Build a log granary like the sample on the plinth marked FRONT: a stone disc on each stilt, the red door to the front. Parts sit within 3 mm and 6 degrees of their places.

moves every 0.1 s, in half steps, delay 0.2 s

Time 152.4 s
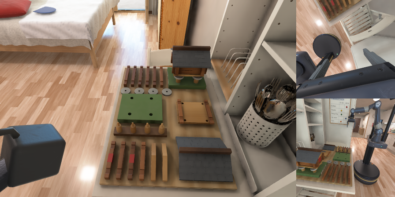C546 R478559248500600500597500477110e397477253

hold
B503500500
B510500500
B520499500
R499500504 B530499500
B538498500
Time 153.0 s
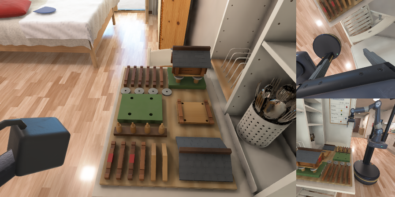C546 R479559250500600500597500476110e398477255

B546498500
B553498500
B559498500
B563498500
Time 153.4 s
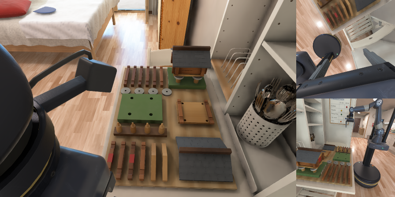C546 R484559268500600500597500476110e402477270

B567498500
B568498500
B567497500
B565497500
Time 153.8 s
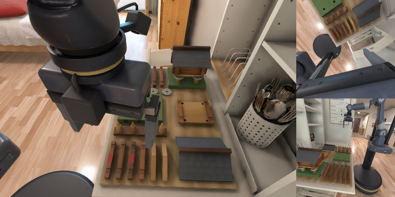C546 R491559295500600500597500476110e410477297

B563498500
B559498500
B553498500
B545498500
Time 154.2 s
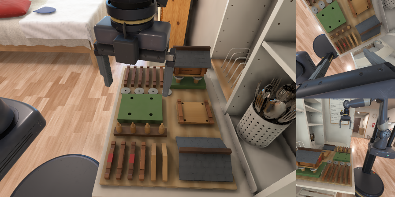C546 R499559322500600500597500476110e417477324

B537499500
B528499500
B519499500
B510499500
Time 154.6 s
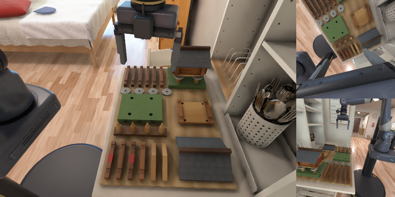C546 R504559341500600500597500477110e423477344

hold
hold
hold
hold
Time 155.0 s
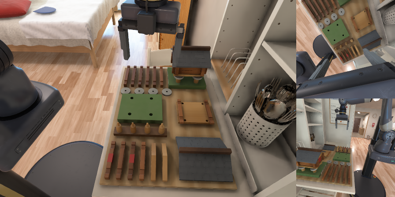C546 R505559344500600500597500476110e425477349

R486496500500500500460
R468496497500498500460
R443508494500496500460
R429528494500492500460
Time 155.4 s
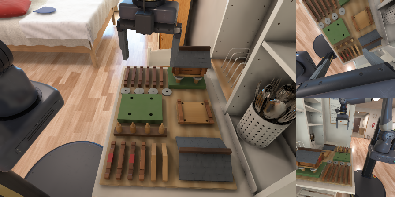C546 R503559344500600500597500477102e424476349

R429550494500490500460
R437568495500490500460
R452582496500488500463
R463590496500488500500
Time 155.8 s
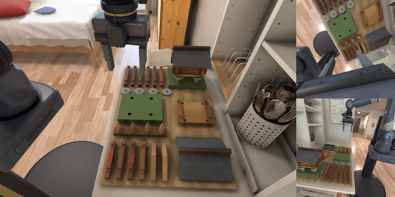C546 R489567342500600500598500483066e414473349

R475594497498488499500
R483596500498488499500
R488596499500490500500
R493590500500490500500
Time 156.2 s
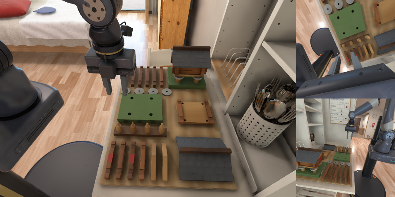C546 R482587341501600500600499492033e416474348

R496578499
R497558500
R499532502501498498500
R499512502
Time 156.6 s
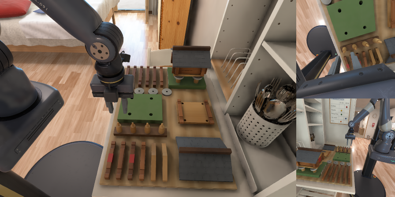C546 R481605341500600500600500497033e429479347

R500502500
hold
hold
hold
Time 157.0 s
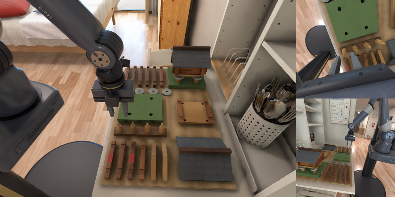C546 R481608341501600501600499498033e433480346

hold
R493514495
R489530492497502500500
R490544493
R493550495500502500500
R497552498
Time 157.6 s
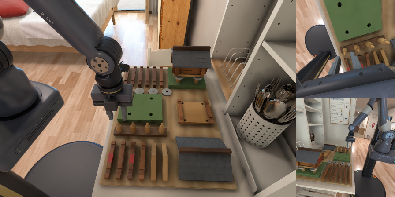C546 R479613340501600499600499497033e435481346

R498550499
R500542500
R500532500
R499518502
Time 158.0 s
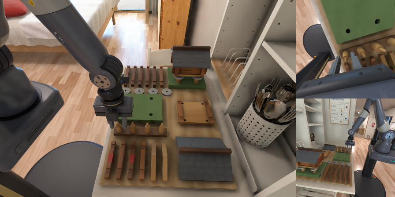C546 R479624339500600500600500497033e444487344

hold
hold
R500498500500500500467
hold
hold
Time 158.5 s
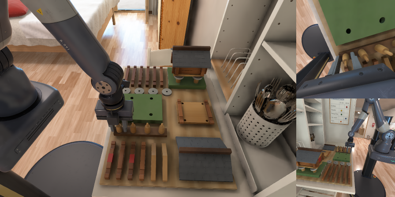C546 R479628339500600500600500497033e448490343

hold
hold
hold
hold
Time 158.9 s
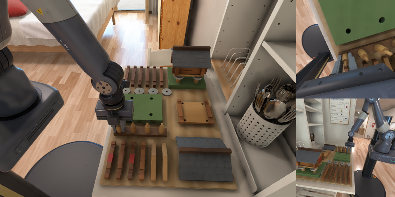C546 R479628339500600500600500497019e448490343

hold
R499480502
R501462508
R507462539
R516474572
R521486595
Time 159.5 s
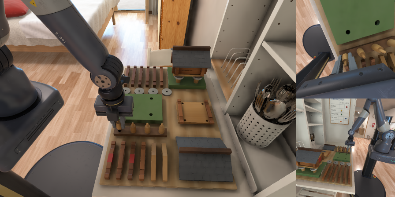C546 R479622341501600500600499496019e445488344

R523496604
R523500604
R522500601
R518504583
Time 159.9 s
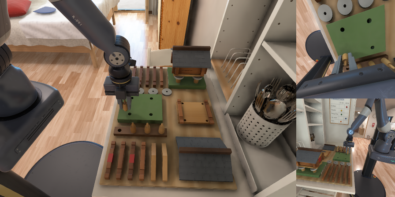C546 R484620362500600499600500497019e443487355

R512508562
R507508532
R502506511
hold
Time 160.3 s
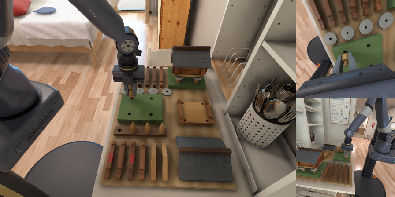C546 R487621378500600499600500497019e445489366

hold
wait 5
R498502499501498498500
R500504497
R500508497501500498500
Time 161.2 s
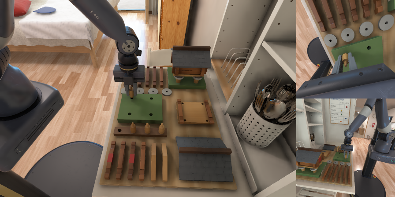C546 R487622378500600500600500497019e446490366

R498514499
R497516500
R500518500
R500510500
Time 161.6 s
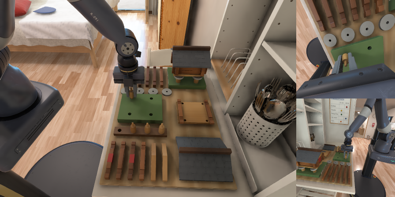C546 R487623378501600501600499497019e447491366

hold
hold
R500502500500500500514
hold
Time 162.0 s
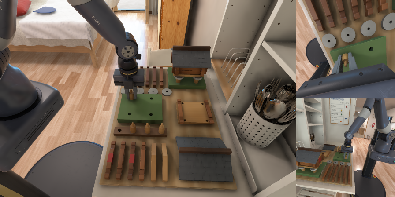C546 R487626378501600500600499497019e449492367

hold
hold
hold
hold
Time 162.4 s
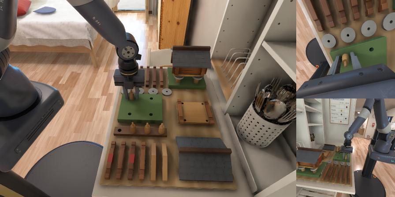C546 R487626378501600500600499497033e449492367

R498480499
R498460499
R504442491
R515436479
R532450454
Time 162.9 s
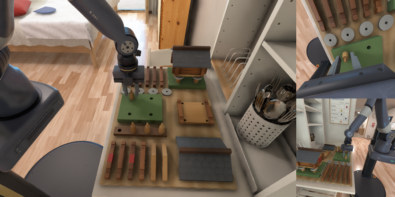C546 R487620378501600500600499497033e446490366

R547472433
R554488423
R557496423
R557498423
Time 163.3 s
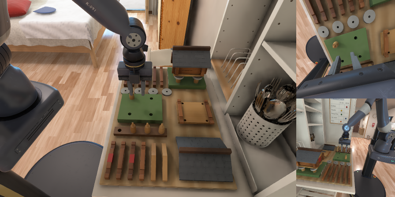C546 R495611367501600501600499497033e442486359

R555500421497500500500
R554500423
R550502428
R539510444
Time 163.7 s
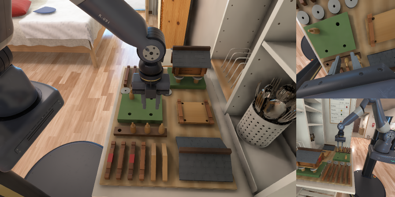C546 R508611349501600500600499497033e449490351

R526518462
R514516480
R503508495
hold
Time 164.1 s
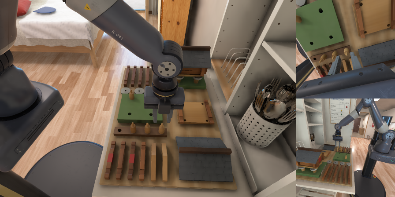C546 R516614338500600500600500497033e455496345

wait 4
R497498500
hold
hold
hold
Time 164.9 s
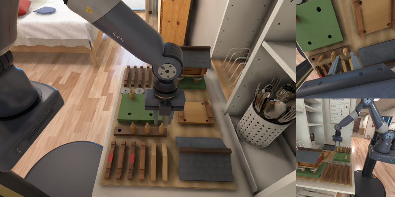C546 R516614338501600500600499497033e455497344

R499514502
R498532503
R498546503
R500546500500502500500
R500540500
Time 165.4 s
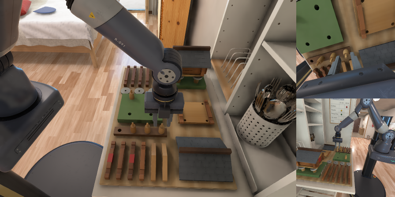C546 R516619339501600500600499497033e457498344

R499530502500500500500
R499514502
hold
R498500499
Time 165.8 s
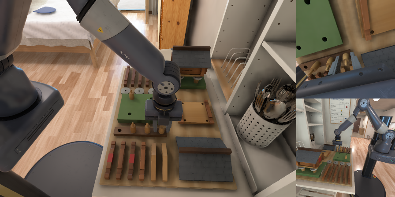C546 R516627339500600500600500497033e462503344

R498500499500500500467
hold
hold
hold
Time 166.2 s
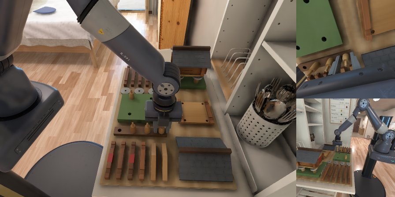C546 R516627339500600500600500497026e462504344

hold
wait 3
R499478502
R496460509
R489460541
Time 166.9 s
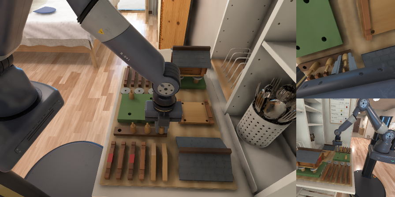C546 R516627339500600500600500497019e462504344

R483472573
R481486594
R478496604
R475498605
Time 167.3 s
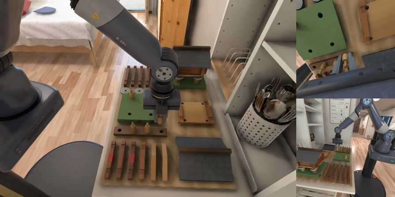C546 R514620347501600500600499497019e457498349

R477498599
R480502584
R486506561
R493508531
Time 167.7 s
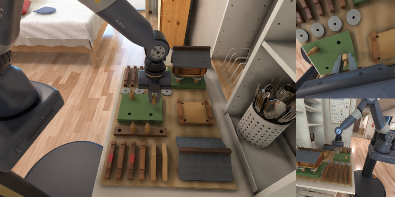C546 R509620369500600499600500497019e455496361

R498506510
R500504500
hold
hold
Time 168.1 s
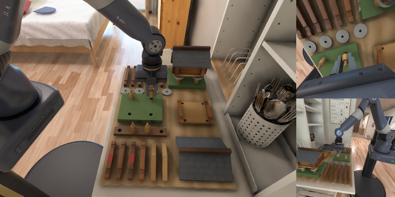C546 R507621378500600500600500497019e455497365

R497498500501500498500
hold
hold
hold
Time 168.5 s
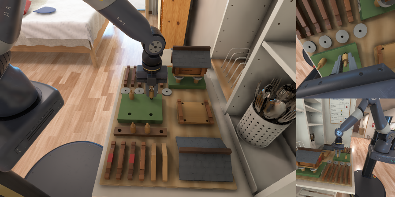C546 R507621378501600500600499497019e455497365

R500500500500498500500
R500502500
R498508499
R498514499
R498516499
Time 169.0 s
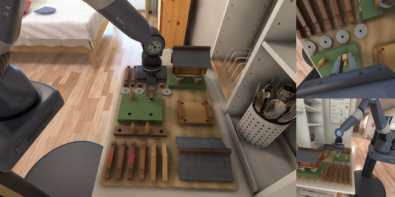C546 R507622378501600500600499498019e455497365

R497514500
R499508502
R497504500502500501500
R498500499
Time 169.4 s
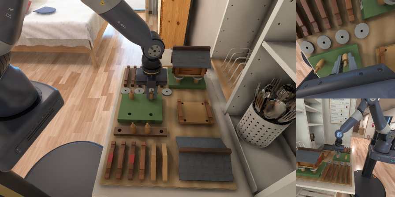C546 R507625378501600500600499498019e457499366

hold
R498498499500500500514
hold
hold
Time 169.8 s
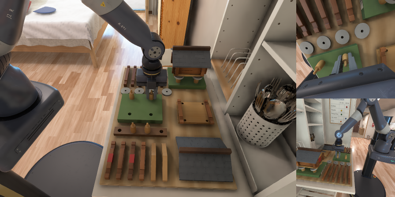C546 R507625378501600501600500498019e457500365

hold
hold
hold
R499482502
R498460499
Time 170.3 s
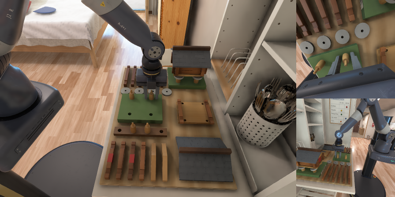C546 R507625378500600501600500498033e457499365

R493440485
R486434468498502499500
R472450442
R463476420499500502500
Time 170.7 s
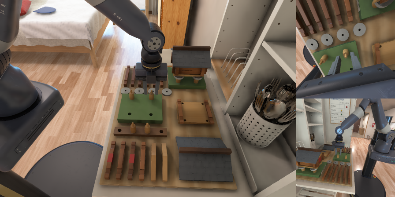C546 R507616375501600501600499497033e453495364

R458492410
R458498410
R461500409
R461502412
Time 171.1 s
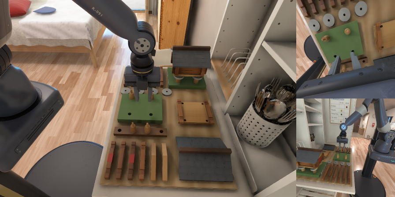C546 R499611358501600501600499497033e445488355

R468512431
R477518452
R490516476
R496508492
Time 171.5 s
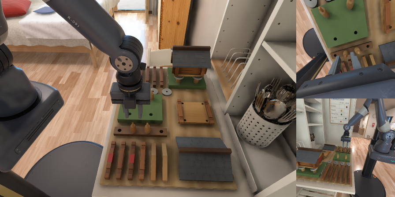C546 R492613341501600501600499497033e442485346

hold
R499500502
hold
hold
R502516501498500499500
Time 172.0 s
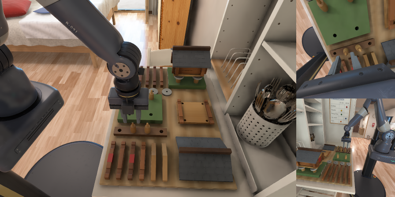C546 R491614339500600500600500497033e443486345

R502534501
R500546500
R500548500
R500542500
R500530500
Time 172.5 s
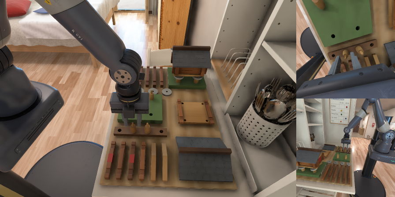C546 R491620339501600500600499497033e447490344

R500516500
hold
hold
R497498500500500500467
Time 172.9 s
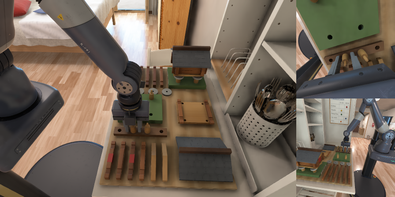C546 R491628339501600500600499497033e452494344

hold
hold
hold
hold
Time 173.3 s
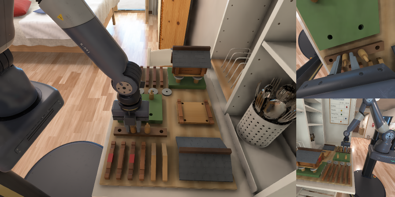C546 R491628339501600500600499497022e452494344

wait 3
R499486502
R499472504
R493464520
R489464541
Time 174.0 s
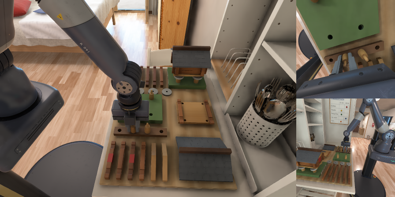C546 R491626339501600500600499497019e452493344

R483478559
R482494568
R484502562
R489506544
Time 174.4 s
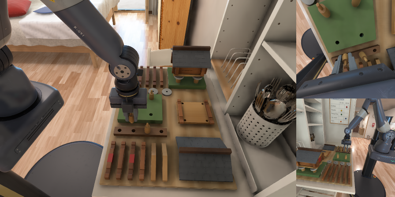C546 R489620347501600499600499497019e446488349

R492508521
R495506507
hold
R500500500
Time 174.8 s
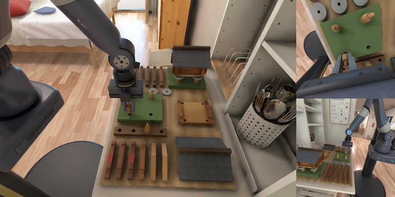C546 R486621357501600499600499497019e446488354

hold
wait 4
R500502500503500500500
R500504500504500498500
R498508499
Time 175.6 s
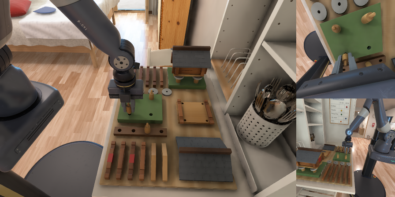C546 R486622357501600500600499497019e446488354

R498514499
R500518500
R500516500
hold
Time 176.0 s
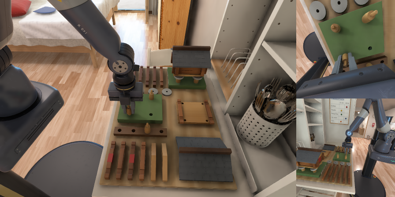C546 R486624357502600501600499497019e448489354

hold
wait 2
R499502502500500500514
hold
R500500500
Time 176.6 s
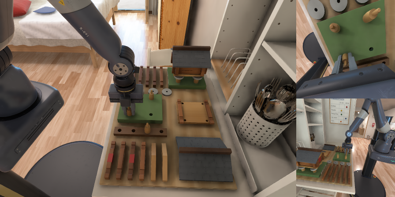C546 R486626357502600501600499497019e449491354

hold
hold
hold
R499484502
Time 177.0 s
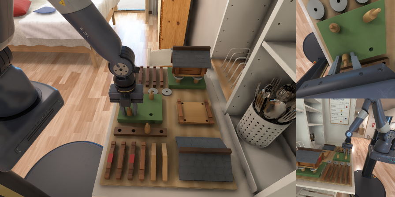C546 R487626357501600501600499497033e449491354

R499466502
R503446495
R512436486
R530446467499500502500
R548468448
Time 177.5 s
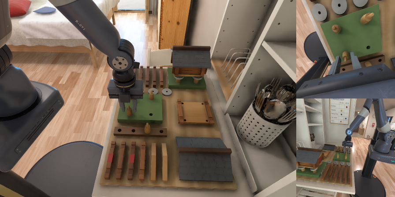C546 R487619356502600501600498497033e444487353

R558488438497500500500
R556500437497500500500
R543512452
R529518469
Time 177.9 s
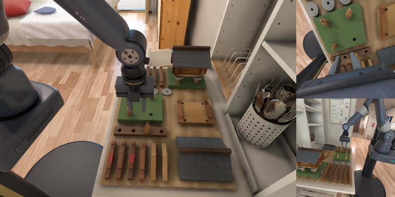C546 R497611347501600500600499497033e443486349

R515514486
R503506495
hold
R497502500
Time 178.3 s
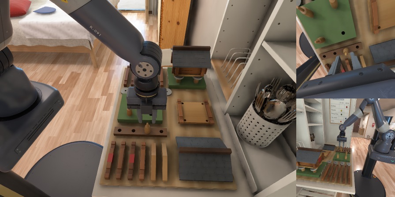C546 R504614339500600500600500497033e449491345

hold
R499500502
hold
hold
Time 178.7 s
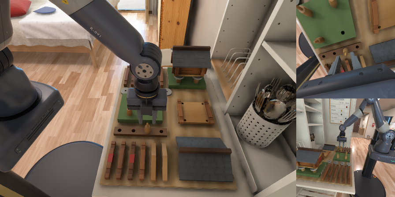C546 R504614339501600500600499497033e449491345

R499514502
R499532502
R500544500
R500546500
R500540500
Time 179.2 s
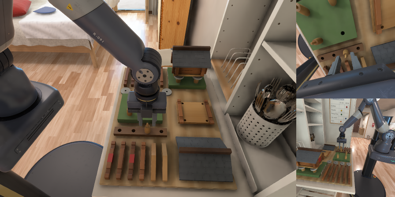C546 R504619339501600500600499497033e451493344

R499530502
R499514502
hold
hold
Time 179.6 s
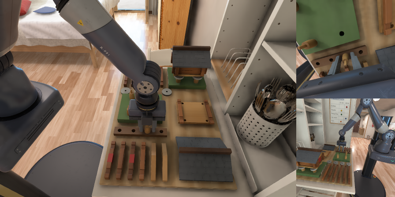C546 R504627339500600500600500497033e457498344

R498500499500500500467
hold
hold
R499498502
hold
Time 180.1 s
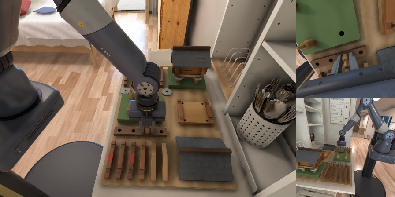C546 R504628339500600500600500497020e457498344

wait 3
R499478502
R501458508
R507460542
R513474575
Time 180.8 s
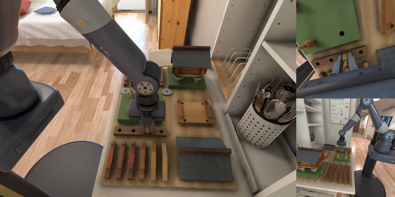C546 R504626339501600500600499497019e456497344

R513492580
R511502564
R506506536
R501506513
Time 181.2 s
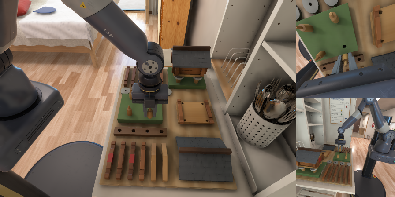C546 R506620352501600499600499497019e454495351

hold
hold
R498500499
hold
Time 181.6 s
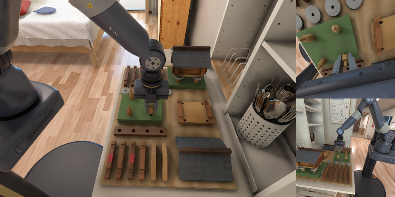C546 R507621356500600500600500497019e455496354

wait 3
R500502500503500500500
R500504500504500498500
R497510500
R497514500
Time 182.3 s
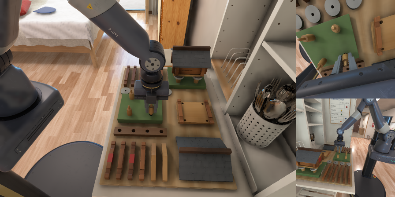C546 R507622356501600501600499497019e455496354

R500516500
R500514500
R498508499
hold
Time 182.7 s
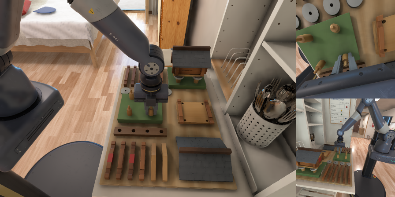C546 R507625356501600502600499497019e457498353

hold
R499500502500500500514
hold
hold
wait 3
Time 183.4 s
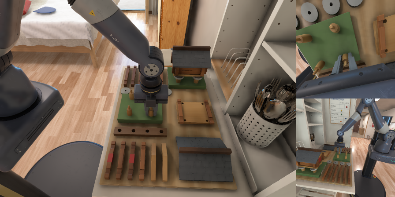C546 R507626356501600502600499497019e457498353

R498500499
hold
hold
hold
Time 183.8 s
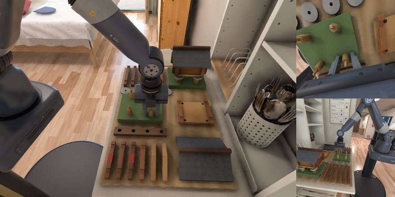C546 R507626356501600502600499497033e457498353

R499480502
R498458503
R489438512
R477434526
R460450550
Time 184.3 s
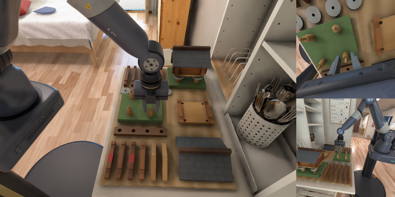C546 R507620357501600502600499497033e455496353

R445476571500500500519
R438494581
R439504580499500502500
R441514578
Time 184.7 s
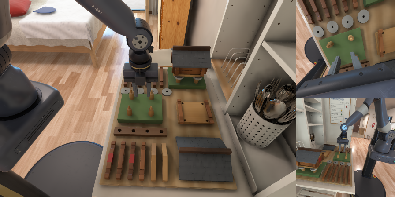C546 R497611369502600501600498497039e444487358

R441524578
R445540571
R455552561
R469558541499500502500
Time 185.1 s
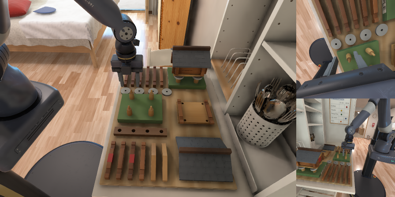C546 R484615386501600500600499497052e440486368

R483552520
R495532507
R499512502
hold
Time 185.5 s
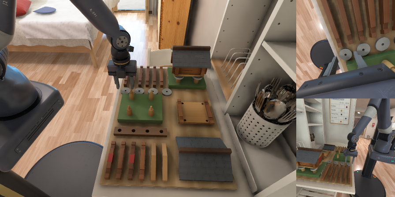C546 R478627393500600500600500497052e444492377

hold
hold
hold
R500500497
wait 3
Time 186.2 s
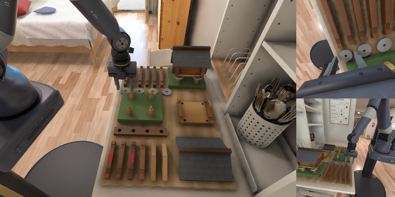C546 R478628393501600500600499497052e446493377

R500508497
R500518497
R500520497
R500516500
R500508500
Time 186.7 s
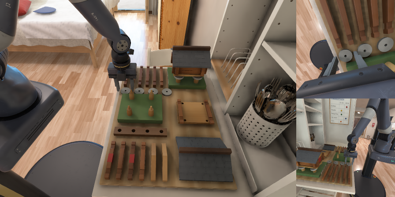C546 R478630393500600500600500497052e447494377

hold
hold
R498500499500500500460
R498500499500500500460
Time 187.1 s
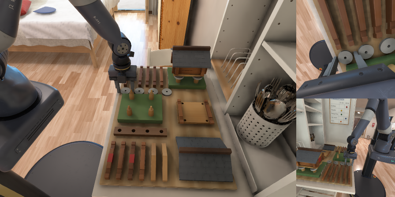C546 R479632393500600500600499497052e448495378

R500500500500500500460
R500500500501500498490
R500500500501500498490
R500500500500500500490
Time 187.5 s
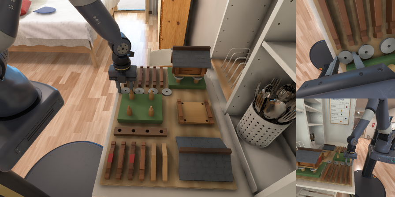C546 R479632393500600500600500497043e449495378

hold
hold
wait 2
R498484499
R500464497
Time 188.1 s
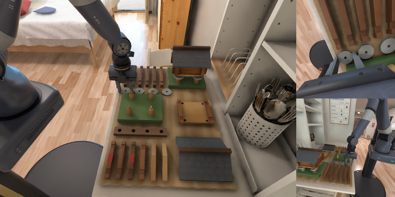C546 R479632393500600500600500497043e449495378

R502442487
R505428472
R508430450
R514442432
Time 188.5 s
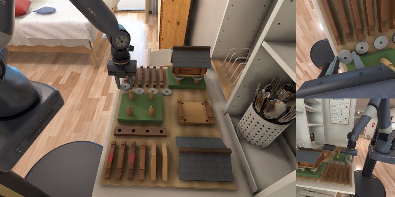C546 R479622391501600500600499497043e444491375

R518456415
R518472408
R518488408
R519498411
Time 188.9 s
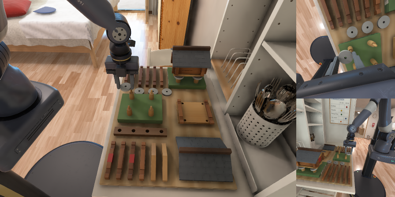C546 R482611375501600501600499497043e436483364

R515510433
R510518454
R504518476
R500510493
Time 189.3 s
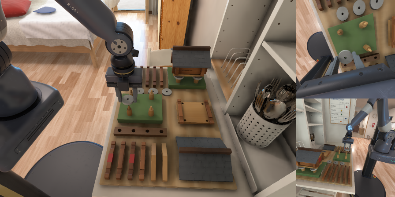C546 R486612358500600501600500497043e438483355

hold
hold
R499500502
hold
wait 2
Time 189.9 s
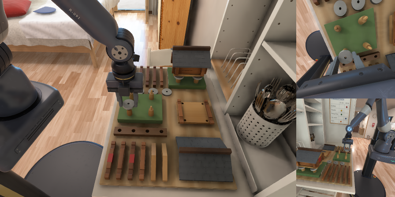C546 R486614356501600500600499497043e440484354

hold
R500502500
R500504500
R500508500
R498512499
R498514499
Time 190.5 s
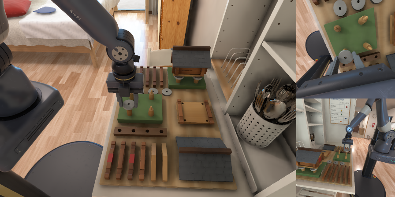C546 R487614356501600500600499497043e440485354

R500514500
R499514502
R499514502
hold
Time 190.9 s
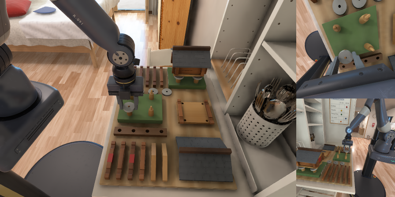C546 R487618356501600500600499497043e443486354

R500502500
hold
hold
R500502500498500499510
hold
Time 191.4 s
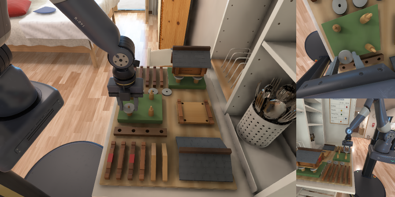C546 R486619356500600500600500497043e444487354

hold
hold
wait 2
R500480500
R500460503
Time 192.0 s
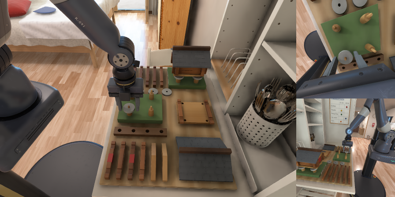C546 R487619356501600500600499497053e444487354

R504452525
R509456553502500501500
R515476579
R519498594
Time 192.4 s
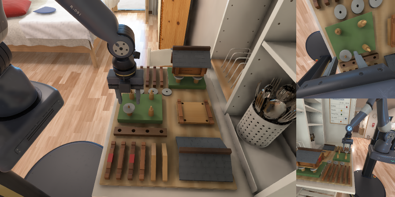C546 R487611360501600500600499497053e439484355

R518516596
R519528594
R518548583
R513564565
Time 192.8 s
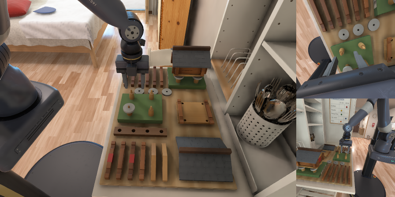C546 R491611380500600500600500497053e440485364

R507564539
R505556518
R501534506
R499512502
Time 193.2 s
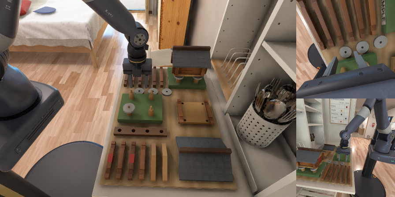C546 R494624392500600500600500497053e449495374

R498502499
hold
hold
hold
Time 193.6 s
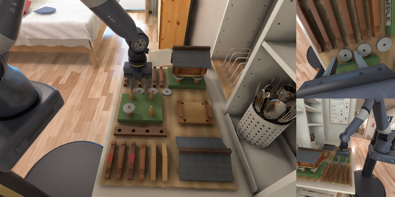C546 R494628393500600500600500497053e452498375

R498508499
R497518500
R499520502500500497500
R500516500
R498508499
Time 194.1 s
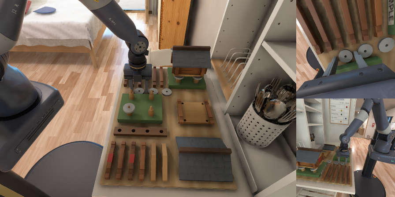C546 R494630393501600500600499497053e453499376

hold
R498502499500500500460
R498502499500500500460
R503500500501498498460
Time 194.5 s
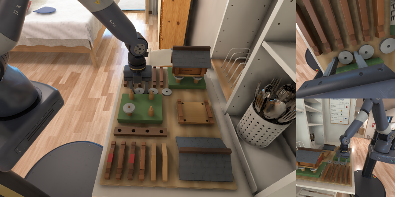C546 R494632393501600500600499497052e454500376

R504500501501498498490
R503500500500500500490
R503500500498500499490
hold
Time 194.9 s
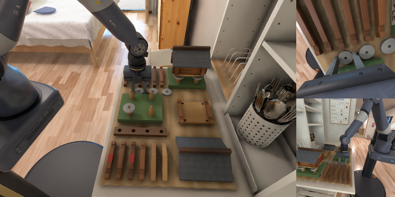C546 R494632393501600500600499498043e454500376

hold
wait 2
R498482499
R497458498
R494430491
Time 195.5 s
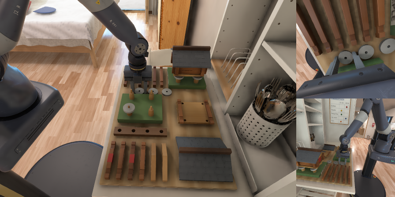C546 R494632393501600500600499498043e454500376

R489412480
R478420458
R470442438502502501500
R471476441
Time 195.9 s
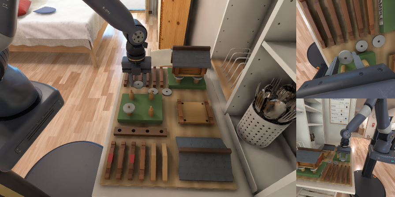C546 R493618391501600500600499498043e446491372

R478508458
R489518478
R497510493
R501504498
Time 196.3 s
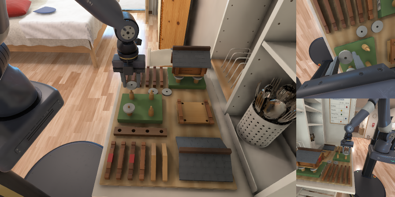C546 R487612379501600501600499497043e439485365

R500500500
hold
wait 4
R498502499
R497504500
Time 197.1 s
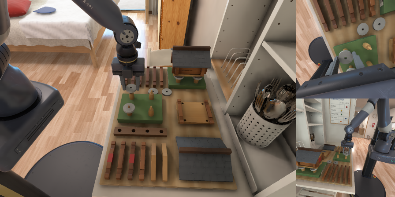C546 R487613378501600501600499497043e440485364

R499508502
R500512500
R500514500
R500516500
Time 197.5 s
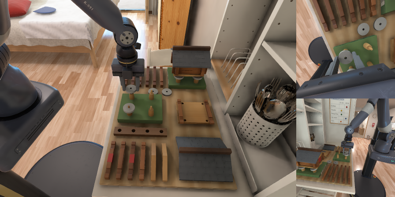C546 R487615378501600501600499497043e441486365

R500514500
R498512499
R498508499
hold
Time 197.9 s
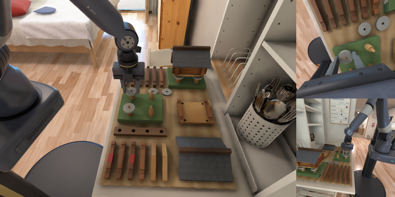C546 R487618378501600501600499497043e443488365

hold
R500502500497498500510
hold
R500502500500500500500
hold
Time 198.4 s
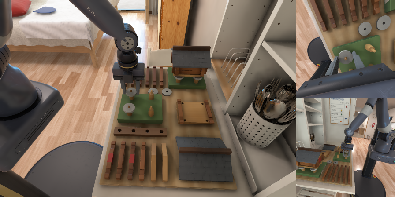C546 R487619378501600500600499497043e444488366

R498498499
hold
hold
hold
R499480502
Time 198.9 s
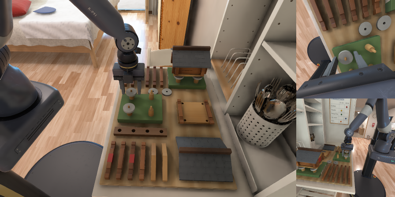C546 R487619378501600500600499497053e444488366

R503462502
R524460514
R550470530
R568492543
R574516547
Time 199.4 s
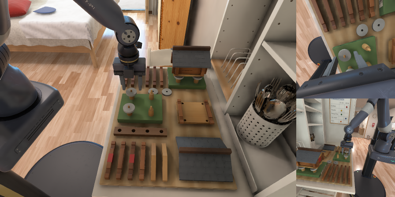C546 R489613379501600500600499497053e441486365

R569542544
R555560536501500498500
R531562522
R515554510
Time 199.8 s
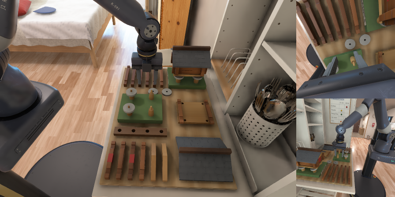C546 R505616389500600500600500497053e451495371

R503532502
R500514500
hold
hold
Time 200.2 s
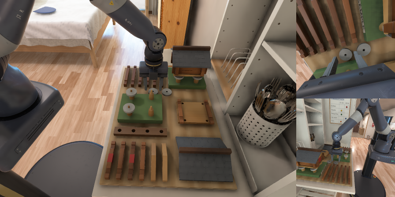C546 R509627392501600500600499498053e458503374

hold
R498510499
R498520499500502500500
R500520500
R500514500
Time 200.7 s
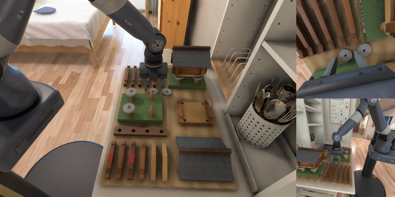C546 R509629392501600500600499498053e459504374

R497508500
hold
R497502500500500500460
R498502499500500500460
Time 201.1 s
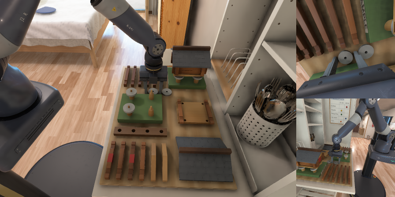C546 R510632392501600500600499497053e460506375

R503502500501500498460
R501502498501500498490
R500502500500500500490
R500502500500500500490
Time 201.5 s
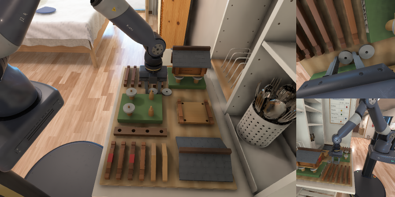C546 R509632392500600500600500497043e460506375

hold
hold
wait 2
R501482498
R500460497
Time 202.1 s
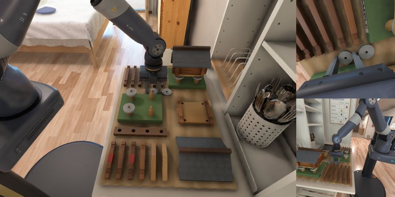C546 R509632392500600500600500496043e460506375

R498432489
R497414476
R493414454
R491426433
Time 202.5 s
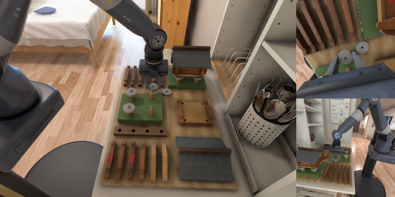C546 R510621391501600501600499497043e457501373

R492446414
R493468402
R494490401
R492508407
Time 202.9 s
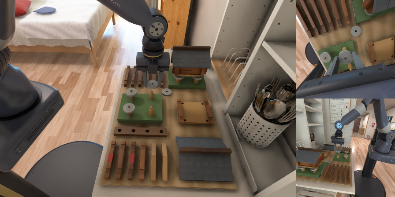C546 R508607375501600501600499497043e448491363

R494528432
R496540461
R498530482
R498514496
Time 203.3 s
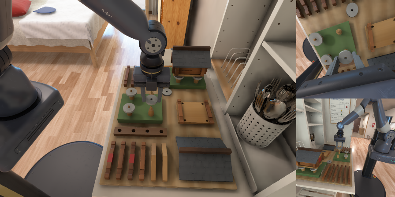C546 R507610357500600501600500497043e448490354

hold
R499500502
hold
hold
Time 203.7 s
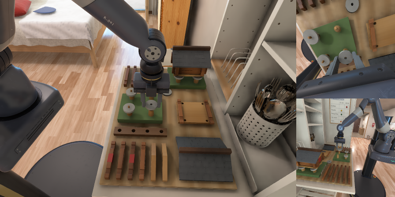C546 R507614356501600500600499497043e450492353

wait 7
R499500502498498499500
R498502503
R497508500
R498512499
R500514500
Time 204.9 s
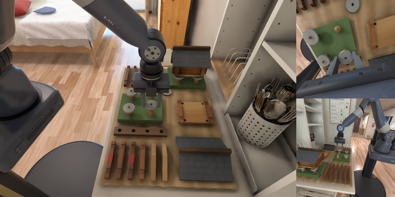C546 R507614356501600500600499497043e450492354

R499514502
R499514502
R497514500
R500508500
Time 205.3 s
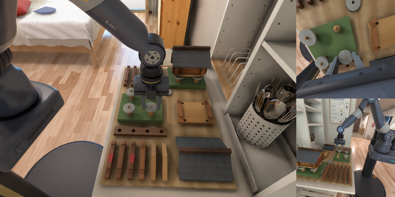C546 R507617356501600500600499497043e452493354

hold
hold
R500502500500500500510
hold
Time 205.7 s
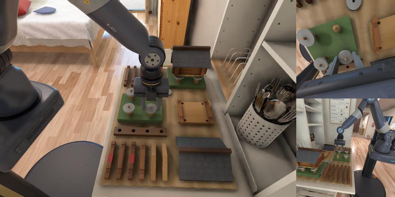C546 R507619356501600500600499497043e453494354

R497500500
R497498500
hold
hold
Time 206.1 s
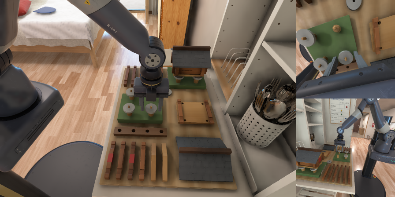C546 R507619356501600500600499497053e454495354

R500480500
R500460503
R510452527503500500500
R521456554504500501515
R533476575507500500500
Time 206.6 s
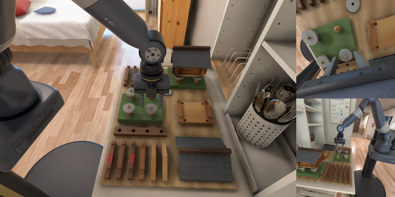C546 R507614357501600500600499497053e451492354

R540498589510500500500
R543516596512500501500
R541528592511500498500
R535546578511500498500
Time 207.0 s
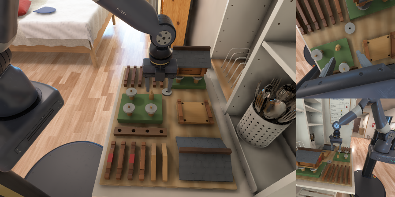C546 R515610375501600506600500497068e452494360

R529562567510500500500
R517564541507500500500
R507554517
R502536504
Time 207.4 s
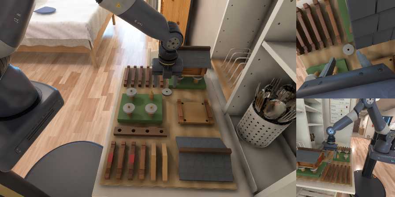C546 R522621391500599513600500497068e461504367

R500514500
R498500499501502498500
R498500499
hold
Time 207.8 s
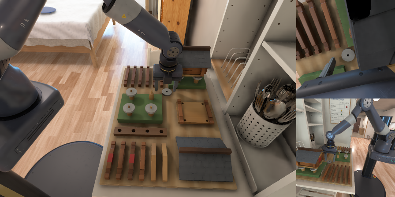C546 R523627392501599514600500497068e465510369

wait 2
R498508499
R498516499
R499516502
R499512502
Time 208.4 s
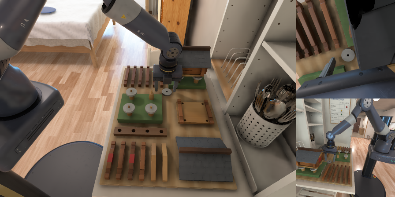C546 R523628392501599514600499497068e465510369

R498506499
hold
hold
R497500500500498500460
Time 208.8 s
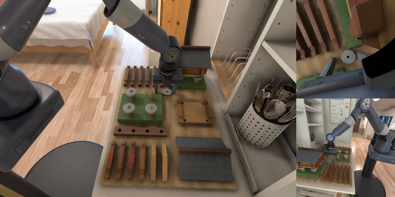C546 R523631392501599514600499497068e466512369

R497500500500498500460
R500500500501500498460
R500500500501500498460
R500500500500500500460
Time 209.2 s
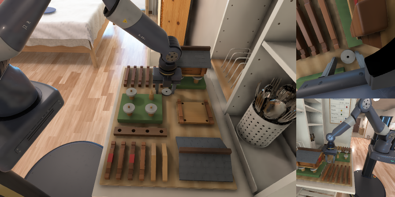C546 R523631392501599514600500497054e466512369

R500500500498500499490
R500500500498500499490
R500500500500500500490
hold
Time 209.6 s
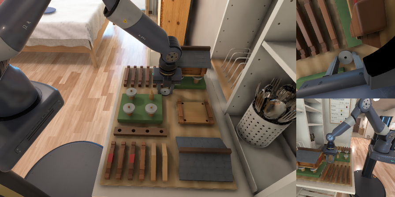C546 R523631392501599514600499497043e466512369

hold
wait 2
R498482499500502500500
R497462498500508500500
R492444494500526500500
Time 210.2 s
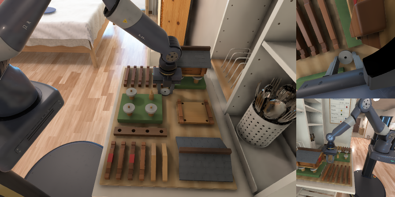C546 R523631392501599514600499497043e466512369

R486434488500546500500
R474436477500556500500
R464446468500560500500
R454462461502560501500
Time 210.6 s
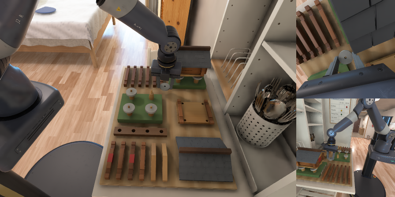C546 R522621391504599514598499478043e460504368

R448476456502558501500
R453492460500544500500
R462502466500528500500
R479506481499514502500
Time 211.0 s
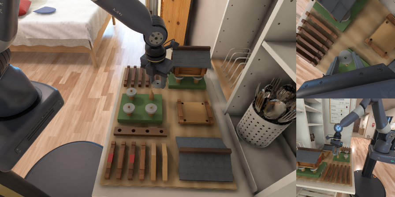C546 R512612382510599512578500437043e450492363

R492506494
hold
hold
hold
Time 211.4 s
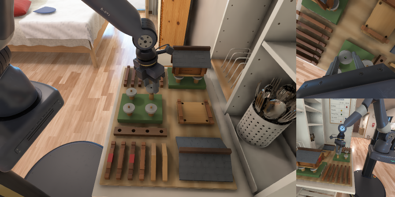C546 R507613378510599510569500428043e448490361

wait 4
R500500500501502498500
R503504500
R503508500
R500512500
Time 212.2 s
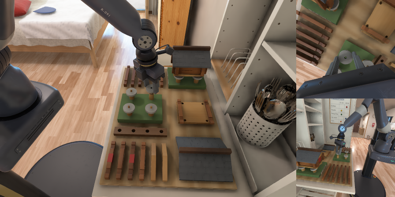C546 R507613378511599510568500427043e448490362

R497514500
R497514500
R498514499
R498514499
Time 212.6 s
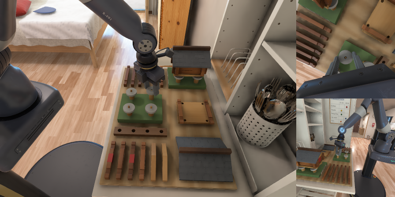C546 R508616378511599510568500427043e449492362

hold
hold
hold
R500500500500500500510
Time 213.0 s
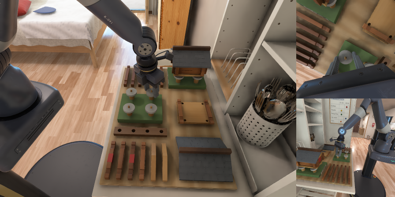C546 R508618378511599510568500427043e451493362

hold
hold
hold
hold
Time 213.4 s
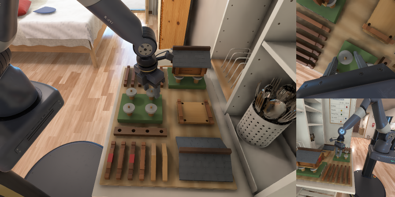C546 R508619378511599510568500427053e451493362

hold
R497480500
R504460498500502500500
R532460486499514502500
R566472473497528505540
R584486464495540507540
R595494459494550508540
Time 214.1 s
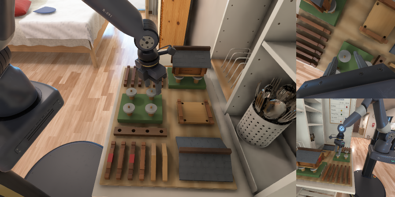C546 R511612376511599509565500424053e449491361

R595502459496554509540
R595510459497554508535
R587522463497552508500
R580534466499548509500
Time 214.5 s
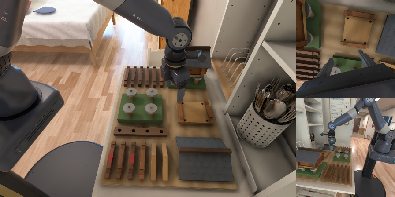C546 R531611368507600503534500406084e460501359

R558546477499536504500
R531548487500520500500
R510530497
R503512500
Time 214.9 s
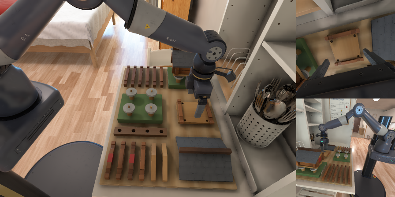C546 R548618361500600500500500400110e473520356

R499502502500500500500
hold
hold
hold
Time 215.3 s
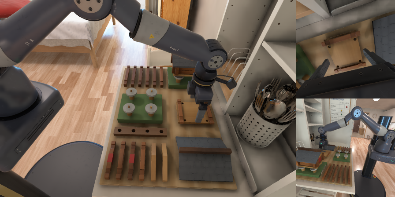C546 R549623361500600500497500400110e475524356

hold
R500514500
R500530500
R500536500
R500528500
R498516499
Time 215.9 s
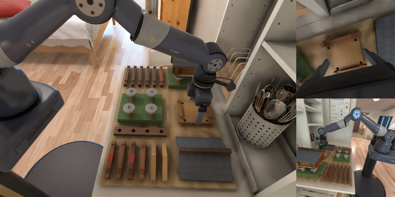C546 R550626361500600500497500400110e476526356

hold
R497498500
R499498502500500500460
R499498502500500500460
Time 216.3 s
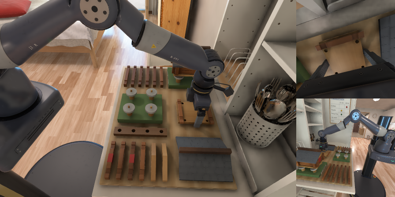C546 R550631361500600500497500400110e477529356

R497498500500500500460
R497498500500500500490
R498498499500500500490
R498498499500500500490
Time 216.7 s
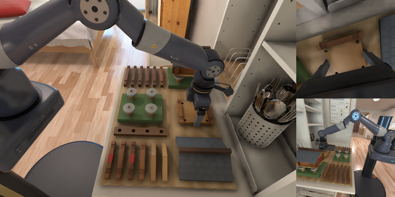C546 R550631361500600500497500400103e477529356

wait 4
R497480500
R494460501
R479440502
R459432506
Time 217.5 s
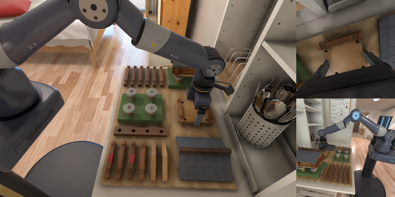C546 R550628361500600500497500400103e476528356

R435438509
R417456510
R408474513500500500500
R402484514
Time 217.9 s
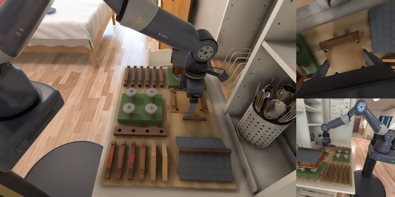C546 R539615362501600500497500400103e469513356

R399492515
R400496513
R400500513
R406500512
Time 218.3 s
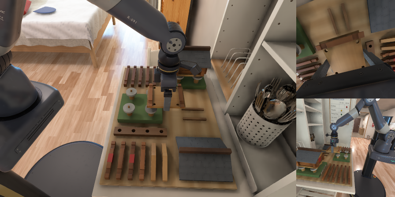C546 R518613365501600500497500400103e457498358

R423502509
R441506508
R469508505
R490506500
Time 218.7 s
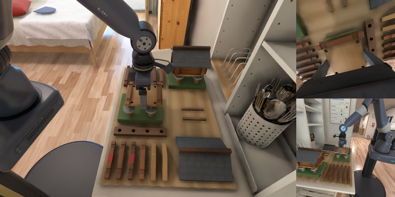C546 R499613367501600500497500400103e447489359

hold
R500500500
hold
hold
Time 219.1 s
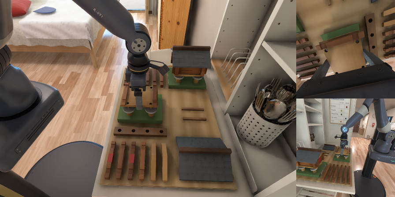C546 R497615367501600500497500400103e446489359

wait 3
R501500498
hold
R501506498
R500510500
R500512500
R497512500
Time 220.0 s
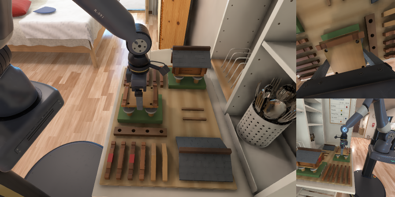C546 R497615367501600500497500400103e447489359

hold
hold
R500500500
hold
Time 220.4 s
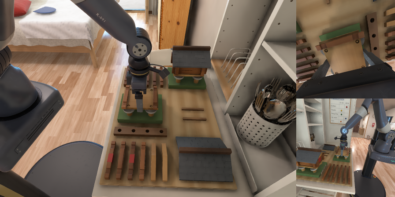C546 R497618367500600500497500400103e448490359

R500500500501498498510
hold
R500500500500500500500
hold
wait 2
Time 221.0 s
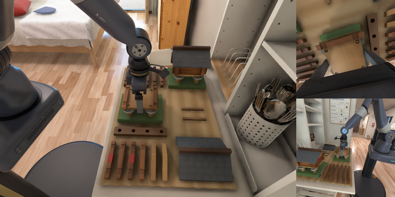C546 R497618367501600500498500400110e448490359

R497478500
R494458508500496500500
R484462537500478500500
R475480568500458500460
R470490581500444500460
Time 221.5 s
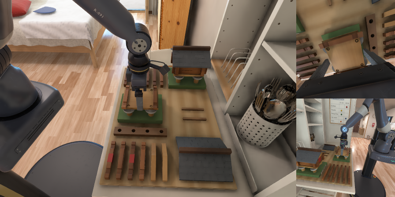C546 R497613368501600500499500400110e445488359

R470496581500436500460
R471500577500434500460
R471500577500432500460
R471502577500432500460
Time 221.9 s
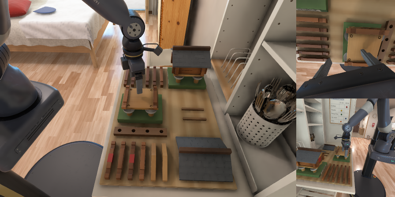C546 R491610384501600500537500407090e440486367

R471506580500432500460
R472510578500432500461
R473516577500430500500
R473528569500434500500
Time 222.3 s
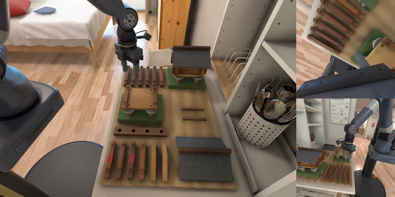C546 R485611401501600500578499438054e438487376

R474542565500436500500
R484550547500454500500
R490552528502472501500
R496534509
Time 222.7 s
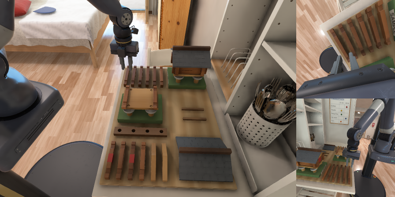C546 R479617416501600500599499484024e438491386

R499512502501498498500
R500502500501500498500
hold
hold
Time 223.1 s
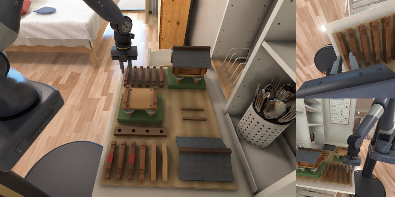C546 R478625420501600500600499497024e441496391

hold
hold
hold
R500498497
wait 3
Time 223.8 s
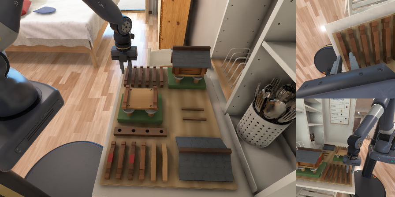C546 R478625420501600500600499497024e441496391

R498512499
R500526497499500502500
R500528497
R500522500
R500512500
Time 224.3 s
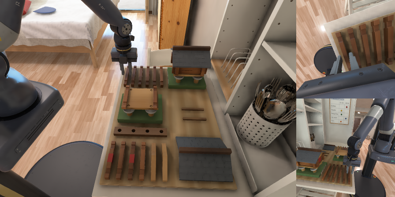C546 R478628420500600500600500497024e443498392

R498504499
hold
R498498499500500500476
hold
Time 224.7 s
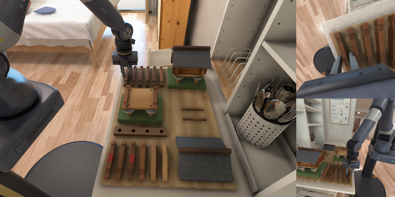C546 R478631420500600500600500497024e444500393

hold
hold
hold
hold
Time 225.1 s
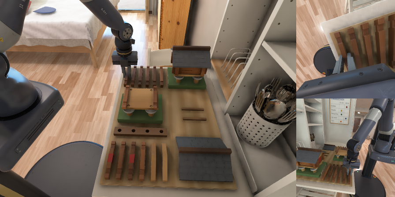C546 R478631420500600500600500497013e444500393

R500480497
R501460496501504498500
R503440485501518498500
R507430473500534500500
R513432453500548500500
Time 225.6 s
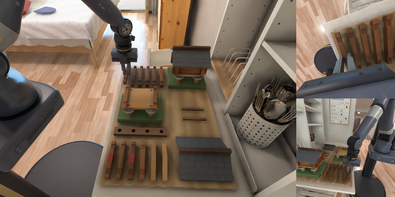C546 R478626419501600500600499494013e442497391

R518444437500556500500
R521458424500560500500
R523472418499562502500
R524482417500562500500
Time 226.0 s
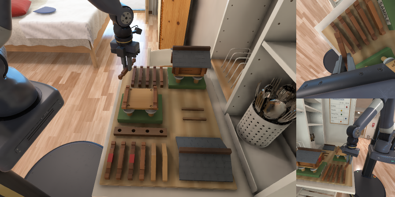C546 R481612408501600500591499458013e437488381

R524490417500560500500
R524494414500562500500
R525498415498560499500
R525500412498562499500
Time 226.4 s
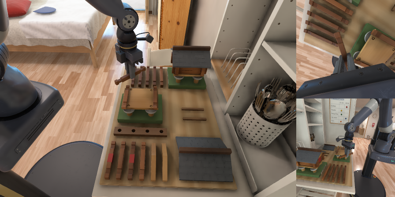C546 R487609390500600501562500421013e437485370

R524500417500558500500
R524498414500558500500
R525500415500552500500
R520504429498534499500
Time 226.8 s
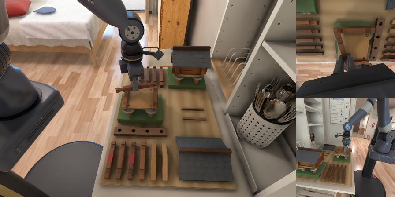C546 R492609371500600500520500402013e439485361

R515506447498518499500
R508506471
R501506491
hold
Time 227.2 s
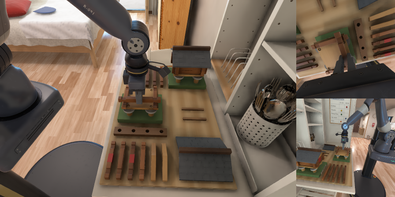C546 R497610357501600500497500400013e442486354

hold
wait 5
R499502502
R499504502499500502500
R499508502
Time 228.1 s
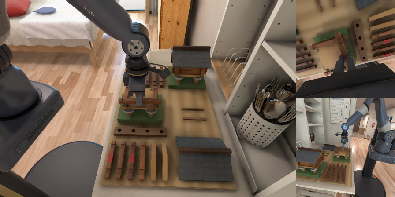C546 R497610357501600500497500400013e443486354

R499510502
R499512502
R498512499
R498508499
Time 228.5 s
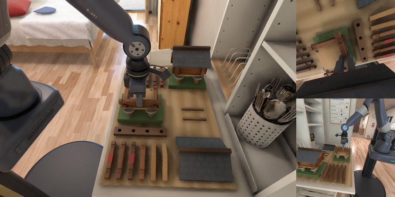C546 R497612357500600499497499400013e444487354

hold
hold
R500500500500500500511
hold
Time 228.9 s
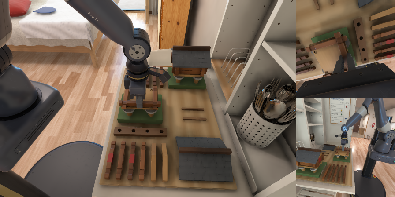C546 R497614357500600499497499400013e446488354

hold
hold
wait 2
R497480500
R495464507500498500500
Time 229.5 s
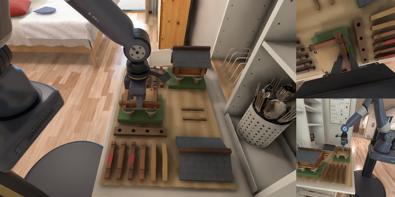C546 R497614357500600499497499400024e446488354

R492468536500488500500
R489482568500474500500
R486494586500456500500
R486498583500444500500
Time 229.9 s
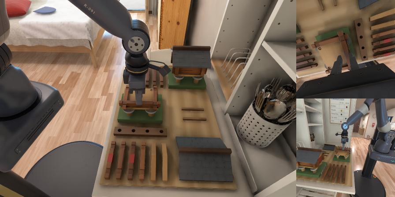C546 R496609360500600499501499400024e442485355

R486500583500438500500
R486500583502438501500
R486500583502438501500
R486502583500438500500
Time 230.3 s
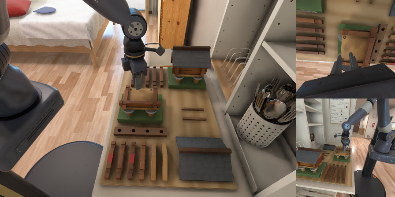C546 R493608378500600499540499408024e440485364

R485506580500440500500
R485510580502440501500
R487516578502438501500
R488524577501438498500
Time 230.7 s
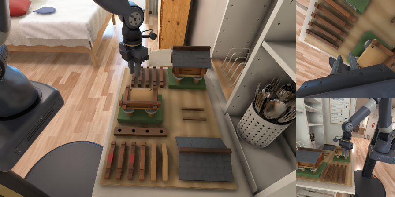C546 R490609397500600499577499436024e439487373

R488538572501440498500
R490550564500446500500
R493556541502462501500
R496550519502482501500
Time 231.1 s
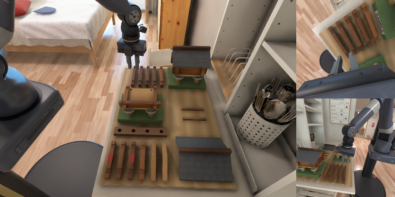C546 R487614413501600499598499478024e441492383

R498532506
R500512500500498500500
R500502497
hold
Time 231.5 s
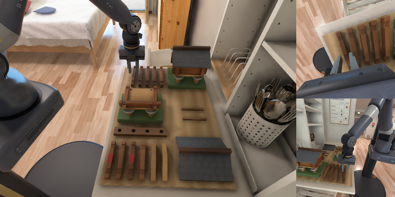C546 R486625420500600499600500497024e445499390

hold
hold
R499512502501500498500
R499526502
R497528500
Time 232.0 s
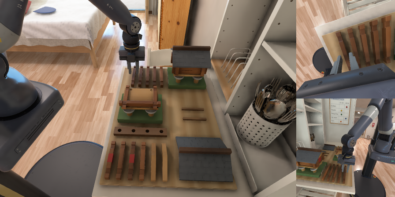C546 R486625420500600499600500497024e445499390

R500522500
R498514499
hold
hold
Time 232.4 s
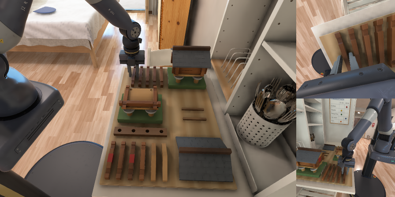C546 R486631420501600500600499497024e448502392

R498498499500500500476
hold
hold
hold
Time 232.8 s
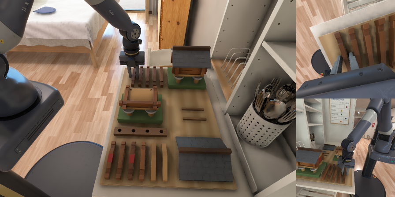C546 R486632420501600500600499497022e448502392

hold
hold
R501478498500502500500
R501458496500508500500
R502442487500528500500
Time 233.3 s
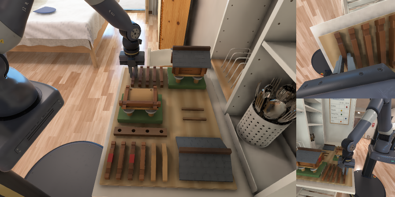C546 R486631420501600500600499497013e448502392

R504436476500548500500
R508440464500558500500
R510450454500564500500
R513464443500566500500
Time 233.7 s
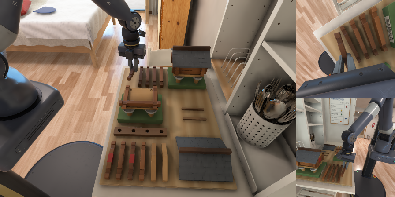C546 R487618416501600500596499472013e443495387

R515470440500566500500
R515478437500564500500
R516484435500564500500
R516490435500564500500
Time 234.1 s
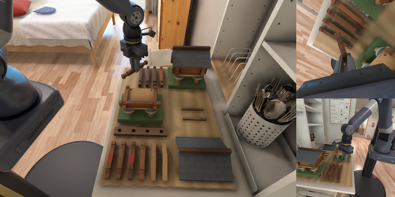C546 R490611404501600500570499429013e441489378

R514492434500564500500
R514496434500564500500
R517498434500562500500
R516502435500548500500
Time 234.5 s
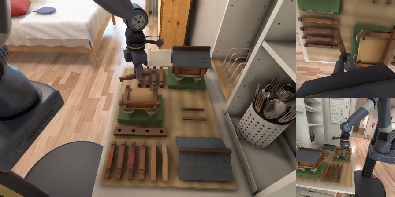C546 R494609390500600500529500404013e441487370

R513506446500528500500
R507508469498512499500
R502506490
R498504499
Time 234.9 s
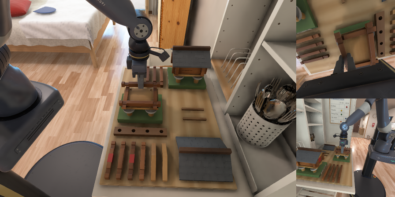C546 R497610377500600500498500400013e443487364

R497500500500500500500
hold
hold
R500500500
hold
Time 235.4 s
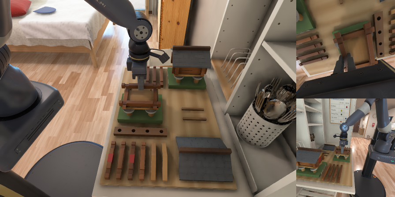C546 R497610377500600500498500400013e444488364

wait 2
R499502502
R499504502
R500508500
R500512500
R500514500
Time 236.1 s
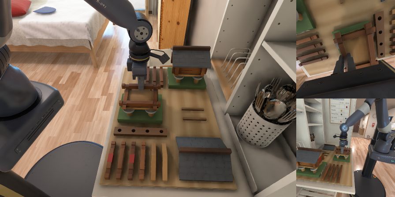C546 R497611377501600500498500400013e444488364

R497512500
hold
R500504500
hold
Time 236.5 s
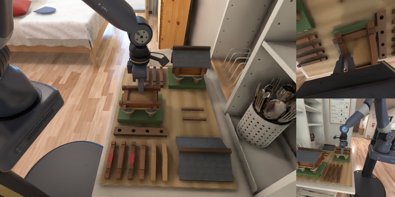C546 R497614377500600500498500400013e446489364

hold
R500500500500502500511
hold
hold
hold
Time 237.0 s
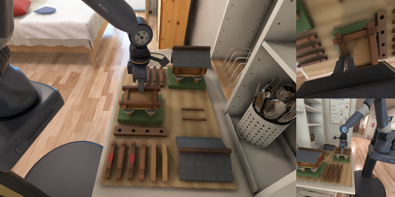C546 R497614377500600500497500400015e446490364

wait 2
R498480499
R495464494500498500500
R485468465500488500500
R474482433500474500500
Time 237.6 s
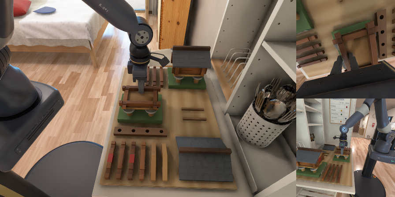C546 R498613377500600500497500400024e445489364

R470492418500458500500
R469498415500444500500
R469500415500438500500
R468498417498438499500
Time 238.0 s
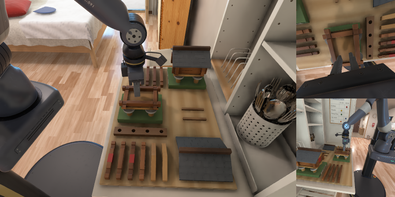C546 R493608365500600500516500401024e440484357

R466500415497436500500
R468502417497436500500
R468506417497436500500
R468508417498436499500
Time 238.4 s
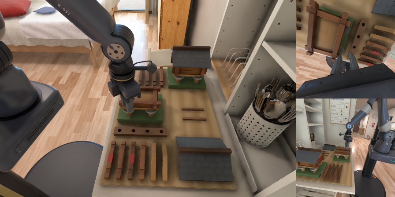C546 R486608346501600500559500420024e436482349

R468516417500436500500
R470524421499438502500
R474538426497440500500
R477552435497444500500
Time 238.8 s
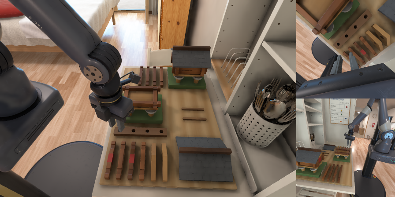C546 R480610328501600501590499456024e434481339

R484556460497462500500
R492552480498480499500
R497532493498492499500
R498514499
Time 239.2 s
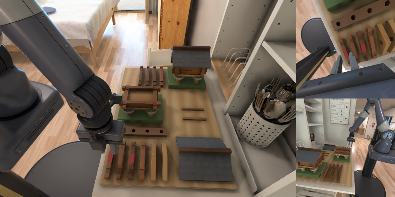C546 R475621314500600500600500493024e439487330

hold
hold
R499500502
hold
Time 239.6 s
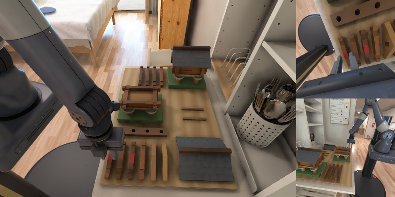C546 R475625313501600500600499497024e442489328

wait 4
R500500503
hold
hold
hold
R500512503
R502526504502500501500
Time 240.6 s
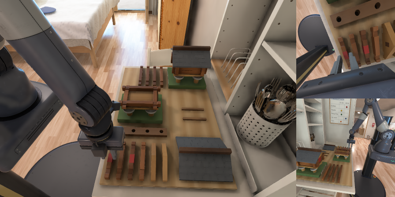C546 R475625313501600499600499497024e443490328

R500528503
R500522500
R500512500
hold
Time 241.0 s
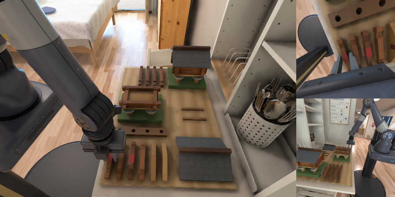C546 R475630314500600500600500497024e446493326

hold
R499498502500500500476
hold
hold
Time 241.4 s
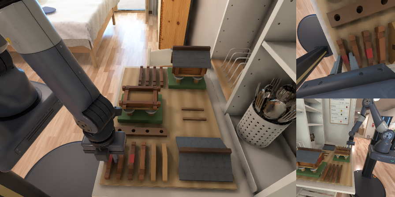C546 R475631314500600500600500497024e447494326

hold
hold
hold
R499480502
R499458504
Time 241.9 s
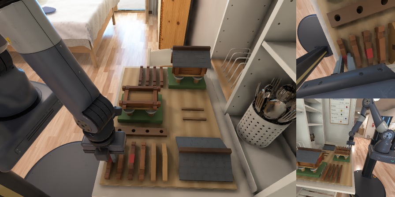C546 R475631314500600500600500497013e447494326

R502434518
R505420535
R506424558500500500500
R511438578
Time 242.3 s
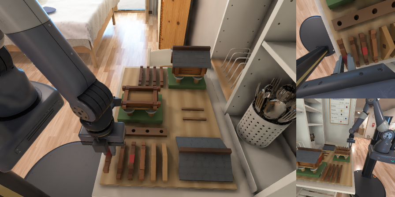C546 R475620316501600500600499497013e441488330

R515456594
R517470602
R517484605
R517492605
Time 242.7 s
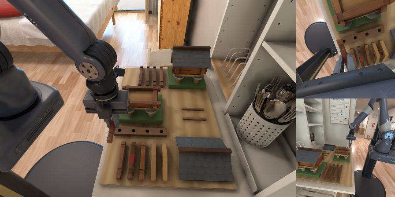C546 R478608334501600500600499497013e432480342

R517496605
R515500604
R513506582
R511508564
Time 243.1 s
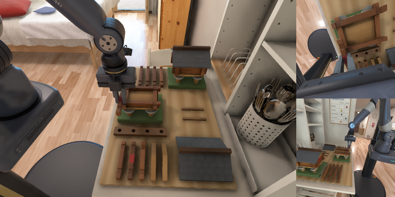C546 R481606356500600499600500497013e431479352

R506508533
R500508510
hold
hold
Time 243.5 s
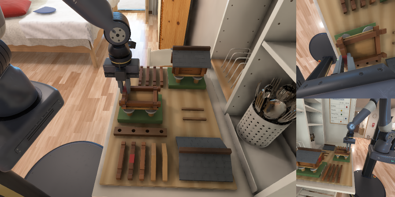C546 R483608368500600500600500497013e434481359

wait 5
R499500502
R500502503
R502506501
R500512500
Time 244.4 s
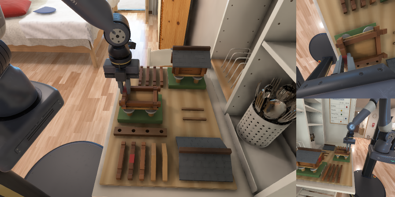C546 R483609368500600500600500497013e434481359

R500514500500500497500
R500512500
hold
R498502499
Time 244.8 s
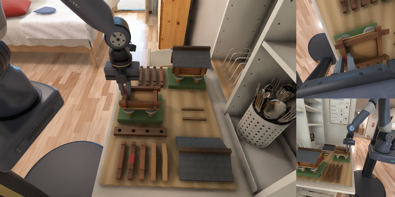C546 R483611368501600500600499497013e436482359

hold
hold
hold
R500500500499500502511
hold
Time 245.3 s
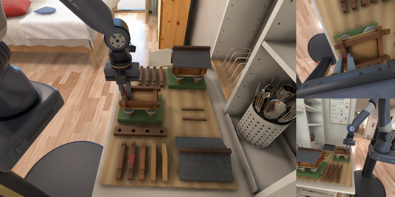C546 R483612368502600500600498497013e436483359

hold
hold
hold
hold
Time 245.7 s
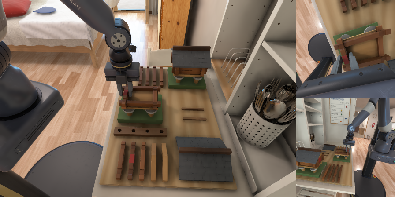C546 R483612368501600500600499497024e437483359

R499478502
R499458494
R499460460
R498476423
R497488403
R497498396
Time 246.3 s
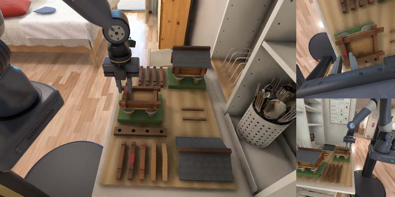C546 R483605364501600500600499497024e432480357

R499508394500500500500
R499516394
R499526394
R500534400
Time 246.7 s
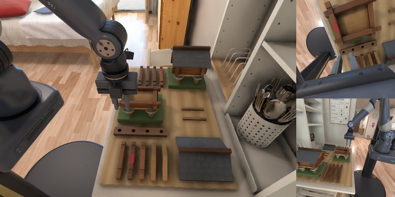C546 R483605342501600501600499497024e431479347

R500552410
R500568424
R500568454
R500560478
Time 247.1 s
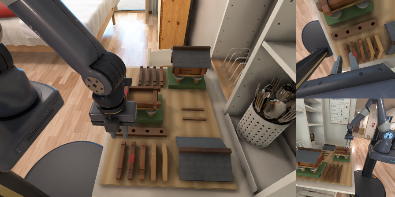C546 R483613320501600501600499497024e437484335

R500536493
R500514500
R499502502
hold
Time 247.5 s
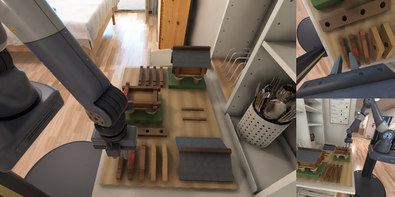C546 R483625313501600501600499497024e446492328

hold
R500514500
R500528500
R499530502
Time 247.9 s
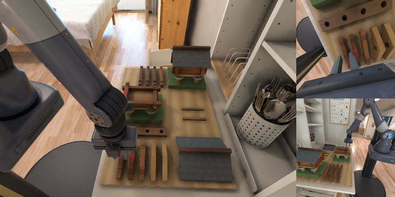C546 R483626313501600500600499497024e446492328

R499522502
R499512502
hold
hold
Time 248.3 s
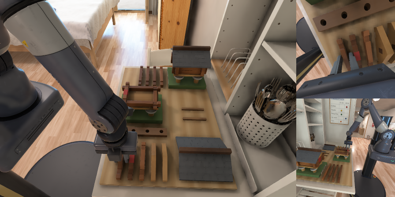C546 R483631313501600500600499497024e450496327

R497500500500500500476
hold
R500498500
hold
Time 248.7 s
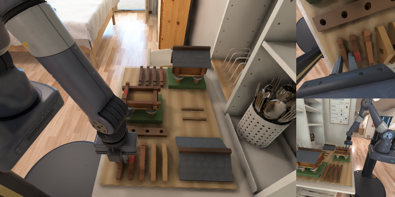C546 R483632313501600500600499497015e450496326

hold
R499500502
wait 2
R499482502
R500460503
R504438512
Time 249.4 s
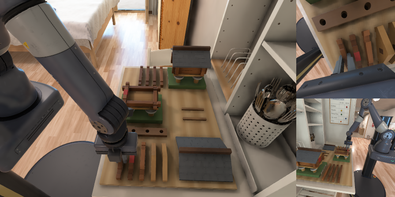C546 R483632313501600500600499497013e450496326

R512424525
R521426544
R531434563
R538452575
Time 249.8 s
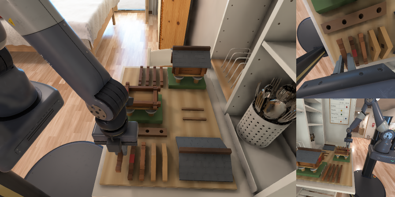C546 R485620316501600500600499497013e443489331

R542466583
R544478587
R546488588
R546494588
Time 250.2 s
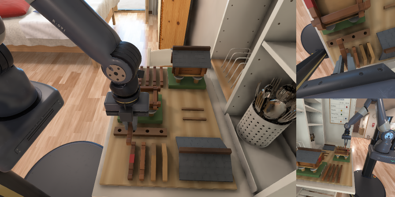C546 R492608331501600500600499497013e439484342

R544498587
R542498586
R542500583
R535502568
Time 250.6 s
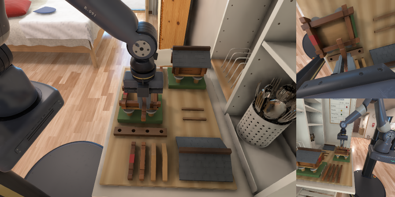C546 R502607351501600500600499497013e444487351

R526506550
R513508526
R503506510
hold
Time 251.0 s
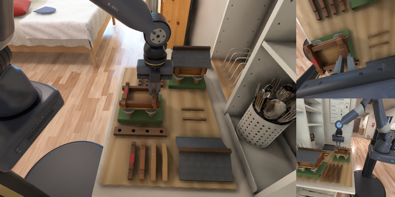C546 R510607366501600500600499497013e449491358

R498500499
hold
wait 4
R498502499
R500506500
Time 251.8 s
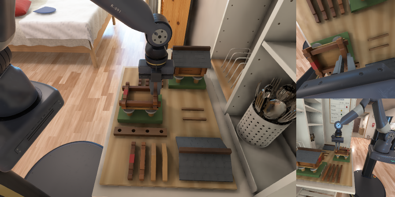C546 R511608367501600500600499497013e449491359

R499508502
R499510502
R498512499
R498512499
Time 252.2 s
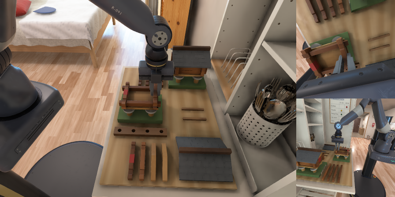C546 R511610367501600500600499497013e450492359

hold
hold
hold
R499500502500500500511
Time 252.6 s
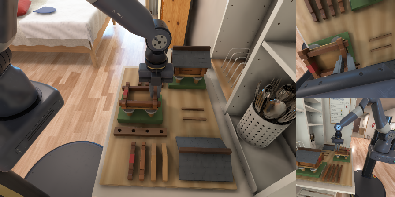C546 R511612367501600500600499497013e451493359

hold
hold
hold
hold
hold
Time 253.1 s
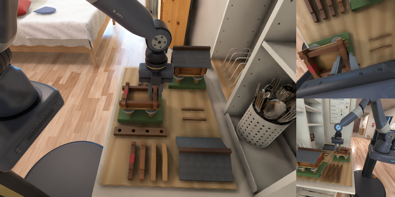C546 R511612367501600500600499497024e451493359

R498478499
R497458505
R486458537
R476472573
R470486596
R469500600
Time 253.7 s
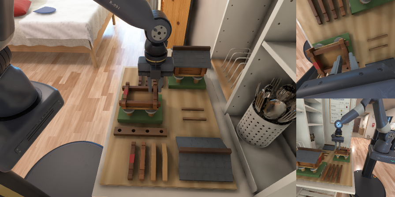C546 R510606370501600500600499497024e448490360

R468508602
R468514605
R469522600
R470534596
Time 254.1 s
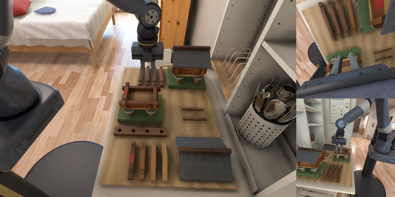C546 R503605392501600500600499497024e444489370

R474552589
R481566572
R487570547
R494558523
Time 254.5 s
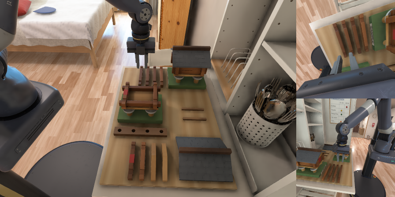C546 R497612413501600500600499497024e445494382

R497534505
R497514500
hold
hold
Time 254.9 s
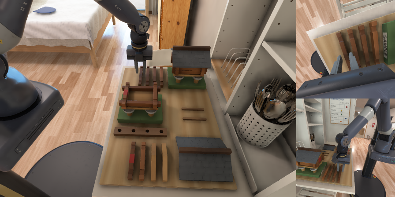C546 R495625420501600500600499497024e449502389

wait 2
R500500497
hold
R500498497
hold
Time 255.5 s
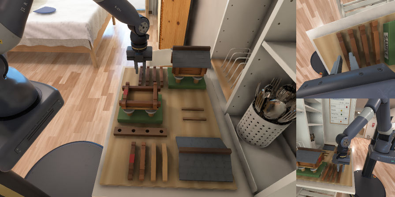C546 R495625420501600500600499497024e449502389

hold
hold
R498512499
R500524500
R500526500
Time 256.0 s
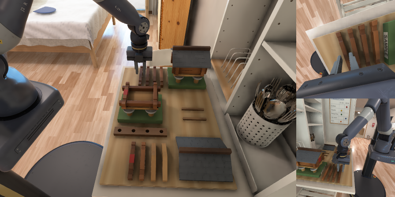C546 R495625419501600500600499497024e449502389

R500520500
R498512499
hold
hold
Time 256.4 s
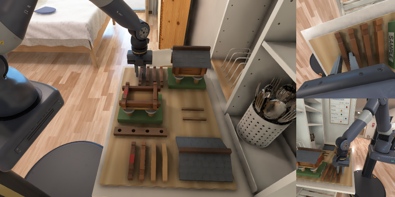C546 R495631420501600500600499497024e451505391

R498498499500500500476
hold
hold
hold
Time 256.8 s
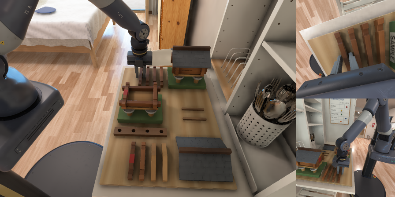C546 R495631419501600500600499497018e452505391

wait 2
R500482500
R500460497500504500500
R499438487500518500500
R499424477500532500500
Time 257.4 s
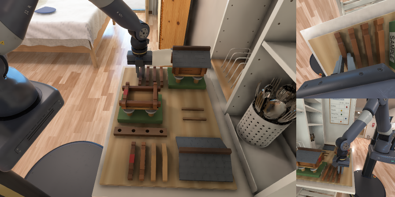C546 R495630420501600500600499497013e451504390

R500422461500548500500
R499432446500556500500
R499446431500560500500
R502456421500562500500
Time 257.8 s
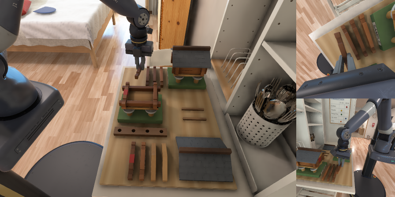C546 R495615415501600500596499473013e445495384

R504466415499562502500
R502476413499560502500
R500484412500560500500
R501490411500560500500
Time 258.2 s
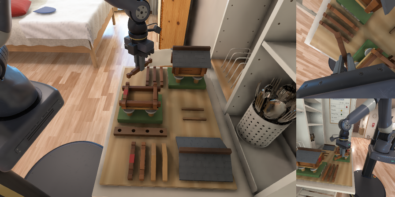C546 R495605398501600500574499433013e440487373

R501494408500562500500
R501498408500562500500
R503498409500558500500
R502502413497550500500
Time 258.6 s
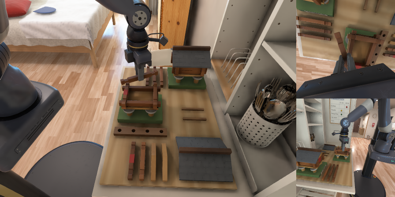C546 R496602379500600500536500407013e438484363

R500512430497534500500
R500520451500516500500
R501516474500506500500
R500508493
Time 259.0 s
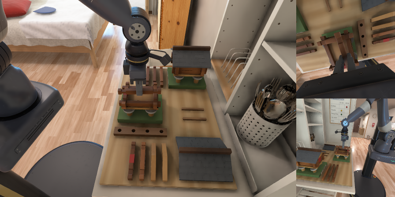C546 R497603360500600500500500400013e439484355

hold
hold
R499500502
hold
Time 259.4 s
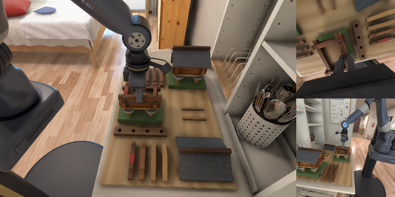C546 R497606357500600500497500400013e440485354

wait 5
R499500502
hold
hold
hold
R497500500
R497502500
R497506500
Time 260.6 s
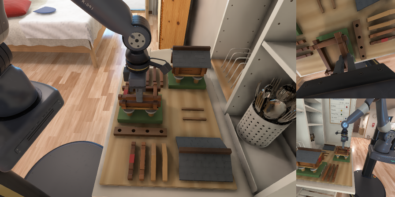C546 R497606357500600500497500400013e441485354

R498512499
R498512499
R500512500
hold
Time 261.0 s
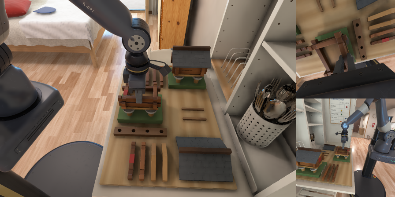C546 R496608357500600500497500400013e441485354

hold
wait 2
R499502502499500502511
hold
hold
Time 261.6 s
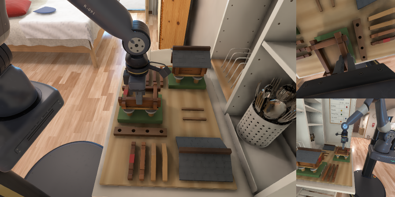C546 R497609357500600500497500400013e442486354

hold
R498498499
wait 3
R500480500
R498462506500498500500
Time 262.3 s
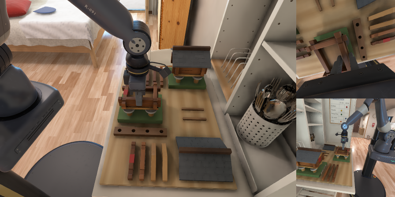C546 R496609357499600499497499400024e443486354

R500462534500488500500
R506472565500474500500
R510484583500456500500
R508496586500444500500
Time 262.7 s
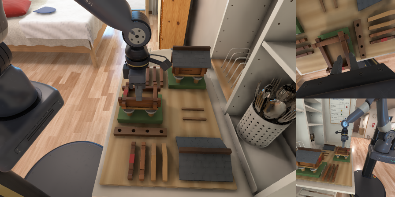C546 R497603360499600499501499400024e439484355

R509502589501438498500
R510504587501438498500
R510506587500438500500
R508510586500438500500
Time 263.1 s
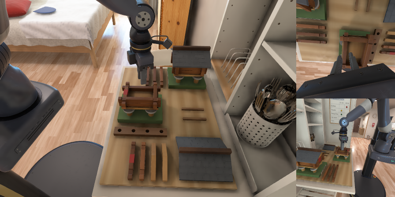C546 R499602379500600499539499408024e439485364

R508516586502436501500
R509522585502438501500
R509530582501438498500
R508540579501438498500
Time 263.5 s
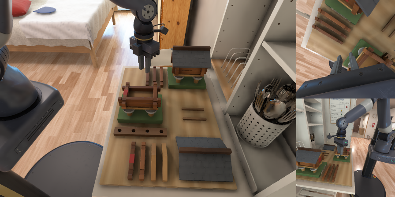C546 R501604398500600499577499436024e443489373

R507552566500440500500
R505564552502446501500
R504564532503464500500
R501554516501482498500
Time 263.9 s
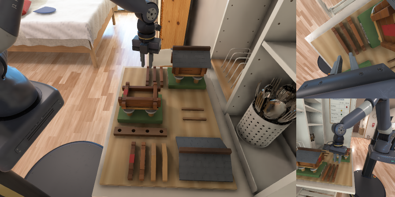C546 R502613415500600499598499478024e448498384

R499532504501492498500
R498512499
hold
hold
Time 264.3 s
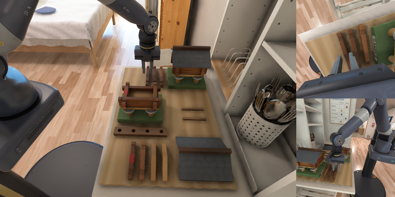C546 R503625420501600500600499497024e453505389

hold
hold
R500512500
R500524500
R498526499
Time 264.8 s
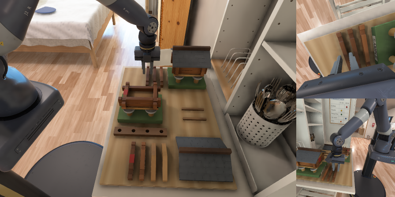C546 R503625419501600500600499497024e453505388

R498522499
hold
R500502500
R500498500500500500476
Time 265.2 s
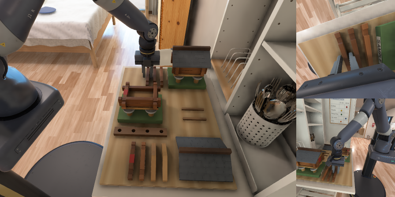C546 R503631419501600500600499497024e455509390

hold
hold
hold
hold
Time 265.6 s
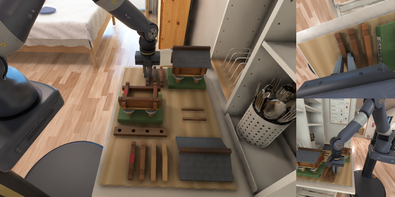C546 R503631420501600500600499497013e455509390

hold
R498480499501502498500
R498458496501508498500
R495440489500528500500
R497432481500548500500
R495436469500558500500
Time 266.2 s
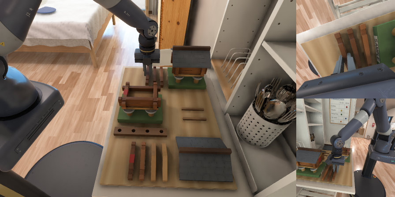C546 R503627419501600500600499494013e454506389

R493444458500564500500
R492452448500566500500
R491460443502564501500
R490470437502564501500
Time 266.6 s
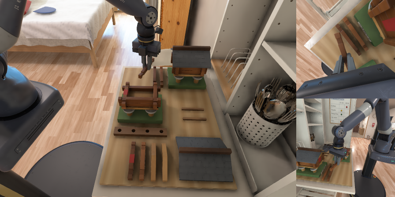C546 R502613413501600500589499454013e448497382

R490478434500566500500
R490482434499566502500
R489486432500566500500
R489492432500564500500
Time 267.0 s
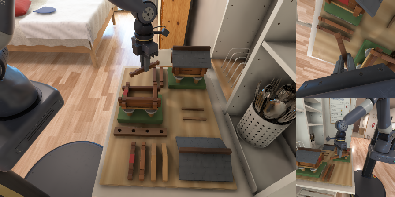C546 R500607400501600500556499417013e444490374

R489496432500562500500
R491500435500546500500
R491504443500528500500
R494508467500514500500
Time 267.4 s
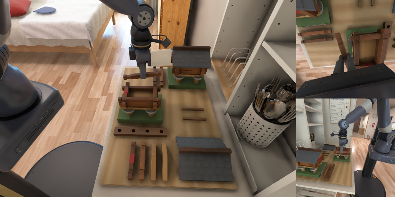C546 R498605385501600500510500401013e441486367

R497506490
R500504500
hold
hold
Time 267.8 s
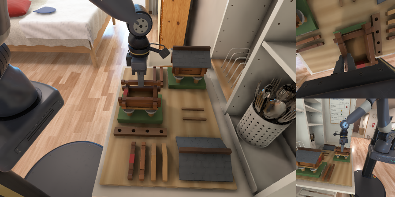C546 R497606377501600500497500400013e441486363

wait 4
R498500499499498502500
hold
R498504499
R498510499
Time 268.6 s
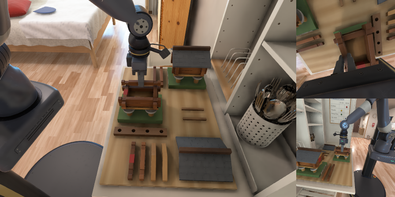C546 R497606377500600500497500400013e441486363

R500514500
R500512500
hold
hold
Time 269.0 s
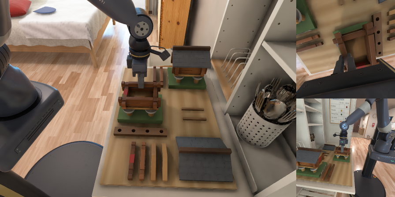C546 R497608377500600500498500400013e443487363

R498500499500500500511
hold
hold
R499500502
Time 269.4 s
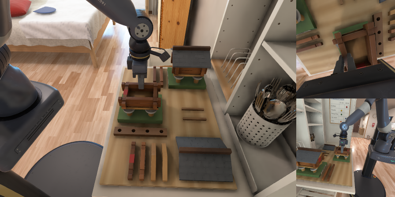C546 R497609377500600500498500400013e443487363

hold
hold
hold
R498480499
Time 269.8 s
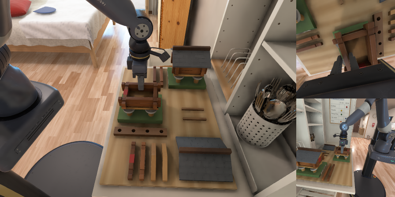C546 R497609377500600500498500400024e443487364

R499462494500498500500
R497462466500488500500
R493472434500474500500
R491484415500458500500
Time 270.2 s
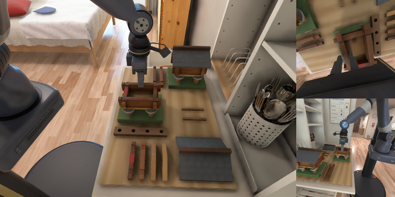C546 R497604376500600500500500400024e441485363

R489496412500444500500
R490502410500438500500
R491504408498436499500
R491506411498438499500
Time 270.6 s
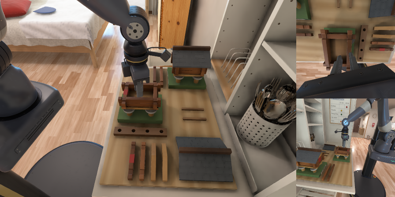C546 R496602357500600500534500406024e437482355

R489510412497436500500
R489518412497436500500
R491524411497436500500
R492530417498438499500
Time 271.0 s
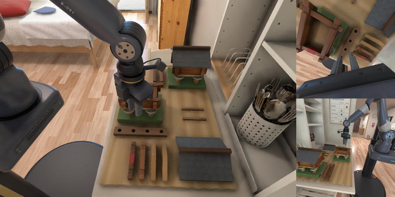C546 R494604338501600500574500432024e437482346

R491540423498438499500
R492556431497438500500
R495566445499444502500
R497562466500464500500
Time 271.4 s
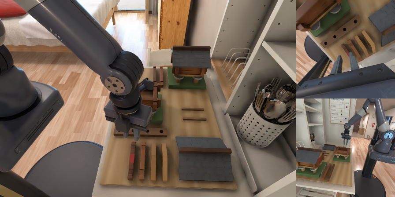C546 R492612320501600500596499473024e441486337

R497556483498480499500
R498532496
R499514502
hold
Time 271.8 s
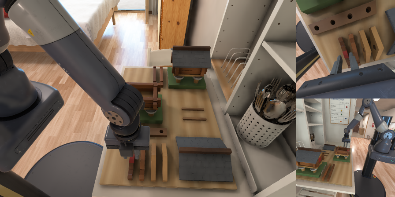C546 R492625313501600500600499497024e449494329

R500500500500500500500
hold
hold
hold
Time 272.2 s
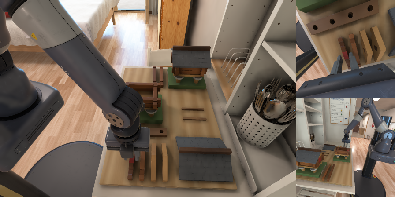C546 R492626313501600500600499497024e450495329

R499512502
R499524502
R499526502
R499520502
R499512502
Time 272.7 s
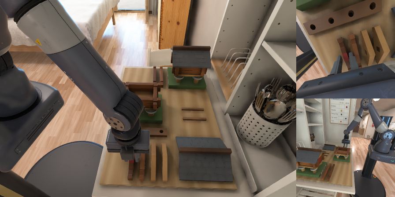C546 R492629313501600500600499497024e451497328

R500502500
hold
R499498502500500500476
hold
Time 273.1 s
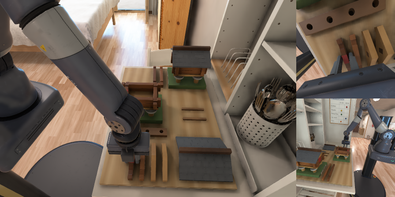C546 R492631313501600500600499497024e453499327

hold
hold
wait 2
R500482500
R499462502
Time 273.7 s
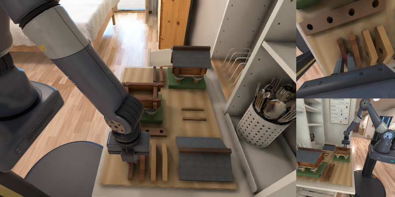C546 R492631313501600500600499497013e453498327

R496438509
R495424521
R494416540
R490424556
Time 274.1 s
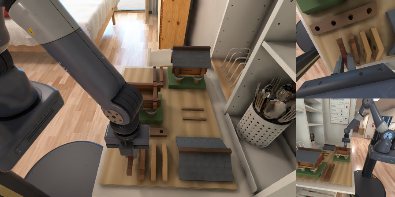C546 R492621314501600500600499497013e449494330

R488436572
R486450583
R486462590
R485472595
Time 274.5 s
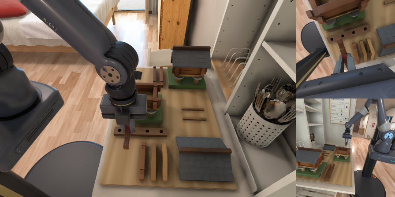C546 R489606327501600499600499497013e437483339

R486482597
R486490597
R486496597
R487500591
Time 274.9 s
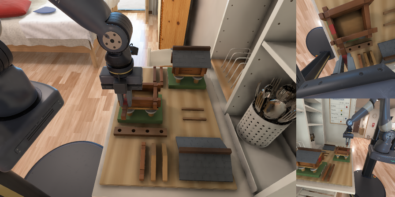C546 R486600348501600499600499497013e430479349

R488510572
R492520550
R497518525
R499510509
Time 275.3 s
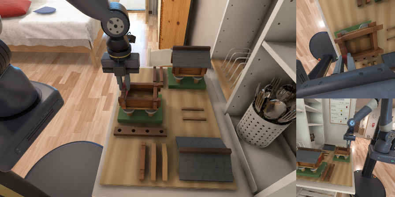C546 R483602366501600499600499497013e429478357

R500504500
hold
hold
hold
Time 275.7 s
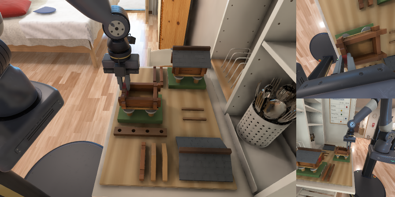C546 R483604367501600500600499497013e431479358

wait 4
R499502502501502498500
R499508502
R498512499
R498514499
R500512500
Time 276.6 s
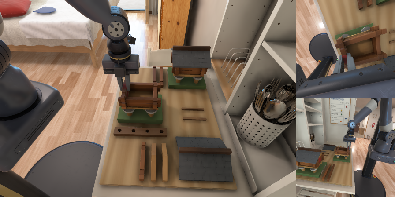C546 R483605368501600500600499496013e431480358

hold
hold
R497500500
hold
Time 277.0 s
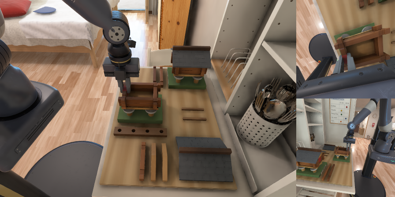C546 R483607367501600500600499496013e433481358

hold
R500500500502500501511
hold
R500500500500500500500
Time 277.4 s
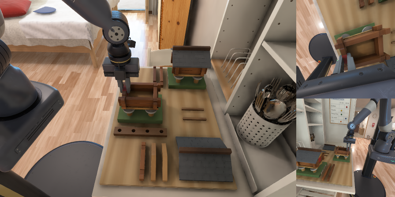C546 R483607368501600500600499496013e433480358

hold
hold
hold
R500480500
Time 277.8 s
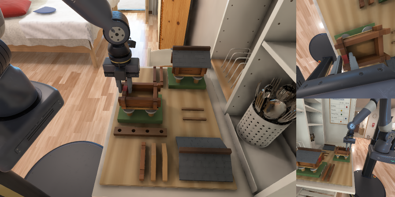C546 R483607368501600500600499496024e433481358

R501462496
R507462469
R518472437500500500495
R524486417
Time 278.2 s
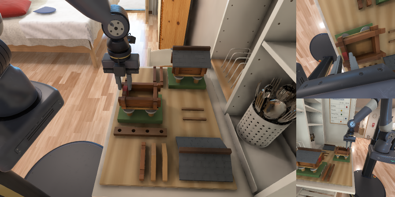C546 R483602366501600500600499496024e430479358

R528498407
R529508403
R528514405
R527518406
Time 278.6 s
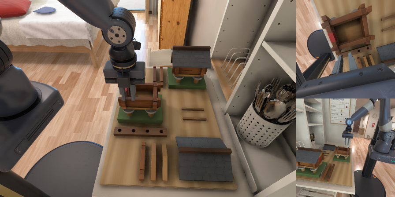C546 R489600348501600501600499496019e430479351

R527524409497498500500
R528536412
R526548418
R521562432
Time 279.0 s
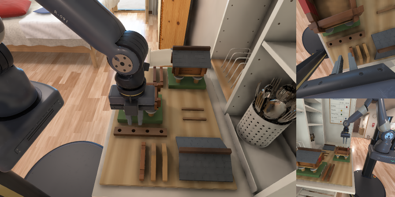C546 R496604327500600501600500497019e438483341

R515574447
R509570470
R504554488
R501534496
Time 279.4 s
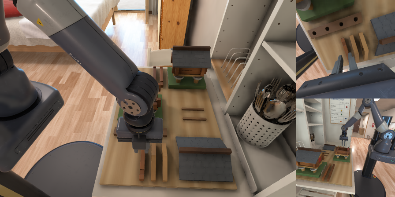C546 R500619314500600501600500497019e449493331

R500514500
R499502502
hold
hold
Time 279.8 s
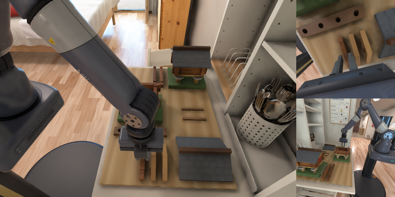C546 R500625313500600500600500497019e453498329

hold
R499512502
R499526502
R499530502501500498500
R499522502
R499512502
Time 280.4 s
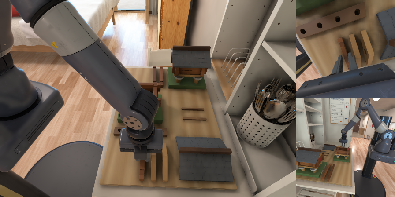C546 R500628313501600500600499497019e455500328

hold
hold
R499498502500500500481
hold
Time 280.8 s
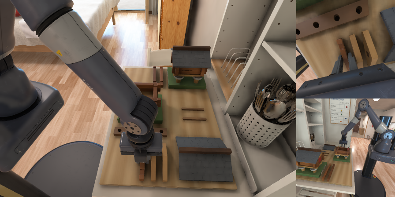C546 R500631313501600501600499497019e456502328

hold
hold
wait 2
R497482500
R499462502
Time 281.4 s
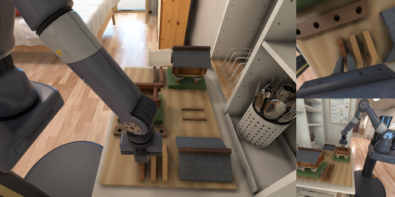C546 R500631313501600501600499497013e456502328

R501438508
R503422519
R505420538499500502500
R510424556
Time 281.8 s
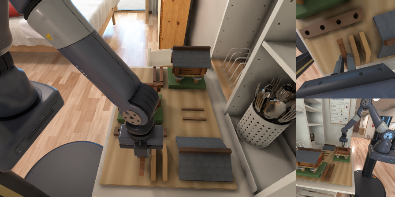C546 R501621314501600500600499497013e452497330

R513436572
R514450581
R517460590
R518472593
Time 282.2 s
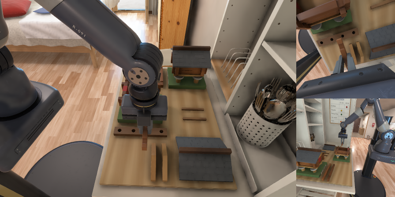C546 R503606327501600500600499497013e445488338

R518482593
R518488596
R518494596
R517500590
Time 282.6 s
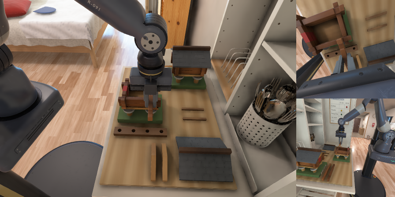C546 R507600347501600500600499497013e443486348

R515510569
R509520550
R504518525
R501508506
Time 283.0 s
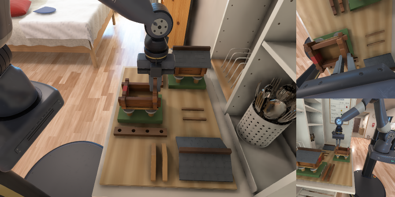C546 R510602365500600500600500497013e445488357

hold
hold
hold
hold
hold
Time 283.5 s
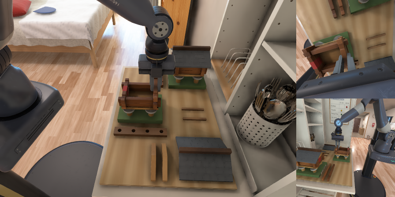C546 R511604367500600500600500497013e447490358

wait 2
R499502502
R498504503500502500500
R498508503
R499512502
R498512499
R498510499
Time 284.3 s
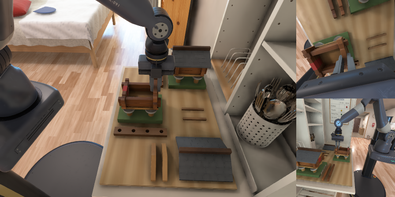C546 R511605367500600500600500496013e448490358

R500506500
hold
hold
R498500499500500500511
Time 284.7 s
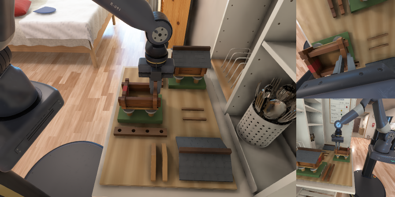C546 R511607367500600500600500496013e449491358

hold
hold
R499500502
hold
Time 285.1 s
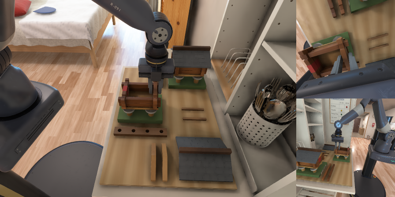C546 R511607367500600500600500496024e449491358

hold
hold
R498476499
R498458506
R499458540
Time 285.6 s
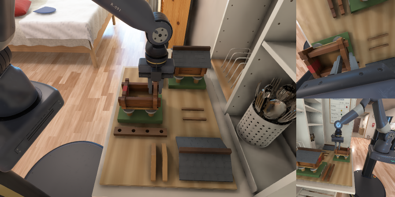C546 R511607367500600500600500496024e449491359

R499474578
R500490598
R503502604
R501512606
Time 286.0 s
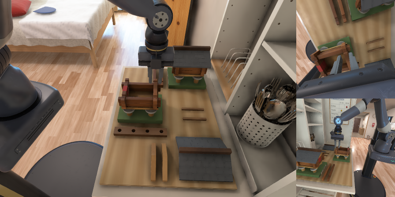C546 R511600376500600500600500496024e445489362

R501520603
R500532600501500498500
R501546596
R501566582
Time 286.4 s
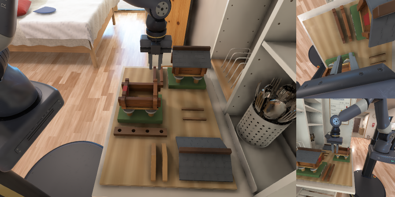C546 R511602399500600500600500496024e448493373

R502578563
R501574537
R501560516
R499538504
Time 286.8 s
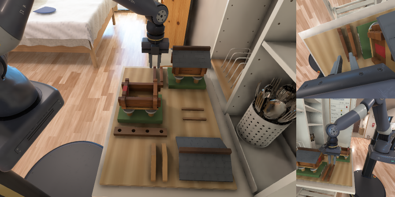C546 R511616417501600500600499496024e454504385

R500514500
hold
R498498499
hold
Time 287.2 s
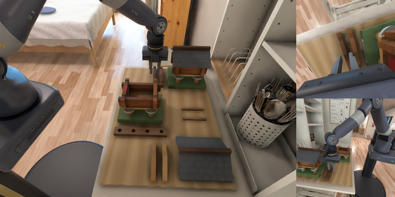C546 R512625419501600500600499496024e457509388

hold
hold
R498514499500498500500
R498526499
R498528499
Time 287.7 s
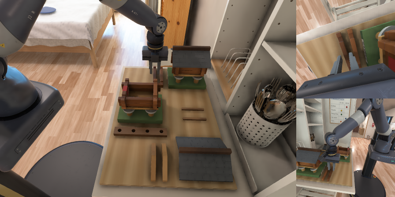C546 R512625419501600500600499496024e457509388

R498522499
R498512499
R498504499
hold
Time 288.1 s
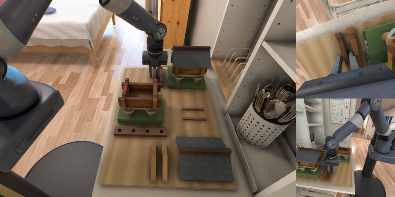C546 R511631419501600500600499497024e459513389

R498498499500500500476
hold
hold
hold
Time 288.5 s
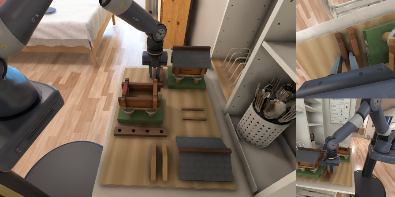C546 R511631419501600500600499497019e459513389

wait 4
R498482499
R500460497500504500500
R497438490500516500500
R495422479500532500500
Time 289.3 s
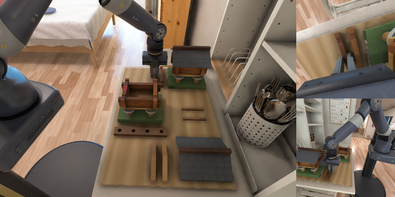C546 R511630419501600500600499497013e458512389

R489418463500548500500
R485426448500558500500
R483438434500562500500
R480450425500560500500
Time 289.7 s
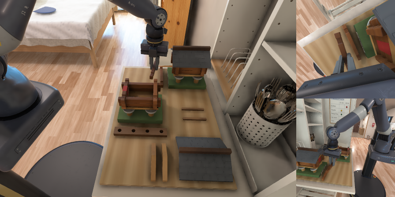C546 R510615415501600500597499475013e453502384

R479462419500560500500
R478472413499562502500
R478480413499560502500
R479486412500562500500
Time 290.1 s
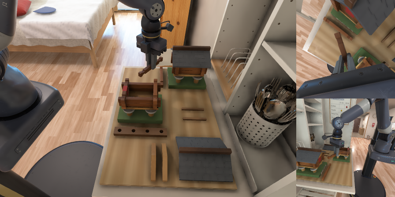C546 R506603399502600500574499433013e445491373

R477492411500562500500
R477494411500560500500
R477496411500556500500
R477500411500552500500
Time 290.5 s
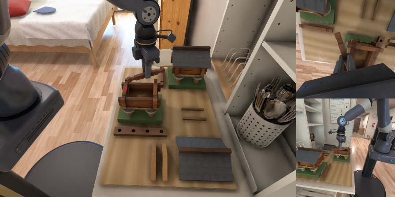C546 R502600379501600500536500407013e440485363

R481504426500534500500
R486506446500516500500
R492506473499506502500
R497506490
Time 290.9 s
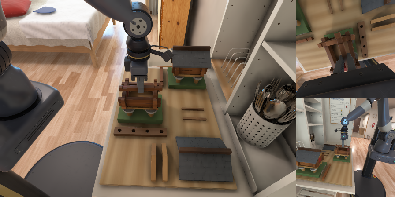C546 R497600361501600500500500400013e437482355

R500504500498500499500
hold
hold
hold
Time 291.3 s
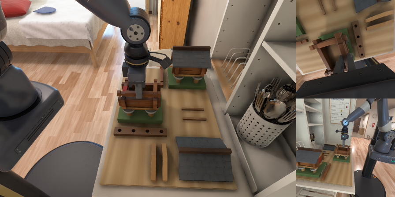C546 R497602357501600500497500400013e437483354

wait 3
R498498499500500497500
R498498499501500496500
R498500499501500496500
R500502500
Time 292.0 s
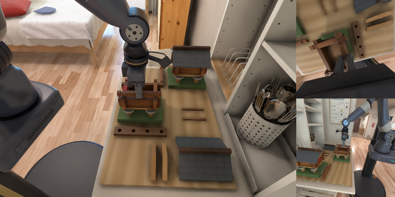C546 R497601357502600500497500400013e437482354

R500506500
R500510500
R500512500
R497512500
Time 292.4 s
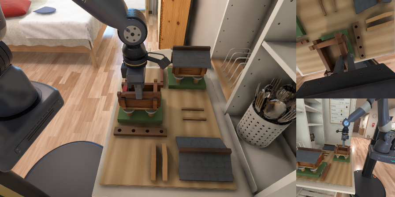C546 R497603357504600500497500400013e437482354

hold
R500502500
hold
hold
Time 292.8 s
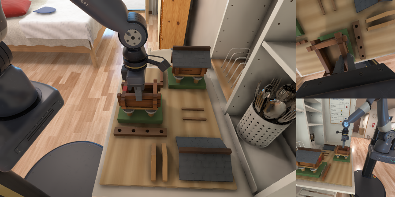C546 R497604357503600500497500400013e438483354

hold
R500502500501500498511
hold
hold
hold
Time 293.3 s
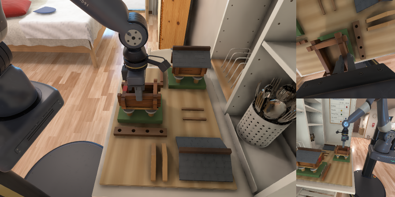C546 R497604357503600500497500400014e438483354

R499498502498500499500
hold
hold
hold
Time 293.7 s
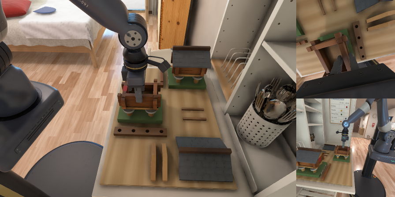C546 R497605357503600500497500400024e438483354

R498480499
R499462504500498500500
R508462535500486500500
R516472568500474500540
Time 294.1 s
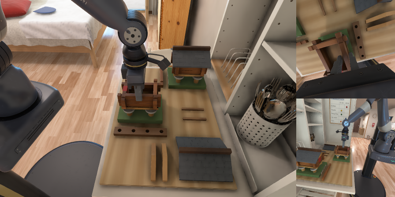C546 R497602357504600500497500400024e437483354

R522488587500458500540
R525498590499442502540
R523506589499438502540
R525508590500436500500
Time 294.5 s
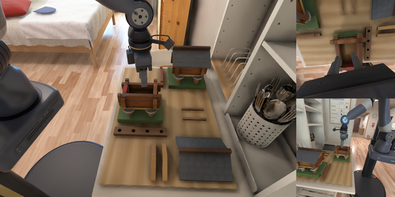C546 R500597372503600500522499402041e436482359

R525512590500438500500
R523516589500436500500
R524522585500438500500
R522528587499436502500
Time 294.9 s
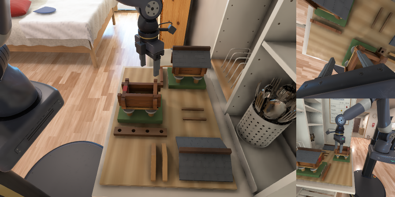C546 R506600392502600500565499424076e442487368

R521540581499438502500
R518548571500440500500
R516562560500442500500
R514572546498446499500
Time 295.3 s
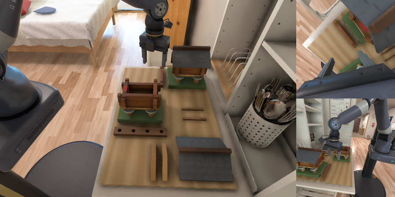C546 R511607410501600500593499463076e449496378

R509570529500462500500
R504554512501484498500
R500534503501494498500
R500514500
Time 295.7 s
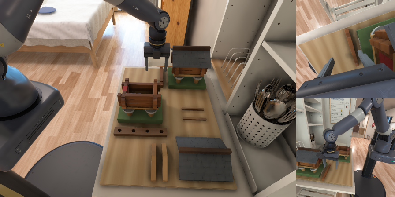C546 R513622419500600500600500496076e456508387

hold
hold
hold
hold
hold
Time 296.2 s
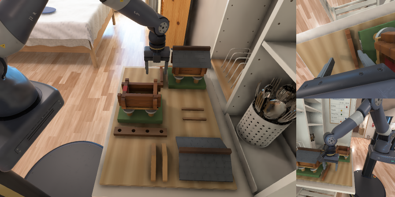C546 R513625419501600500600499497076e458510388

R498498499
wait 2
R498512499
R498524499
R500528500
R500520500
R498512499
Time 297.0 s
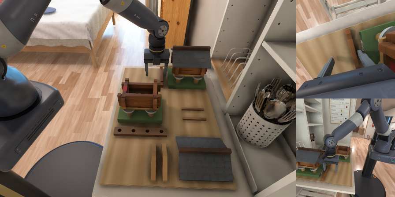C546 R513629419501600500600499497076e459512388

hold
hold
R498498499500500500460
R498498499500500500460
R498498499500500500460
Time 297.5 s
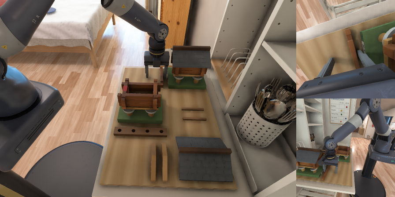C546 R514631419501600500600499497076e460514389

R498498499500500500460
R498498499500500500460
R498498499500500500460
R498500499500500500460
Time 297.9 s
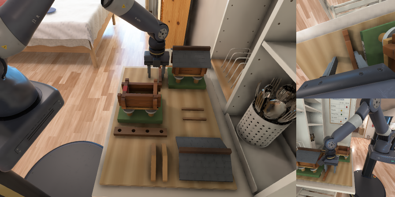C546 R513631419501600500600499497049e460514389

hold
hold
R499498502
hold
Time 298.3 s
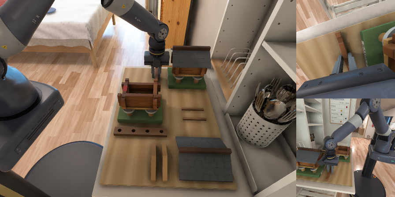C546 R513631419501600500600499497014e460514389

R498498499
hold
hold
hold
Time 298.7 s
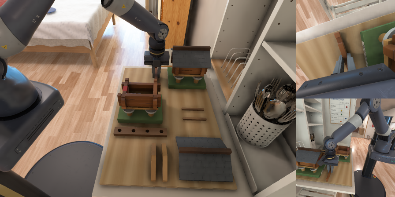C546 R513631419501600500600499497013e460514389

R500480500
R498458499500502500500
R497432498500510500500
R498414496500520500500
R496402492500534500500
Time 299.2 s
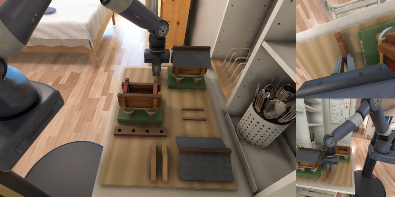C546 R514627419501600500600499497013e458511388

R494400491500544500500
R493400485500548500500
R492400480500548500500
R488402472502548501500
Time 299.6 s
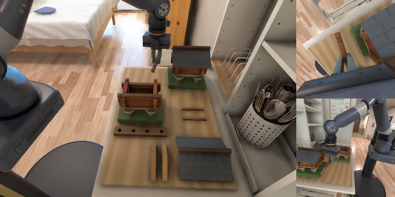C546 R513607418501600500596499473013e451500384

R484404464502550501500
R479414453500550500500
R475422441500550500500
R471442426499550502500
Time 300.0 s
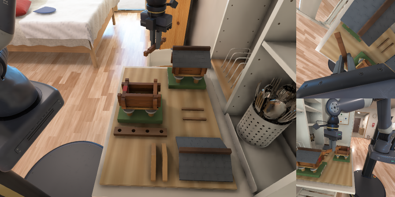C546 R511585412501600500580499440013e442490377

R465462414499550502500
R464492412500548500500
R464518412500550500500
R471548426500550500500
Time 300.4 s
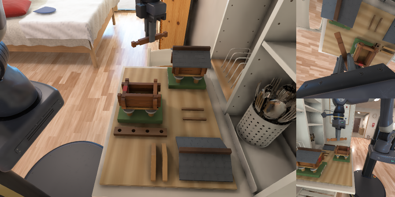C546 R505572397501600500551499414013e432481367

R477572442500548500500
R485586462500542500500
R492590477500534500500
R496578488500522500500
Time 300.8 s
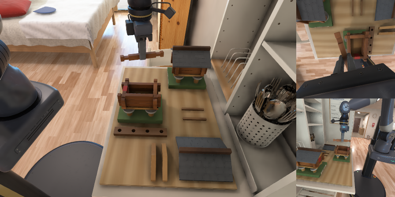C546 R498582380501600500515500401013e429479361

R499562494500510500500
R500534500
R497514500
hold
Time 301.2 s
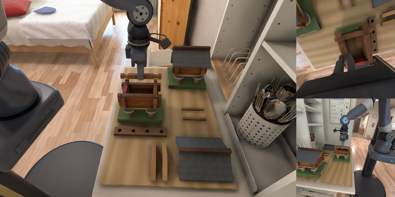C546 R497599377500600500497500400013e437483362

R500500500
hold
hold
hold
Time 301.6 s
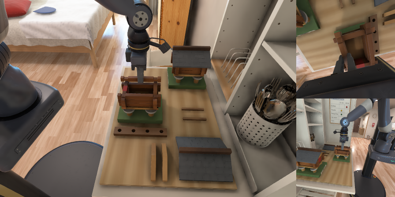C546 R497601377500600500498500400013e438484362

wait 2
R497500500500502500500
R497502500
R497506500
R498512499
R500514500
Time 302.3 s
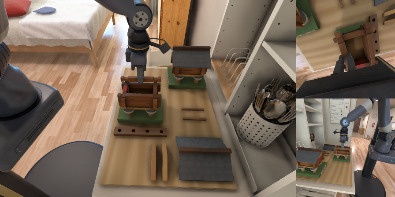C546 R497602377500600500497500400013e438484362

R500512500
hold
R498502499
hold
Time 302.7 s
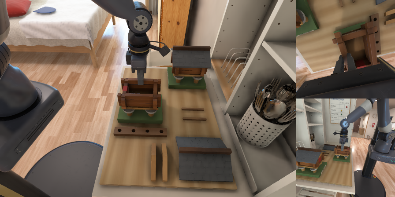C546 R497604377500600500497500400013e440485363

hold
R499500502498500499511
hold
R500500500500500500500
hold
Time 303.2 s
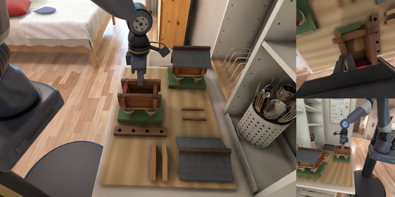C546 R497605377500600500497500400014e440485363

hold
hold
R498480499
R499462494500498500500
R509460467500488500500
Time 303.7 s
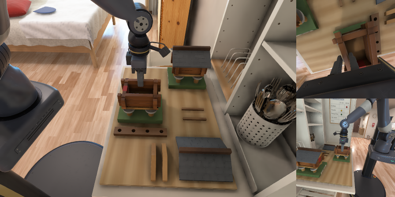C546 R497605377500600500497500400024e440485363

R519470435500474500500
R524486417500458500500
R526494411500444500500
R525500408500438500500
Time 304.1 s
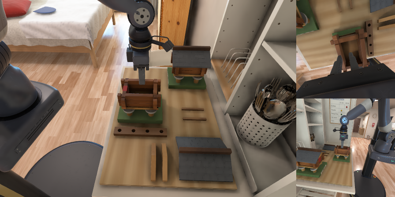C546 R499597370500600500506500400024e437483359

R525502408498436499500
R526502411498436499500
R526506411498436499500
R526512411498436499500
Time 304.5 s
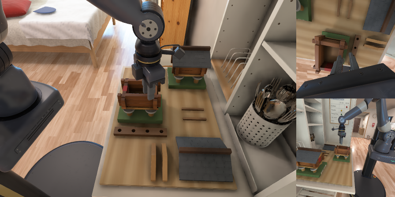C546 R505597350501600500549500413024e440484350

R526516411498436499500
R525524415498436499500
R522536420498436499500
R519550431498440499500
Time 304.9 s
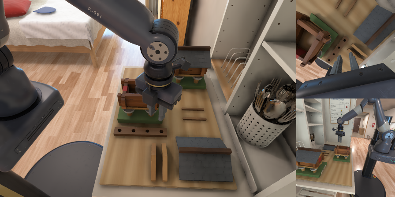C546 R511599330501600501584500446024e445489341

R518562439498446499500
R511562464498464499500
R504554483498482499500
R501534496498492499500
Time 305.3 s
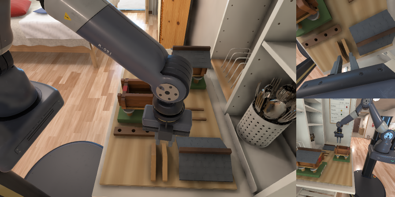C546 R516610314501600501599499488024e454497332

R500512500
R499502502
hold
hold
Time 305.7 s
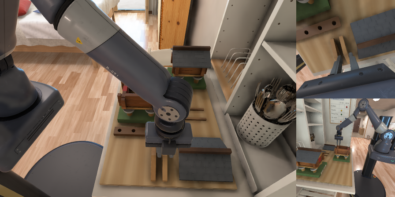C546 R517618312501600500600499497024e457502330

hold
hold
hold
R498498503
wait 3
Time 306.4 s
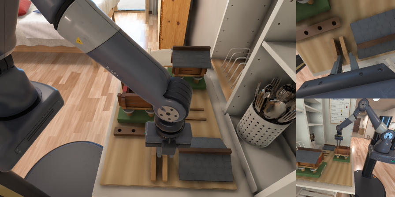C546 R517618312501600500600499497024e457502330

R500518503499500502500
R499538504
R500542503
R499534502
R499520502
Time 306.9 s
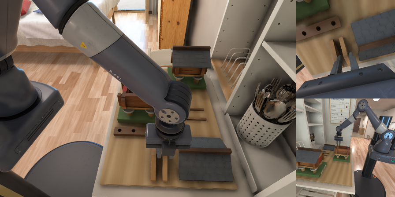C546 R517622313500600500600500497024e459504330

hold
hold
R499498502500500500476
hold
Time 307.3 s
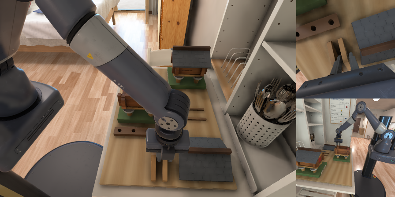C546 R517627313500600500600500497024e462507329

hold
hold
hold
hold
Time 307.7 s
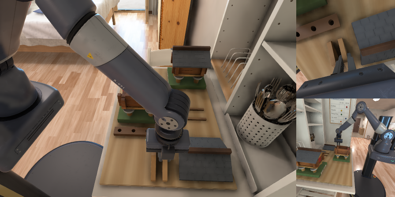C546 R517627313500600500600500497013e462507329

R498480499
R497458500
R496434509
R496418519
R496412534
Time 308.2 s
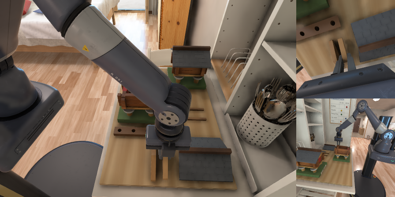C546 R517621313500600500600500497013e460505330

R493414549
R491424569
R488438580
R490454588
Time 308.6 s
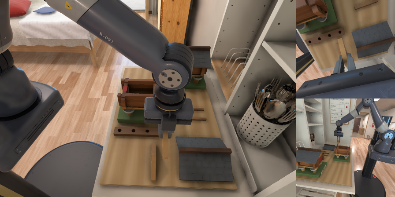C546 R516602321501600500600499497013e451494336

R489464592
R487476598
R486484600
R487490598
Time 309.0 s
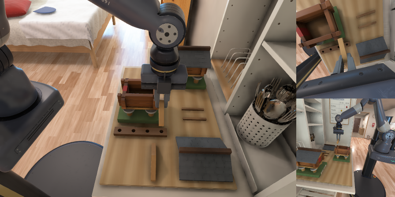C546 R514593341501600499600499497013e444487346

R490496595
R492510575
R493520551
R496516524
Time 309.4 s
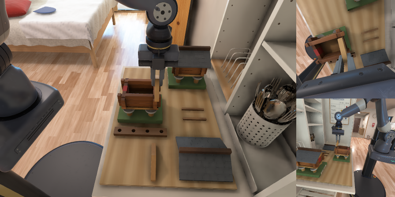C546 R511592362500600499600500497013e442485355

R498508506
R499504502
hold
hold
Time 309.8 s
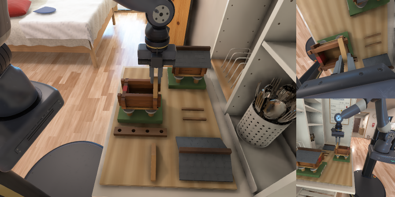C546 R511595367500600500600500497013e443486358

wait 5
R498498499
hold
R498500499
hold
hold
hold
R499500502501502498500
R500504503
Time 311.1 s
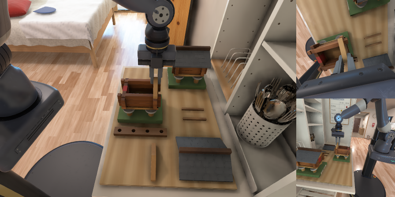C546 R510595367500600500600500497013e443486358

R500508503
R499512502
R498512499
R498512499
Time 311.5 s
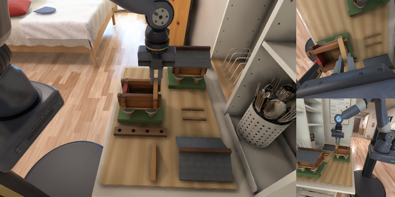C546 R511597367501600500600499496013e443487358

hold
hold
hold
R500500500500500500511
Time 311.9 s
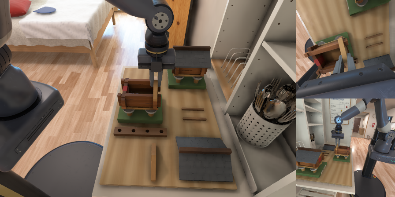C546 R511599367501600500600499496013e444488358

hold
hold
hold
hold
hold
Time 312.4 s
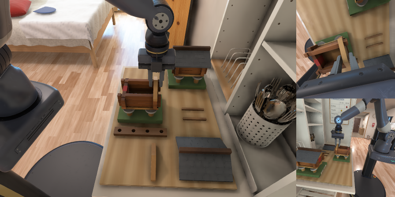C546 R511599367501600500600499496024e445488358

R497478500
R497456498
R497442476
R497444452
R496464422
R494492403
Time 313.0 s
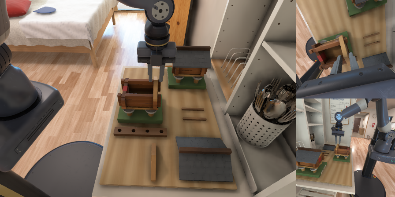C546 R510591365501600500600499496024e441485357

R492508392
R494516393
R495526399
R496536402
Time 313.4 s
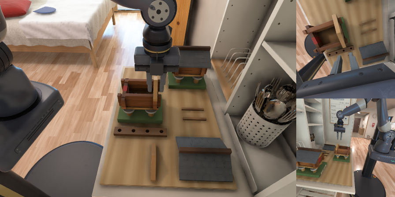C546 R510587345501600501600499496024e438483348

R495552409
R496566419497498500500
R496580436
R497588456500500500500
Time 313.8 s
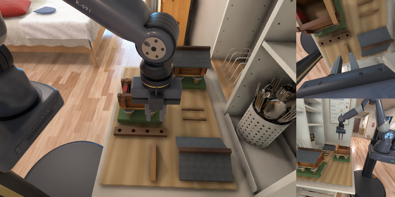C546 R509595324501600501600499496024e442487339

R498582474
R500564490
R500536497
R497512500
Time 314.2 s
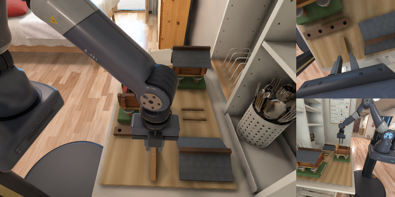C546 R509614313500600501600500497024e451496331

R499502502
R499500502
hold
hold
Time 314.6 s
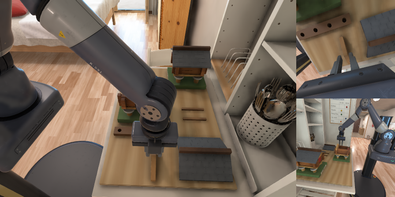C546 R509619313500600500600500497024e454498330

hold
R499518502
R499536502
R500540500
R500530500
R497518500
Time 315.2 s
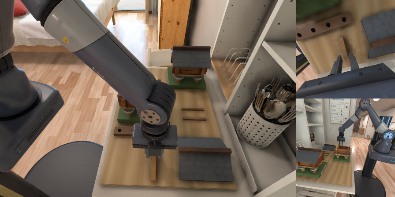C546 R509623313500600500600500497024e456500330

hold
hold
R499498502498500499476
hold
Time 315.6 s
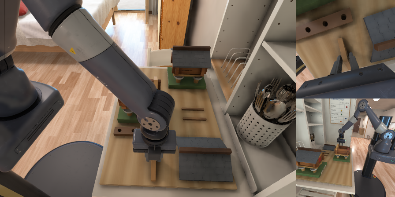C546 R509627313500600500600500497024e458503329

hold
hold
hold
hold
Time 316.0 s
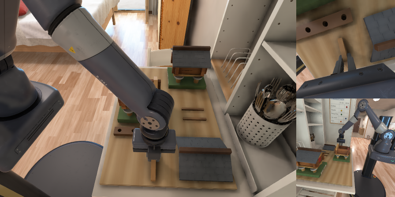C546 R509627313501600500600499497013e458503329

R500478500
R499456502
R493430510
R487412522
R480408539
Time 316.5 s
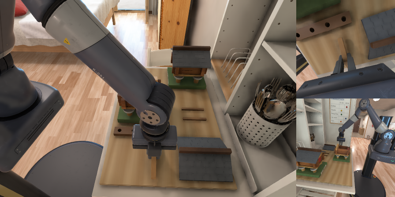C546 R509621313501600500600499497013e456500330

R473414557
R467430572
R463444581502500501500
R459454591
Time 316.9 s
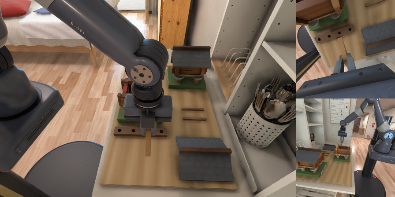C546 R504602322501600499600499497013e444488337

R456466594
R455478596
R456486598
R456494598
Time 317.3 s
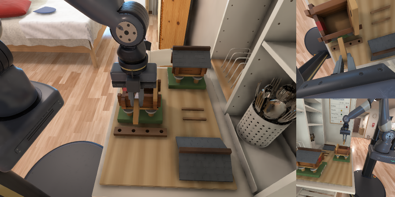C546 R495593342501600500600499497013e432480347

R457500592
R467510575
R477520554
R489518526
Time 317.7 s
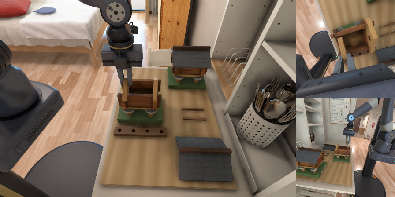C546 R485592362501600499600499497013e424476354

R497510508
hold
hold
R500500500
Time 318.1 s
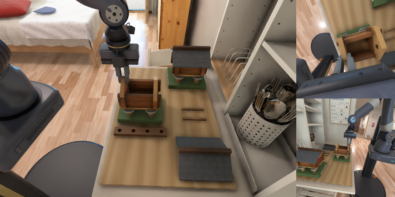C546 R483595367501600500600499497013e424477357

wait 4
R499500502
R499504502
R499508502
R500512500
R500512500
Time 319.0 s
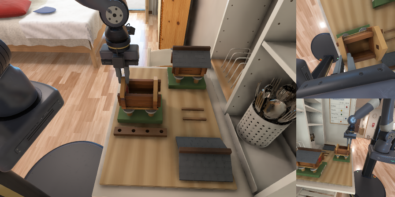C546 R483596368501600500600499497013e424477357

R500512500
hold
hold
hold
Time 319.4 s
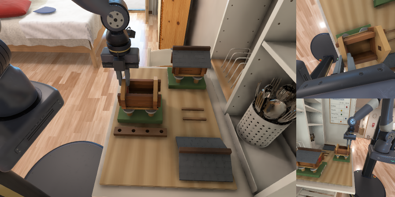C546 R483599368501600500600499497013e427478357

R500500500500500500511
hold
hold
hold
hold
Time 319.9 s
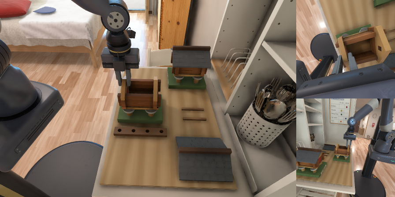C546 R483599368501600500600499497023e427478357

R497500500
hold
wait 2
R500480500500500500503
R501458498
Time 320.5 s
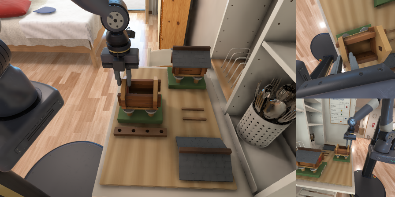C546 R483599368501600500600499497024e427478357

R509438491501504498500
R523430482500510500500
R546442462500524500500
R566466444500538500500
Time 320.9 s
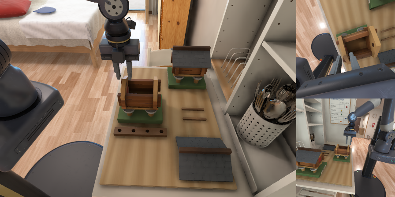C546 R485589366501600500600499495027e421476356

R575488438500546500500
R578498435500550500500
R578504435500552500500
R576506436500552500500
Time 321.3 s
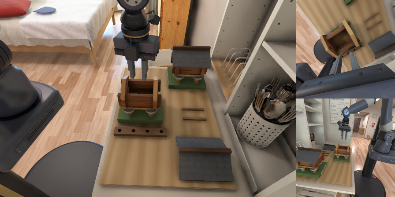C546 R499582355501600500594499466027e426477353

R578510437500552500500
R576514436500552500500
R575518438498552499500
R576522436498552499500
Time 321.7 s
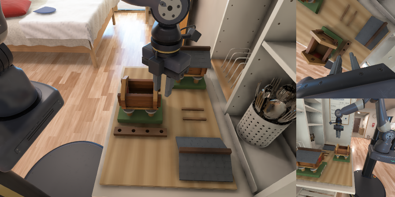C546 R517584341500600501573500432027e440484347

R575530438500552500500
R570538442501552498500
R564550447500552497500
R558560452498550499500
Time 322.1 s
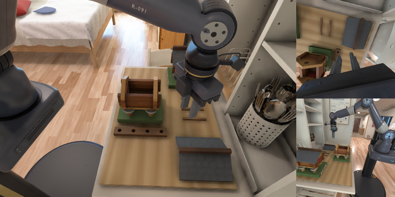C546 R534590327500600501541501409027e455497340

R546574462498546499500
R537582472500538497500
R520572485500524497500
R507560493500512500500
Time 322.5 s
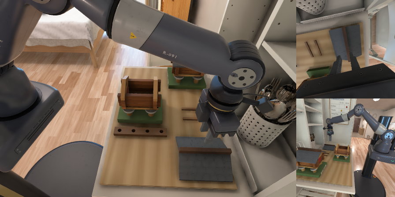C546 R545604317500600500505500400027e467513334

R503532500
R499512502
hold
hold
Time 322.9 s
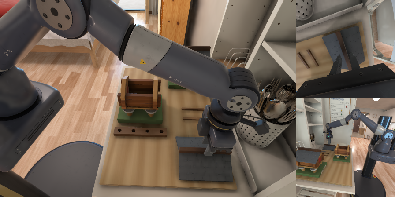C546 R548615316500600500497500400027e472522332

R499500502
hold
hold
hold
R500510500
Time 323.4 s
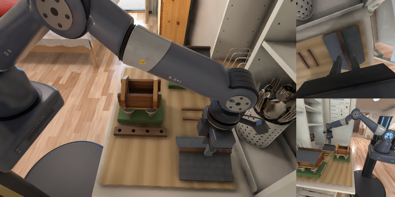C546 R548615316500600500497500400027e472522332

R500522500498502499500
R499526502
R498518503
R499510502
hold
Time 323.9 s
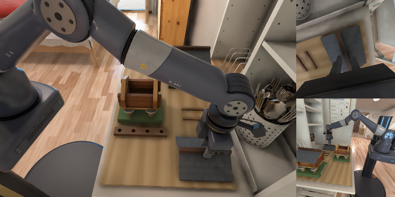C546 R548619316501600499496499400027e473524332

hold
R497500500500500500473
hold
hold
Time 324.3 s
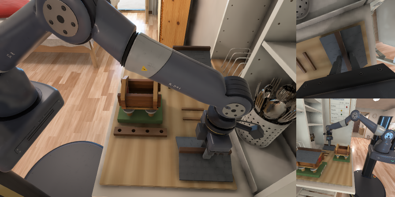C546 R548621316501600499496499400027e473525332

hold
hold
hold
R499478502
R497456500
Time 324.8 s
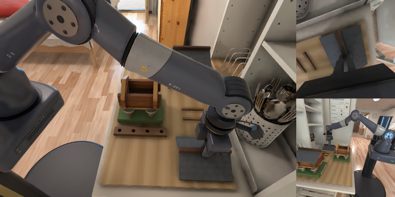C546 R548621316501600499496499400013e473525332

R494430505
R488414511
R478404521
R468404531
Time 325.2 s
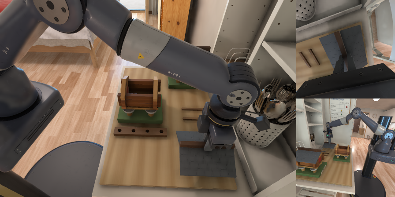C546 R547610316501600499496499400013e471520333

R457414543
R449424552
R442440559
R437450566
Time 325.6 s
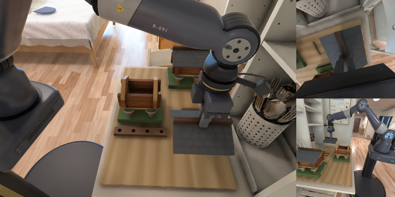C546 R540591324501600499496499400013e462505338

R433462568
R431470571
R428480574
R427488573
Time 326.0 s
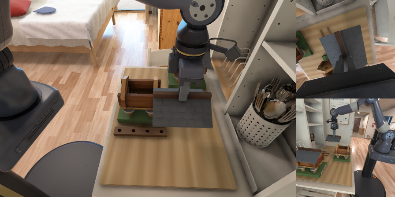C546 R525581338501600499496499400013e449491345

R427492573502500501500
R427498573
R431510571
R436524567
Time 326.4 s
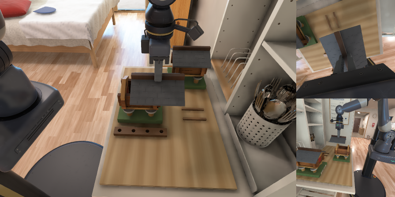C546 R510579354501600499496499400013e436482352

R454536548
R474542526
R489530509
R496514502
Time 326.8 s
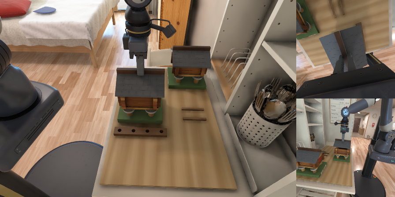C546 R498585366501600499496499400013e428478356

hold
hold
hold
R500498500
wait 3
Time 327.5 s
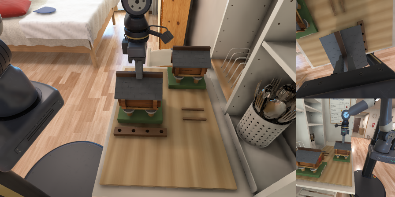C546 R497588367501600500496500400013e430479357

R500502500
R500504500
R500510500
R498516499
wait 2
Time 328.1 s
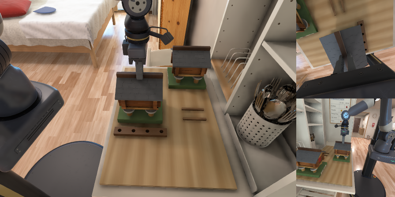C546 R497590367501600500496500400013e431479357

hold
R500500500500500500513
hold
hold
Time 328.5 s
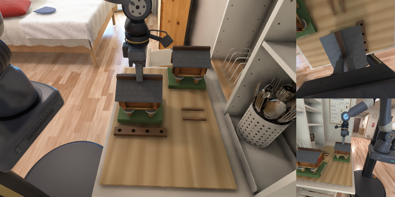C546 R497591367501600500496500400013e431480357

hold
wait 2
R499482502
R497462500
R492440501
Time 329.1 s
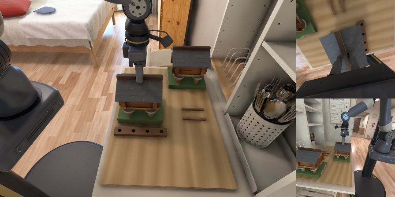C546 R497591367500600500496500400026e432480357

R483428500
R460428501
R434442503
R422462504
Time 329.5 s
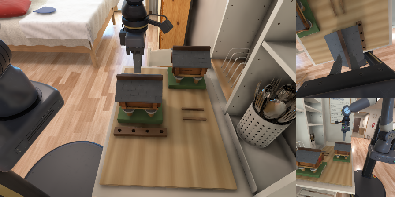C546 R495579367501600500496500400026e424476356

R423480502
R440492502
R459498503
R480500501
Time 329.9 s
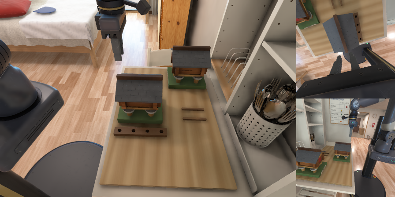C546 R480570367501600500496500400026e406472354

R493500500
hold
hold
hold
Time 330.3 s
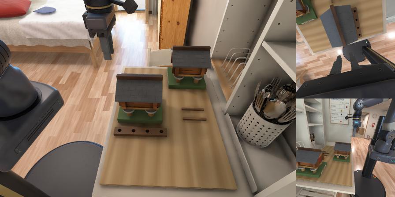C546 R474570367501600500496500400026e401471353

hold
R502500501
hold
hold
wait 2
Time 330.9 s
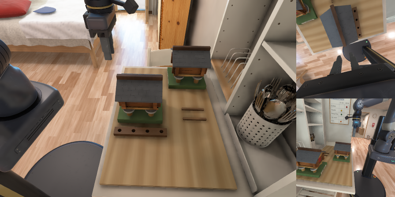C546 R475570368501600500496500400026e402471353

hold
hold
hold
hold
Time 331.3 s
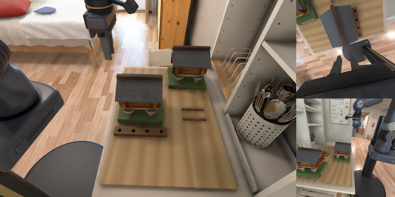C546 R475570368501600500496500400026e402471353

hold
hold
hold
hold
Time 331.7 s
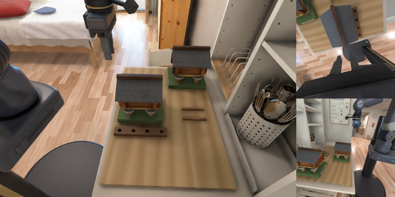C546 R475570368501600500496500400026e402471353

done
